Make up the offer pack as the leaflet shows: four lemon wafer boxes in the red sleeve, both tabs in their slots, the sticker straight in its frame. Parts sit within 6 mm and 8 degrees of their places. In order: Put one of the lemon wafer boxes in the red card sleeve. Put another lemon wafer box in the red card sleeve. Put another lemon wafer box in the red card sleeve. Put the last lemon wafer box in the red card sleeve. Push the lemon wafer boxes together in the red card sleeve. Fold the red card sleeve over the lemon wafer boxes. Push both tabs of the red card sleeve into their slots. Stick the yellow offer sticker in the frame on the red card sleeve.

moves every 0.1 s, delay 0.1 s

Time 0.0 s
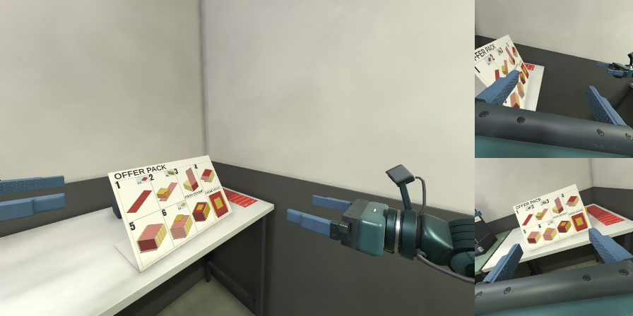C510 R533540332428507569570508571110e621584264 L426525318569507572572501431110e375586245 E495510

hold
R500498500 L500498500
R500494500e500494500 L500494500e500494500
R500488500e500488499 L500488500e501488500
R500483500e500482499 L500483500e501483500
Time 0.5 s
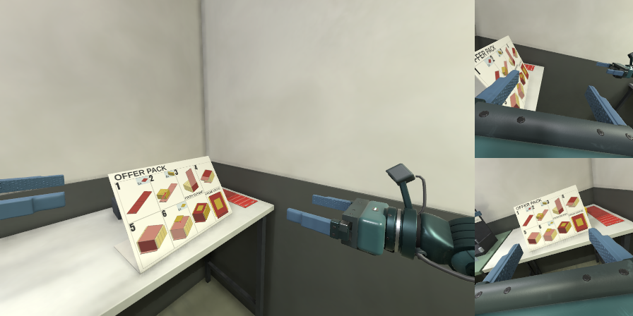C510 R533539332428507569570508571110e621584264 L426524318569507572572501431110e375586245 E495510

R500478500e500479501 L500479500e499479500
R500474500e500476504 L500474500e497474501
R500476500e500478503 L500476500e498476501
R500480500e500480501 L500480500e500480500
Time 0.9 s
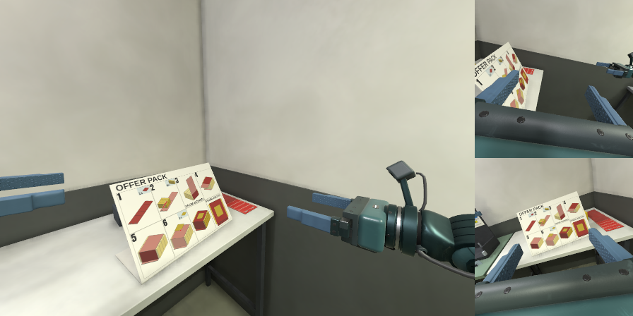C510 R533538332428507569570508571110e621583265 L426523318569507572572501430110e374584245 E495510

R500481500e500480500 L500481500e500481500
R500481500e500481499 L500481500e500481500
R500481500e500481500 L500480500e500480500
R500481500e500481500 L500481500e500481500
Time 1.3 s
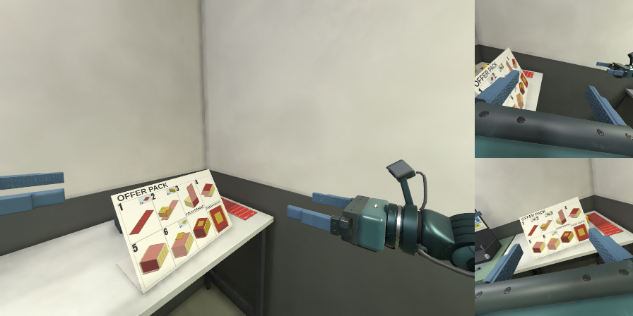C510 R533538332428507569570508571110e621583265 L427523318569507572572501431110e374584245 E495510

R500482500e500482499 L500483500e501483500
R500481500e500481499 L500482500e501482500
R500480500e500480499 L500480500e500480500
R500479500e500480500 L500479500e500479500
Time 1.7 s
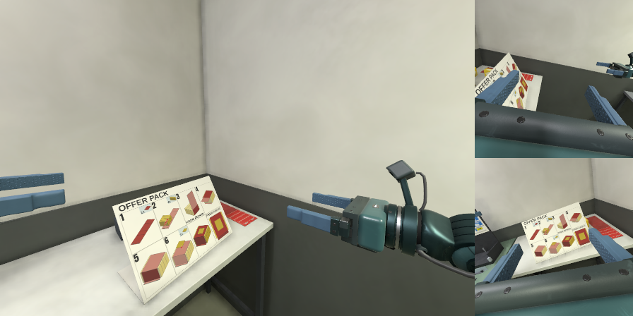C510 R533538332428507569570508571110e621583265 L427523318569507572572501431110e375585245 E495510

R500480500e500480500 L500479500e500479500
R500480500e500480500 L500479500e500479500
R500480500e500480500 L500480500e500480500
R500480500e500480500 L500481500e500481500
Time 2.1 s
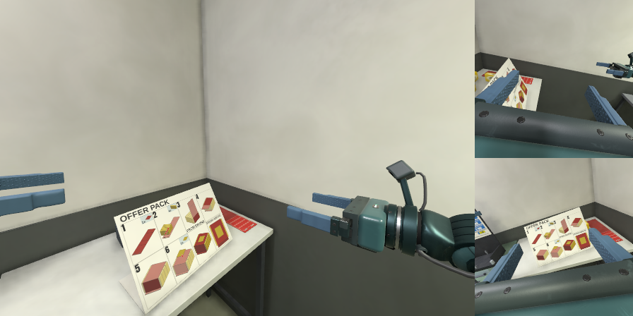C510 R533538332428507569570508571110e621584265 L427523318569507572572501431110e375586245 E495510

R500484500e500483497 L500485500e502485499
R500490500e500488495 L500490500e503490498
L500496500
hold
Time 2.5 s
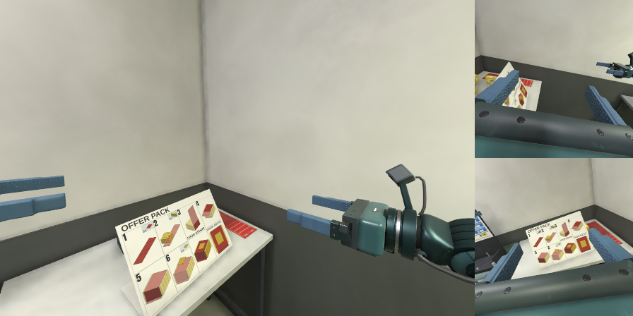C510 R533540332428507569570508571110e621584264 L426525318569507572572501431110e375587245 E495510

hold
hold
hold
hold
B504499505
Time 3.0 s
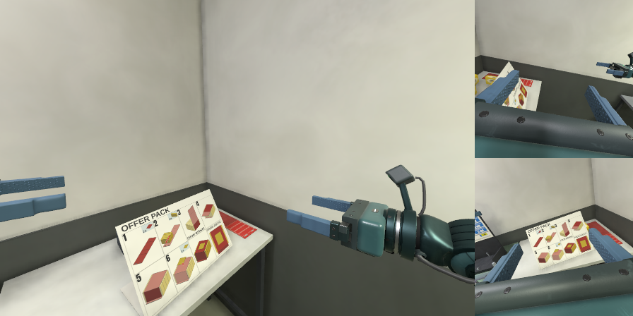C510 R533540332428507569570508571110e621584264 L427525318569507572572501431110e375586245 E495510

B510496514
B517493524
L500500502 B524491533
B530489541
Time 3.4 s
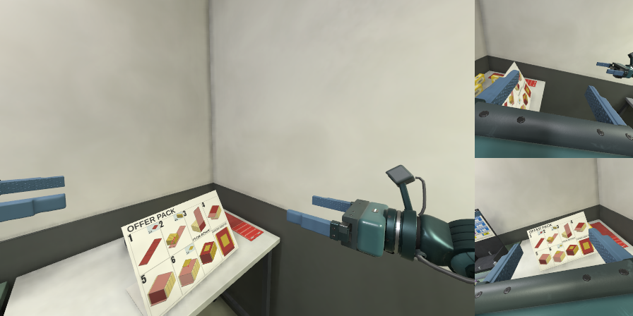C510 R533540332428507569570508571110e621584264 L426525318569507572572501431110e375586245 E495510

B536487549
B541485557
B546484564
B550483569
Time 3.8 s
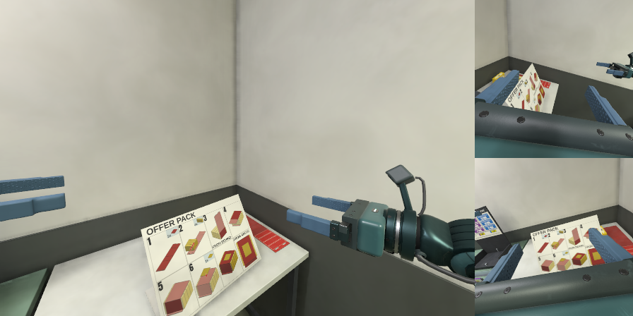C510 R533540332428507569570508571110e621584264 L426524318569507572572501431110e375586245 E495510

B554482574
B556481576
B557481578
B557481579
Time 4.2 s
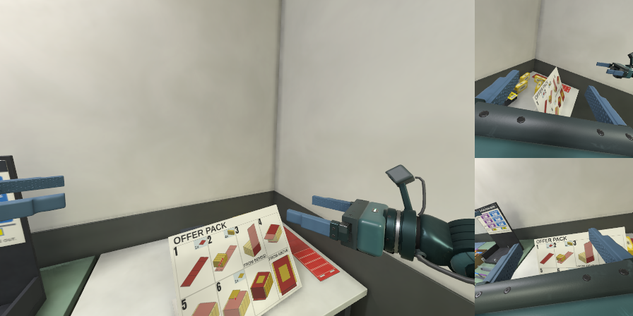C510 R533540332428507569570508571110e621584264 L426525318569508572572501431110e375586245 E495510

B558481580
B557481578
B554482574
B551483570
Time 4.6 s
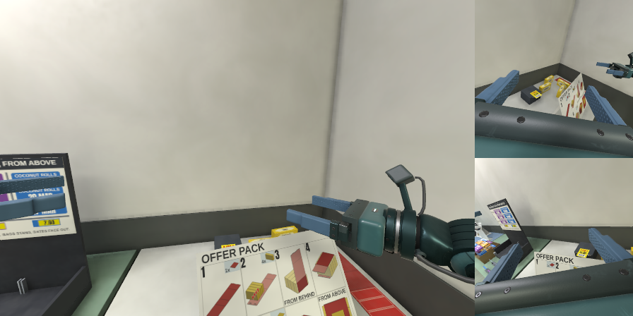C510 R533540332428507569570509571110e621584264 L426525318569508572572501431110e375586244 E495510

B547484566
B542485559
B537486552
B532488545
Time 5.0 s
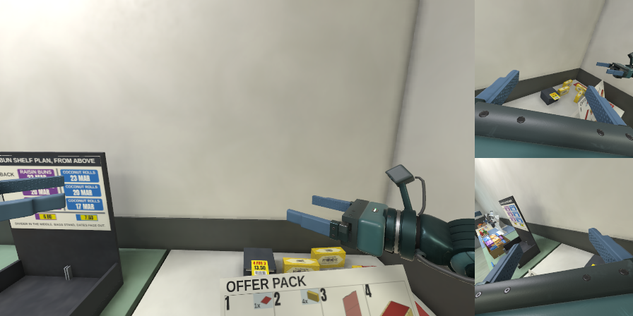C510 R533540332428508569570508571110e621584259 L426525318569507572572501431110e375586245 E495510

B526490536
B520492527
B513495518
hold
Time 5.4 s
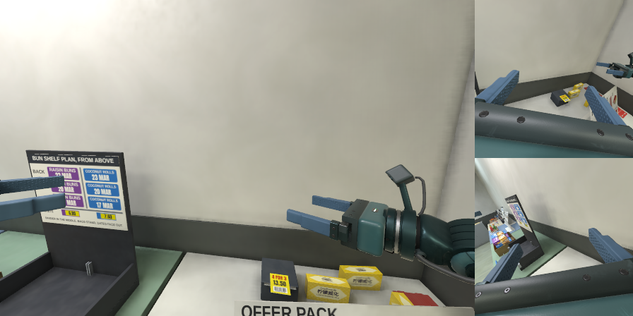C510 R533540332428507569570508571110e621584264 L426525318569508572572501431110e375586244 E495510

hold
hold
hold
hold
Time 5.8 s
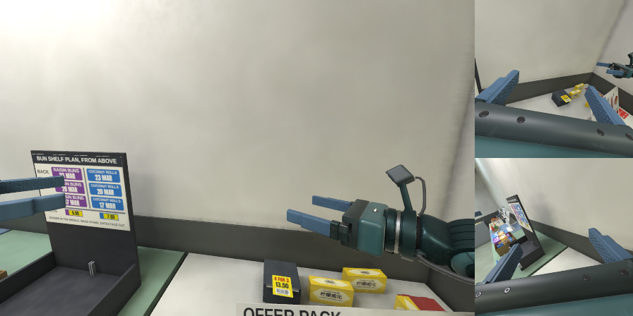C510 R533540332428507569570508571110e621584264 L426524318569507572572501431110e375586245 E495510

hold
hold
E495504
E475520
E443545
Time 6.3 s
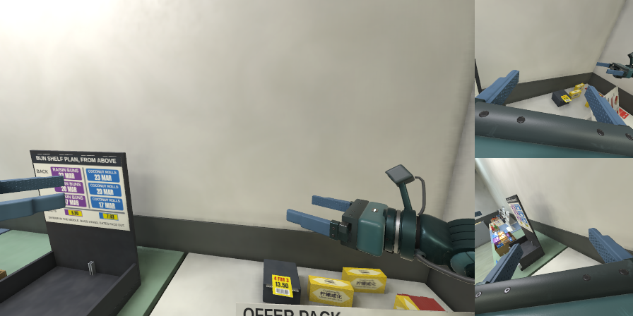C510 R532539333427507568569508572110e621584265 L425524317568507573573501431110e375586243 E495511

E410570
E386589
E377596
E385590
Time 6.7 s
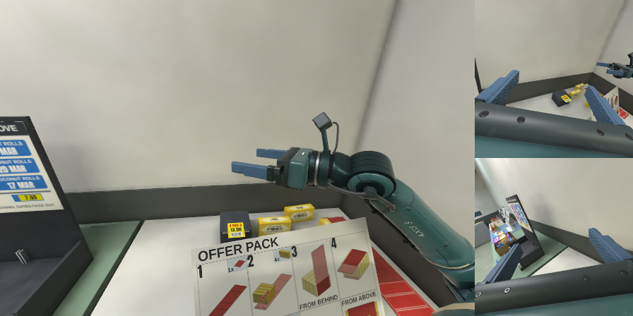C528 R489532338407507536536508593110e597577309 L397517283536507593593501464110e378579196 E472528

E409571
E445544
hold
hold
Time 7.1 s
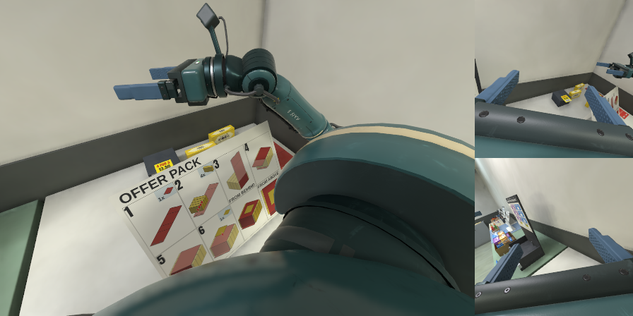C545 R449526329400507499500508600110e560571342 L383511244499507600600501501110e398573156 E451545

hold
hold
hold
hold
R500501501499500498500
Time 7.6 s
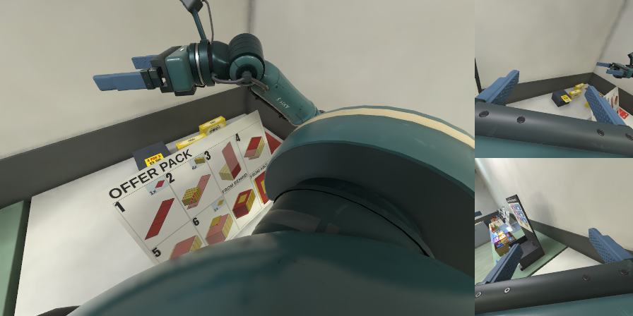C546 R448526328400507498498508600110e558570343 L383511242497507600600501503110e400572154 E450546

R500503502498501494460
R501506507497502489460
R502510514496504486460
R504515522495505484460
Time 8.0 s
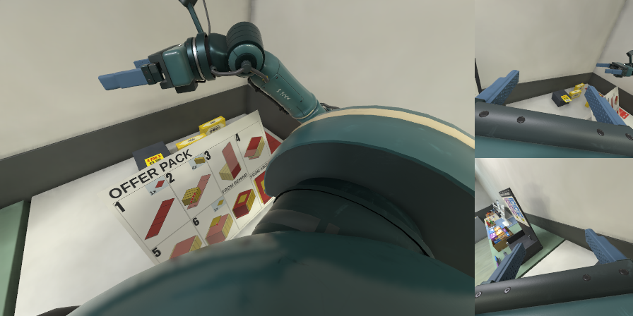C545 R448529332402522500503513599090e558564346 L383511242497507600600501503110e400572154 E450546

R506519529495505483468
R508523535496506483500
R511526540496506483500
R516528542496507483500
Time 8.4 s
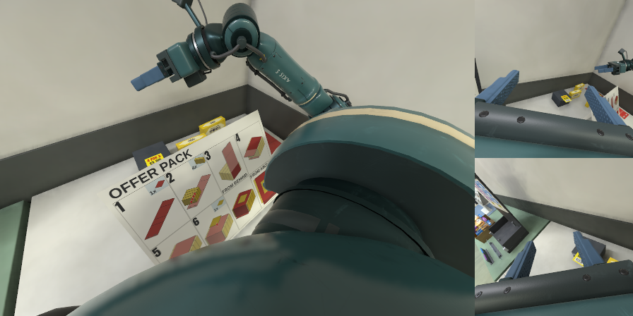C546 R451539347412546505515517597058e560558347 L383511242497507600600501503110e400572154 E450546

R520529542497508483500
R522530540497508485500
R525531540497509486500
R529532538498509486500
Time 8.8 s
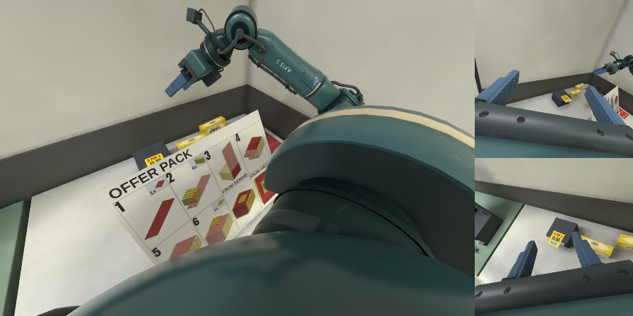C546 R461552365426566513531517594058e566553346 L383511242497507600600501503110e400572154 E450546

R531532535498509487500
R533532532498510488500
R535532530498510488500
R536532528498510489500
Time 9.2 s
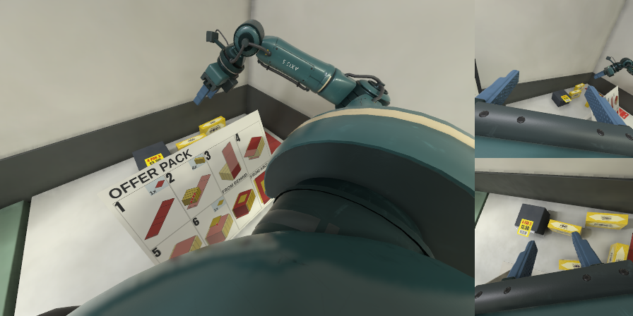C546 R476566379442579519547512588058e574545343 L383511242497507600600501503110e400572154 E450546

R537533526497511489500
R538535524497511489500
R538536522497512490500
R536536519497513490500
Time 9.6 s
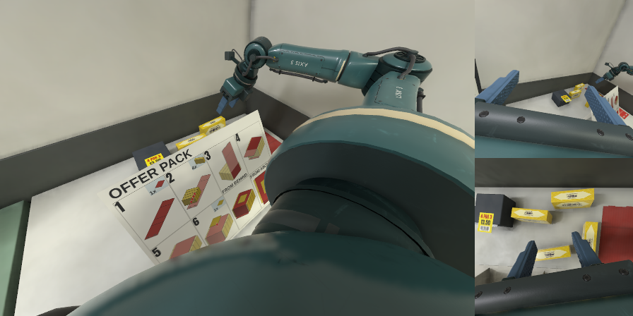C546 R492582390460588524562507578058e579530339 L383511242497507600600501503110e400572154 E450546

R534537518497514490500
R527535514496514491500
R519530509496513492500
R510521505497510494500
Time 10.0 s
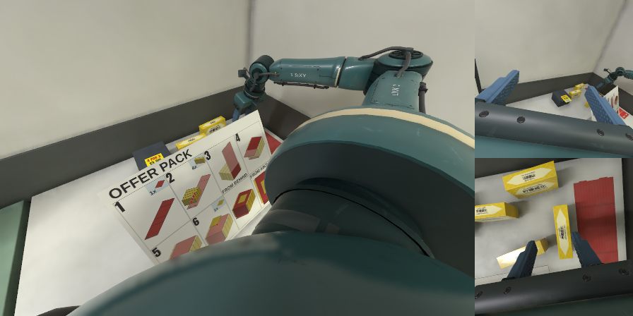C546 R504597396477594525578502563058e578536340 L383511242497507600600501503110e400572154 E450546

R504512503499506496500
R501505501500503498500
hold
hold
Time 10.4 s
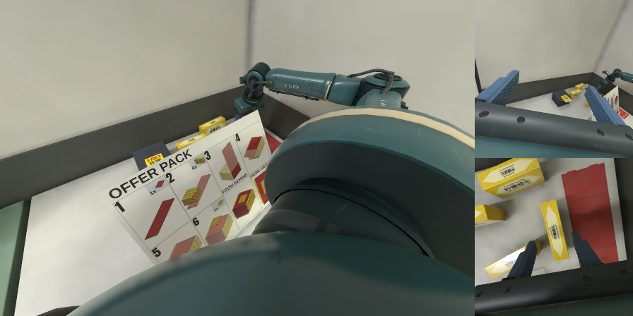C546 R505600397482595525581500558058e577543341 L383511242497507600600501503110e400572154 E450546

R499504501500499500500
R498509502
R498515503500499500500
R498521504500498500500
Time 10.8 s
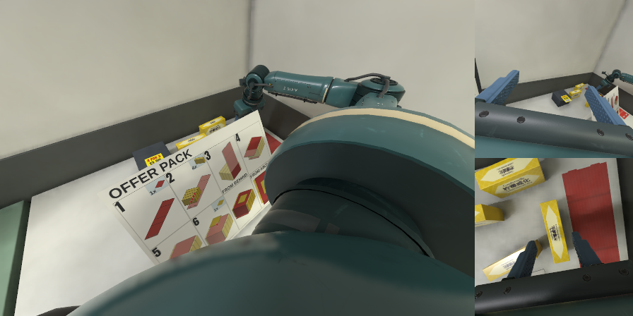C546 R505603398482595525581500559058e577545341 L383511242497507600600501503110e400572154 E450546

R498523504
R498522504500499500500
R498519504
R498517503
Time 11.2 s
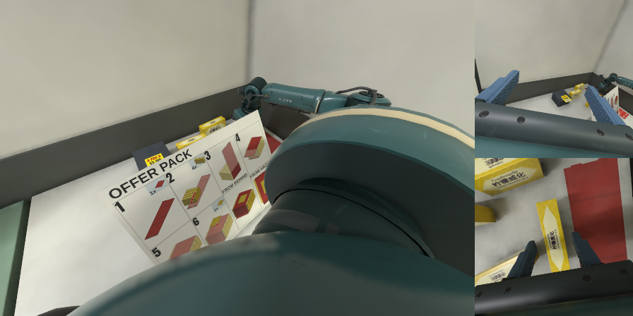C546 R504614400481595524579500561058e574554341 L383511242497507600600501503110e400572154 E450546

R498513502
R498509501
R500505501
hold
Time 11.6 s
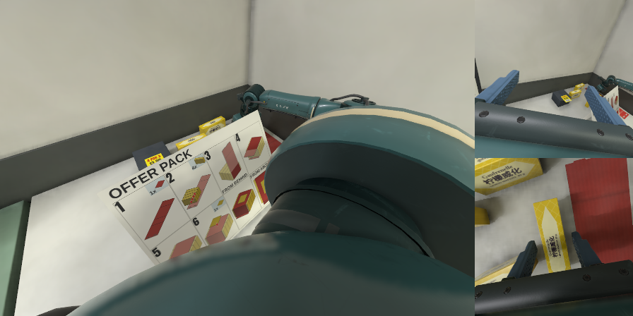C546 R503618400481595524579500561058e573557341 L383511242497507600600501503110e400572154 E450546

hold
hold
R500500500500500500471
hold
hold
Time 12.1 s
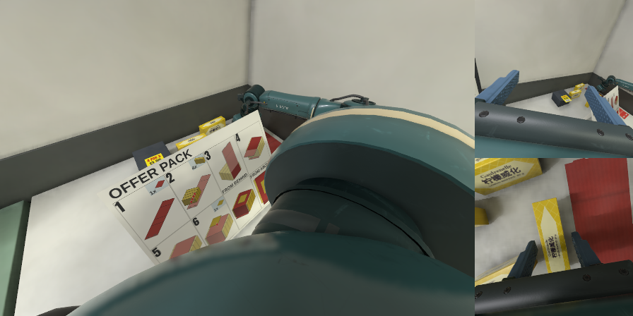C546 R503618400481595525579500561048e573557341 L383511242497507600600501503110e400572154 E450546

hold
hold
hold
R500499500500500500494
R500495500
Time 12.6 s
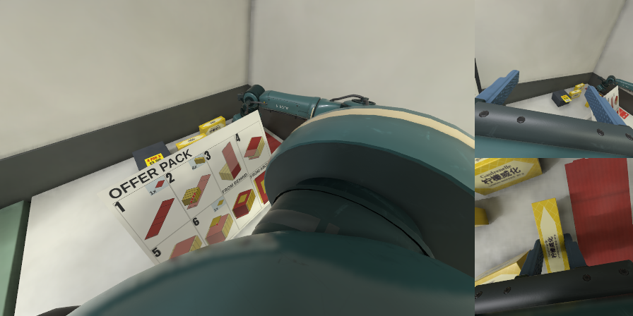C546 R503618400481595525579500561033e573557341 L383511242497507600600501503110e400572154 E450546

R500489500
R500475500
R500462500
R500454499
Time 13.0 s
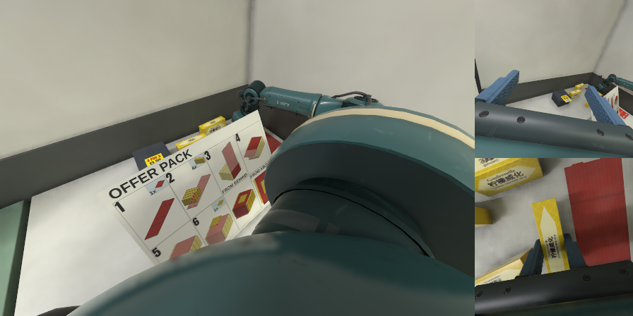C546 R503610400482595525579500561033e574553342 L383511242497507600600501503110e400572154 E450546

R500456499
R500472500
hold
R500500500
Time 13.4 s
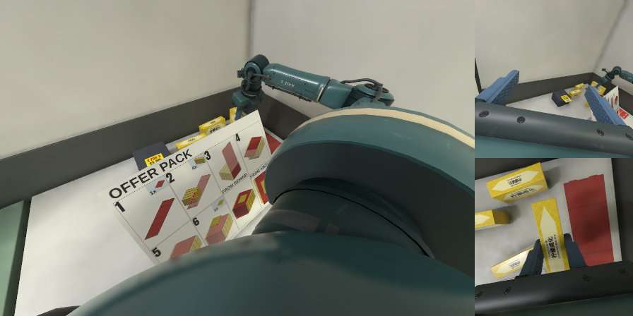C545 R503595400481595525579500561033e574549343 L383511242497507600600501503110e400572154 E450546

hold
hold
R500498500500503500500
R501496501500506501500
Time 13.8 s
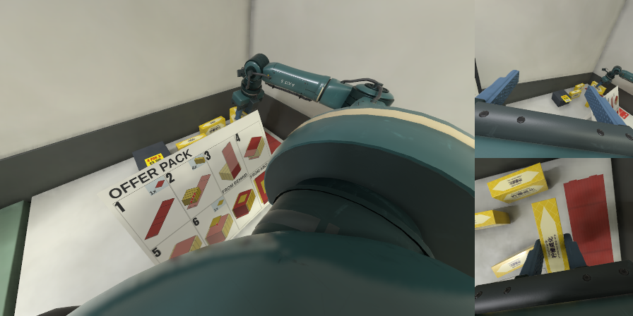C546 R503595400482595525580500559033e574549343 L383511242497507600600501503110e400572154 E450546

R503494500500510501500
R506493499500515500500
R509493498500517500500
R511494498500518500500
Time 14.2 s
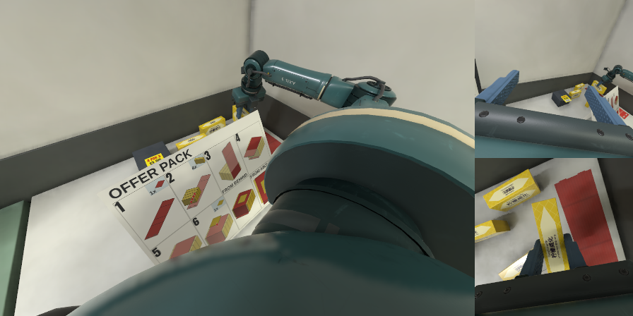C546 R506592400487595528591500542033e575546342 L383511242497507600600501503110e400572154 E450546

R514496498499518500500
R516497497499518500500
R517498496500518500500
R518499496500517500500
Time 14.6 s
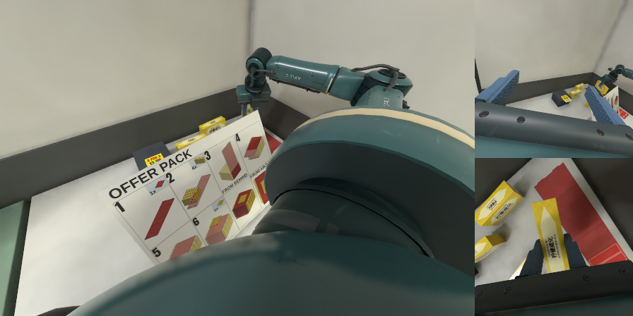C546 R513591399495595530599500515033e578537341 L383511242497507600600501503110e400572154 E450546

R520501496500517500500
R521502496500518500500
R522502495500519500500
R522502495500518500500
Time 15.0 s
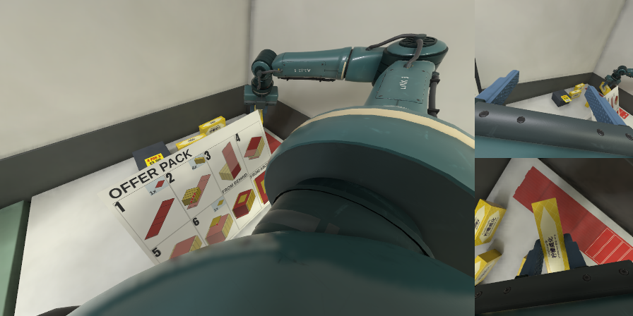C546 R522592397504595531599500487033e580524338 L383511242497507600600501503110e400572154 E450546

R521504495500518500500
R520505495499518500500
R520506495500518500500
R519508495500518500500
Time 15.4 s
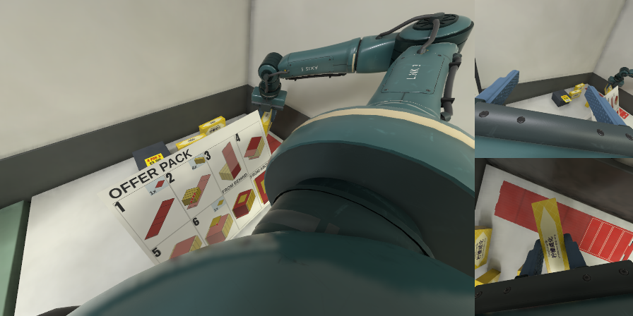C546 R531594395512595528592500460033e581518335 L383511242497507600600501503110e400572154 E450546

R517510496500518500500
R516512496500518500500
R514514496500518500500
R512516497500518500500
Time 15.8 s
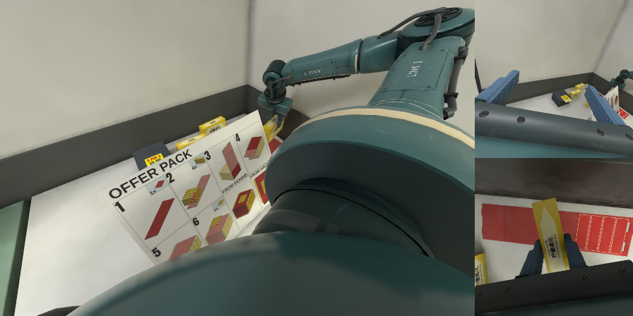C546 R538599393519595524577501436033e581518335 L383511242497507600600501503110e400572154 E450546

R509518497499517500500
R506519498500515500500
R503514499500510500500
R501509499500506500500
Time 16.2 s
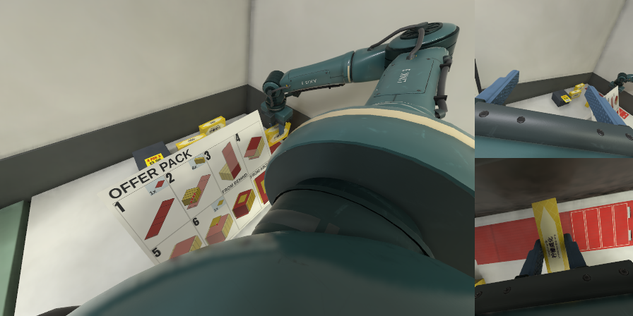C546 R541607392524595519561500421033e580523337 L383511242497507600600501503110e400572154 E450546

R500504500500503500500
R500501500
hold
hold
hold
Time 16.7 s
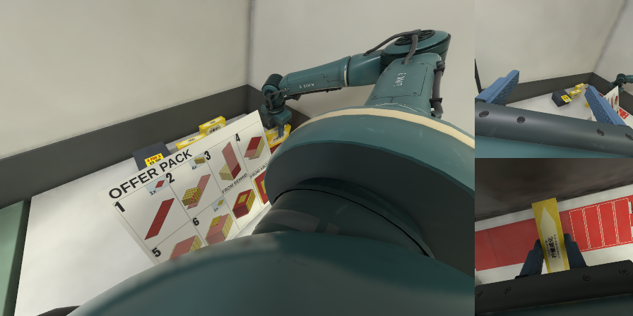C546 R541608392525595518559500419033e580524338 L383511242497507600600501503110e400572154 E450546

R500503499
R501506499
R502511499
R502514499
R501514498
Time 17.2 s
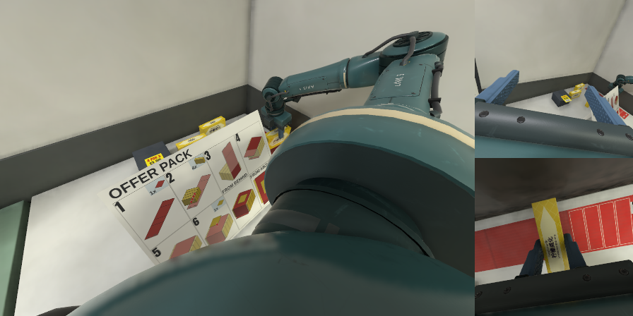C546 R542612392525595518559500419033e580526338 L383511242497507600600501503110e400572154 E450546

R501511499
R500508500
R500505500500500500515
R500502500500500500505
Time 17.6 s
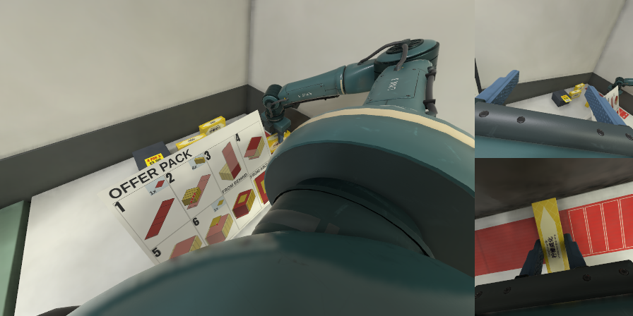C546 R542616391524595518559500419033e580528339 L383511242497507600600501503110e400572154 E450546

hold
hold
hold
hold
R500495500
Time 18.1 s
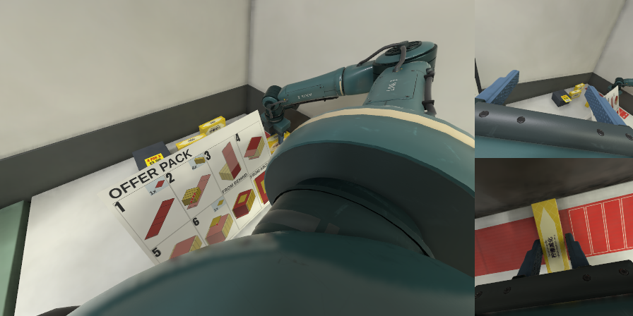C546 R542617391524595518559500419038e580529339 L383511242497507600600501503110e400572154 E450546

R500488500
R500480500
R500476499
R500483500
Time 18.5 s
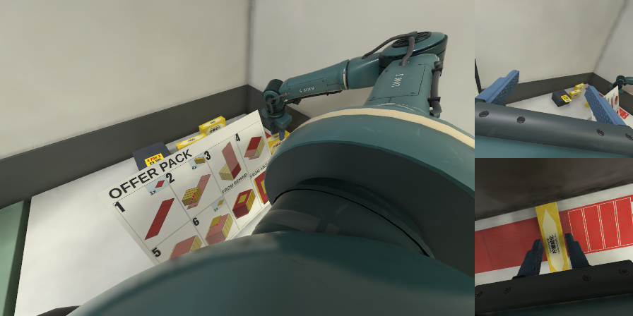C546 R542609391524595518559500420038e580523338 L383511242497507600600501503110e400572154 E450546

hold
hold
hold
hold
Re503506499
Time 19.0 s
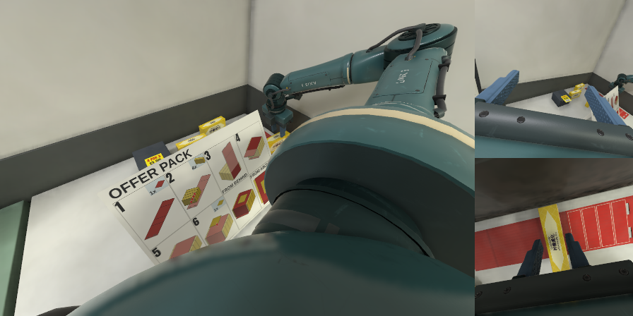C546 R542607391524595518559500420038e580522337 L383511242497507600600501503110e400572154 E450546

Re504510499
Re504512499
Re505512498
R500500500
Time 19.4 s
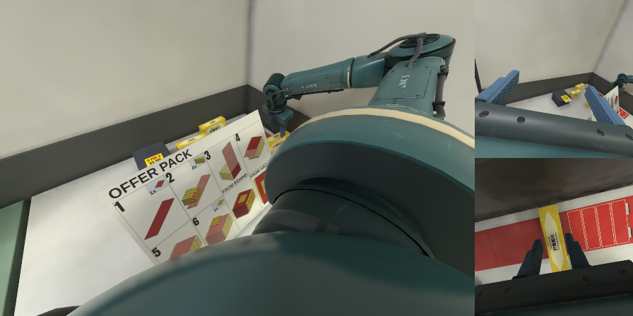C546 R542607391524595518559500419038e582525337 L383511242497507600600501503110e400572154 E450546

Re503509499
hold
R500500500e503509499
Re503510499
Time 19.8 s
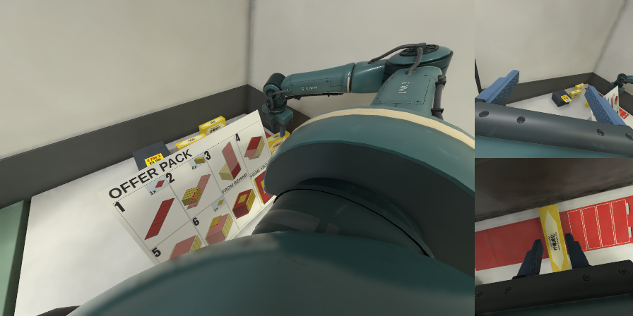C546 R542608391525595518559500420038e584530336 L383511242497507600600501503110e400572154 E450546

hold
Re501504500
hold
Re502507500
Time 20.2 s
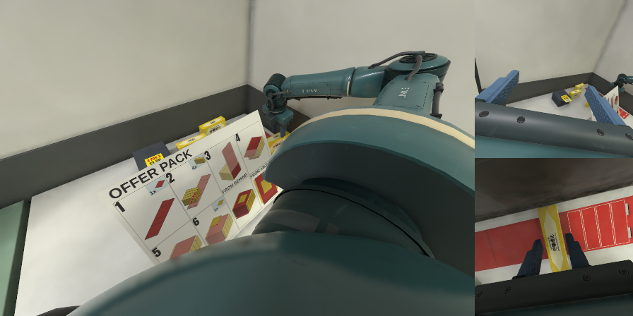C546 R542607391524595518560500420038e584533336 L383511242497507600600501503110e400572154 E450546

hold
Re502506500
R500501499
Re501507499 Le501500500
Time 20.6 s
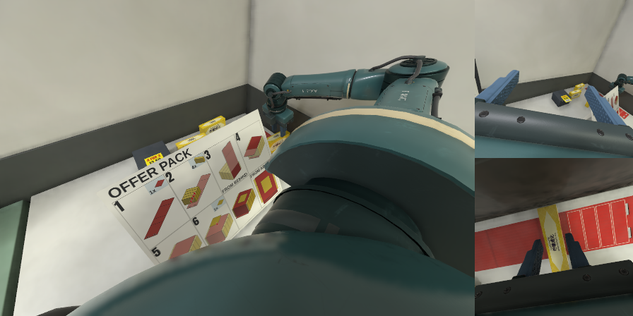C546 R542607391524595518560500420038e585534335 L383510242497507600600501503110e399572154 E450546

hold
hold
hold
hold
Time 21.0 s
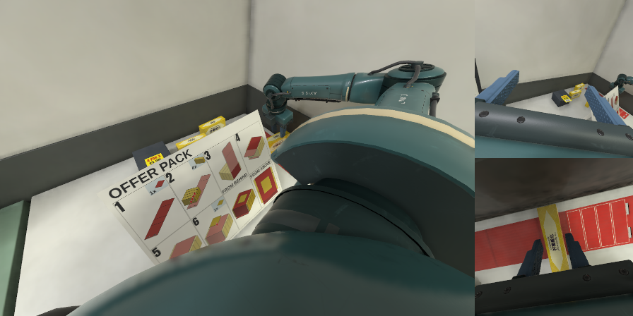C546 R542607391525595518560500420038e585536335 L383511242497507600600501503110e400572154 E450546

R496493499494503501500
R488487498488505503520
R474485498485506504500
R463486498484506504500
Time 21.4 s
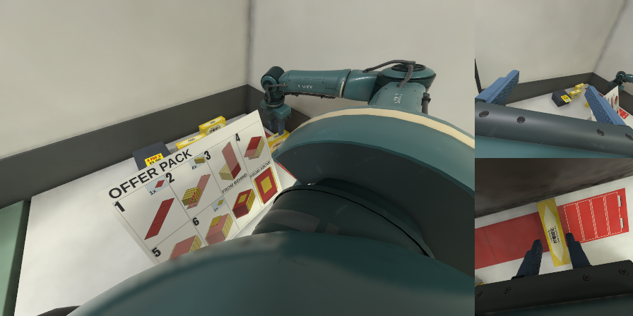C546 R538604391523597506556492417044e582537337 L383511242497507600600501503110e400572154 E450546

R454488499486505504500
R450489501489504503500
R449490501492503502500
R449490501494502502500
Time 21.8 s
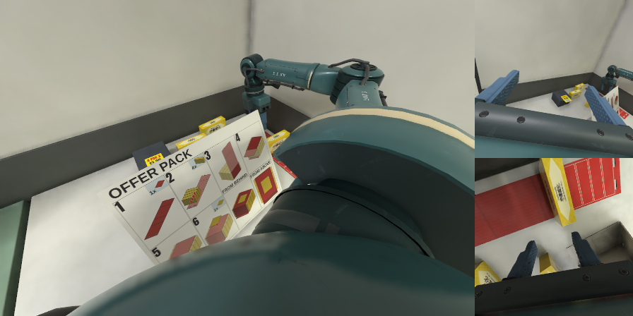C546 R515598390517597484550477416058e562541350 L383511242497507600600501503110e400572154 E450546

R449490501496501501500
R449490500498501501500
R449491499
R449491499501499500500e456494506
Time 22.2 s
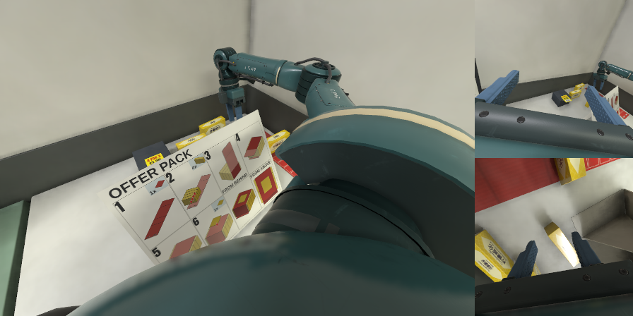C546 R495594390515597479549474417058e547541354 L383511242497507600600501503110e400572154 E450546

R450493497503499499500e455494504
R450494496505499499500
R450498494507498498500
R450501493509497498500
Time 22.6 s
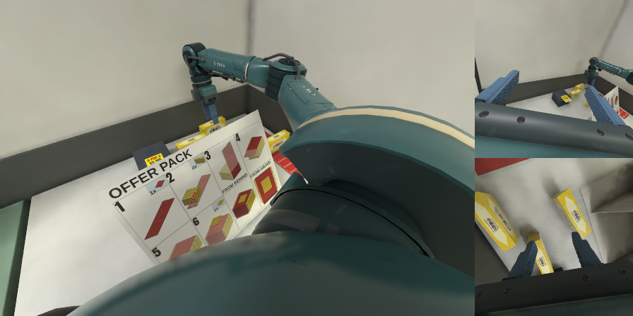C546 R472591389517597484550478416058e528540355 L383511242497507600600501503110e400572154 E450546

R452507493512496497500
R456512493514495497500
R469515496514495497500
R481517499514495497500
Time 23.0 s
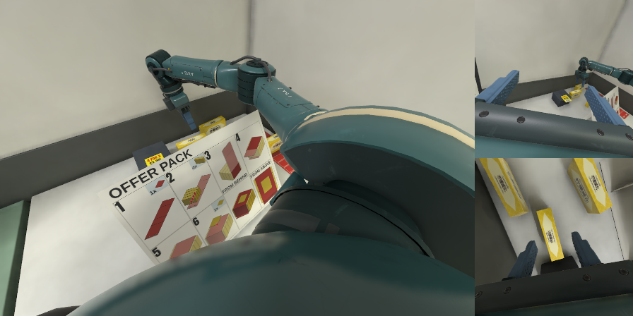C545 R452596386523597506555492417058e508540352 L383511242497507600600501503110e400572154 E450546

R491514501511496498500
R498509501506498498500
hold
R500502500501500500500
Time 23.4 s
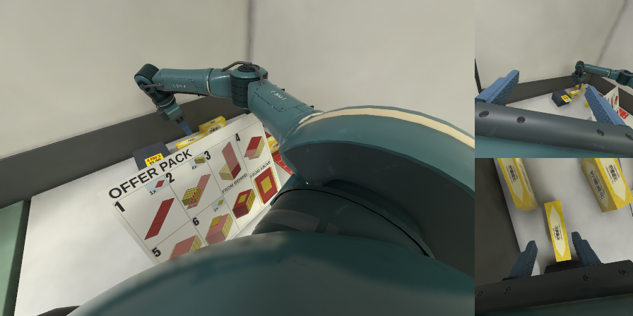C546 R449600386525595518558500419058e506542351 L383511242497507600600501503110e400572154 E450546

hold
hold
R502503499
R503508499
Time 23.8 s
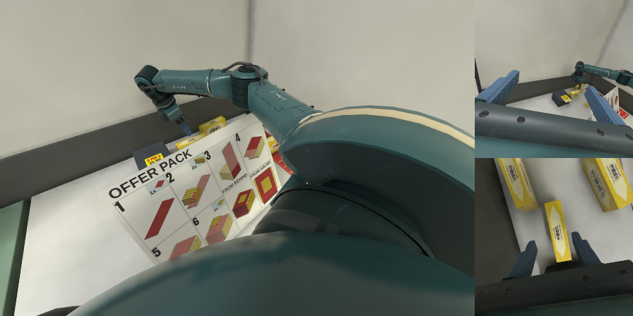C546 R449601386525595518558500419058e507542351 L383511242497507600600501503110e400572154 E450546

R504515498
R505520498
R505522499
R504521500
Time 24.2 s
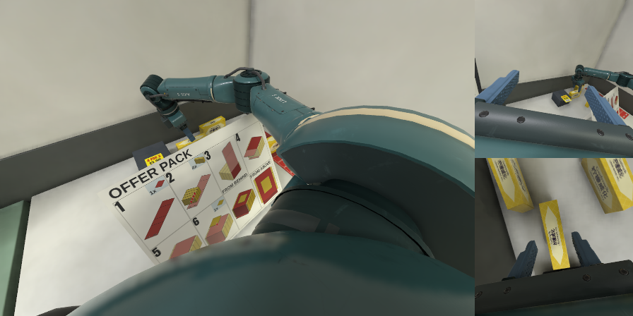C546 R451609385525595518558500419058e508546351 L383511242497507600600501503110e400572154 E450546

R504520501
R503517502500501500500
R502513502
R501508501
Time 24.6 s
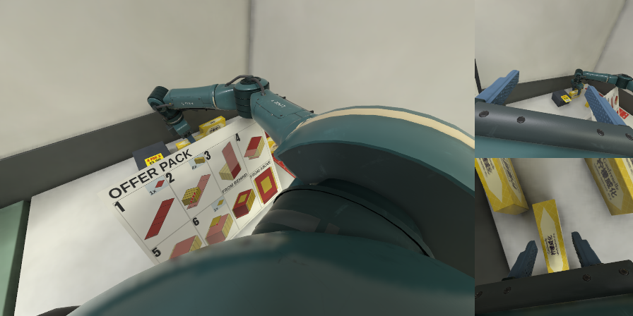C546 R453616385525595518557500418058e509548351 L383511242497507600600501503110e400572154 E450546

R501504500
hold
hold
hold
R500500500500500500471
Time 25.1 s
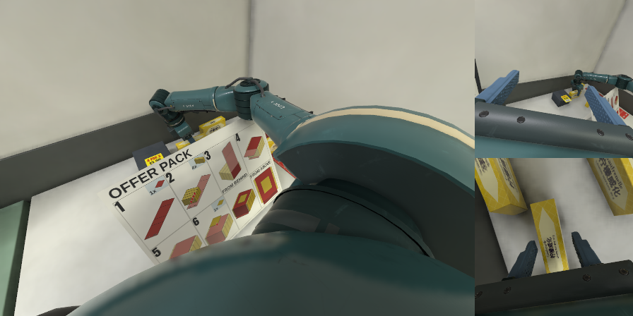C546 R453617386525595518557500418058e509549351 L383511242497507600600501503110e400572154 E450546

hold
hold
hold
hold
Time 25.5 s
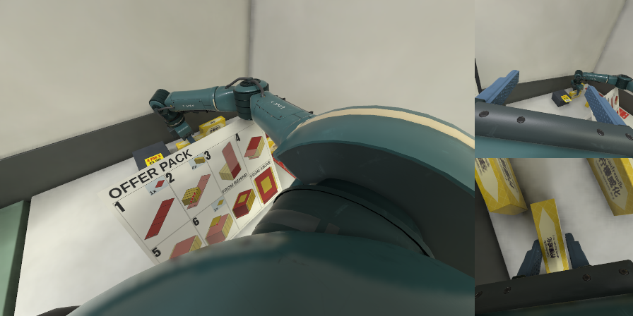C546 R453617386525595518558500418034e509549351 L383511242497507600600501503110e400572154 E450546

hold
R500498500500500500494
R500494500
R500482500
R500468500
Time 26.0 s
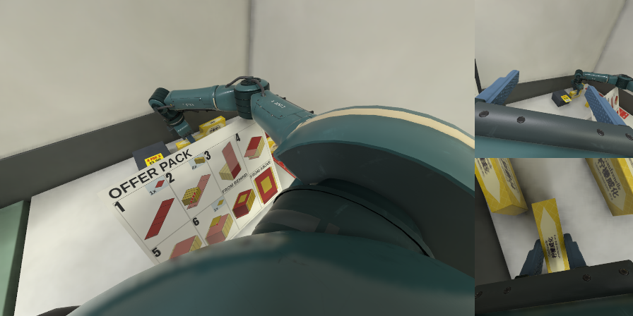C546 R453614386525595518558500418033e509548351 L383511242497507600600501503110e400572154 E450546

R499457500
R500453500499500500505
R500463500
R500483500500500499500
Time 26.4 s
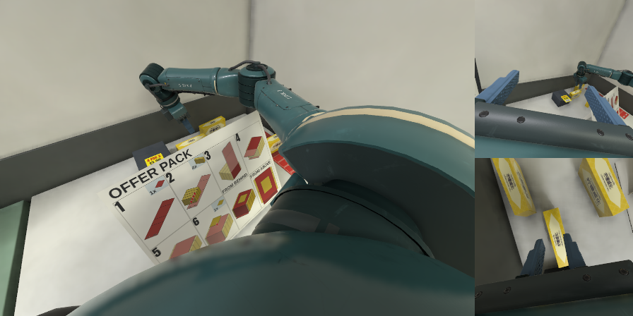C545 R453596386525595517558500418029e511540353 L383511242497507600600501503110e400572154 E450546

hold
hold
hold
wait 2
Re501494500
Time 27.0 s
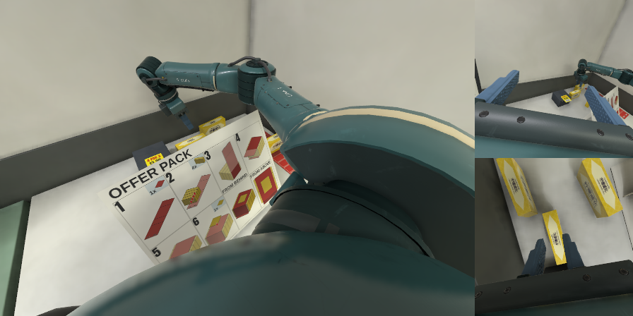C546 R453595386526595518558500418029e510540352 L383511242497507600600501503110e400572154 E450546

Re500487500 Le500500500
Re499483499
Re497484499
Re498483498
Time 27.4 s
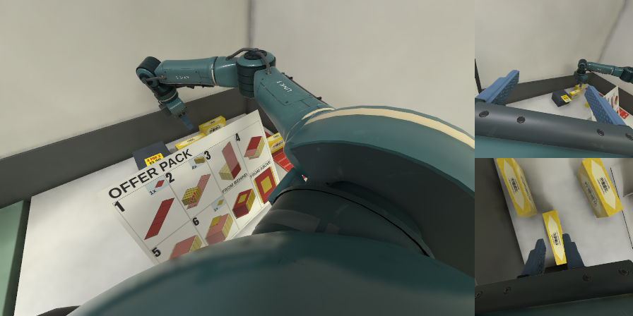C546 R453595386526595518558500418029e510533352 L383511242497507600600501503110e400572154 E450546

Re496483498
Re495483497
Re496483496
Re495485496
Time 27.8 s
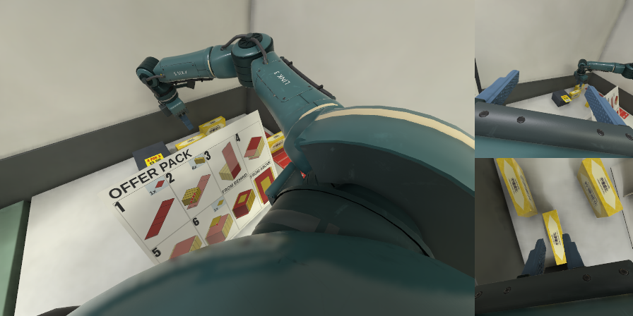C546 R453595386526595518557500418029e508526351 L383511242497507600600501503110e400572154 E450546

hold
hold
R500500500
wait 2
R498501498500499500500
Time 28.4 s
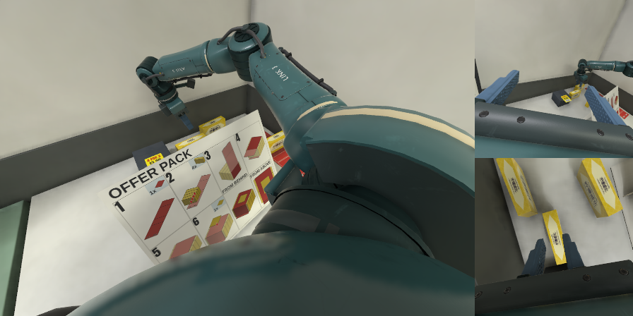C546 R453595386526595518558500418029e507524350 L383511242497507600600501503110e400572154 E450546

R496503497500497501529
R493508495500496501500
R492513494500497500500
R493513495500498500500
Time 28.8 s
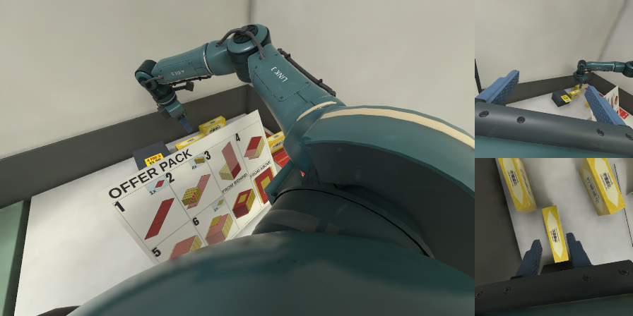C546 R451597384524595519561500421046e507524350 L383511242497507600600501503110e400572154 E450546

R496509498500498500500e494500498
Re497499499
R500500500
hold
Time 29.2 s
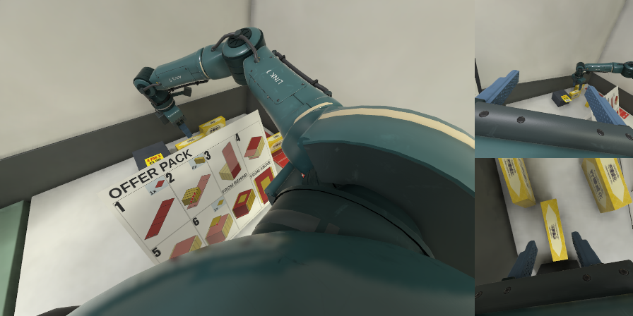C545 R449600383524595519563500422058e504526349 L383511242497507600600501503110e400572154 E450546

hold
R501506501
R502512501
R504520502
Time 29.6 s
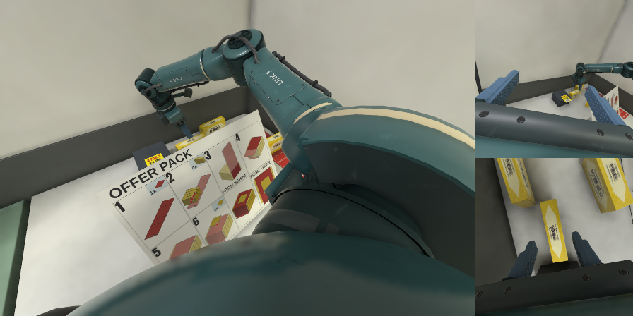C545 R450603383524595519563500422058e504527350 L383511242497507600600501503110e400572154 E450546

R505526503500501500500
R505527504
R504525503
R503519502
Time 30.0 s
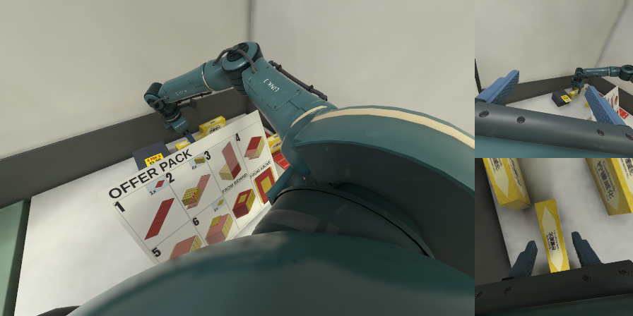C546 R452614385524595519562500421058e504533350 L383511242497507600600501503110e400572154 E450546

R502511501
R501505501
hold
R500500500
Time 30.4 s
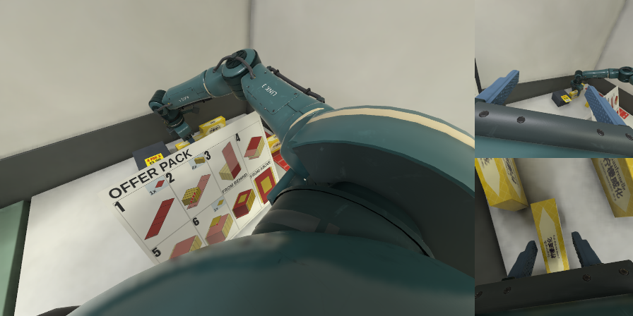C546 R452618385524595519562500421058e504535350 L383511242497507600600501503110e400572154 E450546

hold
R500500500500500500471
hold
hold
hold
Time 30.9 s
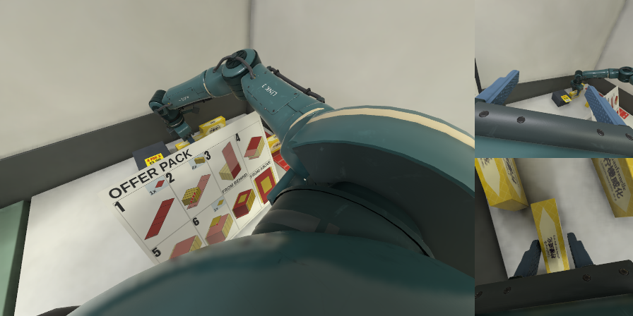C546 R452618385524595519562500421036e504535350 L383511242497507600600501503110e400572154 E450546

hold
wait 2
R500496500500500500494
R500489500
R500475500
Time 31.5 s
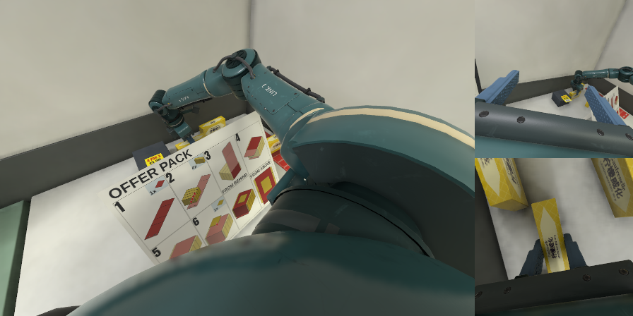C546 R453617385524595519562500422033e504534350 L383511242497507600600501503110e400572154 E450546

R500462499
R500454499
R500455500
R500473500
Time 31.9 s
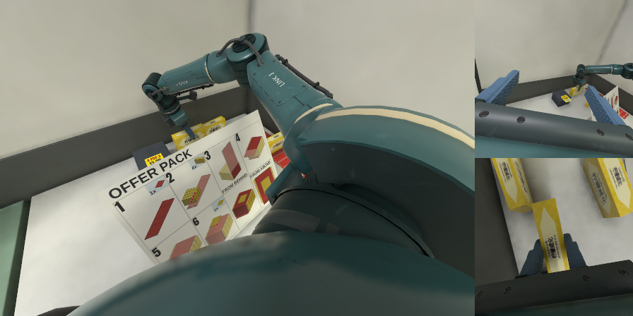C546 R452599385524595519562500422033e508524350 L383511242497507600600501503110e400572154 E450546

R500491500
hold
hold
R503495502
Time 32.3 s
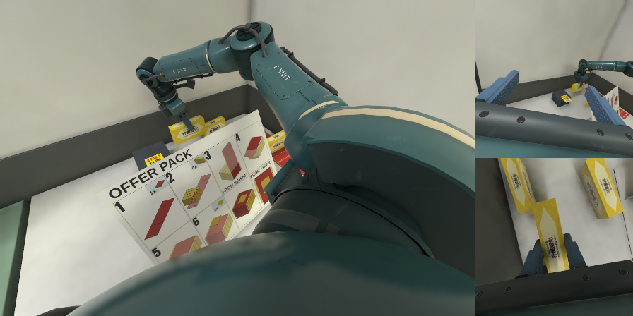C546 R453595385524595519562500421033e508523350 L383511242497507600600501503110e400572154 E450546

R509488506
R520482511e518488503
R531478515e528486504
R539478517e535490505
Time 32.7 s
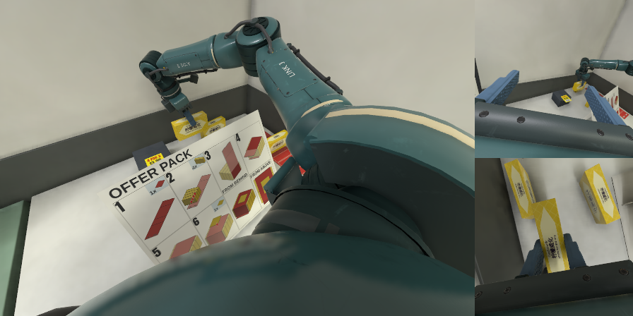C546 R459589389524595519562500422033e516519352 L383511242497507600600501503110e400572154 E450546

R543480516500501500500
R545482514e542500504
R547484512
R548487509
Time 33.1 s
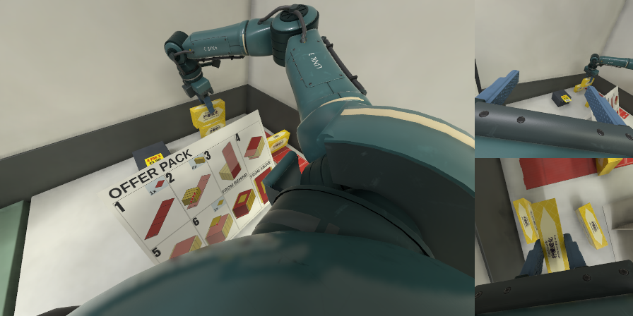C546 R478580396524595519561500421033e535518353 L383511242497507600600501503110e400572154 E450546

R549490506
R550493503
R549495501
R550499497499501499500
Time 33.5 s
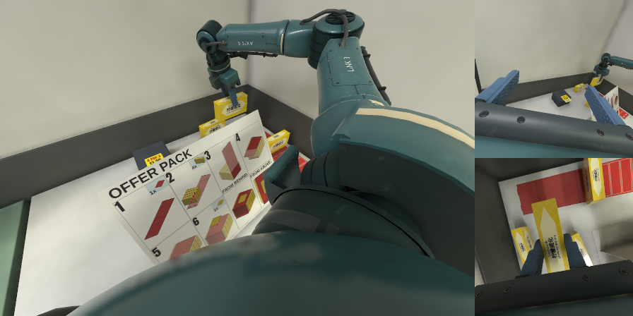C546 R500576398524595519561501421033e555522351 L383511242497507600600501503110e400572154 E450546

R550502494
R549506490
R547509487
R546513485
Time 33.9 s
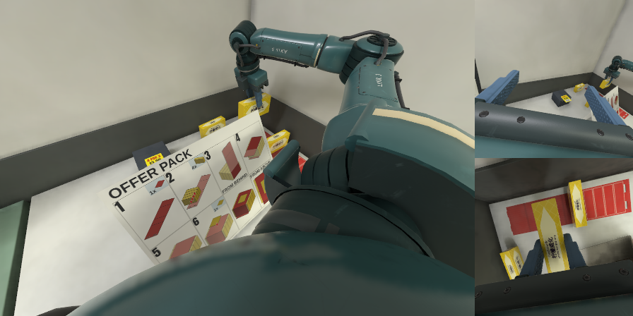C546 R521578395524595518561500421033e574533343 L383511242497507600600501503110e400572154 E450546

R544517482500501500500
R541521480
R538525478e529526469
R532529478e526517469
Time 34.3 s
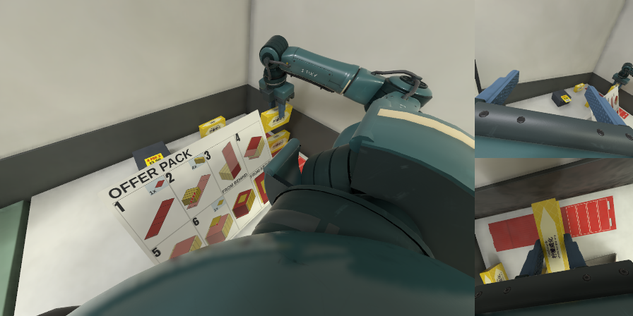C546 R540586387524595519560500420033e588547331 L383511242497507600600501503110e400572154 E450546

R528534479500501499500e523511470
R520537483e517506476
R512537489e511502484
R505528495e503503494
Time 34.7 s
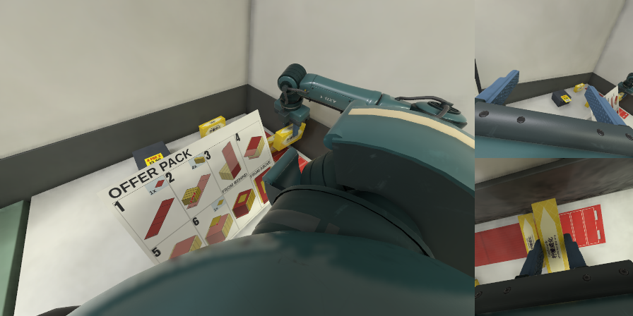C545 R551601379525595518560500420033e596550320 L383511242497507600600501503110e400572154 E450546

R500517499e500500500
R499508501e500499501
hold
hold
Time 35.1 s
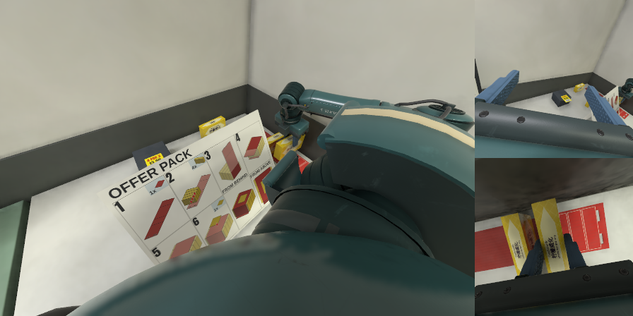C546 R552608378525595518560500420033e596550320 L383510242497507600600501503110e400572154 E450546

hold
R498502502
R497506504
R496510506
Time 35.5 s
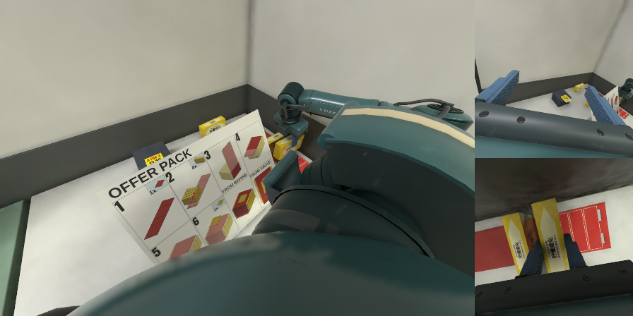C546 R551609379525595518560500420033e596549322 L383510242497507600600501503110e399572154 E450546

R495512507
R496512505
R498511502
R499508501e499493503
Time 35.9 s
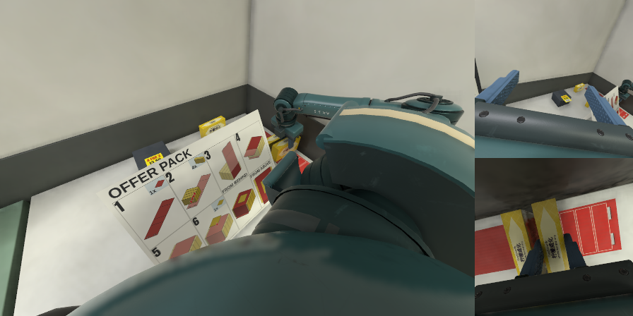C546 R550615381525595518560500420033e594548325 L383510242497507600600501503110e400572154 E450546

R500505501500500500514
R500503500500500500505
hold
hold
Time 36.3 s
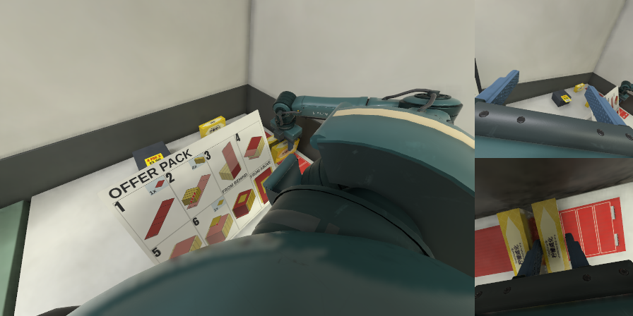C546 R550616381525595518560500420038e593546326 L383511242497507600600501503110e400572154 E450546

hold
hold
R500494500
R500487500
R500480500
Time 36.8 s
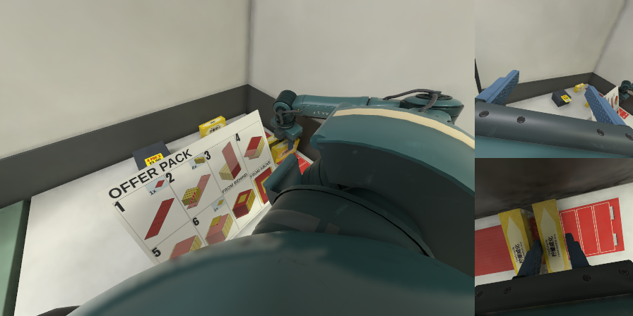C546 R550613381525595518560500420038e594546325 L383511242497507600600501503110e400572154 E450546

R498475501500500501500
R487474506497500503500
R475477512494499505526
R464483519494498505500
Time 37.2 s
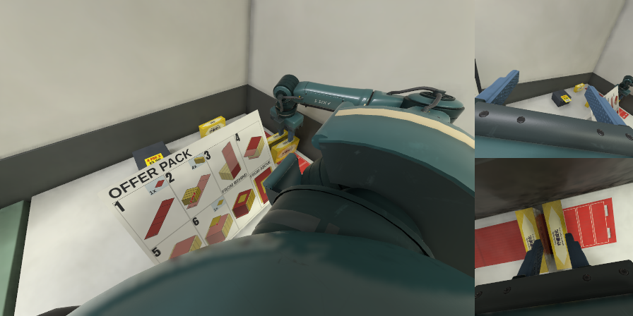C545 R546604383522596516560499420038e593546326 L383511242497507600600501503110e399572154 E450546

R458489522496499504500
R456494522497499502500
R455496522499499502500
R455496521
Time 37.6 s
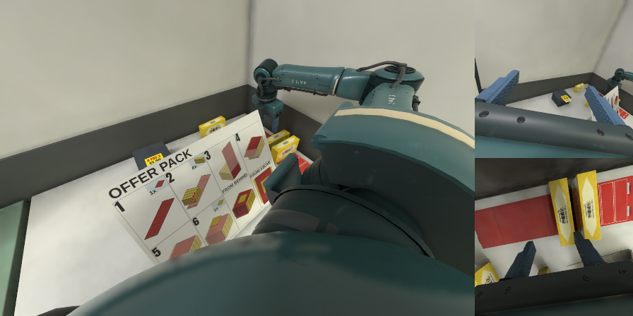C546 R527600392517598510562497421064e580539339 L383511242497507600600501503110e400572154 E450546

R455495520501499501500e457481523
R454495520502499500500e456484520
R453494520503499500500e454488517
R454497517503499499500e454491513
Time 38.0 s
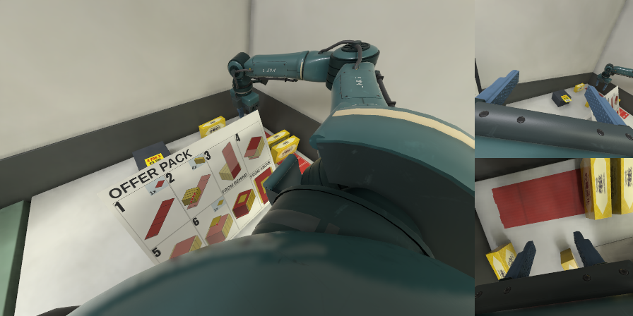C546 R505598402516598512563499422064e556530352 L383511242497507600600501503110e400572154 E450546

R454495516505499498500e453493510
R454495515506499498500e452495507
R453496515507498497500e449497504
R453498516509498496500e447499500
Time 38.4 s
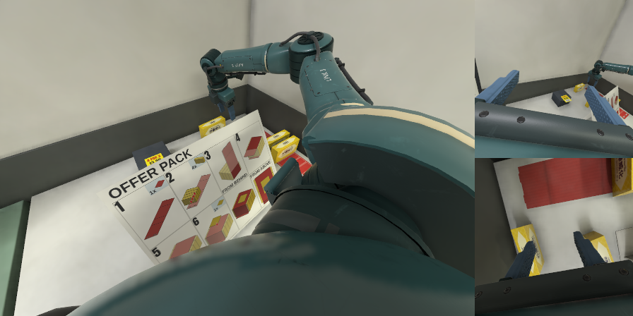C546 R484596409519596520564503423064e533528355 L383511242497507600600501503110e400572154 E450546

R455501516511499495500
R465506515512499494500
R477511513512499493500
R489511510510499494500
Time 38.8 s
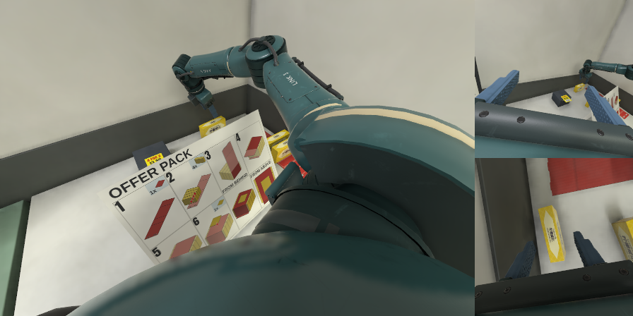C545 R468598415527589536566510425064e512531353 L383511242497507600600501503110e400572154 E450546

R497509506506499497500
R501504503503499499500
hold
R500500500
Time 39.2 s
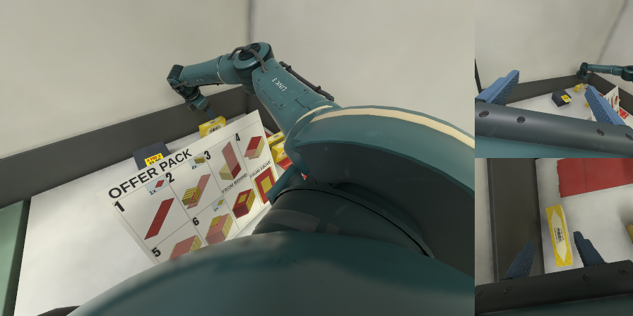C546 R467600417530586541567512427064e510532352 L383510242497507600600501503110e400572154 E450546

hold
R500501500
R502506500
R503512500500501500500
R505520502
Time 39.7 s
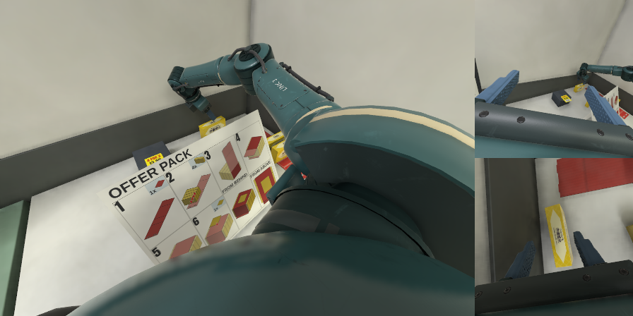C545 R468603417530586541567512427064e510533352 L383510242497507600600501503110e400572154 E450546

R505526503
R505526504
R505524506
R503518505
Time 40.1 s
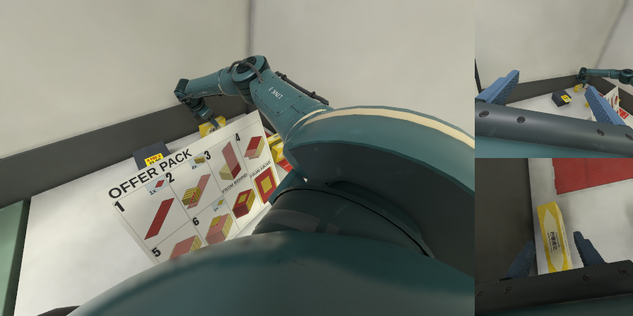C546 R470613418530586541567512426064e509538352 L383511242497507600600501503110e400572154 E450546

R502511503
R501505502
hold
hold
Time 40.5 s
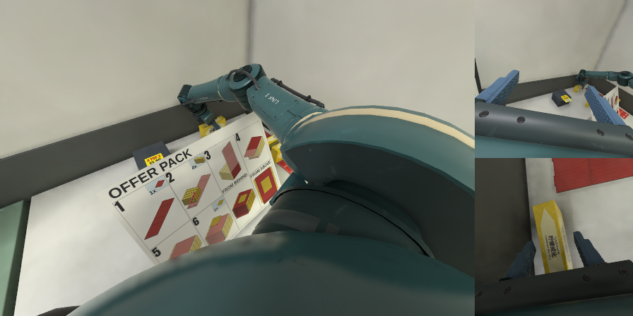C546 R471617420530586541567512426064e508542351 L383510242497507600600501503110e400572154 E450546

hold
R500499500500501500465
hold
hold
hold
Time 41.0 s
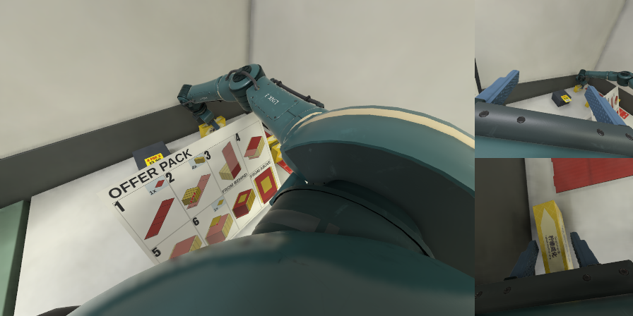C546 R471617420530586541566512426045e507542351 L383511242497507600600501503110e400572154 E450546

hold
hold
hold
hold
R500498500500499500494
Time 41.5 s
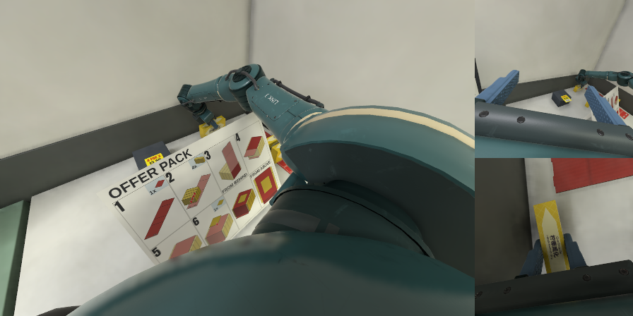C545 R471617420530586541566512426033e507542351 L383511242497507600600501503110e400572154 E450546

R500494500
R501483499
R502469498
R502457497
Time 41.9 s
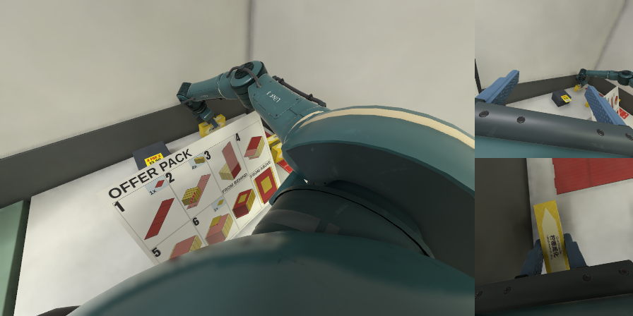C546 R471612419530586541567512426033e511537352 L383511242497507600600501503110e400572154 E450546

R503453497
R502463498
R501483499
hold
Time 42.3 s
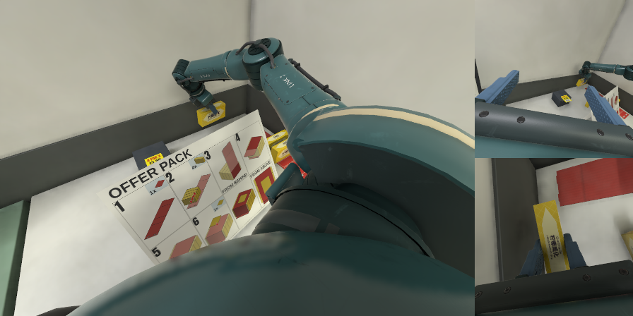C545 R472595418530586541567512426033e515529353 L383510242497507600600501503110e399572154 E450546

hold
hold
R505495500
R513491499
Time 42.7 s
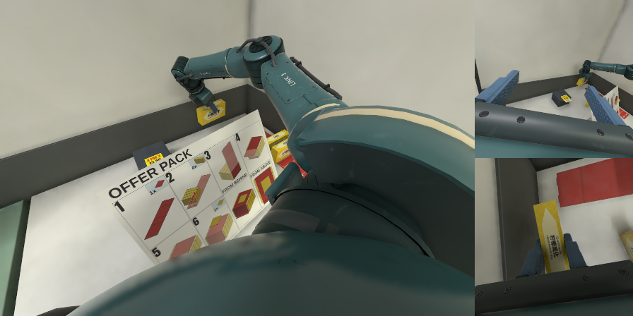C546 R472595418530586541567512426033e516529353 L383511242497507600600501503110e400572154 E450546

R528487498
R541487495499500499500
R547487491
R549486488
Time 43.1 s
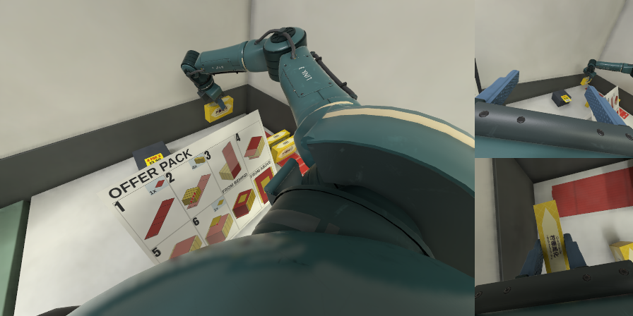C546 R483590417530586541567511426033e528525355 L383511242497507600600501503110e400572154 E450546

R548486484499501499500
R548488481
R548489478
R546489476498501499500
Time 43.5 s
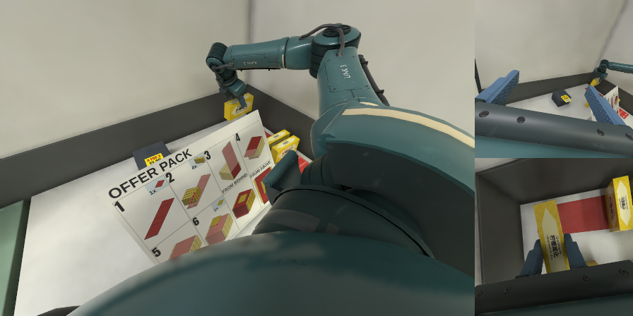C546 R508584409531586540566510426033e559527350 L383511242497507600600501503110e400572154 E450546

R544491473
R543493470499501498500
R543496467499501498500
R542499466
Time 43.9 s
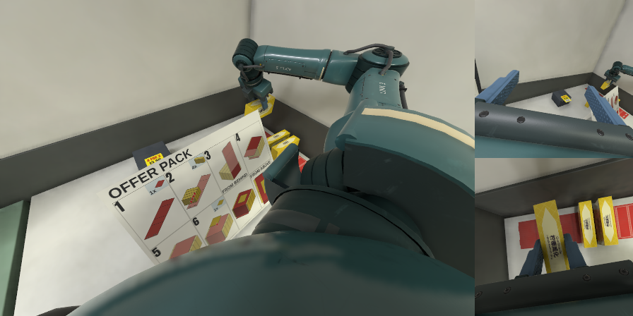C546 R527580397533586539566508425033e579537340 L383511242497507600600501503110e400572154 E450546

R540504466498502499500
R538509465498502498500
R536515465498502498500e528516465
R535522466498503498500e529503462
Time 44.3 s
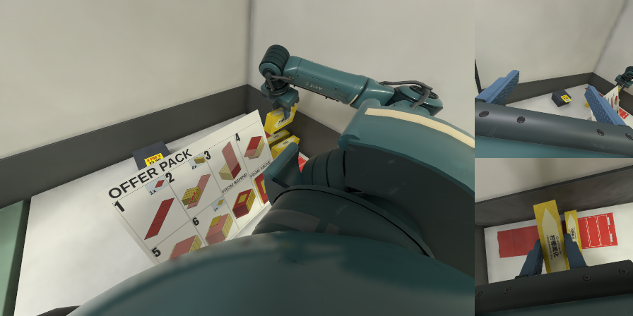C546 R544583382534587536565506424033e593548325 L383510242497507600600501503110e400572154 E450546

R532529470498503498500e525495464
R528535475498502498500e520494468
R521539483498503498500e512499479
R514539489
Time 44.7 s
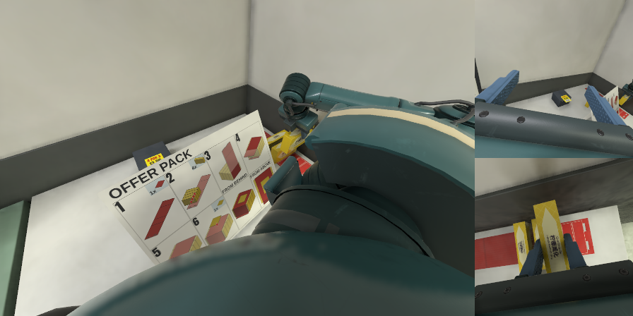C545 R556594371537587533562503422033e600547314 L383511242497507600600501503110e400572154 E450546

R506529496499502499500
R502518500499502499500
R500508501
hold
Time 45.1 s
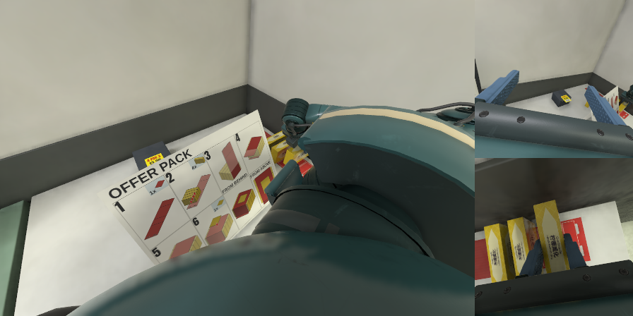C546 R560608368541586530559500419033e601546313 L383511242497507600600501503110e400572154 E450546

R500500500
hold
R499500500
R498502502
R497506504
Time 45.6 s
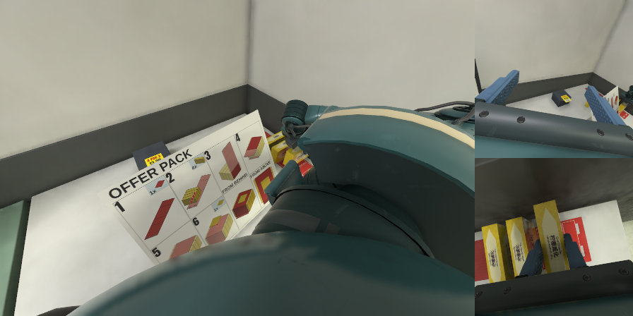C546 R560608368540586530559500419033e601546314 L383511242497507600600501503110e400572154 E450546

R496510506
R496513507500499500500
R497513505
R498512502
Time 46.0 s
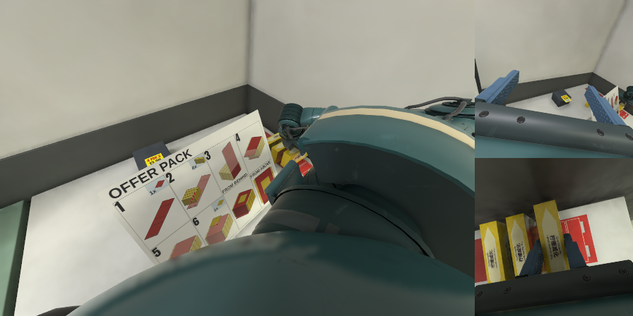C546 R558613371540586530560500420033e599545318 L383511242497507600600501503110e400572154 E450546

R499509501
R499506500499500501514
R500503500499500501504
R500501500500500500500
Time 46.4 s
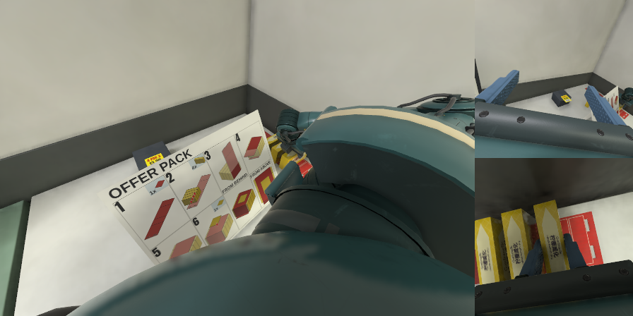C546 R558617371540587530560500420039e598545319 L383511242497507600600501503110e400572154 E450546

hold
hold
hold
R500494500
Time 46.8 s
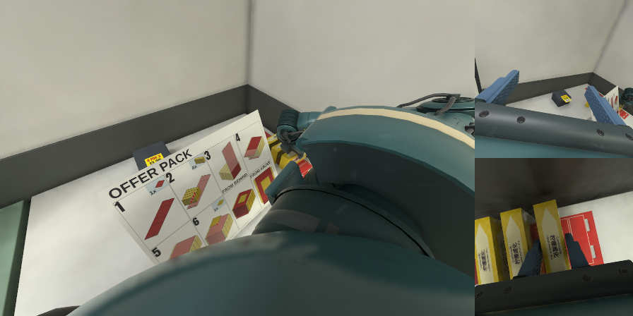C546 R558617371540587530560500420037e598545319 L383511242497507600600501503110e400572154 E450546

R500487500e503505494
R501480500
R500476500500499500500
R499481501500493500500
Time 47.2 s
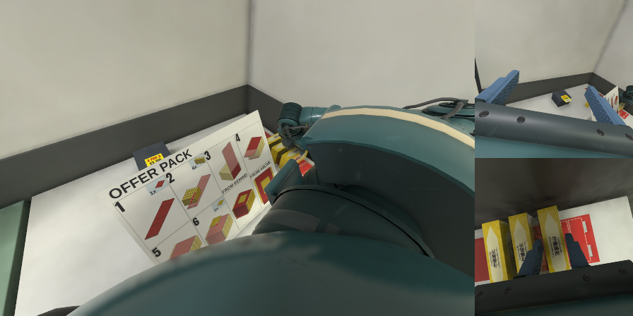C546 R558610371540587530560500420037e599546317 L383511242497507600600501503110e400572154 E450546

R499488502500487500521
R498490503500484499500
R497490504500482499500
R496490505501482500500e507502485
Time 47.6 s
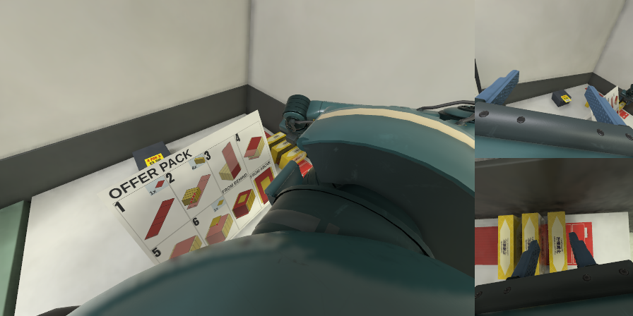C546 R557604372532587538577500436058e602546311 L383511242497507600600501503110e400572154 E450546

R496489505501482500500e506504485
R495488506500482500500
R494488507500482500500
R493489507500482500500
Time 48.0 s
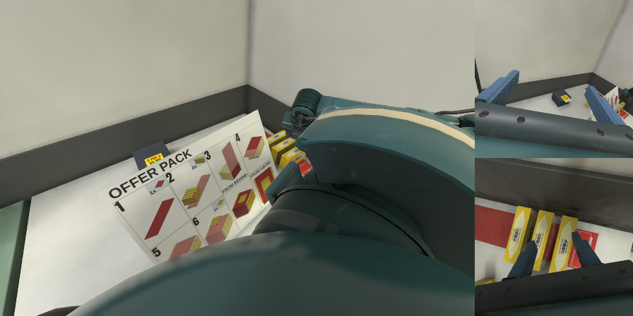C546 R555599375521587545590500457058e604546307 L383511242497507600600501503110e400572154 E450546

R492488507500482500500
R491488508500482500500
R490488508500482500500
R489488509500482500500e501503498
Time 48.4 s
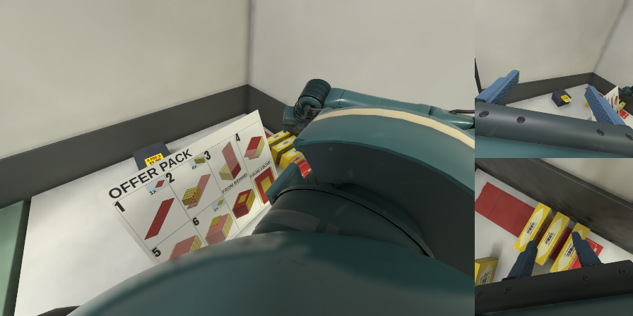C546 R551593378507587549599500487058e605545304 L383511242497507600600501503110e400572154 E450546

R488489509500482500500
R487489509500482500500
R486489509501482500500
R485489509501482500500
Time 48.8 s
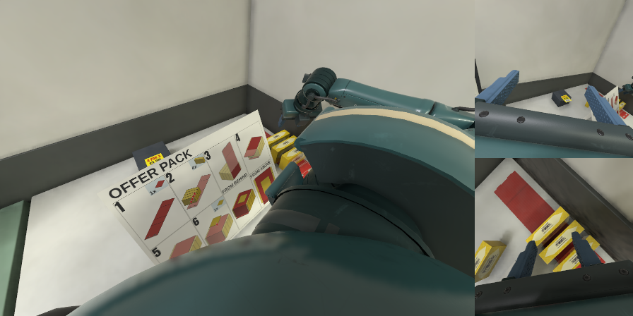C546 R546589382495587549599500511058e605545304 L383511242497507600600501503110e400572154 E450546

R485490510500482500500
R484491510500482500500
R483491509500482500500e495501512
R482491509500482500500e495502512
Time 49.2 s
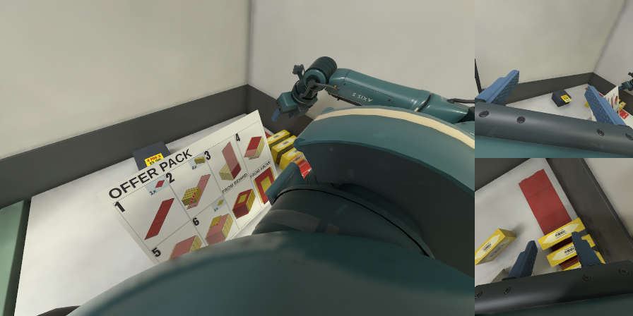C546 R539585386481587546592500538058e604544308 L383511242497507600600501503110e400572154 E450546

R481492509500482501500e493502514
R481494508500482500500
R481495507500482500500
R480495506500482500500
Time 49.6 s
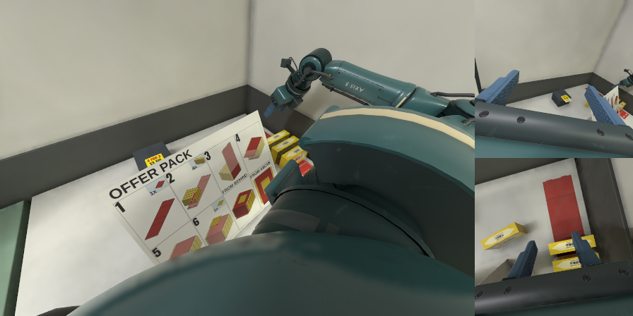C546 R529582390467587538576500565058e600544316 L383511242497507600600501503110e400573154 E450546

R480495506501482500500
R480496505501482500500
R480498504500483500500
R479500503500483500500
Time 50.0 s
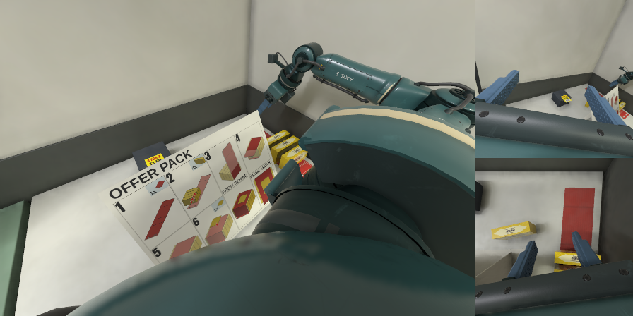C546 R520580392458587528556500583058e595542323 L383511242497507600600501503110e400573154 E450546

R479500502500482500500
R480501501500482500500
R480503500500482500500
R480504498500482500500
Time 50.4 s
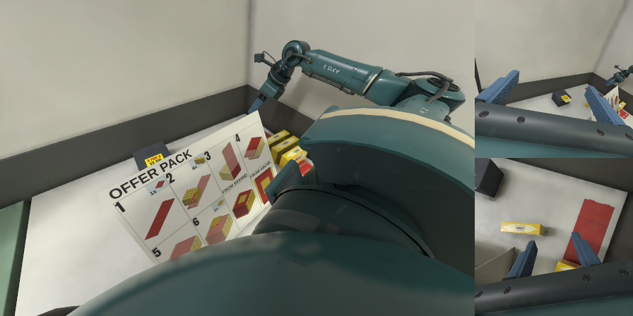C546 R511581393452587515531500595058e590540330 L383511242497507600600501503110e400573154 E450546

R481504497500482500500
R482506496500482500500
R483507495501482500500
R483508494501482500500
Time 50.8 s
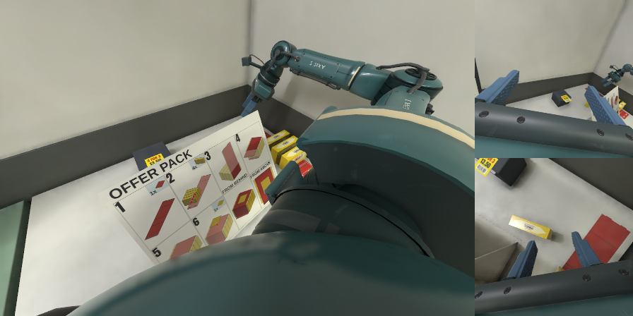C546 R503583391450587501503500600058e583538336 L383511242497507600600501503110e400573154 E450546

R484509493500482500500
R485510491500482500500
R486511490500482500500
R488513489500482500500
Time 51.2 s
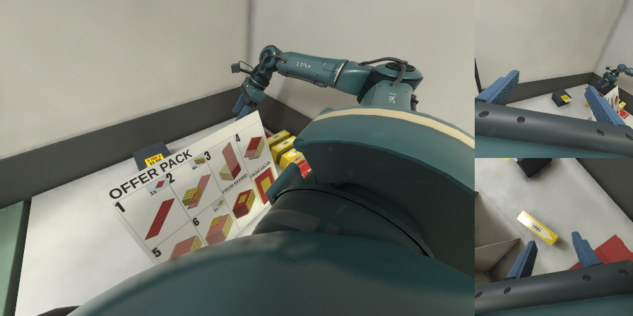C546 R496588387451586487475500597058e577537341 L383511242497507600600501503110e400573154 E450546

R489513489500482500500
R490513488500483500500
R492513488500484500500
R496509493500490500500
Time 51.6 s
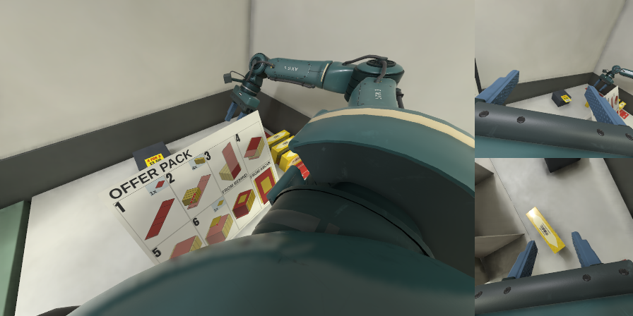C546 R492593382456586475450500587058e571537345 L383511242497507600600501503110e400573154 E450546

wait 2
R500500500500500500500
hold
R499501499500499500500
R498506495500492500500
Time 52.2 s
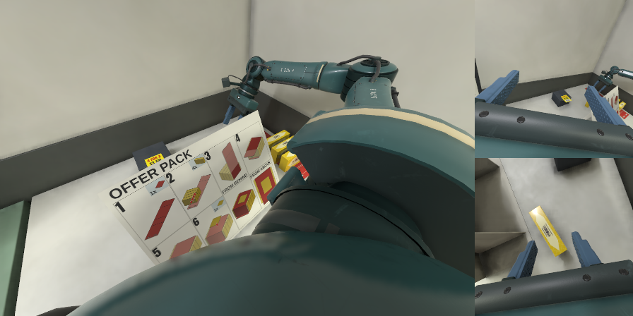C546 R492594381457586474448500585058e571537346 L383511242497507600600501503110e400573154 E450546

R496512491500485500500
R495515491500484500500
R497513492500485500500
R499509495500489500500
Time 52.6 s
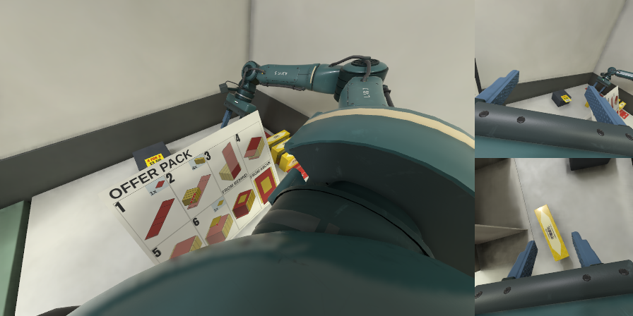C546 R490599378462586466433500575058e567538348 L383511242497507600600501503110e400573154 E450546

R499505498501494500500
R499502499501497500500
R500501499500499500500
R500500500
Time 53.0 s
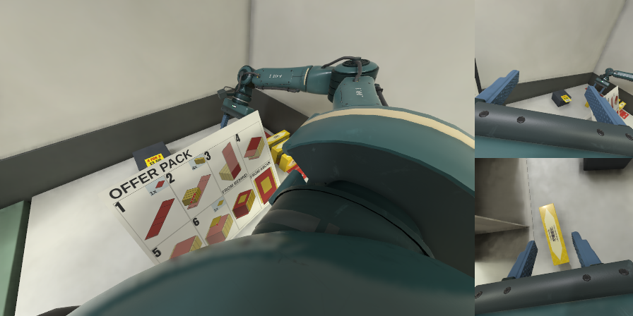C546 R490601377466586463425499566058e564538349 L383511242497507600600501503110e400573154 E450546

hold
R500501500
R499505498500499499500e497497501 Le499500500
R497511496500497499500
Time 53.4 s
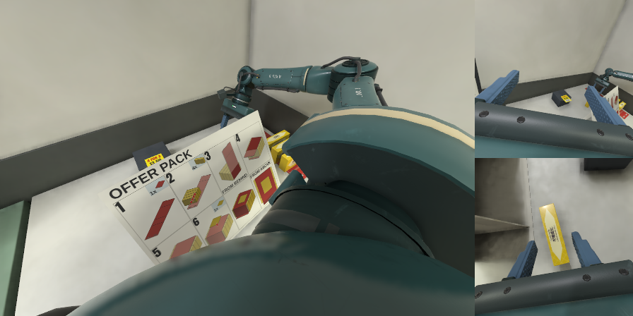C545 R490602376467587462425500566058e563538349 L383511242497507600600501503110e400572154 E450546

R494517494500496500500
R494524492500496500500
R494525493
R495524494
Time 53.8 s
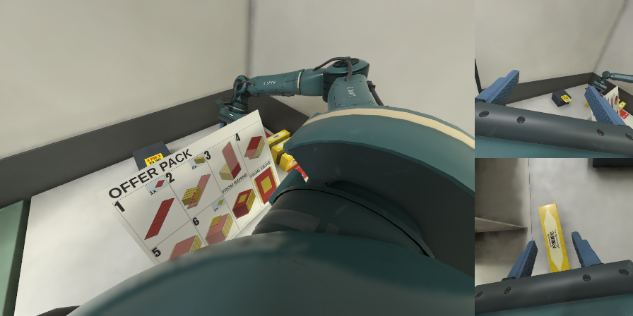C546 R487611373469587461421500562058e560539351 L383511242497507600600501503110e400572154 E450546

R497518495
R498511497
R498505498
hold
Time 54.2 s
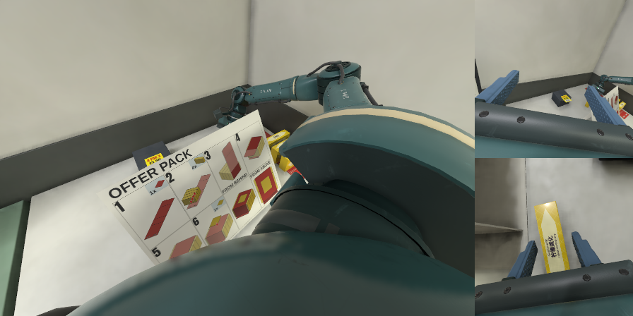C546 R486617372469587461422500562058e558541351 L383511242497507600600501503110e400572154 E450546

R500500500
hold
R500500500500499500471
R500500500
hold
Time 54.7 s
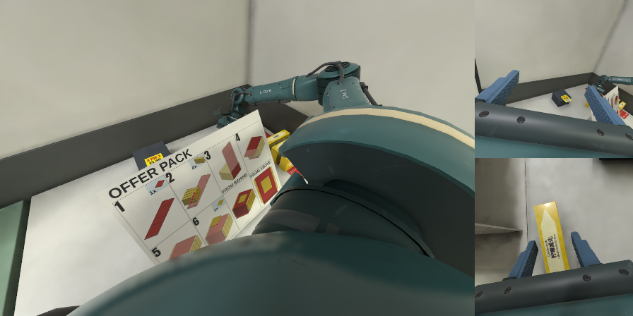C546 R486617372469587460421500561047e558541351 L383511242497507600600501503110e400572154 E450546

hold
hold
hold
R500499500500501500494
R500496500
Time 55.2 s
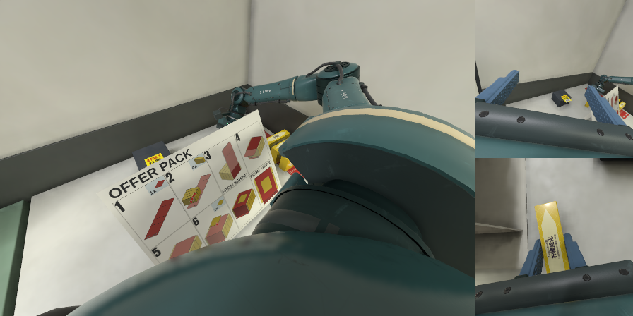C546 R486617372469587460421500561033e558541351 L383511242497507600600501503110e400572154 E450546

R500489500500500500500
R500475500
R500462500
R500455500
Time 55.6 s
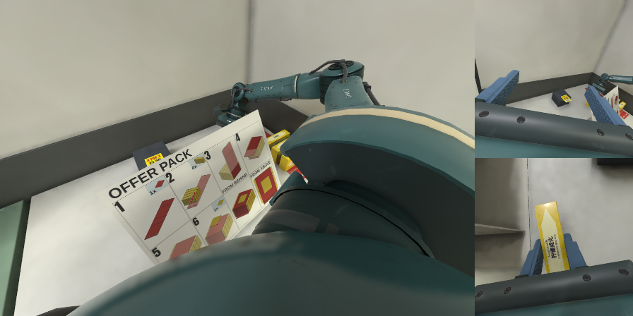C546 R486609372469587461421500562033e561538350 L383511242497507600600501503110e400572154 E450546

R500455500
R500472499
R500491499
hold
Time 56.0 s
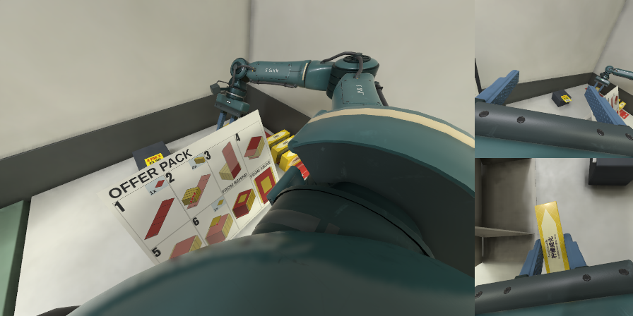C545 R486594372469587461421500562033e563536349 L383511242497507600600501503110e400572154 E450546

hold
R499499501500502500500
R499498501500506500500
R499496503500511500500
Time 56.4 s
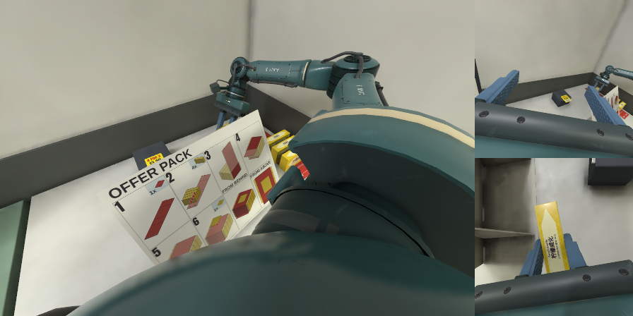C546 R486594372468587462424500565033e564536349 L383511242497507600600501503110e400572154 E450546

R499494506500515500500
R498492509500517500500
R498491510500517500500
R498489513500518501500
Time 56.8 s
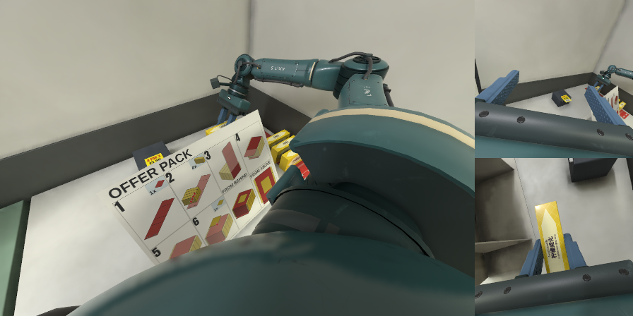C546 R485591375460587471442501582033e568536347 L383511242497507600600501503110e400572154 E450546

R499487514500518501500
R499486516500518500500
R499485517500518500500
R500485518500518500500
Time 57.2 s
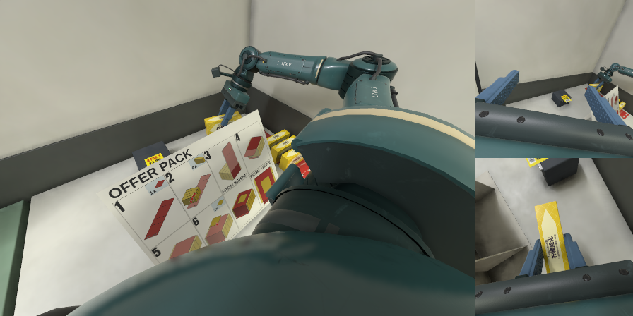C546 R484585382453587483467500594033e570536346 L383511242497507600600501503110e400572154 E450546

R501484519500518500500
R502483519500518500500
R502483518501518500500
R503482518501518500500
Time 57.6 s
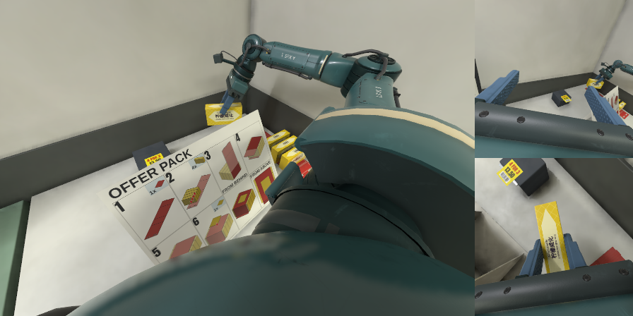C546 R485578391450587497495500600033e571535345 L383511242497507600600501503110e400572154 E450546

R505482518500518500500
R506482517500518500500
R507482516500518500500e501495499
R508482514500518500500e501494497
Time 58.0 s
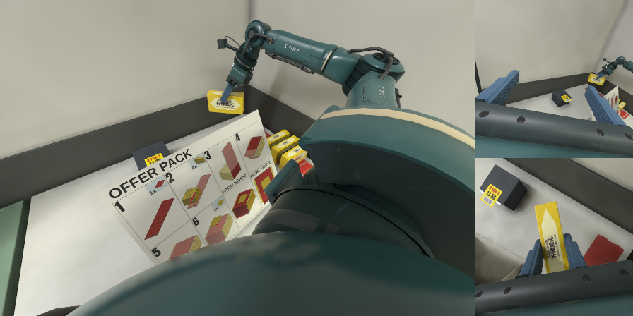C546 R487570398452587511522500598033e571534345 L383511242497507600600501503110e400573154 E450546

R510482513500518500500
R511483512500518500500
R512484510500518500500
R513485507500518500500
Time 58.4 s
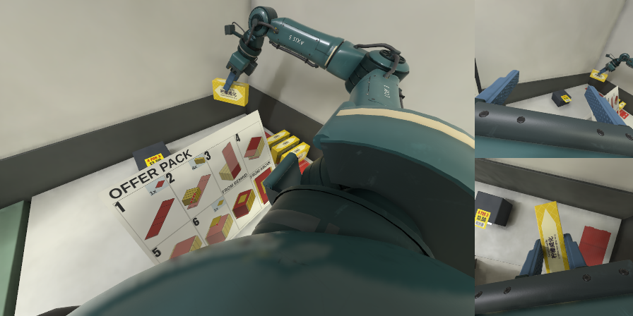C546 R492563404457587524548500587033e573533344 L383511242497507600600501503110e400572154 E450546

R515485505500518500500
R517486503500518500500
R518488501500518500500
R519490499500518500500
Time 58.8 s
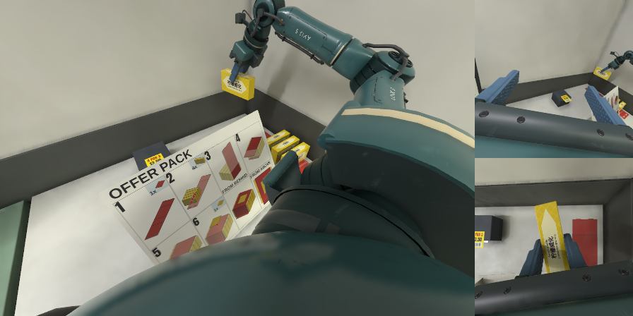C546 R499557405465587535571500571033e575534343 L383511242497507600600501503110e400572154 E450546

R521491496500518500500
R523494493500517500500
R524496491500517500500
R525498488500518500500
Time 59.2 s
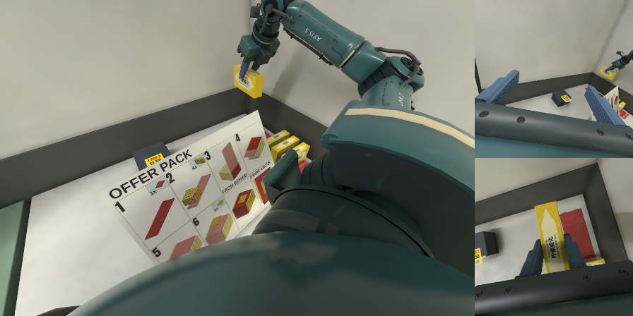C546 R508554403474587543586500552033e579535340 L383511242497507600600501503110e400572154 E450546

R526500486500518500500
R527503484500518500500e512511488
R529506481499518500500e513514487
R530509479499518500500
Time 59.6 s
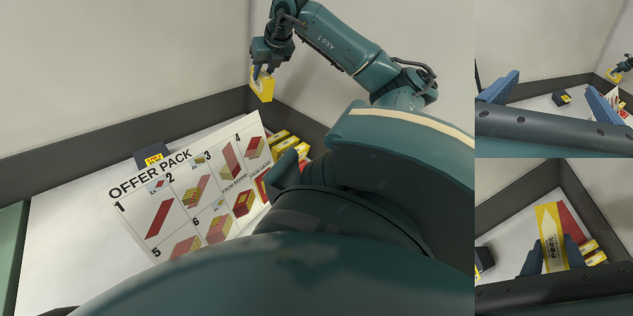C546 R522554396489586549597500523033e586541334 L383510242497507600600501503110e400572154 E450546

R531512478499518500500
R532515476500518500500
R531518474500518500500e517516477
R532522473499518500500e517517474
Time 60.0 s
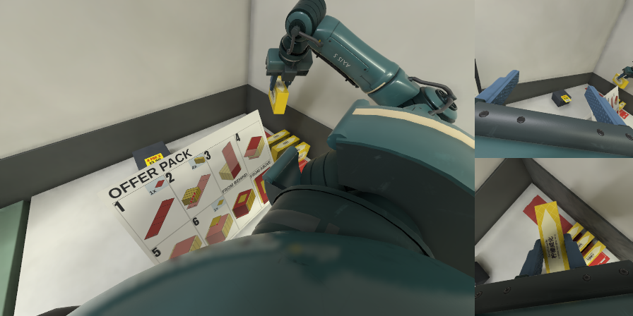C546 R534560387501586551600500498033e592545328 L383510242497507600600501503110e400572154 E450546

R532524473499518500500e517509471
R532528472499518500500e520499465
R531531472500518499500e520493463
R530533474500518499500e519492463
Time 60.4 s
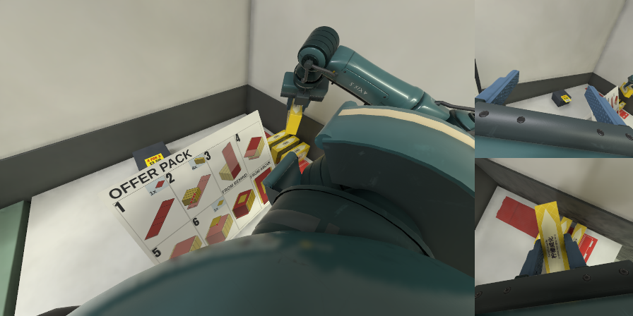C545 R550573373517586548594500467033e602549310 L383511242497507600600501503110e400572154 E450546

R529535475499517500500e514497465
R527538477499518501500e510502469
R524540479500518501500e506502475
R521540481500518500500e504502482
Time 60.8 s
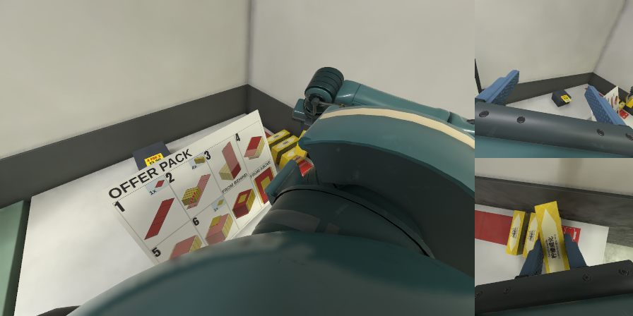C546 R562590363528586541582500443033e607548296 L383510242497507600600501503110e399572154 E450546

R517537485500517500500e500503492
R509522492499510500500
R503507497
hold
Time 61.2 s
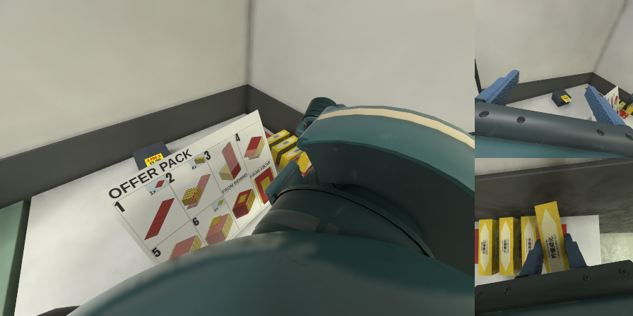C546 R567600359535587536572500431033e608549293 L383511242497507600600501503110e400572154 E450546

R500499500500500500500
hold
R499500500
R501506499500504500500
R504518498500510500500
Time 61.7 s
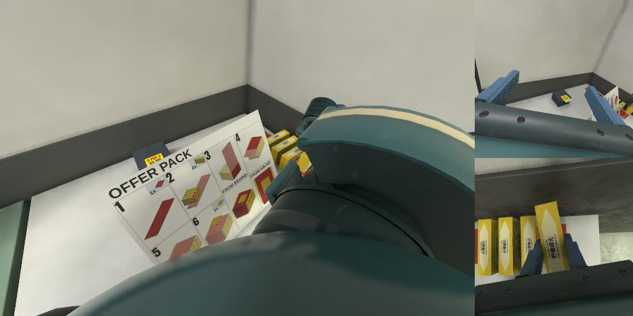C545 R567601358536587535570500429033e607549294 L383511242497507600600501503110e400572154 E450546

R504521498500511500500
R502514499500508500500
R500506500500505500500
R500502500
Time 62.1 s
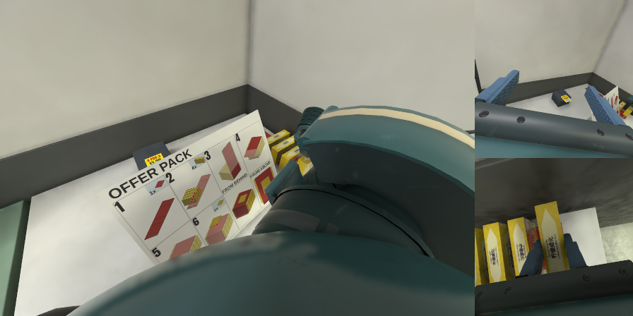C546 R568608358540587530560500420033e607550298 L383511242497507600600501503110e400572154 E450546

hold
hold
R498503501
R496507503e498503506
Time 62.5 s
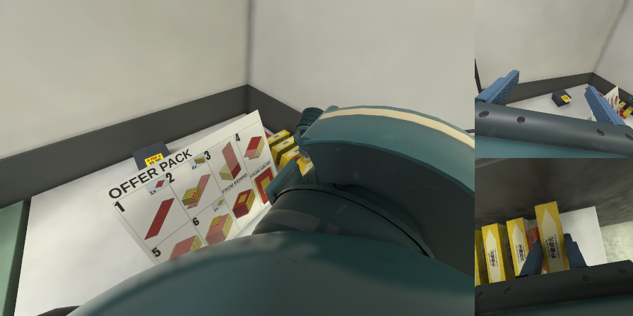C545 R568609358540587530560500420033e606550298 L383511242497507600600501503110e400572154 E450546

R494511505e496505510
R494514506
R495514505
R497512502e498494509
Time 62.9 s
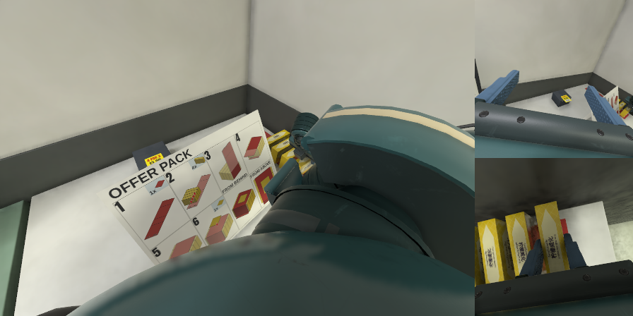C546 R566613360540586530560500420033e605551302 L383511242497507600600501503110e400572154 E450546

R499509501e499490508
R500506500500500500514e499492506
R500505500500500500504e499498503
Re500499501
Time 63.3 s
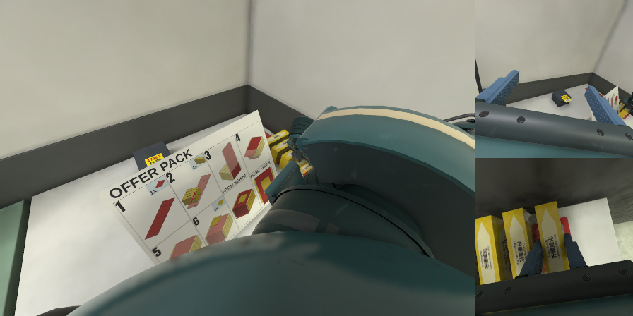C545 R565617360541587530560499420038e604548306 L383511242497507600600501503110e400572154 E450546

hold
hold
hold
hold
R500494500
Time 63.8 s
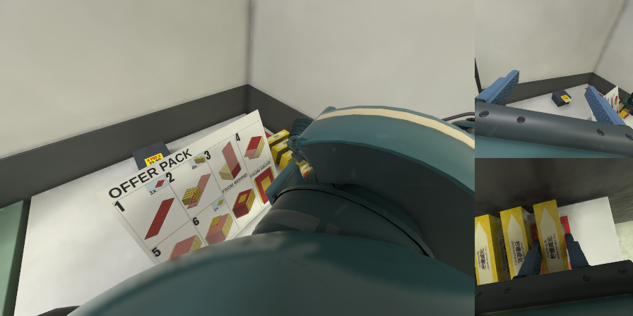C546 R565617361540586530560500420037e604547306 L383510242497507600600501503110e400572154 E450546

R500487500
R500480499
R499476500
R496476505497494500500
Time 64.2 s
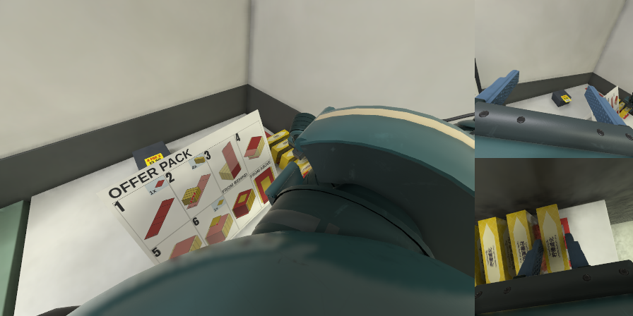C546 R565612360540586530560500420037e605547304 L383510242497507600600501503110e400572154 E450546

R491479511495488500540e499499504
R484482520494485500540e494499516
R477484528493484500540e489497528
R473488533492484500540e484496535
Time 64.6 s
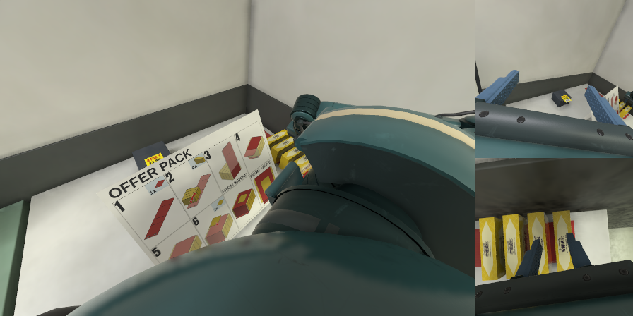C545 R560601367535589530574494432050e602546311 L383510242497507600600501503110e400572154 E450546

R470490536493484501535e480495537
R469492537494484501500e478493536
R469495535494484501500
R470497534493484501500
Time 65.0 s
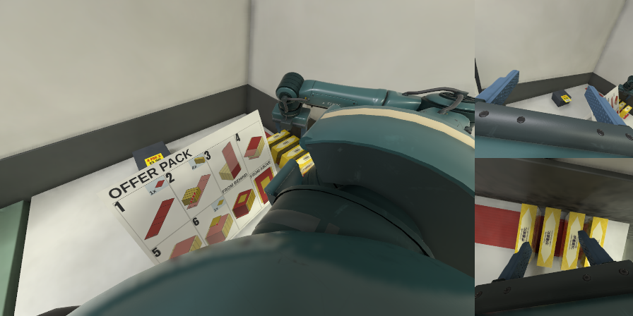C546 R548598381528592527586489451082e595544323 L383511242497507600600501503110e400572154 E450546

R473499530493484501500
R476500527494483502500
R480501523495483502500
R484502518495484502500
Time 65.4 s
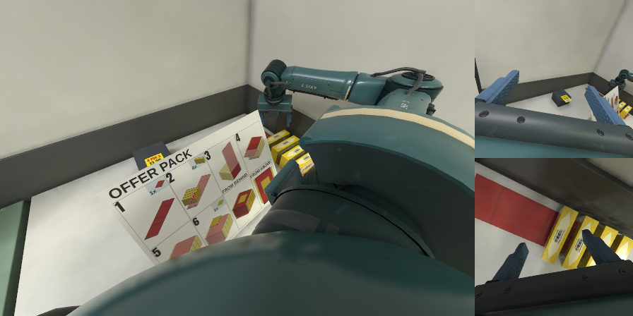C546 R536597394520595523596486475090e585540335 L383511242497507600600501503110e400572154 E450546

R488503515494484502500
R492504512494483501500
R495505508494483501500
R499506504494484502500
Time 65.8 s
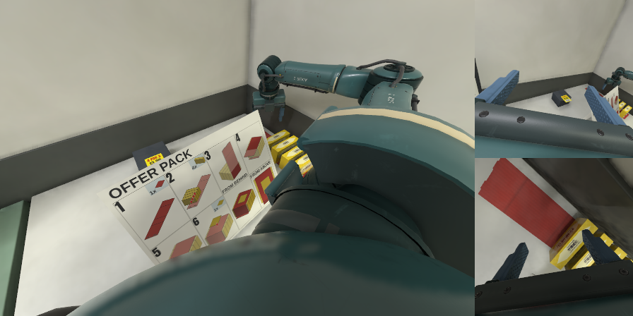C546 R530599402511598517599488505090e578538341 L383511242497507600600501503110e400572154 E450546

R502506502495484502500
R504507500495483502500
R506507498494483502500
R507508496494484501500
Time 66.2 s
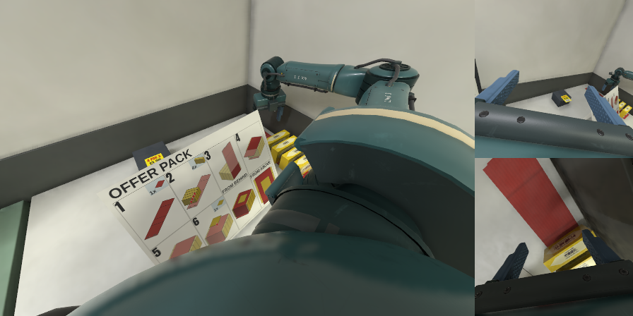C546 R531602402505599510595492531090e578538341 L383511242497507600600501503110e400572154 E450546

R506509495495484501500
R506509496495484502500
R504508497496486502500
R502506498497490501500
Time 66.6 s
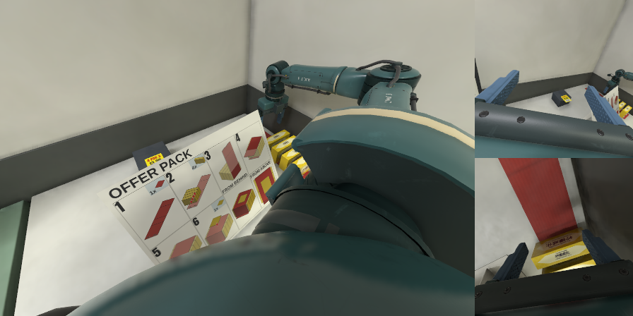C546 R534606400501600503585498553090e579538340 L383511242497507600600501503110e400572154 E450546

R501504499498494500500
R500502500499497500500
hold
hold
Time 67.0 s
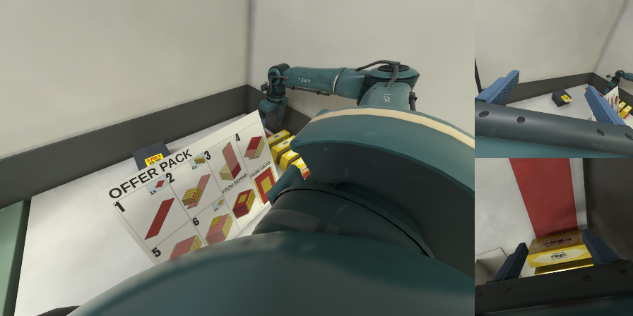C546 R534607400500600500580500560090e578538341 L383511242497507600600501503110e400572154 E450546

R501507500
R502515500
R502527499500501500500
R502535498
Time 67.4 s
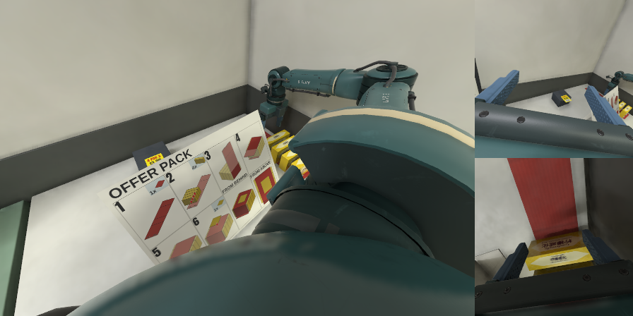C546 R535612400500600500580500560090e577539341 L383511242497507600600501503110e400572154 E450546

R504533495500500500500
R507527491
R510516486
R513506482
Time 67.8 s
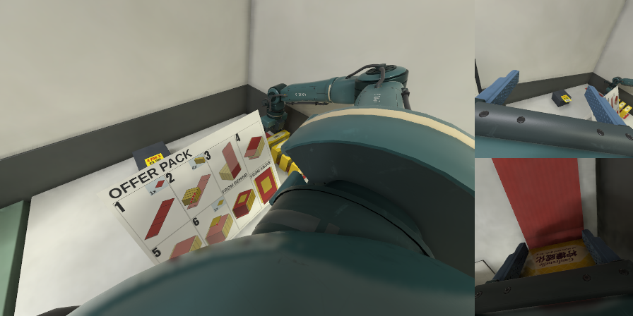C546 R537625397500600500580500559090e578539341 L383511242497507600600501503110e400572154 E450546

R514502481
R513501482e517502485
R512500484e515504485
R510500486e512503487
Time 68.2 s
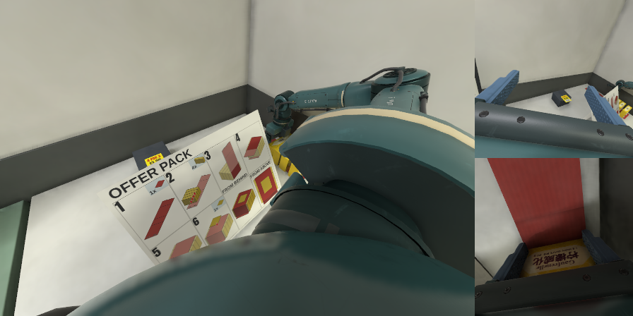C546 R543626389500600500580500559090e586539334 L383510242497507600600501503110e399572154 E450546

R507500491
R504500495
R502500498
hold
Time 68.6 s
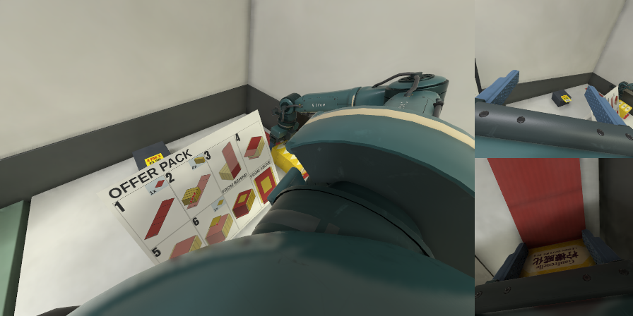C545 R545626386500600500580500560090e588540332 L383511242497507600600501503110e400572154 E450546

hold
R495496507
R488492516
R479487522
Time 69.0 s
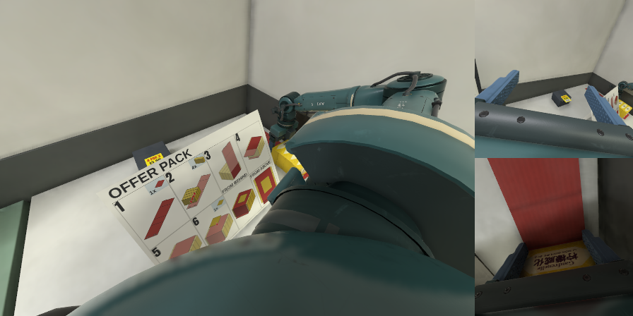C545 R543624389500600500580500559090e586540334 L383511242497507600600501503110e400572154 E450546

R473483524500500500520
R469482524
R467484524499500499500
R477487528
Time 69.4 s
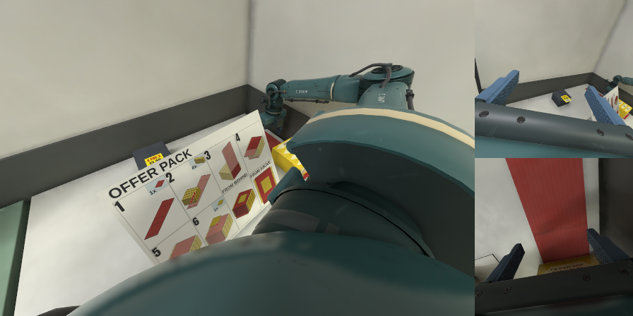C545 R532618398500600500580500559109e578539341 L383511242497507600600501503110e400572154 E450546

R491491530
R499498523
R500505513
R500505506e493498505
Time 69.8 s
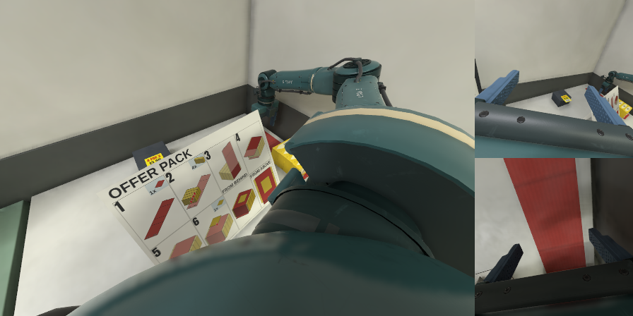C546 R527616409501600499580500559110e565539349 L383511242497507600600501503110e400572154 E450546

hold
hold
R501500500
R501501500500500499500
R500507498498500496500
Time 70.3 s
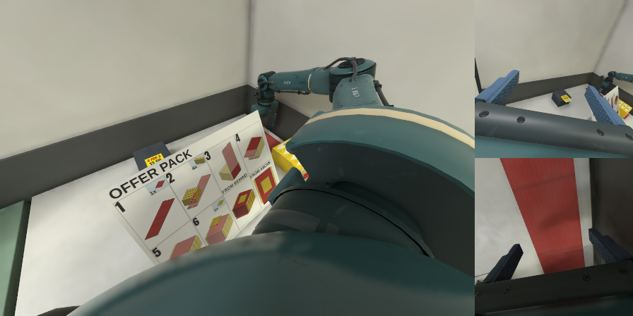C546 R528617410501600499580500559110e564538349 L383511242497507600600501503110e400573154 E450546

R499514496496500493500
R498519496495500492500
R499521496495500492500
R500519497497500494500
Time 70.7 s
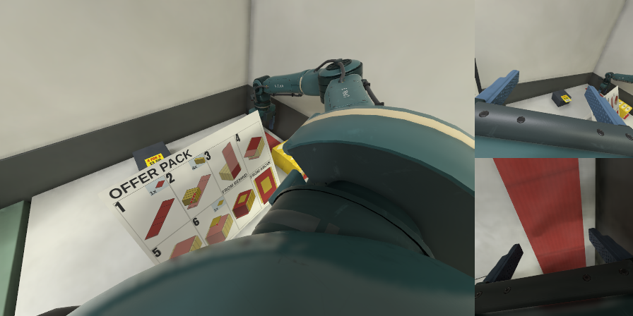C546 R527623408511599493580495560110e555541352 L383511242497507600600501503110e400573154 E450546

R501514499
R501510500
R500508500
hold
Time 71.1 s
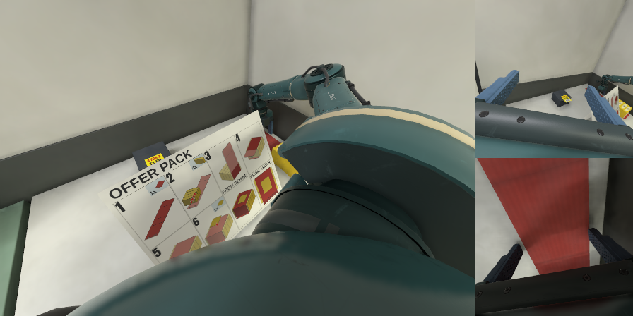C545 R528629408515599491580493560110e552543353 L383511242497507600600501503110e400572155 E450546

hold
hold
hold
R501503501
R503501502
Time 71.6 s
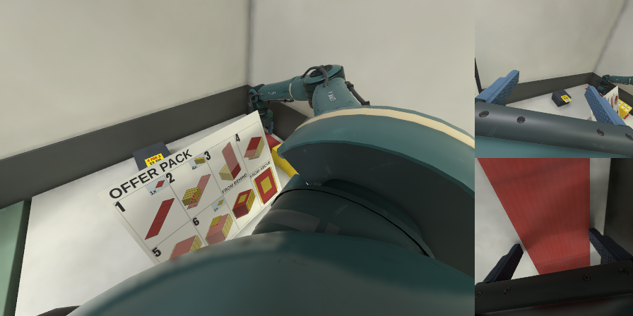C545 R528629408514599491580494560110e552543353 L383511242497507600600501503110e400573155 E450546

R504501504
R505502504500500499500
R505503503499500501500
R504504503498501503500
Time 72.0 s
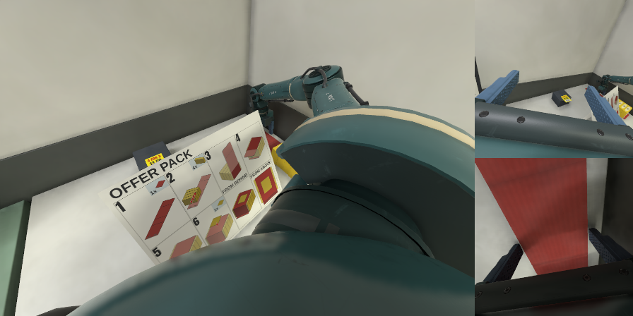C545 R529629409513599489580496560110e552543353 L383511242497507600600501503110e400573154 E450546

R503505502498501503500
R502505501499500502500
R501505500
R501506500500500499493
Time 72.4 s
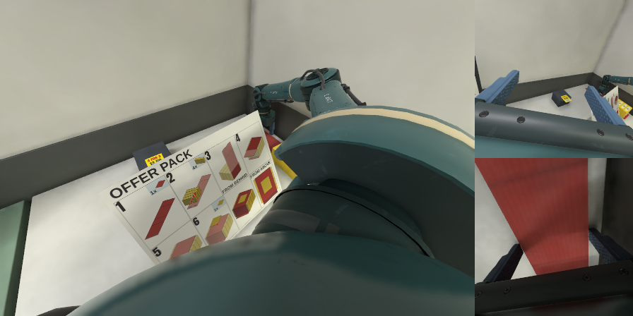C545 R529630409509599488580500559110e551545353 L383511242497507600600501503110e400573155 E450546

R501506500
hold
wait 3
R502502500501499501500 L500501502497500500500
R503497499502499502500 L500502501494500500500
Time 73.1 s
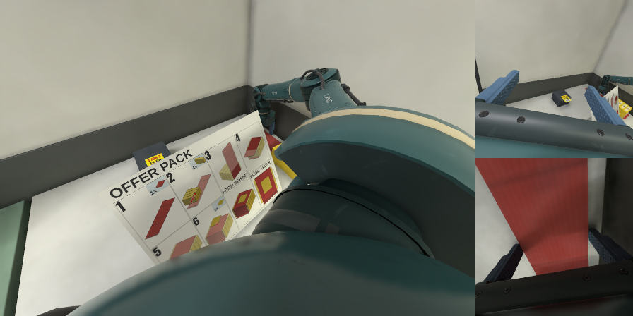C545 R529630409509599488581500559109e552544353 L383511242497508600600501503110e400572154 E450546

R504493498504499503500 L499503500489500500500
R503489496506500505500 L498505498485499499500
R504487494509500507500 L498508495482499499500
R505484492511500508500 L499509494482500499500
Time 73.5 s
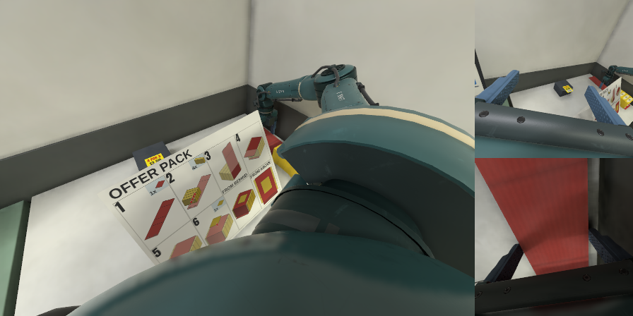C546 R531626408503600496580500560109e564541349 L382513242497526596600500503110e398559148 E450546

R507482490512500509500 L499508492482500499500
R508481489513500510500 L500507491482499499500e496469496
R509481488513500510500 L500506491483499500500
R510481487513500510500e539506463 L500505494484499500500
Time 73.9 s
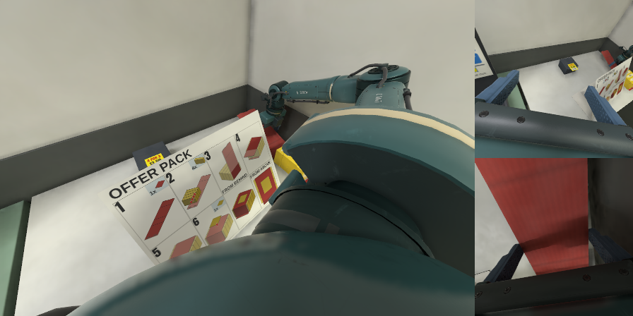C546 R534618404489598516580500560109e584539336 L382516238497552586600500504110e396545146 E450546

R509482487513500510500 L500503496488499500500
R509484486513500510500 L500501498493500500500
R509484487513500510500 L500501499497500500500
R509485488513500511500
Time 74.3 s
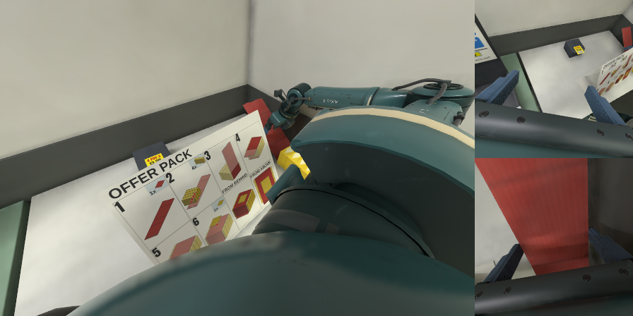C546 R538611398474590536580499560109e598542319 L382517237497564577600500504110e392543151 E450546

R509486488513500511500
R510488487513500510500e517509460
R510489486514500510500e514511459
R510490486513500510500e511513459
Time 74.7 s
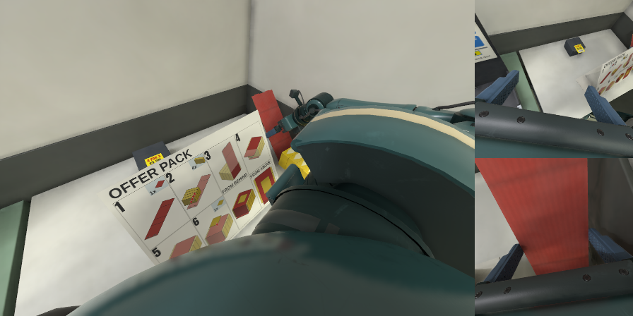C546 R541605393463577551580500560109e605545306 L382517237496564576600500505110e392543151 E450546

R509493488510500508500e507510467
R506496492507500506500
R501499498501500502500
R497501503496500498500
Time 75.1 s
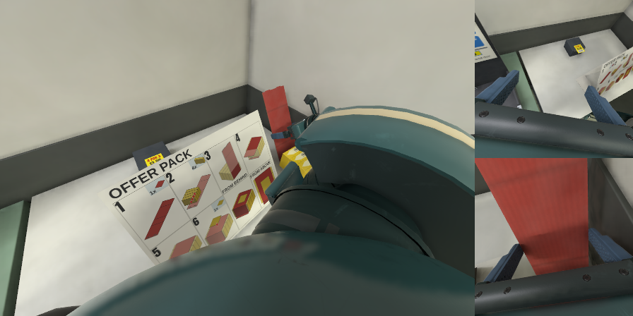C546 R545602388454562563580499560109e608549292 L382518237496564576600500504110e392543151 E450546

R493505509491501494500
R490508513488500492500
R489510514486500491500
R490511513485500490500
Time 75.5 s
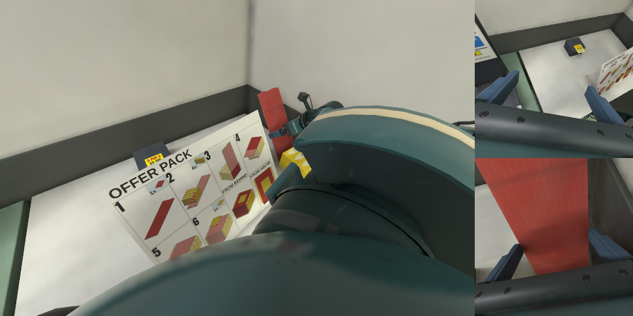C546 R542604392459573555580500560109e606546301 L382517237496564576600500504110e392543151 E450546

R491510511487500491500
R493509509490500492514
R496505505
R499501501498500499500
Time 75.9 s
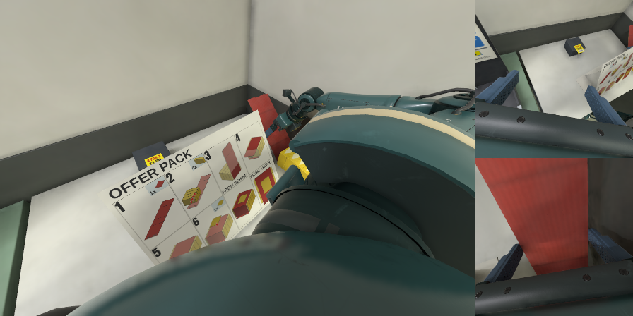C546 R538609397472588539580500560110e599542318 L382518237496564576600500504110e392543151 E450546

R500499500498498500500
R496495501496496502500
R486487503492494503500e492504512
R475478503489491504500
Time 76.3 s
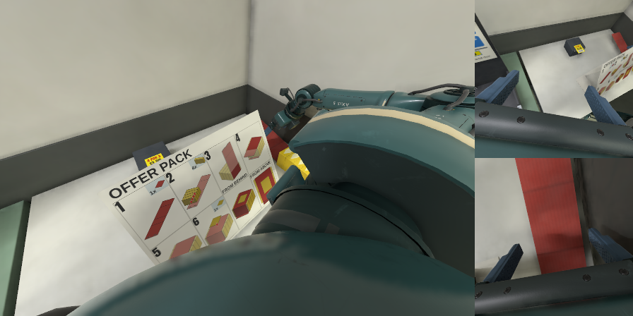C546 R537608397469589532578504562110e597542321 L382517237496564576600500504110e392543151 E450546

R465471502489491504500
R460468501490492504500
R458467499492494503500
R458467496494495503500
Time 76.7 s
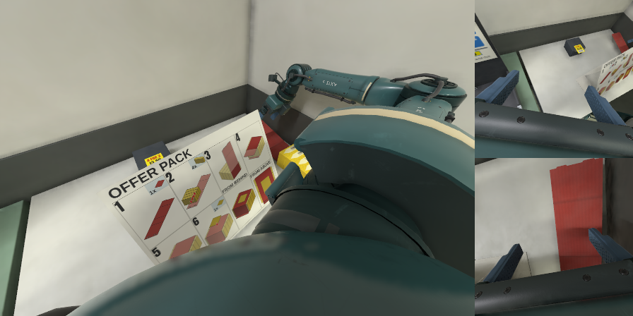C546 R524596398461591516570518569110e590541330 L382517237496564576600500505110e392543151 E450546

R459468493495496503500
R459467491495496503500
R459467488496496502500
R460469486497497502500
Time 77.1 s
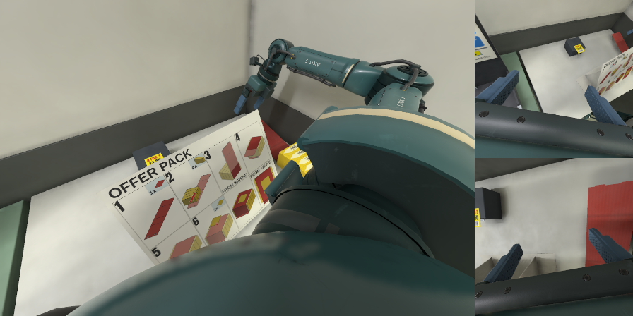C546 R503580395456590504563528572110e579537340 L382517237496564576600500504110e392543151 E450546

R461468483497498502500
R462468480497498502500
R463469478
R465470476499499502500e483487508
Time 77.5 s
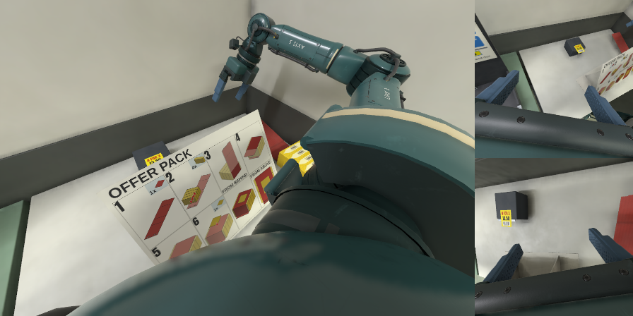C546 R486566387454589498560532573110e570533346 L382517237496564576600500504110e392543151 E450546

R466470473499499502500
R469472474
R481484484499500501500
R494495495
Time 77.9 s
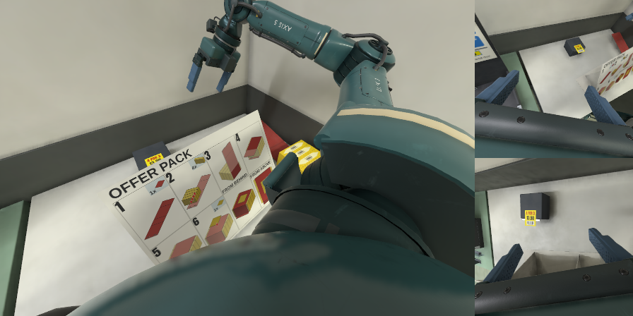C545 R472554376453588497559534573110e564529349 L382517237496564576600500504110e392543151 E450546

hold
hold
R487488486
R474475472500500501500
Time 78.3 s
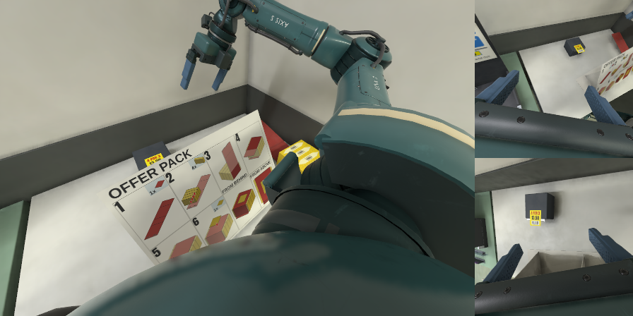C546 R471554375452588497559535573110e564529349 L382517237496564576600500504110e392543151 E450546

R469471465501500501500
R472473464501500501500
R474473464501500501500e479482503
R475474463501501501500e479479501
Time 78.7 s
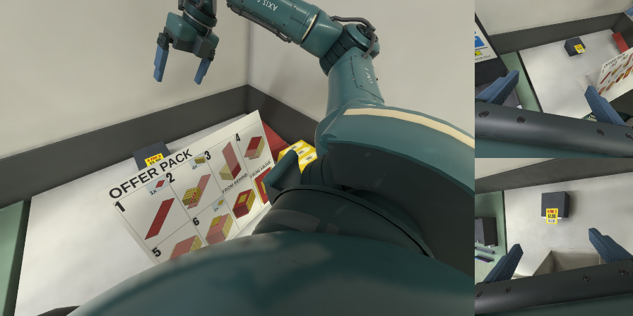C546 R458541359451587498559535573110e553521351 L382517237496564576600500504110e392543151 E450546

R476475461502501501500
R477475460502501501500
R479475459502502501500
R480476459503502501500
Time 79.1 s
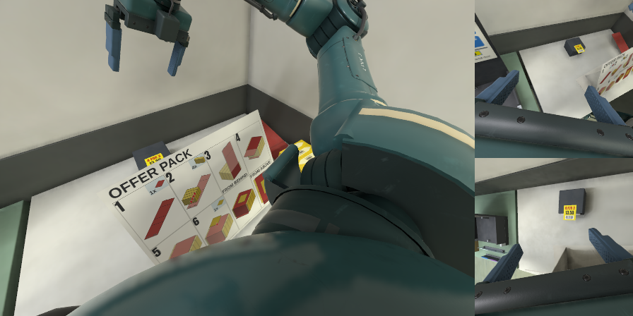C546 R448529342450586502560533573110e542511350 L382517237496564576600500504110e392543151 E450546

R480477458503502501500
R481477457503502500500e472471488
R483477457504502500500e473469484
R484478457504502501500e473470482
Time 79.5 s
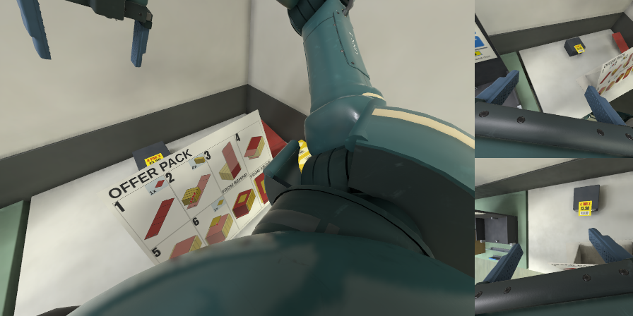C546 R439519323450586508562529572110e530499345 L382517237496564576600500504110e392543151 E450546

R485478456504503501500
R485478456505503500500
R486479456506504500500
R487479455506504500500
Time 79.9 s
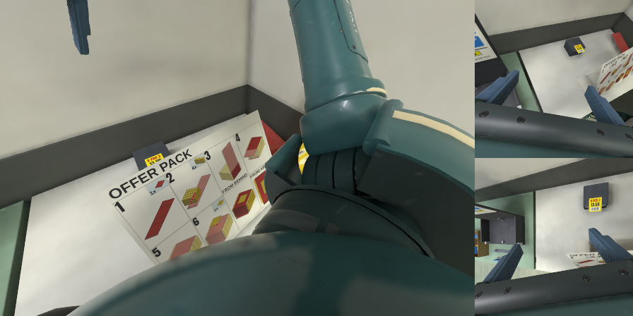C546 R433509304450585517566524572110e517486334 L382518237496564576600500504110e392543151 E450546

R489479455507505500500
R490479455509505500500
R490479456511506500500
R491481460512508500500
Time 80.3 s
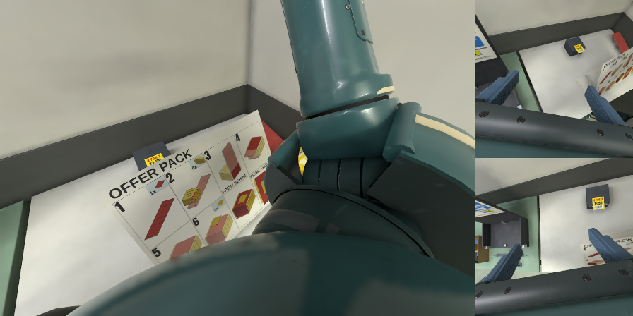C546 R428500284452582532571515569110e506474314 L382518237496564576600500504110e392543151 E450546

R494485469513509500500
R497490481512508499500
R499495492509506499500
R500498499506503500500
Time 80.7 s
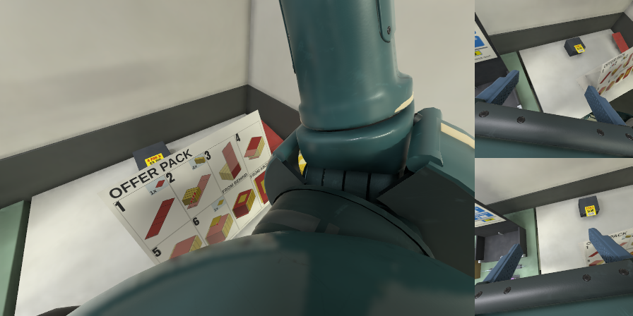C545 R426494273458575550579503561110e501469298 L382518237496564576600500504110e392543151 E450546

hold
hold
R500500500500500500500
hold
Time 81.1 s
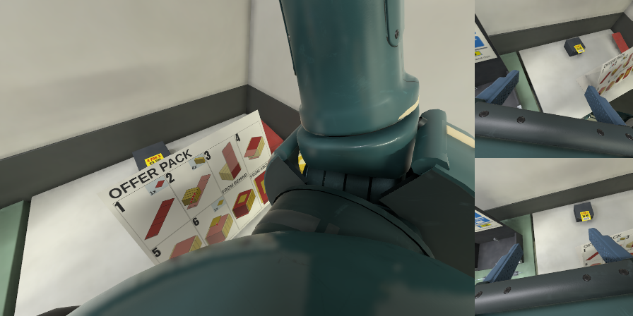C546 R426494272459572555581500559110e500469295 L382517237496564576600500504110e392543151 E450546

B500500499
B499498493
B497494482
B495490470
B494487457
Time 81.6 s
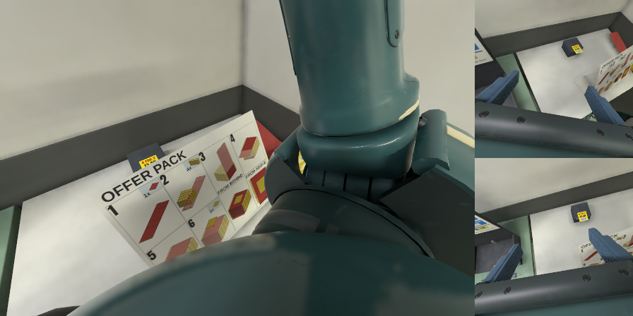C545 R426494272459572556581500559110e500469295 L382518237496564577600500504110e392543151 E450546

B492484447
B491481439
B490478432
B489477428
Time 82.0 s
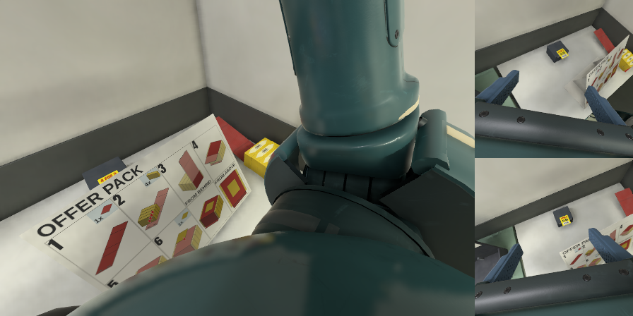C545 R426494272459573555581500559110e497469294 L382518237496564576600500504110e393543148 E450546

B488477426
B488477425
B489478429
B490479433
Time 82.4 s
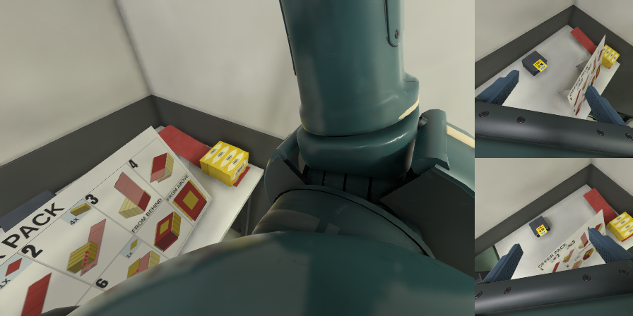C546 R426494272459573555581500559110e497469294 L382517237496564576600500504110e393543147 E450546

B491482440
B492484449
B494487459
B496491471
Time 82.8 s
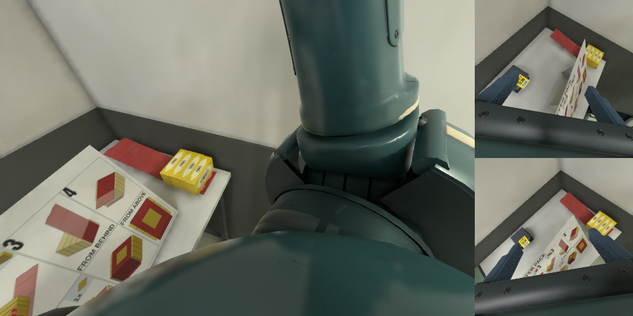C546 R426494272459573555580500559110e500469295 L382517237496564576600500504110e392543151 E450546

B498495484
B499498493
B502498490
B504495479
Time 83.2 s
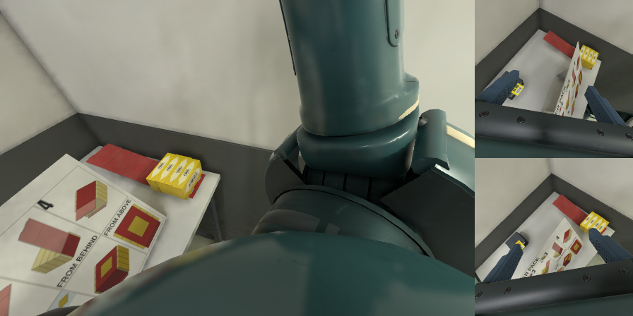C545 R426494272459572555581500559110e500469295 L382517237496564576600500504110e392543151 E450546

B507491465
B509487453
B510484443
B511482436
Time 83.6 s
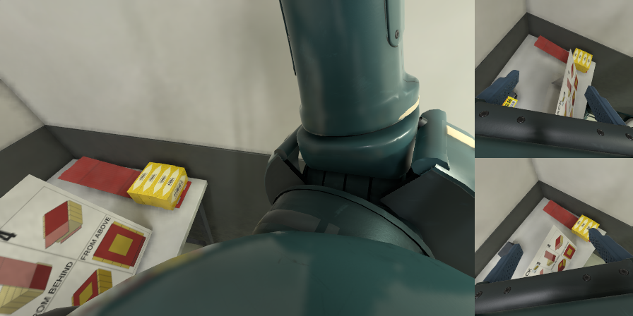C545 R426494272459572556581500559110e500469295 L382518237496564577600500504110e392543151 E450546

B512482431
B513481427
B513480425
B513480427
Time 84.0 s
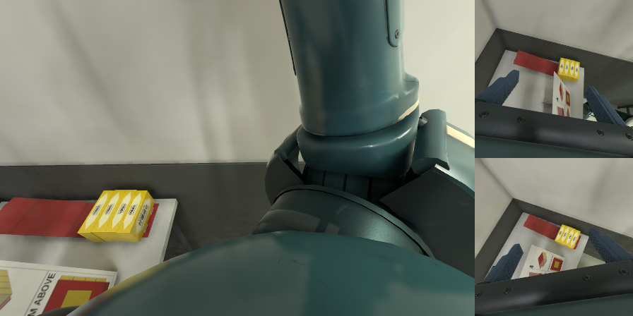C545 R426494272459572555581500559110e498469293 L382518237496564576600500504110e395543147 E450546

B512482432
B511484438
B510485444
B508488453
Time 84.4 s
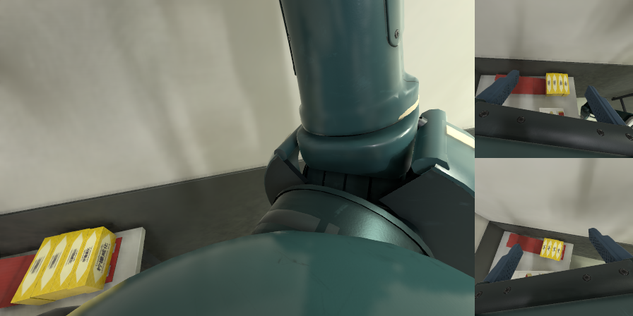C545 R426494272459573555581500559110e500469295 L382518237496564576600500504110e392543151 E450546

B506491465
B504494478
B502497491
hold
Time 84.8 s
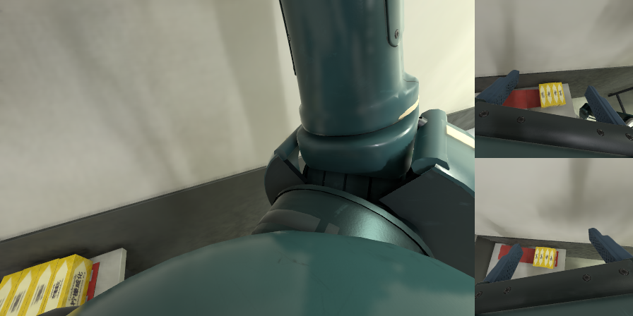C546 R426494272459573555580500559110e500469294 L382517237496564576600500504110e392543151 E450546

hold
hold
hold
hold
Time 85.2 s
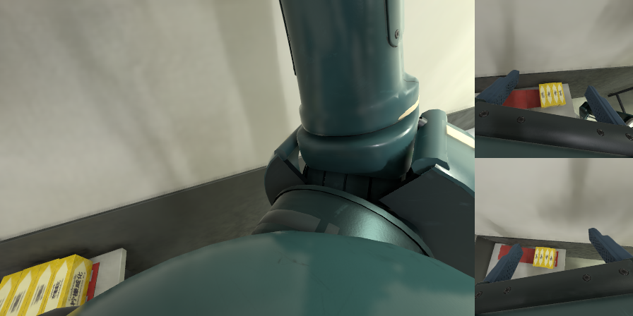C546 R426494272459573555581500559110e500469295 L382517237496564576600500504110e392543151 E450546

R500498500 L500498500
R500492500e500492500 L500492500e500492500
R500484500e500483500 L500485500e501484499
R500481500e500479501 L500481500e501479498
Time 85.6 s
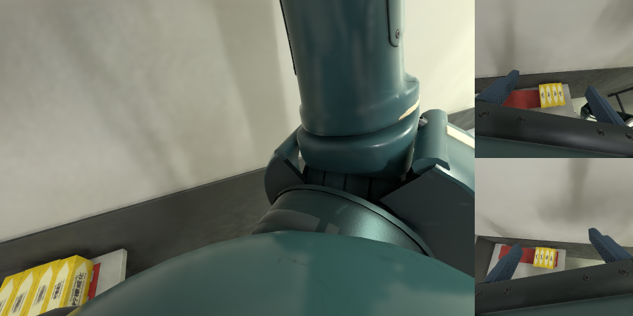C546 R426493272459572555581500559110e500469294 L382517237496564577600500504110e392543151 E450546

R500483500e500482501 L500483500e501482499
R500489500e500488501 L500488500e500488500
hold
hold
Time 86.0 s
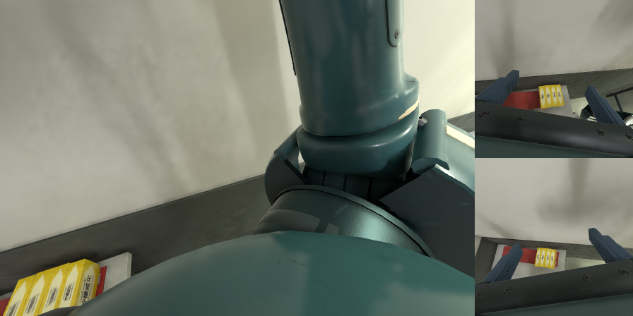C545 R426494272459573555581500559110e500469295 L382518237496564576600500504110e392543151 E450546

hold
hold
L500500500
E511500
E534500
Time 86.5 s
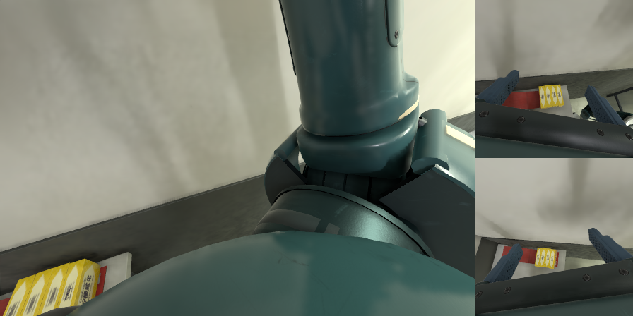C546 R426494272459573555581500559110e500469295 L382518237497564576600500504110e392543151 E450546

E564500
E594500
E621500
E641500
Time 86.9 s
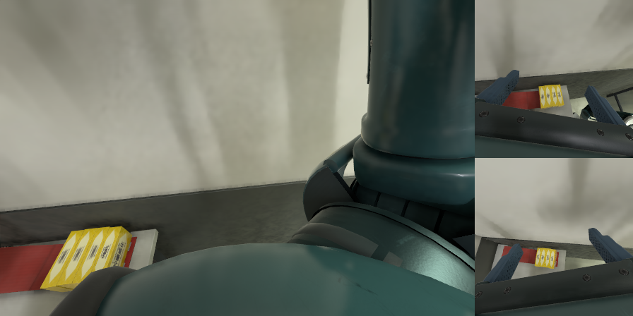C546 R441494292477573565594500533110e518469292 L389518270519564574597500475110e374543185 E467546

E654500
E659500
E656500
E644500
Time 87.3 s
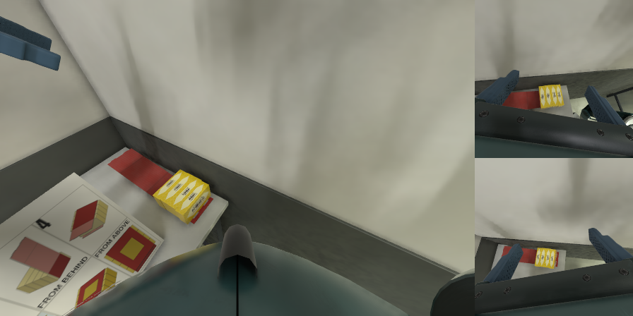C546 R491494315522573565595500468110e552469267 L438518331561564547561500421110e373543273 E505546

E624500
E597500
E565500
hold
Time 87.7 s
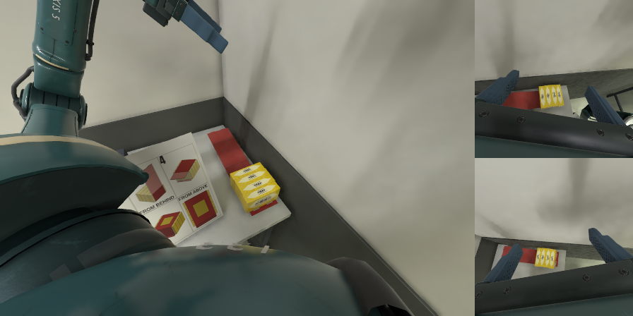C546 R535494308552573545566500425110e564469236 L496518348576564510513500401110e412543331 E535546

hold
hold
hold
hold
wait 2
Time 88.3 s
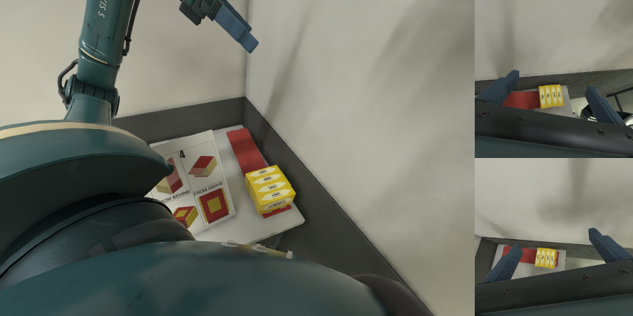C546 R541494305555573541559500419110e564469230 L506518348576564504504500400110e420543338 E540546

B500500496
B501501483
B502503465
B503504453
B504504451
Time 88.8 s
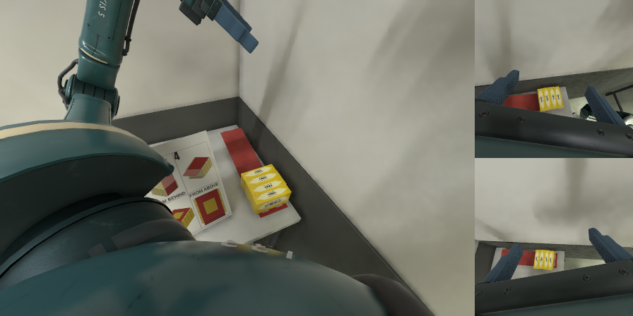C545 R541494304556572541559500419110e564469229 L506518348577564504504500400110e423543340 E540546

B503503459
B502501476
hold
hold
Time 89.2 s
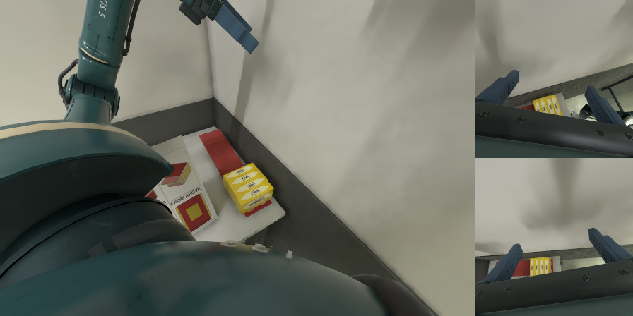C546 R541494305555573541559500419110e564469230 L506518348576564504504500400110e420543338 E540546

hold
hold
hold
L500500500500497500500
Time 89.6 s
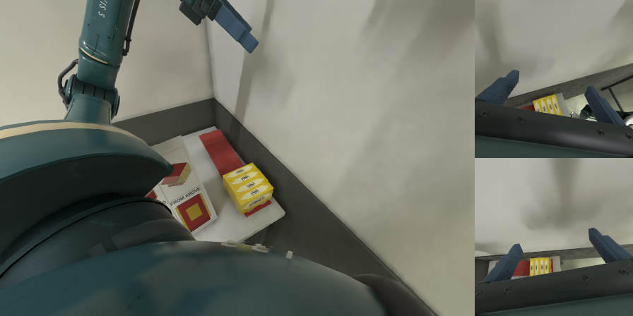C546 R541494304555573541559500419110e564469230 L506518348576564504504500400110e420543338 E540546

L498499500501494499460
L494495496501489499460
L489492492501485499460
L483488487501483498460
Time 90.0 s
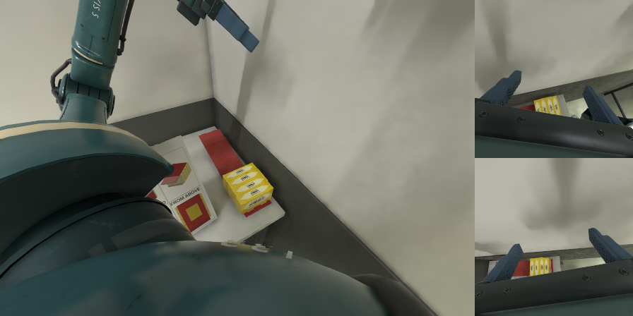C546 R541494305555573541559500419110e564469230 L504516347576563514517501401094e416540336 E540546

L477486483501482498460
L470486481500482498460
L465487481499482498460
L461489482498482497460
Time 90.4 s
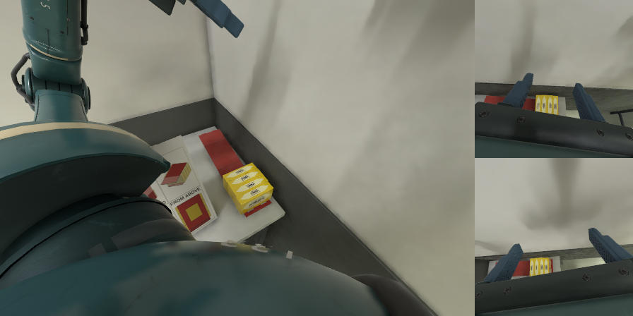C546 R541494305555573541559500419110e564469230 L493510340571561535543501410058e406535328 E540546

L459493484497482497460e455484448
L457499489496482498460e460490441
L457505495495482497465e466501440
L458513503495482497500
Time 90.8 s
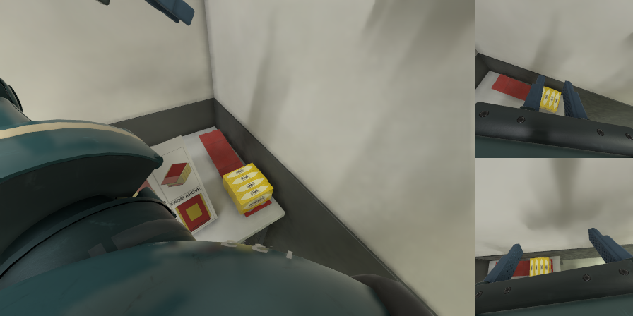C545 R541494305555573541559500419110e564469231 L475508334561560551567495426022e388531303 E540546

L460519509495483498500
L464526516493484498500
L468532523493483498500
L474537528493484499500
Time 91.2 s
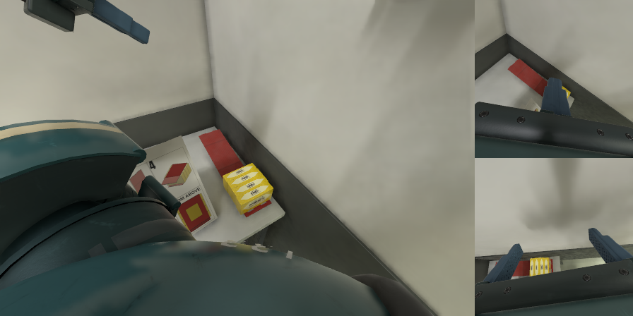C545 R541494304555573541559500419110e564469230 L458518339550562560583485447000e382538282 E540546

L480540530493486499500
L485541532493487499500
Re500501500 L489542533493487500500e500497498
L494541534494488500500
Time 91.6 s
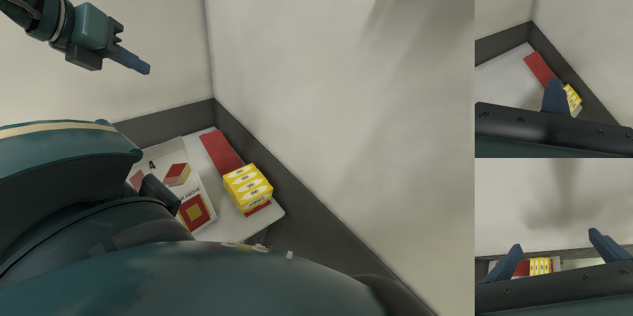C546 R541494304555573541559500419110e564469230 L449536352538568562592479467000e382539275 E540546

L497541535494489500500
L500541535494490500500
L502541535494490501500
L504541535494490501500e506494534
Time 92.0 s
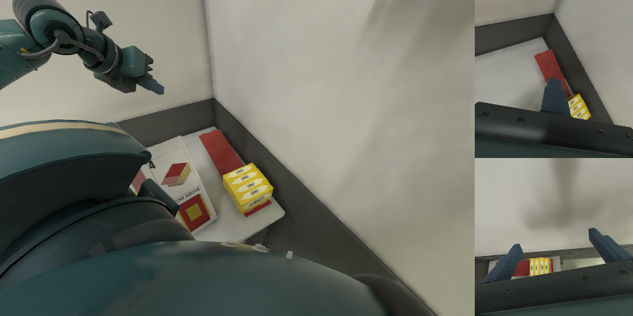C546 R541494304555572541559500419110e564469230 L448554367528574561596476485000e382534283 E540546

L507541535494491501500
L509540535493491501500
L510541534493491501500
L512541534493491501500
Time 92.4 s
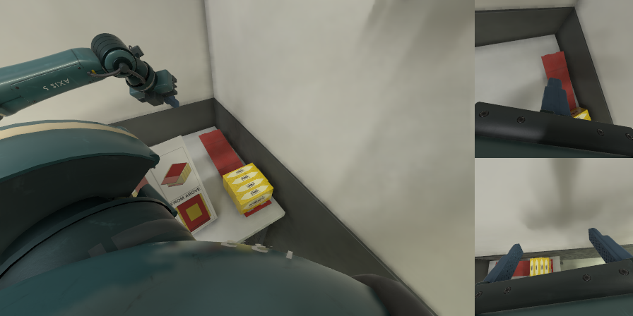C546 R541494304555572541559500419110e564469230 L450572382519581556597476501000e387533301 E540546

L514540534493491501500
L515540534493491502500
L516540533493491502500
L517539532492490502500
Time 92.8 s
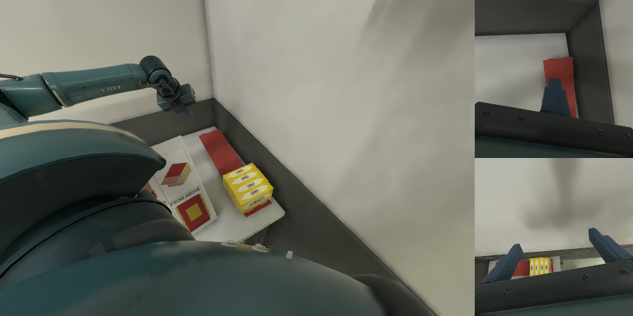C546 R541494304555572541559500419110e564469230 L455590397510587548596480517000e398536319 E540546

L518539532491489503500
L519539531490489504500
L518536527489489504500
L514530521489488504500
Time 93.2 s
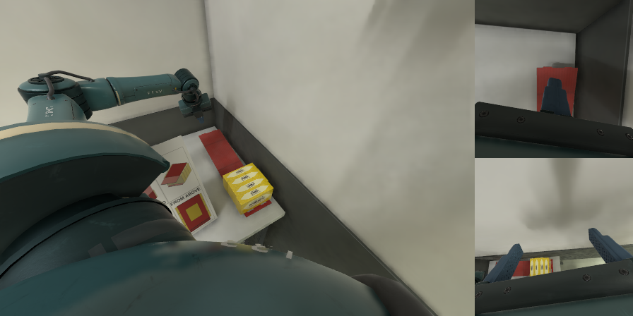C546 R541494304555572541559500419110e564469230 L462607410498593536593488535000e417544336 E540546

L510522515490489505500e543510522
L506512508492493504500
L503504503496496502500
L501502500498498501500
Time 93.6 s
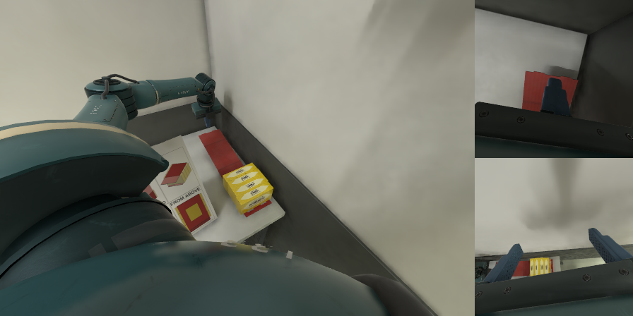C546 R541494304555573541559500419110e564469230 L464615416489597522587499549000e430546342 E540546

hold
hold
hold
L494509509
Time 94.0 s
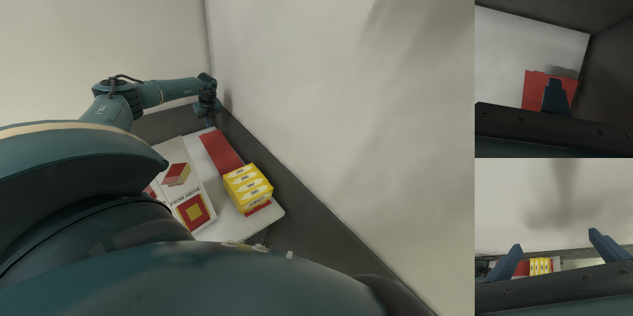C546 R541494305555573541559500419110e564469230 L465615416488597521587500550000e431547343 E540546

L488518517501500500500
L490526516
L494529511
L496529507
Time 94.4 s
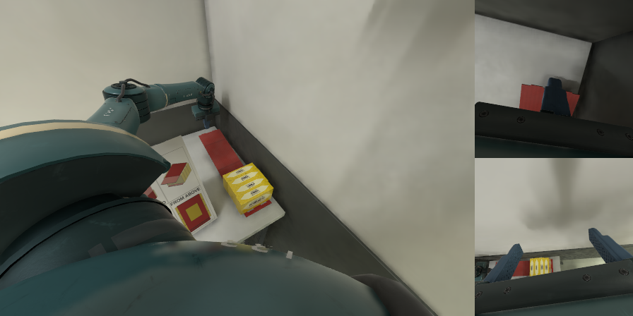C546 R541494305555573541559500419110e564469230 L461624421488597521587500550000e437552344 E540546

L498526503
L502518496
L506508491
L505498491
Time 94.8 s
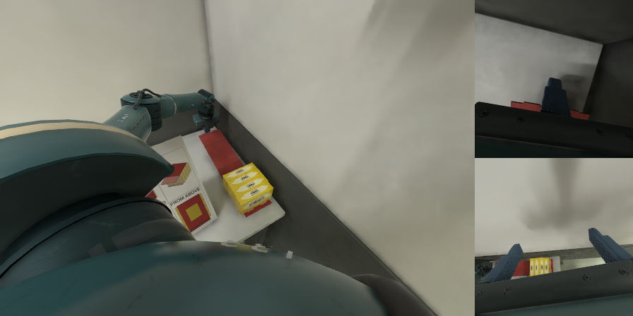C546 R541494305555573541559500419110e564469230 L461633421488597521587500550000e439555344 E540546

L503490493
L503484494
L505480493
L507472489
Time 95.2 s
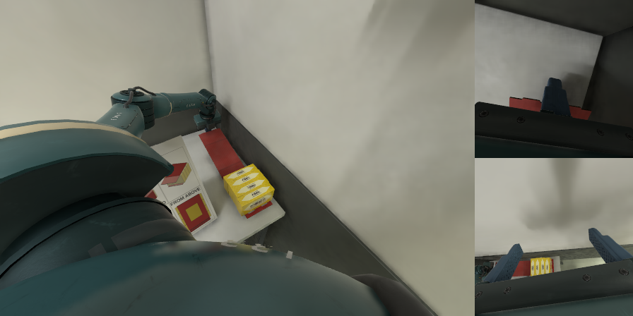C546 R541494305555573541559500419110e564469230 L462628418488597522587500550000e434552343 E540546

L508465485
L510461481
L512460478
L514460475
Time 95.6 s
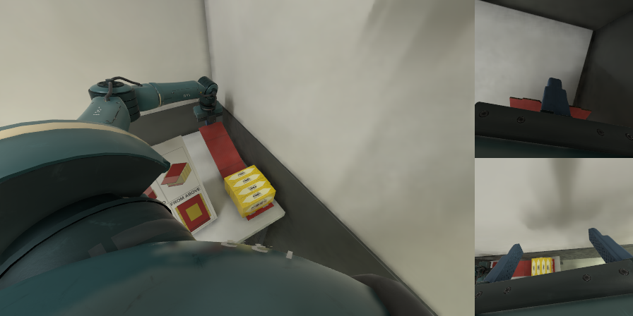C546 R541494305555573541559500419110e564469230 L467613411488597522587499550000e426545341 E540546

L515461474
L516463473500501501500
L516464471501503501500
L517466470501506501500
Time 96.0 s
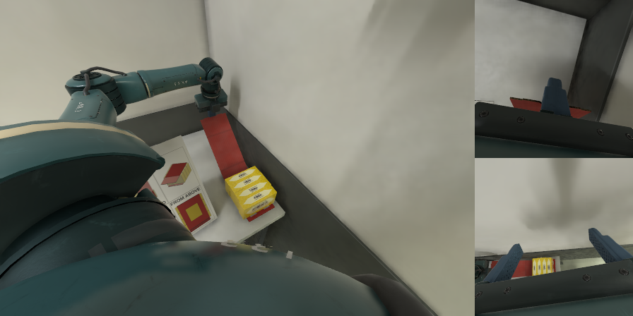C546 R541494305555573541559500419110e564469230 L473597401488597523587500549000e422542340 E540546

L519469469502509502500
L520472467503511502500e496491499
L521474465504512502500
L522477463504513501500
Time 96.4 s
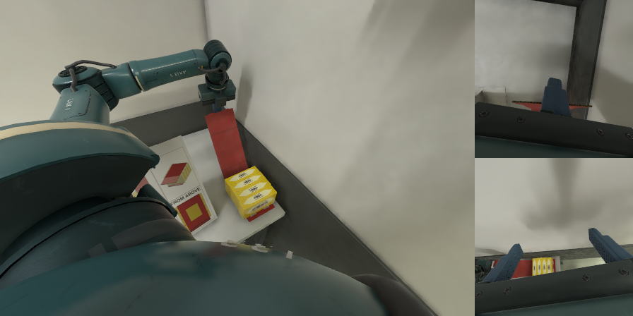C546 R541494304555573541559500419110e564469230 L482582385489595529593500535000e420538338 E540546

L523482462504513501500
L524486461504513501500
L524490460504513501500
L523497459503511501500
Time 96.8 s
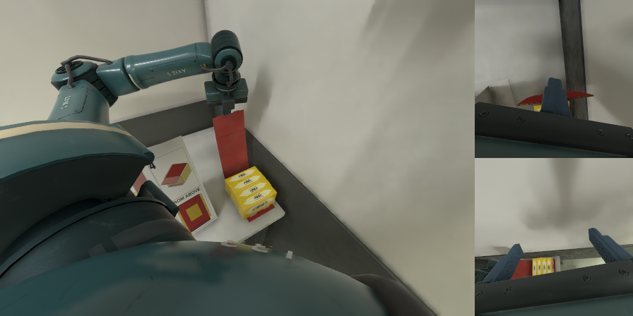C546 R541494305555573541559500419110e564469231 L491575370494593537598499519000e421537339 E540546

L522503459503509501500e517498508
L518507463502507501500e517498508
L513507472501505500500
L507505485
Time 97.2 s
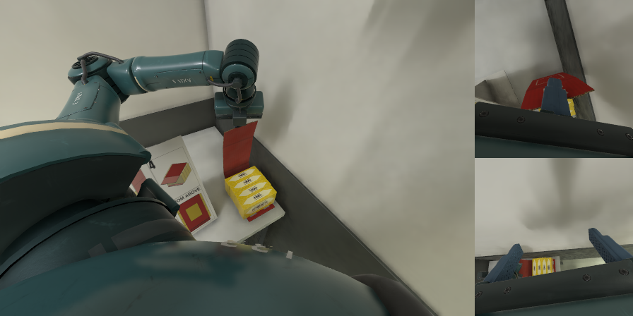C546 R541494305555573541559500419110e564469231 L501574352499590543600500503000e430535343 E540546

L502503495
hold
hold
hold
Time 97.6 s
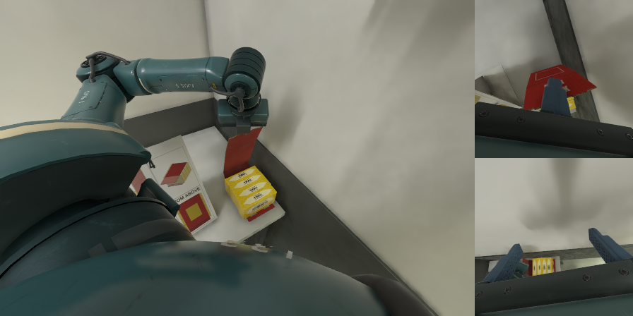C546 R541494305555573541559500419110e564469230 L502575349499590543600500502000e430536343 E540546

L501500501
L502500501 B500500502
L505500501500501500500 B499500504
L508500502500502500500 B498500507
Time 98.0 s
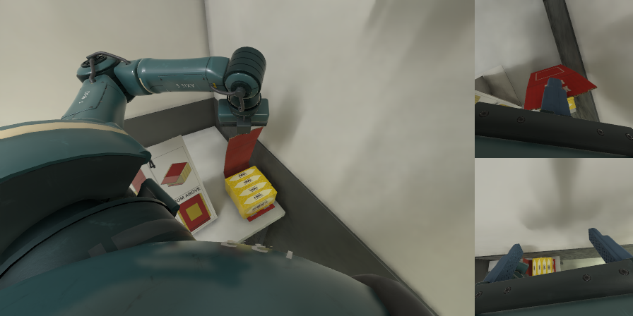C546 R541494305555572541559500419110e564469231 L503575349499591543600500502000e431536344 E540546

L511500502500502500500 B497500510
L513500502500502500500 B496500513
L516500502500503500500 B495499515
L518500502500504500500 B494499517
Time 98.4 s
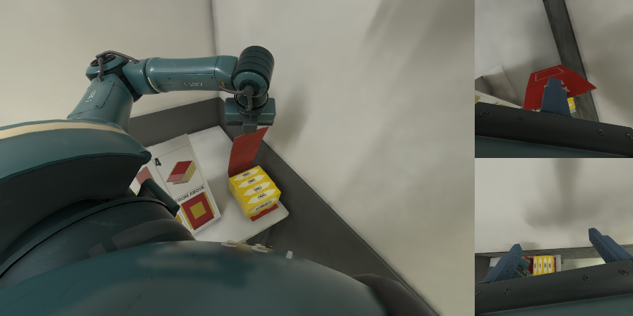C546 R541494305555573541559500419110e564469231 L508575350501591542600500499000e436536345 E540546

L520500502500504500500 B494500518
L521501502500504500500 B494500520
L522501503500504500500 B494499522
L524500502500505500500 B493499523
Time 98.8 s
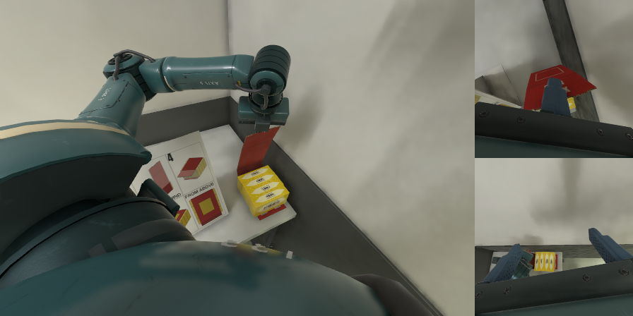C546 R541494305556572541559500419110e564469231 L517575351503591542600500493000e444536347 E540546

L524500501500505500500 B493499522
L524500501500504500500 B493500522
L523500500500504500500 B494500522
L522500500500504499500 B494499521
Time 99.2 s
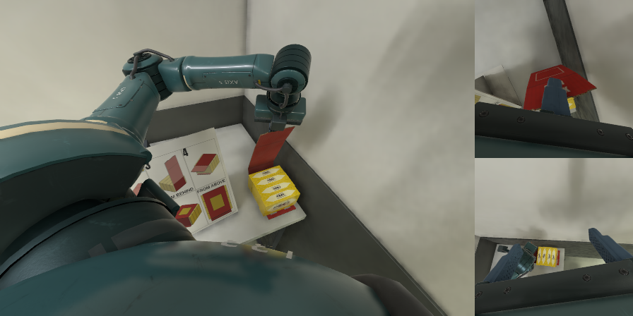C545 R541494304556572541559500419110e564469231 L526575352505591542599501487000e452536349 E540546

L521500500500504499500 B494499520
L519500499501504500500 B494500518
L517500499501504500500 B495500516
L515501500500503500500 B496500514
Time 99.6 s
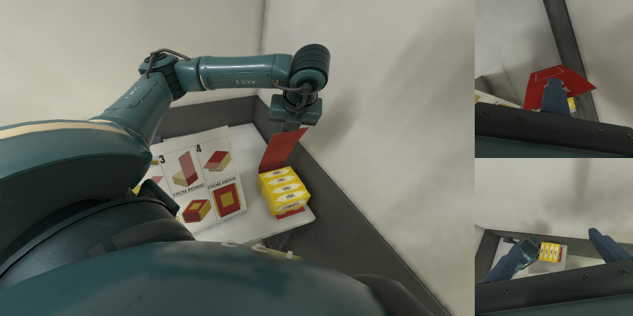C545 R541494304556572541559500419110e564469231 L537575351508590542598500480000e460536349 E540546

L512501500500502500500e508497500 B497499512
L509500499500502500500 B497499509
L507500499 B498500506
B499500503
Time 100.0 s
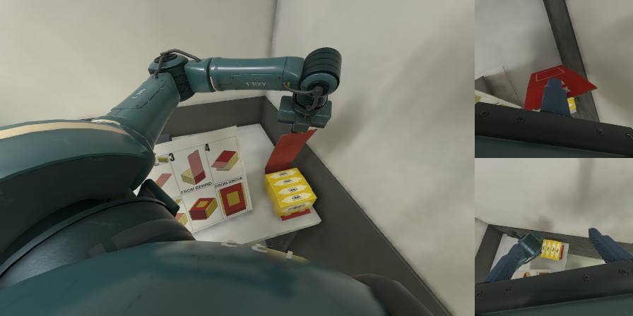C545 R541495304556572541559500419110e564469231 L541576351510591541597500477000e464536349 E540546

L502501500 B500500502
L504500499500501500500 B500501503
L507500497 B499502505
L510500496500502499500 B499503508
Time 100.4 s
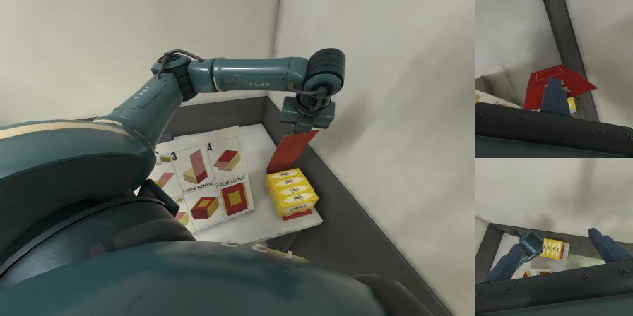C545 R541495304555573541559500419110e564469231 L543576351510591541597501476000e466536349 E540546

L513500494500503499500 B499504512
L516500493500503500500 B499504514
L518501492500503500500 B499505516
L520500491500503500500 B499505518
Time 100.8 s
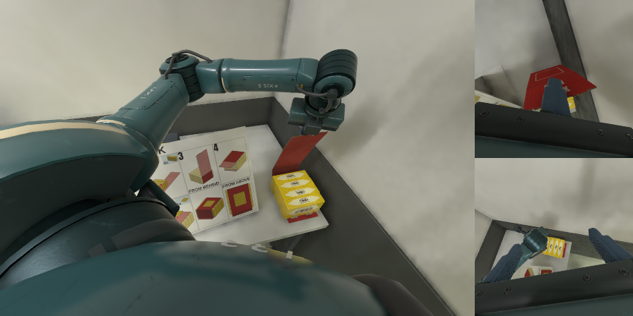C546 R541495304555572541559500419110e564469231 L549576348512591541596500472000e472536348 E540546

L522500489500504500500 B498506520
L524501488500505500500 B498507521
L524500487500505500500 B498507521
L524500486500504500500 B499507522
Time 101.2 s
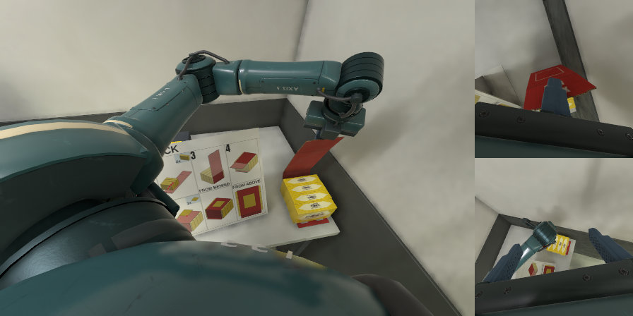C545 R541495304556572541559500419110e564469231 L559576343514591540594500466000e481536345 E540546

L524500486500504500500 B499507523
L524500486500505500500 B498507523
L523500486500505499500 B498506521
L521500486500504499500 B498506520
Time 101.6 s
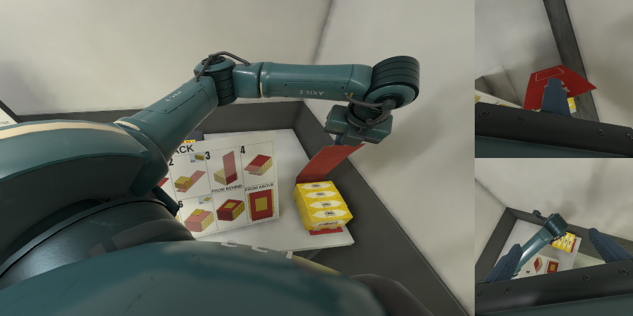C546 R541495304556573541559500419110e564469231 L570576337517591539591500459000e491535341 E540546

L520501487500503500500 B498506519
L518501488500503500500 B499505517
L515500490500503500500 B499504515
L513500491500503500500 B499504513
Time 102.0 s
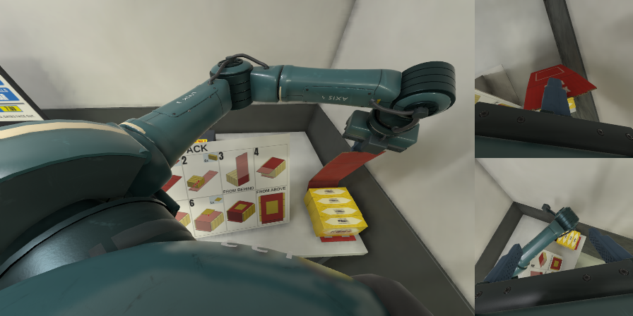C546 R541495304556572541559500419110e564469231 L579576331519591538589500455000e499535338 E540546

L510500492 B499504511
L507500495500502500500 B500503508
L505500497 B500501505
hold
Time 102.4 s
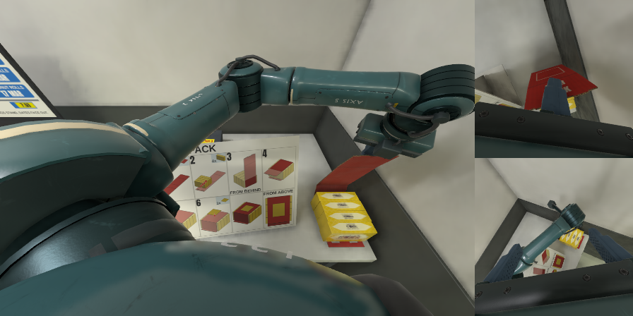C546 R541495304556572541559500419110e564469231 L583576328520591537588500452000e502535336 E540546

hold
hold
hold
R500501501498499500500 L500505491501501499500
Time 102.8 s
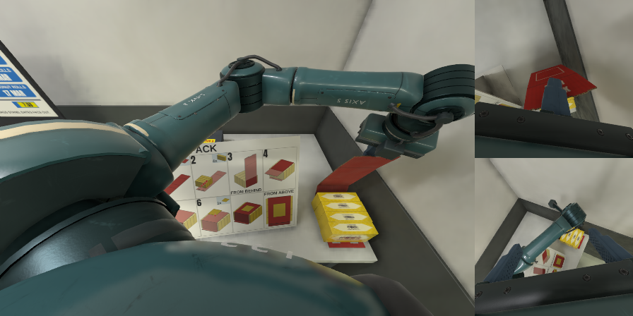C546 R541495304555572541559500419110e564469231 L583576328520591537588500452000e502535336 E540546

R502503502495497500460 L500511481503502498500
R505510506491494500460 L501518470504503498500
R510518512488491500460 L501523462505503497500
R517527518487491500460 L501525458505504497500
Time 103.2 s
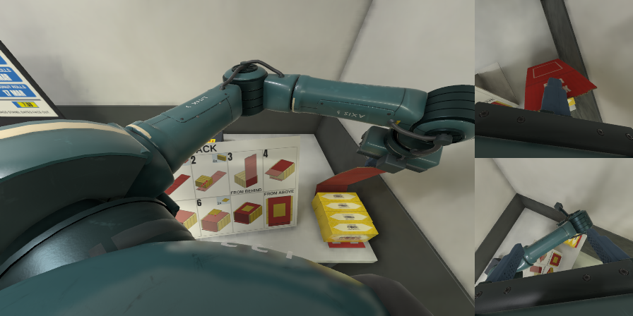C545 R543498307553576537565492424096e566472235 L583582318524588540586500449000e506539333 E540546

R521534522487491500460 L501525459505504497500
R521539524488491501460 L501528460504505497500
R521540524490492501460 L501530464504505497500
R521540522491493501460 L500534469504504498500
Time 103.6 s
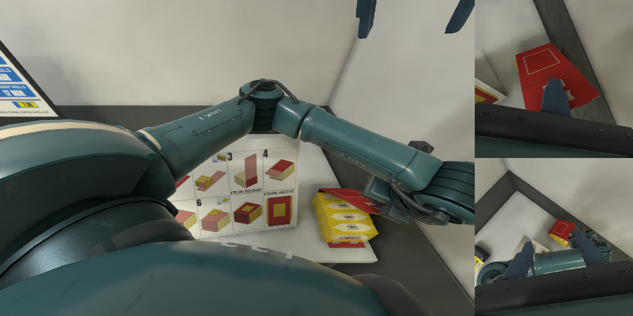C546 R550511315548583529573480435064e571478241 L584592302530584545583500444000e511543328 E540546

R521541520491494501460 L500539472503504498500
R520542520492494501460 L501542477503503498500
R520543519492493501463 L500542481502503498500
R519544517492493501500 L500536486502503498500
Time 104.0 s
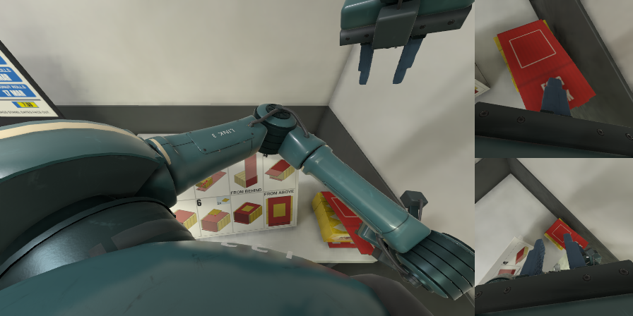C546 R560532325544587521581473447024e578490251 L584611289536580548579500439000e517555319 E540546

R519545516493494501500 L500526492
R518545514493494501500 L500513497
R518546512492494501500
R517546510493494502500 L500501500
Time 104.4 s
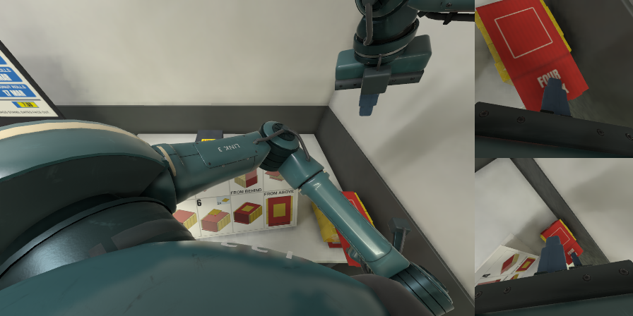C546 R569552332540590515586468459000e582502258 L584620286539579548578500437000e518559317 E540546

R516546509493493502500
R515548507493493502500
R514548506493493502500
R514549503493493502500
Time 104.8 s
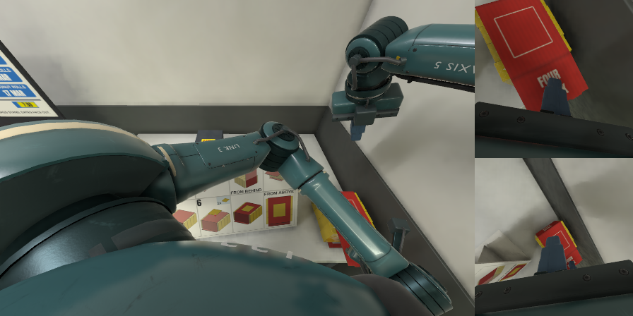C546 R576573335536593508590467472000e584514262 L584620286538579548578500437000e518559317 E540546

R512549501493492502500
R511550499492491503500
R510549497492491503500
R508546496492491503500
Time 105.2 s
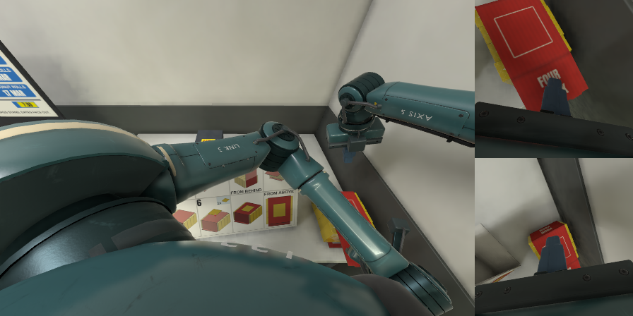C546 R581595335532595501594468488000e585528265 L584620286538579548578500437000e518559317 E540546

R505540496493491503500
R502527498495492503500
R501515498497495502500
R500506499
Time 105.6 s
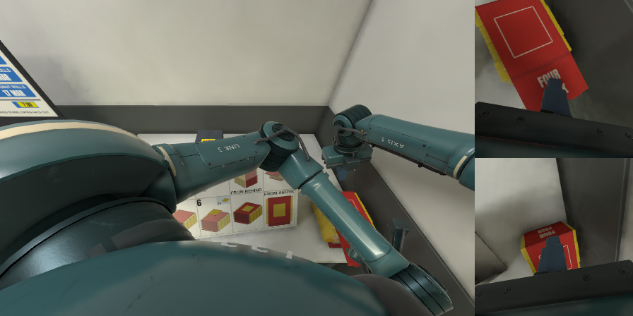C546 R583610334528596496596472502000e584536266 L584620286538579548578500437000e518559317 E540546

hold
R500500500500500500500
hold
R500502500
R501513502
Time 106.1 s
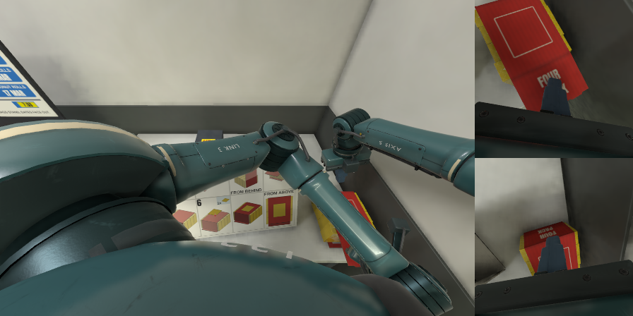C546 R583611334528596495596473504000e584537266 L584620286538579548578500437000e518559317 E540546

R501526504500501500500
R500536504
R500540502
R500535498
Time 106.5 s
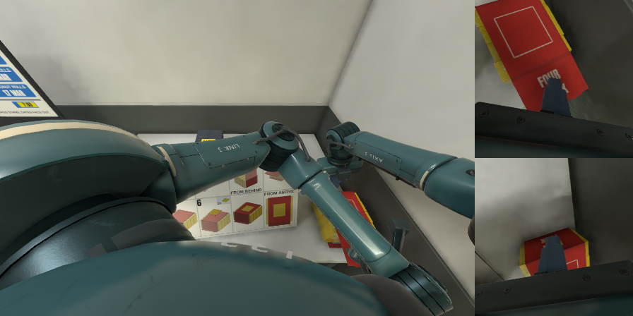C546 R583626335527596494596473503000e579547268 L584620286538579548578500437000e518559317 E540546

R500528495500500500500
R500517491
R500507490
R501502493
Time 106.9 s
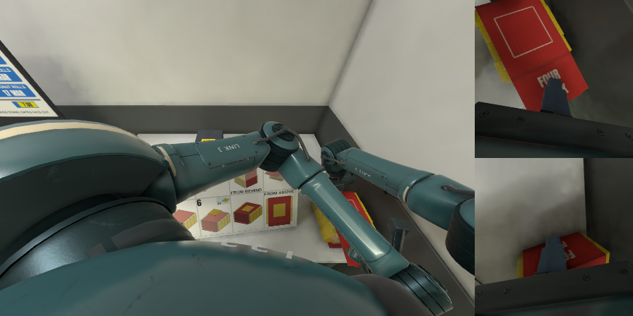C546 R583634332528596495596473503000e580551267 L584620286539579548578500437000e518559317 E540546

hold
hold
hold
L499508502500501500500
L498516503500502500500
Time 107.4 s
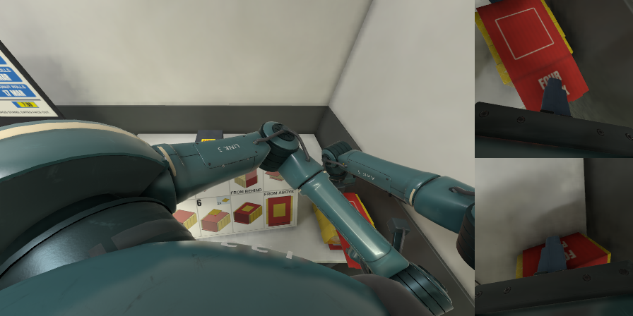C546 R583634331528596495596473503000e581551267 L584621286539579548578500437000e518559317 E540546

L498521503
L499523501
L499521499
L499516499
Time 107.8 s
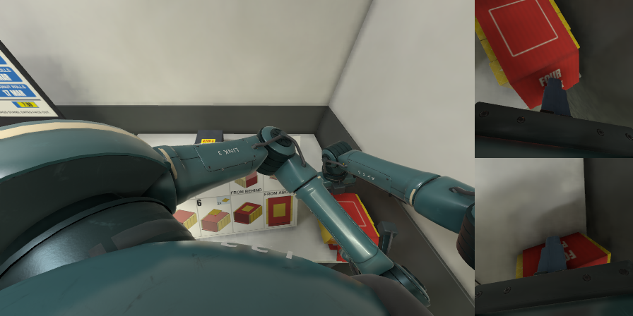C546 R583634331528596495596473503000e581551267 L584629286540579547577500436000e517563316 E540546

L500505504
L500496507
L501495512
L501498514
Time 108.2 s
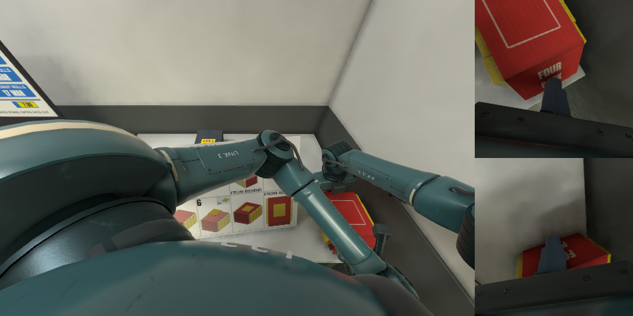C546 R583634331527596495596473503000e581551267 L583630287539579547577500436000e516563317 E540546

L501500510
hold
hold
L500500500
L500500498
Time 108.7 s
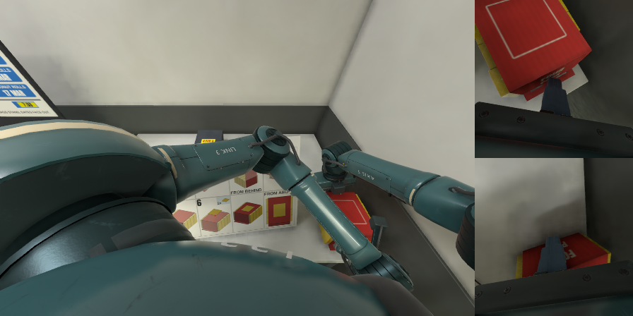C546 R583634331527596494596473503000e581551267 L583630291539579547577500436000e515563319 E540546

L500500497
hold
hold
hold
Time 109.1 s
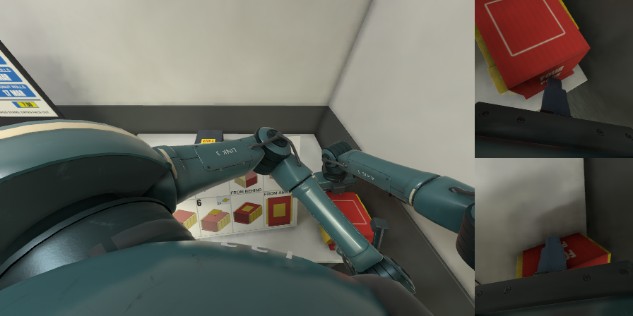C546 R583634331527596494596473503000e581551267 L583630290539579547577500436000e515563318 E540546

L500500501
L500500502
L500504502
L500508501
L500509500e501501498
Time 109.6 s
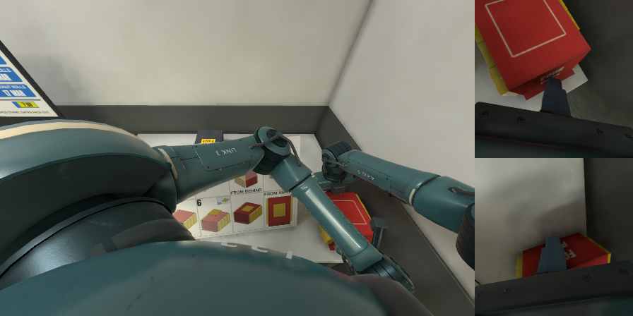C546 R583634331527596494596473503000e581551267 L583631291539579547577500436000e515563318 E540546

L500507500
L500505502
L500504504
L500504506500500500500
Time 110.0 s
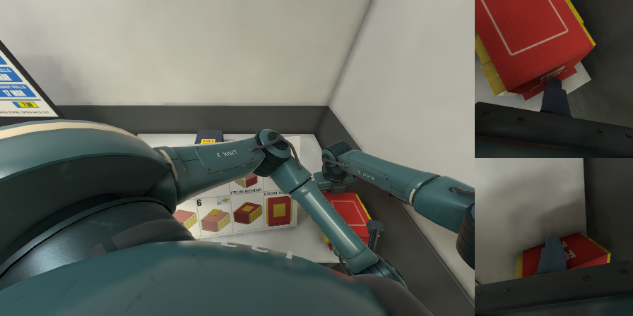C545 R583634331527596495596473503000e581551267 L583634291540579547577500436000e515564318 E540546

L500505507
L500505507
hold
L500503503
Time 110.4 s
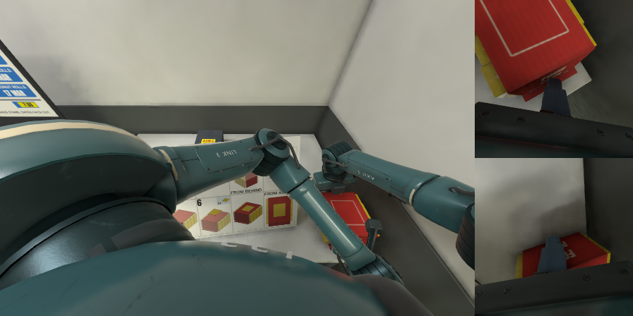C545 R583634331528596495596473503000e581551267 L584634291540579547576499435000e515564319 E540546

L499502499
L499501492
R500500499 L499500487
L500499489
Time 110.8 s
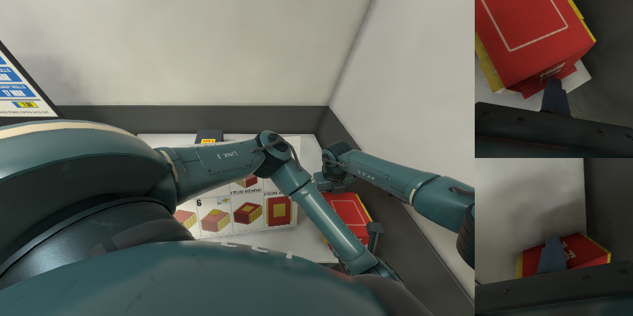C546 R583634331527596494596473503000e581551266 L583634288540579547577500436000e516565316 E540546

hold
hold
hold
R500498503500499500500 L500493492
R499493506500498500500 L500487486
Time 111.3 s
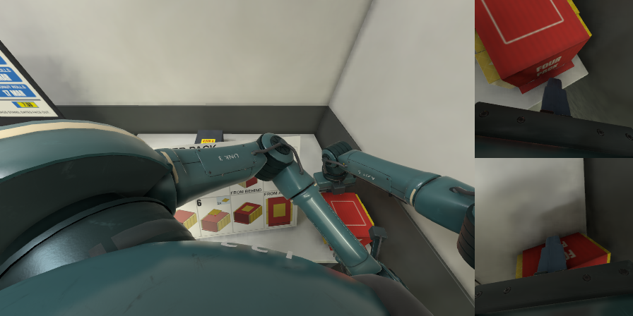C546 R583634331527596494596473503000e581551267 L583634287539579547577500436000e517565315 E540546

R499481507 L501490489
R500470506500500500526
R500464503
R500462501 L499498500500501500500
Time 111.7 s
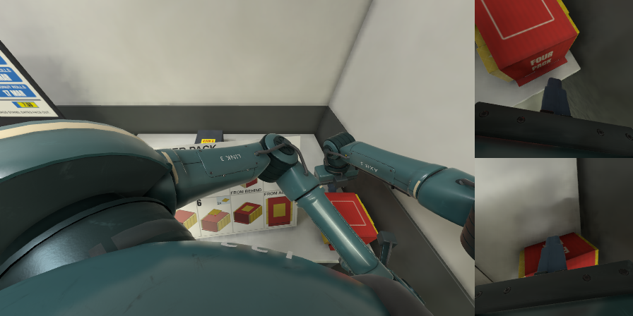C546 R583624334528596495596473504005e582544267 L583631283540579547577500436000e518564314 E540546

R500458501e506472499 L498483496501505501500
R500454501e504469498 L497467494503510501529
R499450500 L495458500504512501500
R499449499 L493457507503512501500
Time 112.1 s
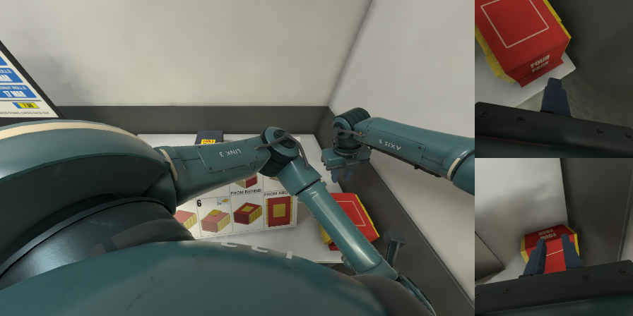C545 R583605334528596495596473504026e584531266 L582621282544578545570503428003e518556318 E540546

R500447500 L491456513503511501500
R500447500 L490458517503511502500
R500451500 L490459519503511502500e481466523
R500456500 L489459520503511501500
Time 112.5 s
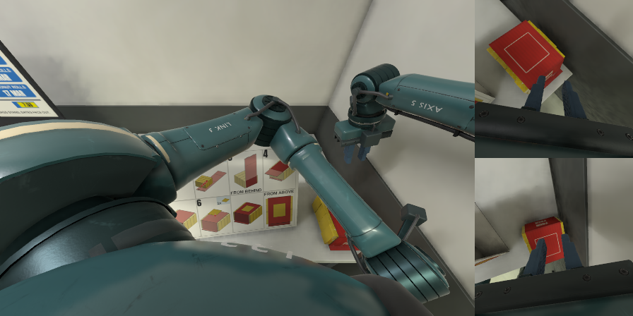C546 R583582334528596495596473504026e584519264 L578602288549577540556507417029e511542329 E540546

R500469500 L489460521503511501500
R500481500 L490462521503512501500
R500491500 L491467518504512502500
L493473514504512502500
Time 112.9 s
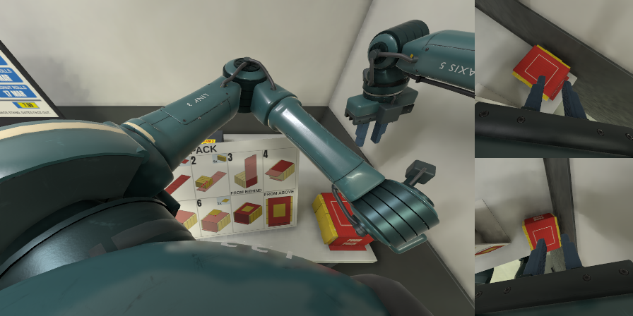C546 R583570334527596495596473504026e583515263 L573585297555576535540512409029e498531338 E540546

L496484508503509501500
L499494504502506500500
hold
L500500500
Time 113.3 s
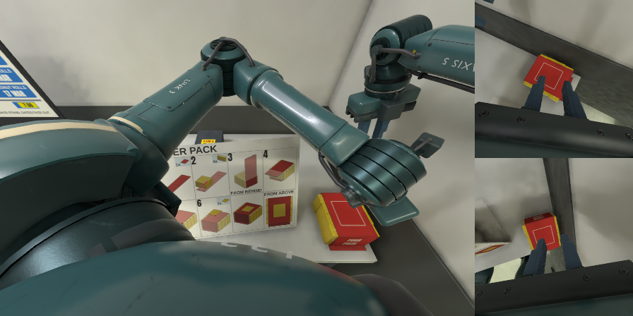C546 R583570334528596495596473504026e583515263 L572579300558576531529517406029e493528341 E540546

hold
hold
hold
B496503497
B490509493
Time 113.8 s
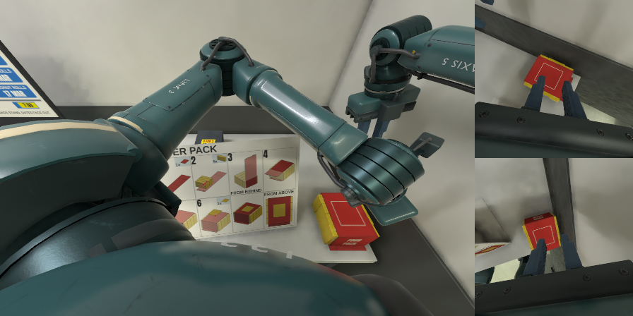C546 R583570334527596495596473504026e582515263 L572579300558576531528517406029e492528340 E540546

B483516488
B477522484
B472527481
B468530478
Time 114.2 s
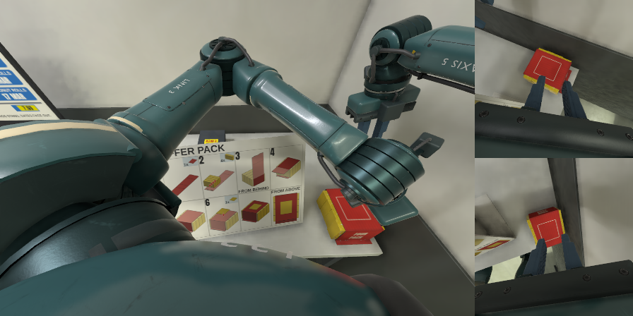C546 R583570334527596495596473504026e582515263 L572579300558576531528517406029e493528341 E540546

B466533475
B464535474
B464535474
B465533475
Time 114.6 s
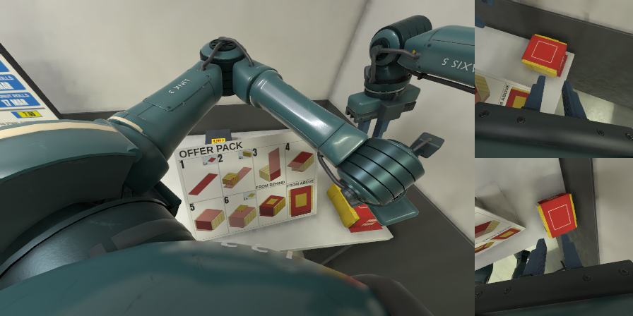C546 R583570334528596495596473504026e583515263 L572579300558575531529517406029e493528341 E540546

B467532476
B471528479
B476523483
B482517487
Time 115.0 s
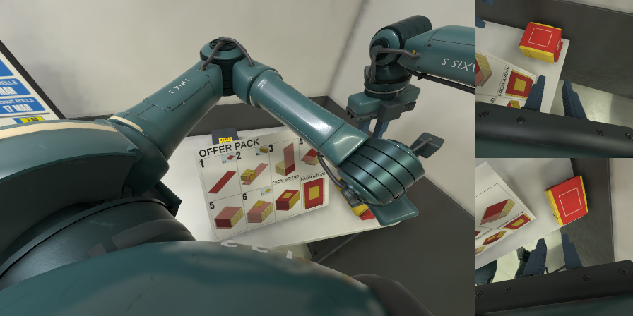C546 R583570334528596495596472504026e583515263 L572578300558575531529517406029e493528341 E540546

B488511491
B494505496
hold
hold
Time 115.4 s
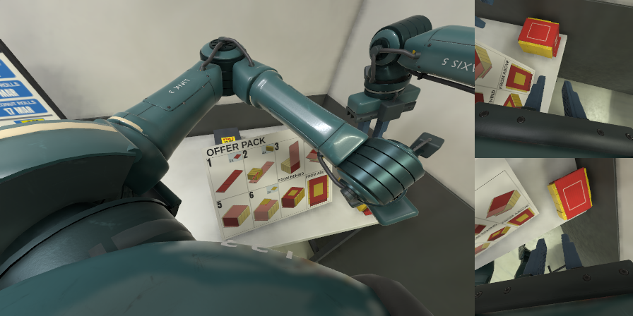C545 R583570334528596495596473504026e583515263 L572579300558575531528517406029e493528341 E540546

hold
hold
hold
L500499500501502500500
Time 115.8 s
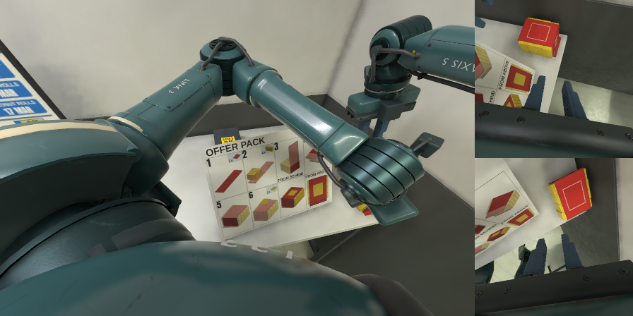C546 R583570334528596495596473504026e583515263 L572579300558575531528517406029e493528341 E540546

L499496500503505499500
L494487503506509498500
L489477506508512498500
L483468511509512498500
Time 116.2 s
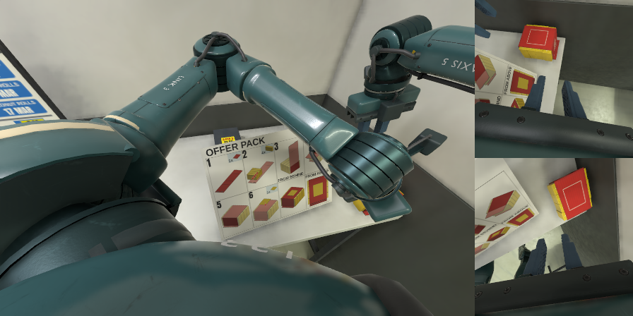C546 R583570334527596495596473504026e583515263 L569573301563572529517524404029e487524343 E540546

L478463516509511498500
L476462521508510497500e449482508
L476464525508509497500e444486506
L475467529508508497500e442493502
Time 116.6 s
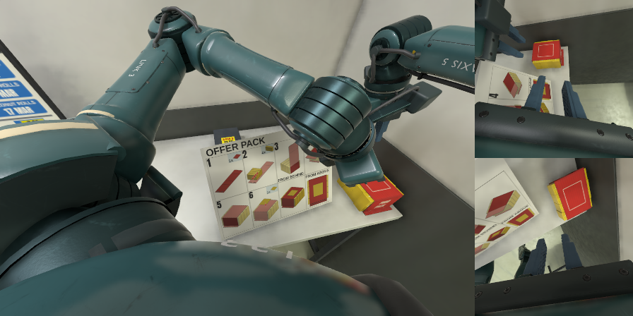C546 R583570334528596495596473504026e583515263 L559557310571565528503536407029e466517346 E540546

L475471533508507497500e441500499
L474476536508506497500
L474481537507505498500
L474485540507504498500
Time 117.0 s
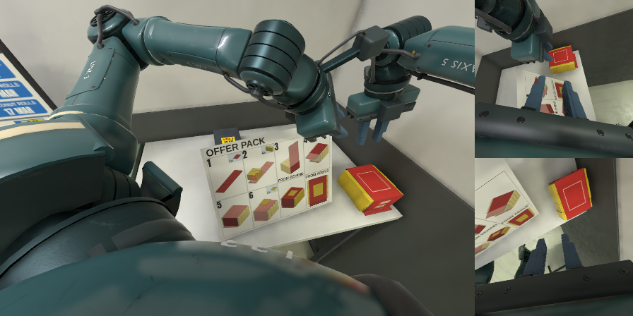C546 R583570334528596495596473504026e583515263 L549547323575560528497546411029e446518345 E540546

L474490541508504497500
L473495542508503497500
L473499542508503497500
L472505542508502498500
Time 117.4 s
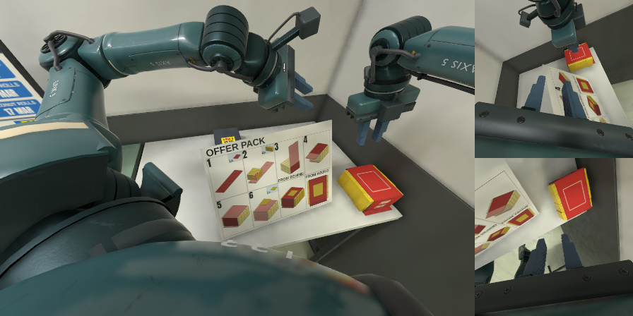C546 R583570334528596495596473504026e583515263 L535543344580552530494557418029e418529337 E540546

L472510541508502498500
L472515538508501498500
L471519536508501498500
L471523533508500498500
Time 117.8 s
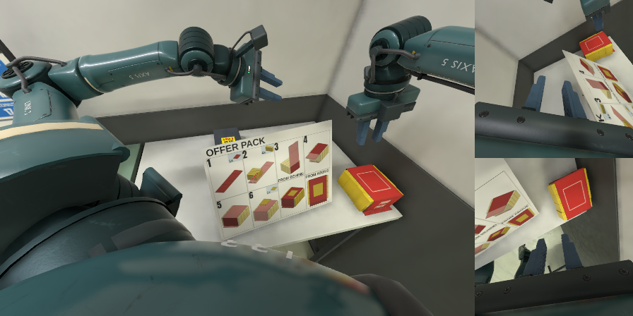C546 R583570334527596495596473504026e583515263 L523549361582546534494566426029e405536327 E540546

L471526531509500498500
L470530528509499498500e481509477
L470532524508499498500e484508478
L470534519508499498500e487506480
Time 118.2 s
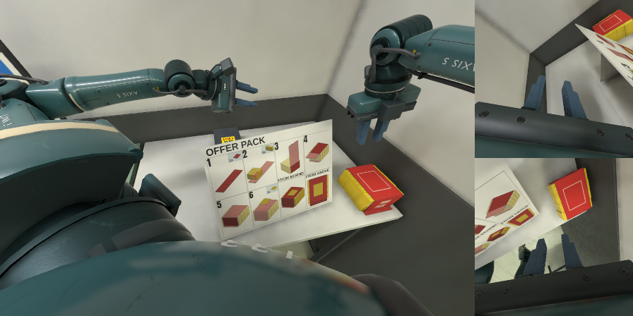C546 R583569334527596495596473504026e583515263 L509562373583539540496576435029e396539317 E540546

L471534516508498499500
L479526509506498500500
L486518505504498500500
L490513503503499500500
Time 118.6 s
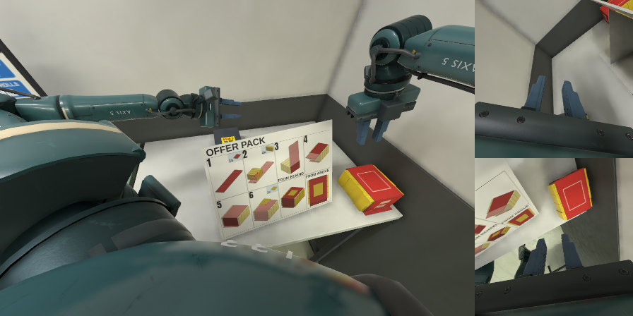C546 R583570334528596495596473504026e583515263 L500574377582533546499582442029e393540312 E540546

L490512502503499500500
Re500500501 L489512503503498500500e499493498
Re500500501 L489513503503499500500e501486502
L485523501505498500500e501488501
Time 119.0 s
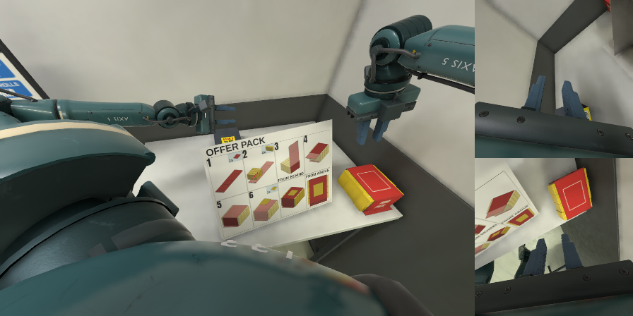C546 R583570334528596495596473504026e583515263 L495579378581531549500584446029e392536311 E540546

L477533499508497499500e499496499
L472538498511495499500
L472540495512494500500
L477535495512493501500
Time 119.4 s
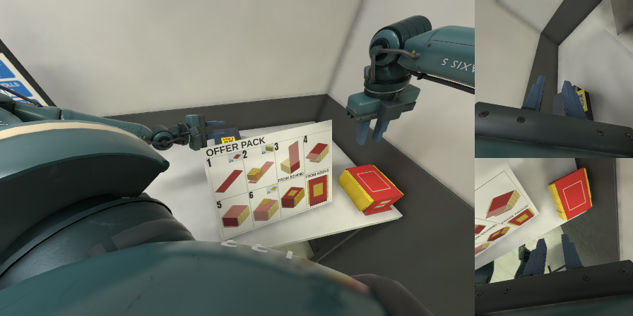C546 R583570334528596495596473504026e583515263 L486593377579524557504590457029e392536311 E540546

L484528496512492501500
L491518499510493501500
L497508501506496501500
L500502501503498501500
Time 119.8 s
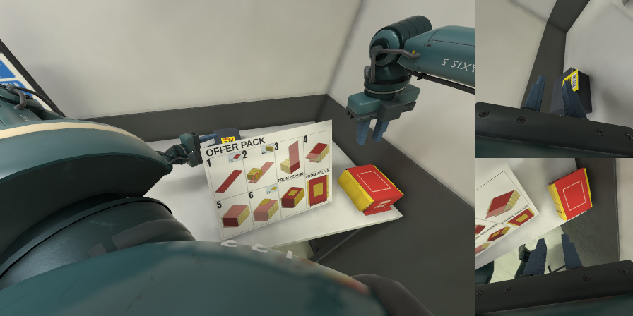C546 R583570334528596495596473504026e583515263 L479604376572514567505596474029e396538317 E540546

hold
hold
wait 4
L501500500
hold
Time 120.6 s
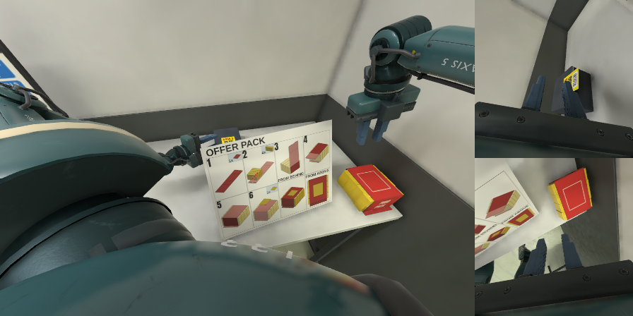C546 R583570334528596495596473504026e583515263 L479604376572514568505597475029e397538317 E540546

hold
hold
L501506502
L503514503
L504523504500501500500
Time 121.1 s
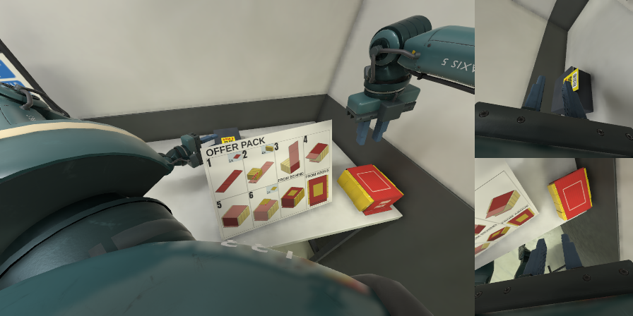C545 R583570334528596495596473504026e583515263 L480605376572514568505597475029e397539318 E540546

L505529505
L506528505500501500500
L508524507
L510515509
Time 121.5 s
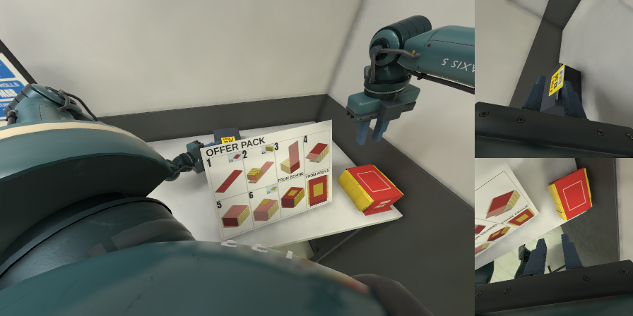C546 R583570334528596495596473504026e583515263 L482617379573514567505597475029e407546329 E540546

L512506511
L513502512
L513500513
L511500510
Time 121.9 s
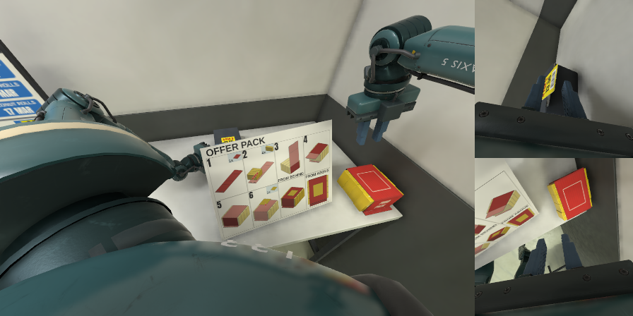C546 R583570334528596495596473504026e583515263 L488620384573514567505597475029e412548332 E540546

L508500507
L504500503
L501500501
hold
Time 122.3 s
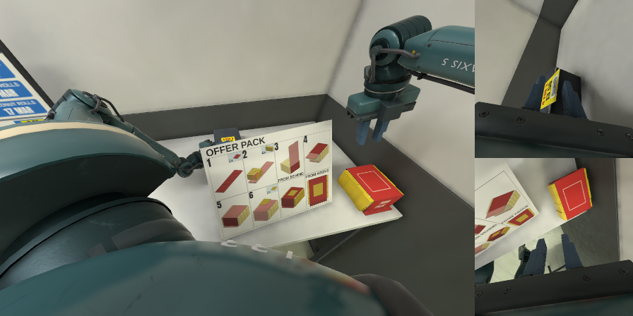C546 R583570334528596495596473504026e583515263 L491620386573514567505597475029e414549333 E540546

L500500500500500500471
hold
hold
hold
hold
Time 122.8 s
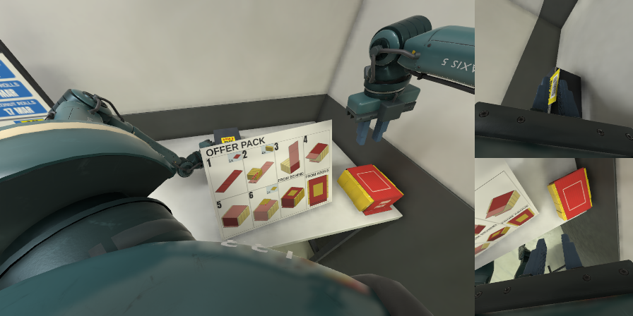C546 R583570334528596495596473504026e583515263 L491620386573514567505597475010e414549333 E540546

hold
L500498500
L500495500
L500492500
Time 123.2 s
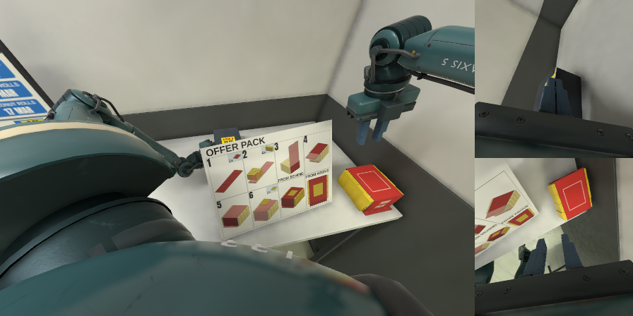C546 R583570334528596495596473504026e583515263 L491620386573514567505597475000e413549333 E540546

L500489500498500500500
L500485500496500499500
L500480501493500499500
L499480502492500499500
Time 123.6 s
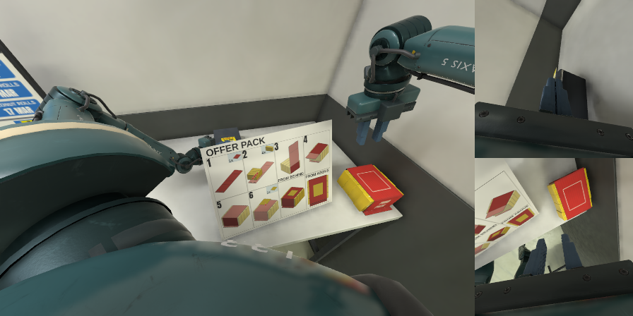C546 R583570334528596495596473504026e583515263 L491614386573516566506595470000e408545329 E540546

L499483501493500498500
L500489501495501498500
L500495500
L500499500
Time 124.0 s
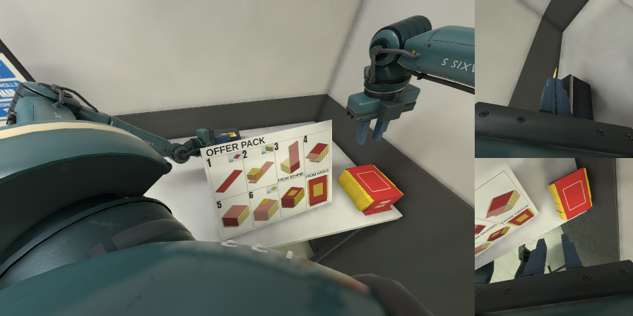C546 R583570334528596495596473504026e583515263 L491608387574521564507592462000e404542326 E540546

hold
hold
R502496495 L503493502501500500500
R505491488 L508485504503500500500
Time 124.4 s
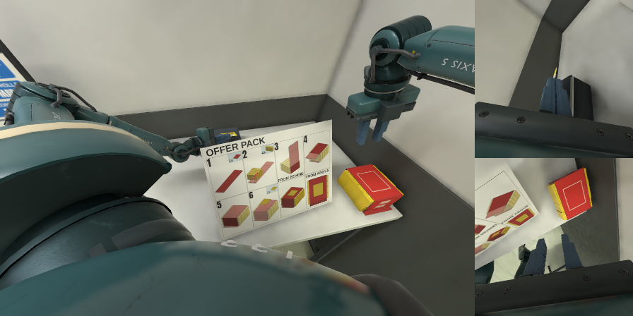C546 R583570334528596495596473504026e584514262 L491607387574521564507592462000e404542326 E540546

R510483478 L517473507504500500500
R514476469 L525465510504500500500
R516473464 L530461512503500499500
R516472463 L533460511503500499500
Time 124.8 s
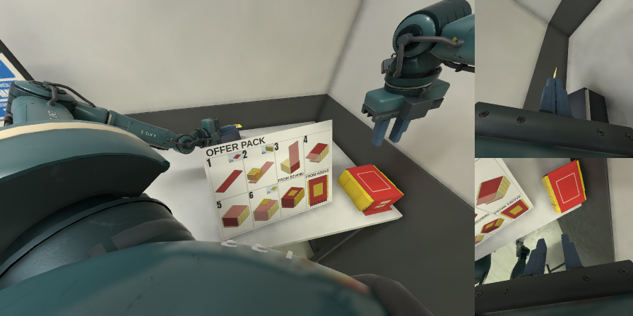C546 R587563325528596495596472504026e591509255 L498597390574517565507594466000e404541326 E540546

R516472463 L535459510
R516472463 L536460509502500500500
R515473465 L536461508503500500500
R513476469 L536462507
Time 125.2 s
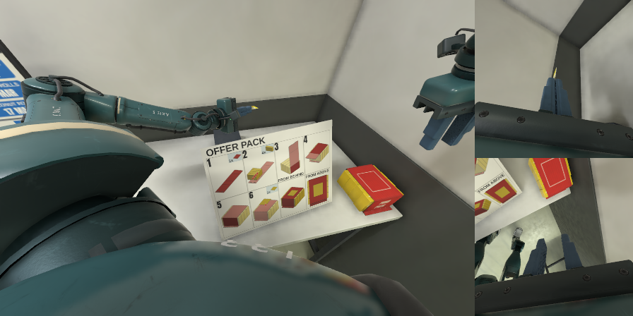C546 R595549307528596495596472504026e603500236 L515577395574514566508595470000e411540332 E540546

R509483478e507495485 L538463505502500500500e525488518
R506490486e503494487 L539464503502500500500
R503496493 L540465502
R501498498 L541467500502499500500
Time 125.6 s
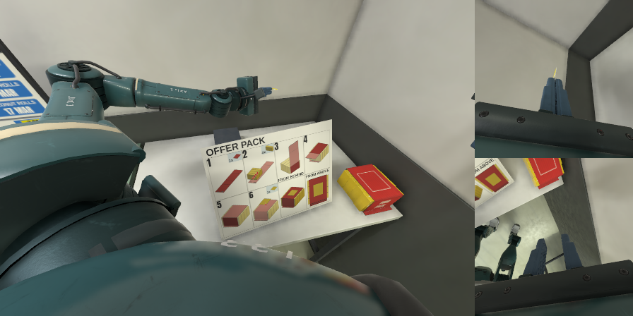C546 R598542298528596495596473504026e605497229 L532560397574512566508596473000e423534340 E540546

L543470496
L545472493502500499500
L545475490
L546478487501500500500
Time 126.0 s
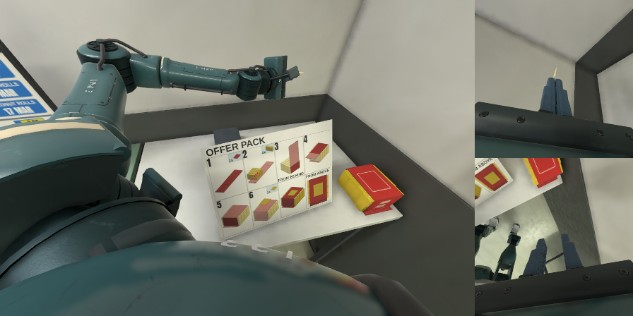C546 R599542298527596494596473504026e605497229 L551547396574510567509597476000e440527346 E540546

L547484482
L546491478501499500500
L545498474502499500500
L544505471
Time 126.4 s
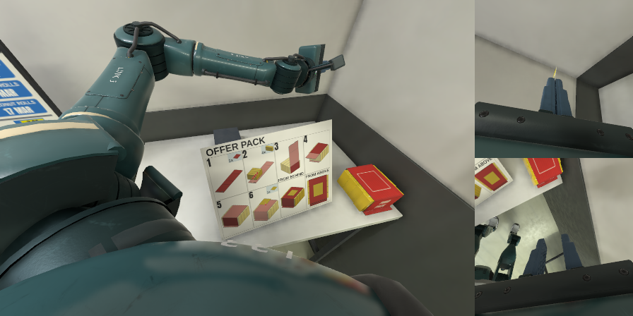C546 R599542298528596494596473504026e605497229 L572541387573509567509597478000e460523348 E540546

L540512470
L537518468
L534523467
L532528468500499500500
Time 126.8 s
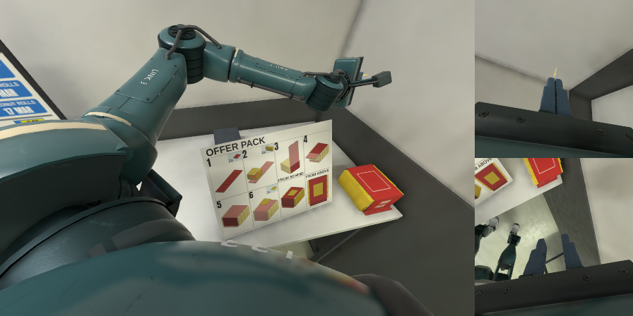C546 R599542298528596494596473504026e605497229 L590547374573508568509597478000e479526345 E540546

L529531469
L526534469500500501500
L523537470500500501500
L522539471500499501500
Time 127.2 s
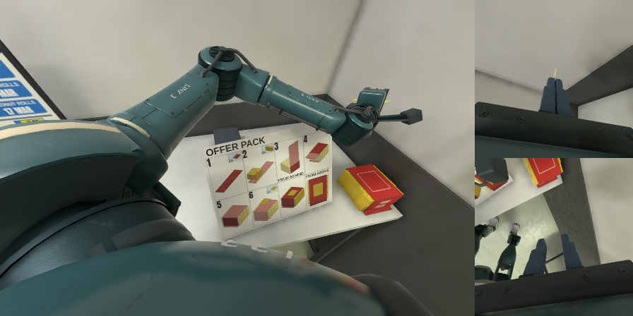C546 R599542298528596494596473504026e605497229 L602561360573509568508597479000e495535340 E540546

L522540472
L520541473
L518543475499499500500
L518545476498499501500
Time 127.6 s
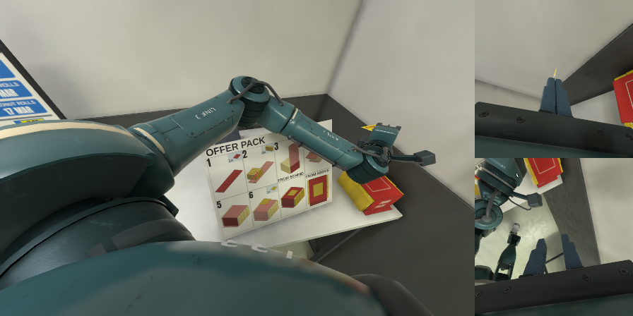C546 R599542298528596494596473504026e605497229 L612579348572509569508597479000e508548331 E540546

L517546477
L515546479498500501500
L513545483498499501500
L511541487498499501500
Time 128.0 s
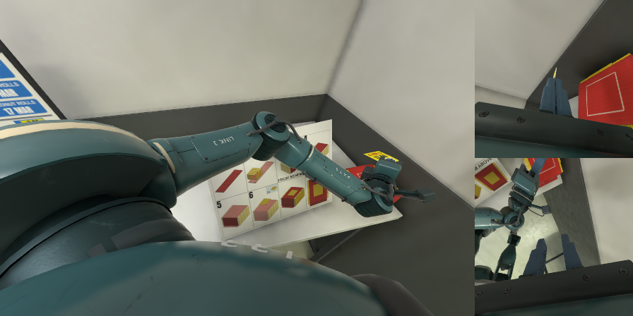C546 R599542298528596494596473504026e605497229 L619600338571512570507597476000e517561318 E540546

L507531492498499501500
L503519497498499501500
L501508500
L500503500
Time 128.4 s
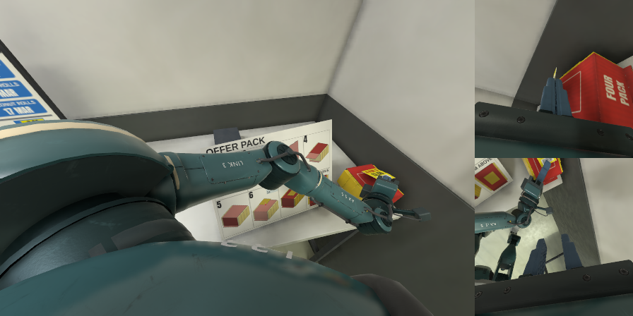C546 R599542298528596494596473504026e605497229 L622611335569515571507596474000e519567310 E540546

L500500500
hold
L500500500
L499503498499502500500
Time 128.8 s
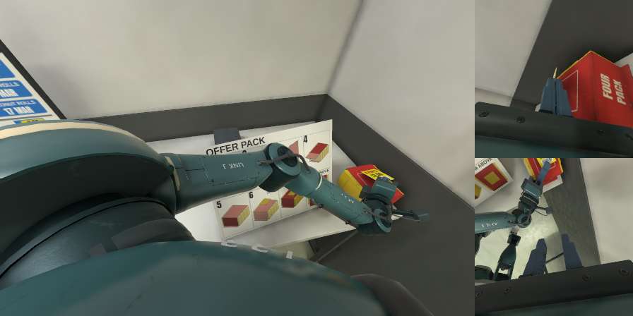C546 R599542298528596494596473504026e605497229 L622612335569515571506596474000e519567310 E540546

L498507496499503500500
L498509497500502500500
L499509498501502500500
L500508498
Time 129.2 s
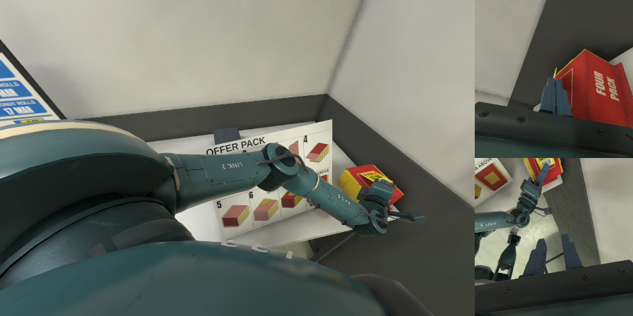C546 R599542298527596494596473504026e605497229 L621615334572515568506596473000e518569310 E540546

L500508499
L500507499501500501500
L500505499
L500503499
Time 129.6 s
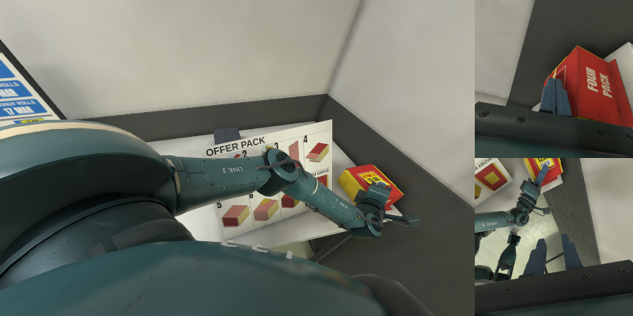C546 R599542298528596494596473504026e605497229 L621618334572515568505597474000e519571309 E540546

hold
hold
L500502500492500498500e499495505
L500501501484500497500
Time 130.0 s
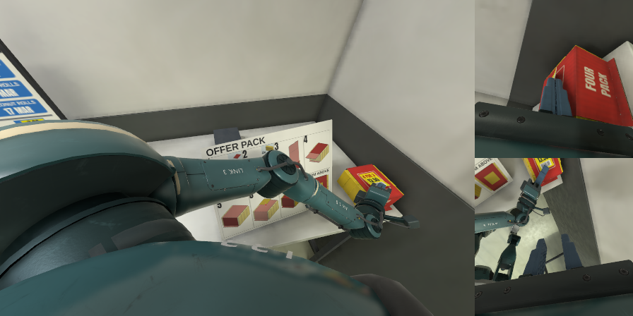C546 R599542298528596494596473504026e606497229 L621618334572515568505596473000e519570309 E540546

L500501500482500497500
L500501500482500496500
R500500500 L500501500481500496500
L500501500481500497500
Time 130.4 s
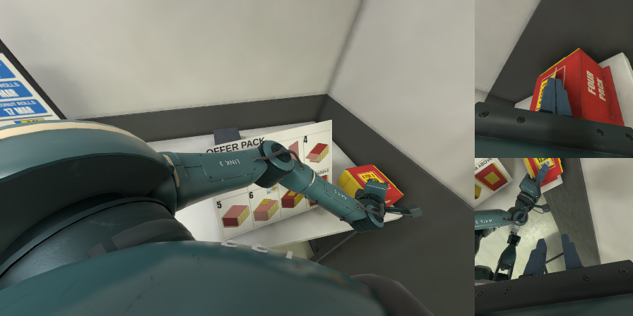C546 R599542298528596494596473504026e606497229 L621618334573528562511585449000e515567316 E540546

L500501500482500497500
L500501500483500496500
L500502500489500498500
L500502500496500500514
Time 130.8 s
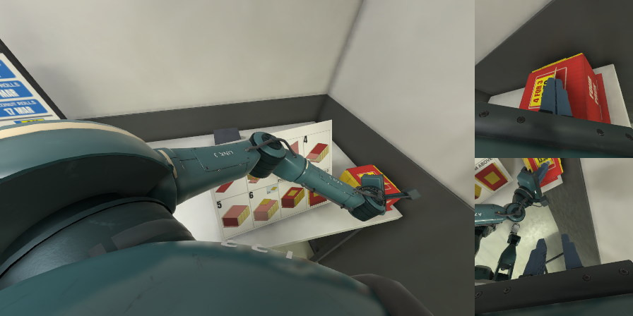C545 R598542298528596494596473504026e606497230 L621618335575538554515570431000e513566319 E540546

L500503499499500500508
hold
hold
hold
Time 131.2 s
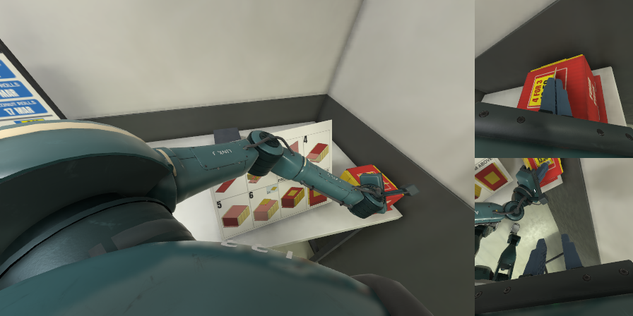C546 R598542298528596494596473504026e606497230 L621618335575539553515568429000e512566320 E540546

hold
hold
hold
L500502499
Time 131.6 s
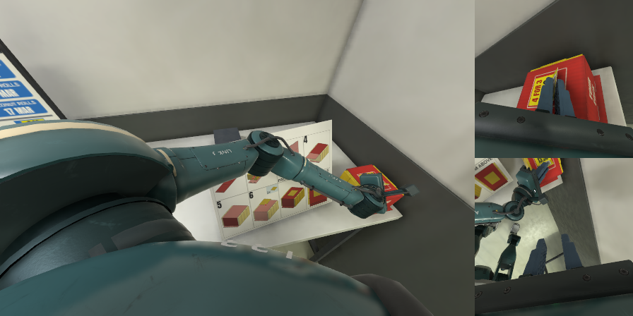C546 R598542298528596494596473504026e606497230 L621618335575539553515568429006e512566320 E540546

L501499499
L501495497
L502489491
L503484488
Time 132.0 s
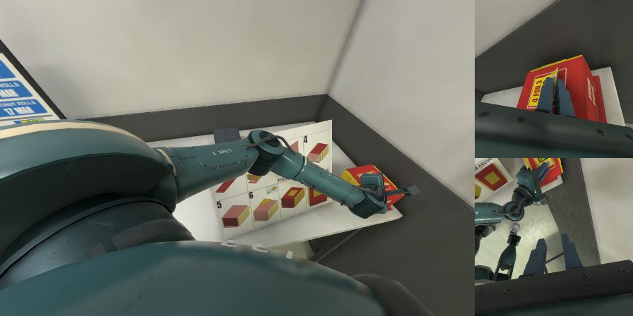C546 R598542298527596494596473504026e605497229 L621616334575540553515568428007e512565320 E540546

L503484488
L502488490
L501493494
hold
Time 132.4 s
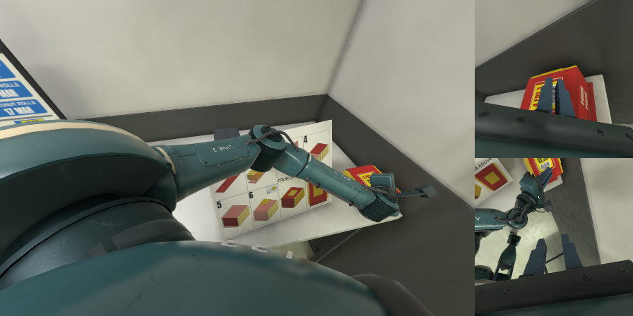C546 R598542298528596494596473504026e605497229 L622610329575540553515568428007e514563321 E540546

hold
hold
hold
L500500516499500500500
L500501531498500500500
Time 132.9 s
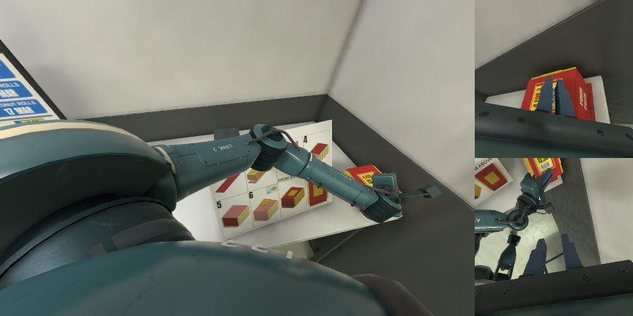C546 R598542298528596494596473504026e605497230 L622610329575540553515568428007e514562321 E540546

L497504538
L494507536
L495510526
L497513515
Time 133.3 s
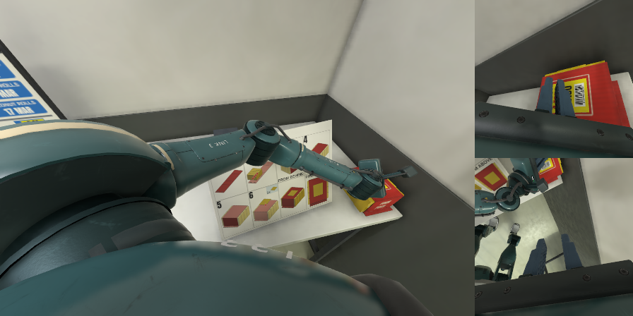C546 R598542298528596494596473504026e606497229 L621613346575541552515567427007e510562324 E540546

L499514505
L499512501
hold
hold
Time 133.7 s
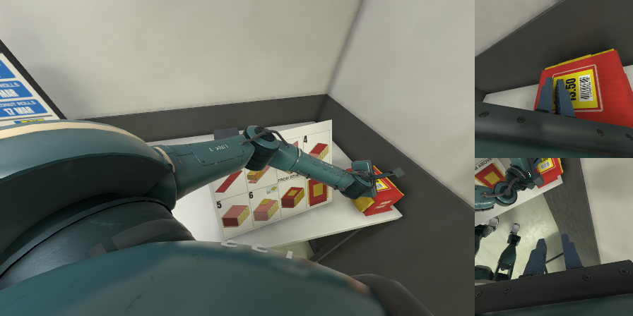C546 R598542298528596494596473504026e605497229 L620617347575541552515567427006e510565323 E540546

L500496500
L500492498
L502492490
L504498482
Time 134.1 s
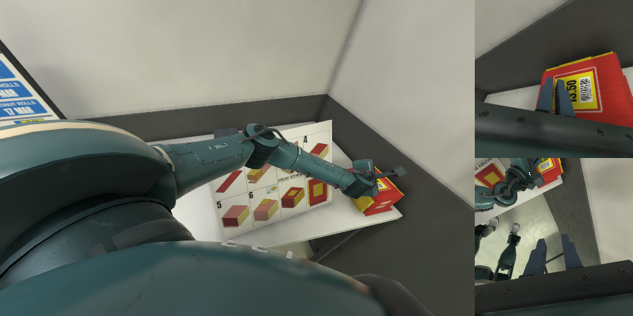C546 R598542298528596494596473504026e606497229 L620615345575541552515567427007e510564323 E540546

L504505485
L501510494
L500507500
L500501501
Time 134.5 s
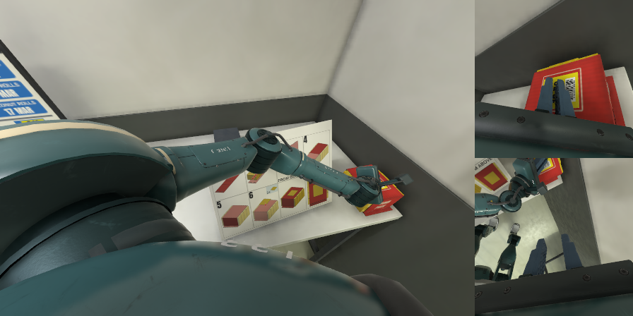C546 R598542298528596494596473504026e606497229 L621617341575541552515567427006e512566321 E540546

L500496501
L500491499
L502492489
L504498481
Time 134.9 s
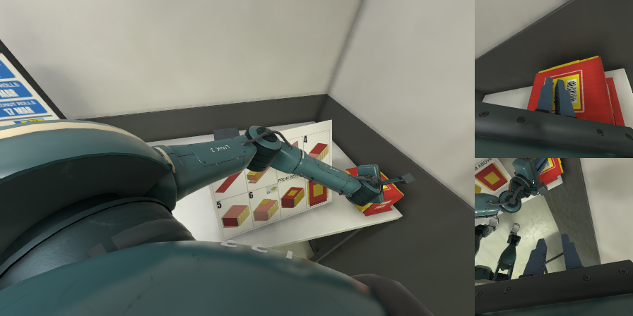C546 R598542298528596494596473504026e606497229 L622615340575541552515567427007e512564322 E540546

L503506485
L501510495
hold
hold
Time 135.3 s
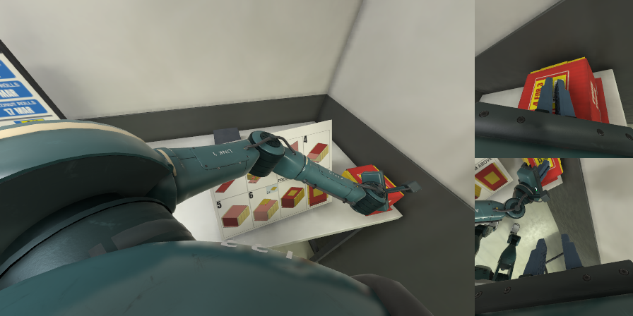C546 R598542298528596494596473504026e605497229 L622617336575541552515567427006e513566319 E540546

L500496500
L500489499500500500514
L501479496501500500500
L502471492502500500538
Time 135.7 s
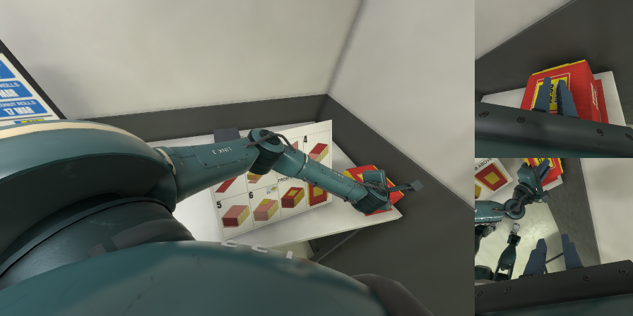C546 R598542298527596494596473504026e605497229 L622613335575540553515567427020e513564321 E540546

L503466487503500501500
L503463486504500501500
L503468487504500501500
L502476490
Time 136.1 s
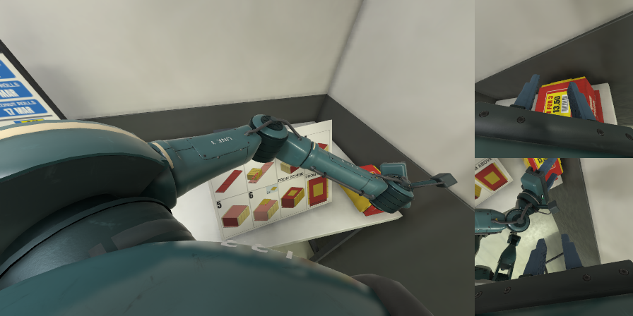C546 R598542298527596494596473504026e605497230 L624598330574538555514571431050e514556323 E540546

L502487494
hold
hold
hold
hold
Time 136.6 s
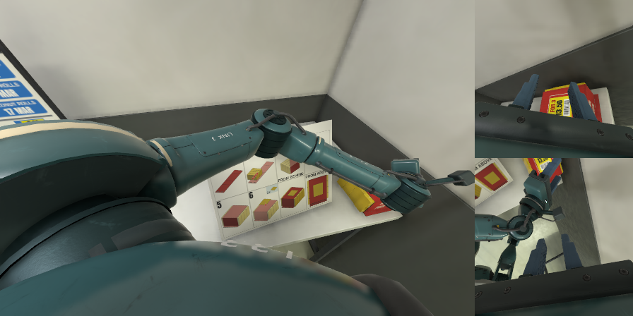C546 R598542298527596494596473504026e605497229 L624594328574538555514571431050e515554323 E540546

hold
hold
L499501500
hold
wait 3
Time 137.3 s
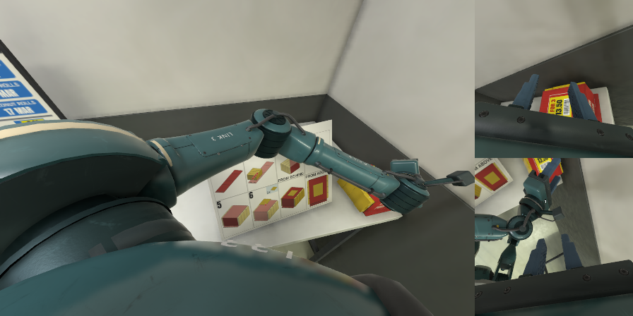C546 R598542298528596494596473504026e605497229 L624595328574538555514571431050e515554323 E540546

hold
hold
hold
hold
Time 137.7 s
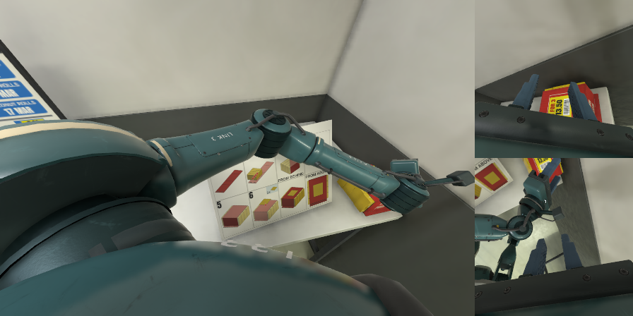C546 R598542298527596494596473504026e605497229 L624595328574538555514571431050e515554323 E540546

hold
hold
hold
hold
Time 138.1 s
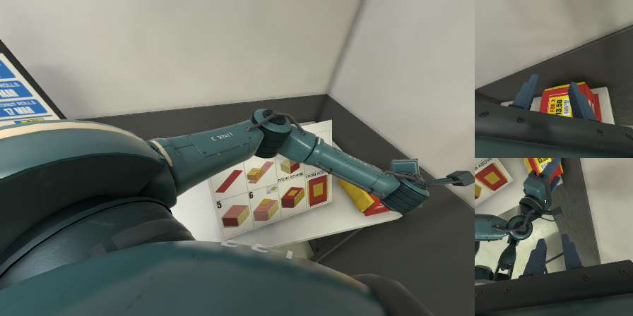C546 R598542298527596494596473504026e605497229 L624595328574538555514571431050e515554323 E540546

done
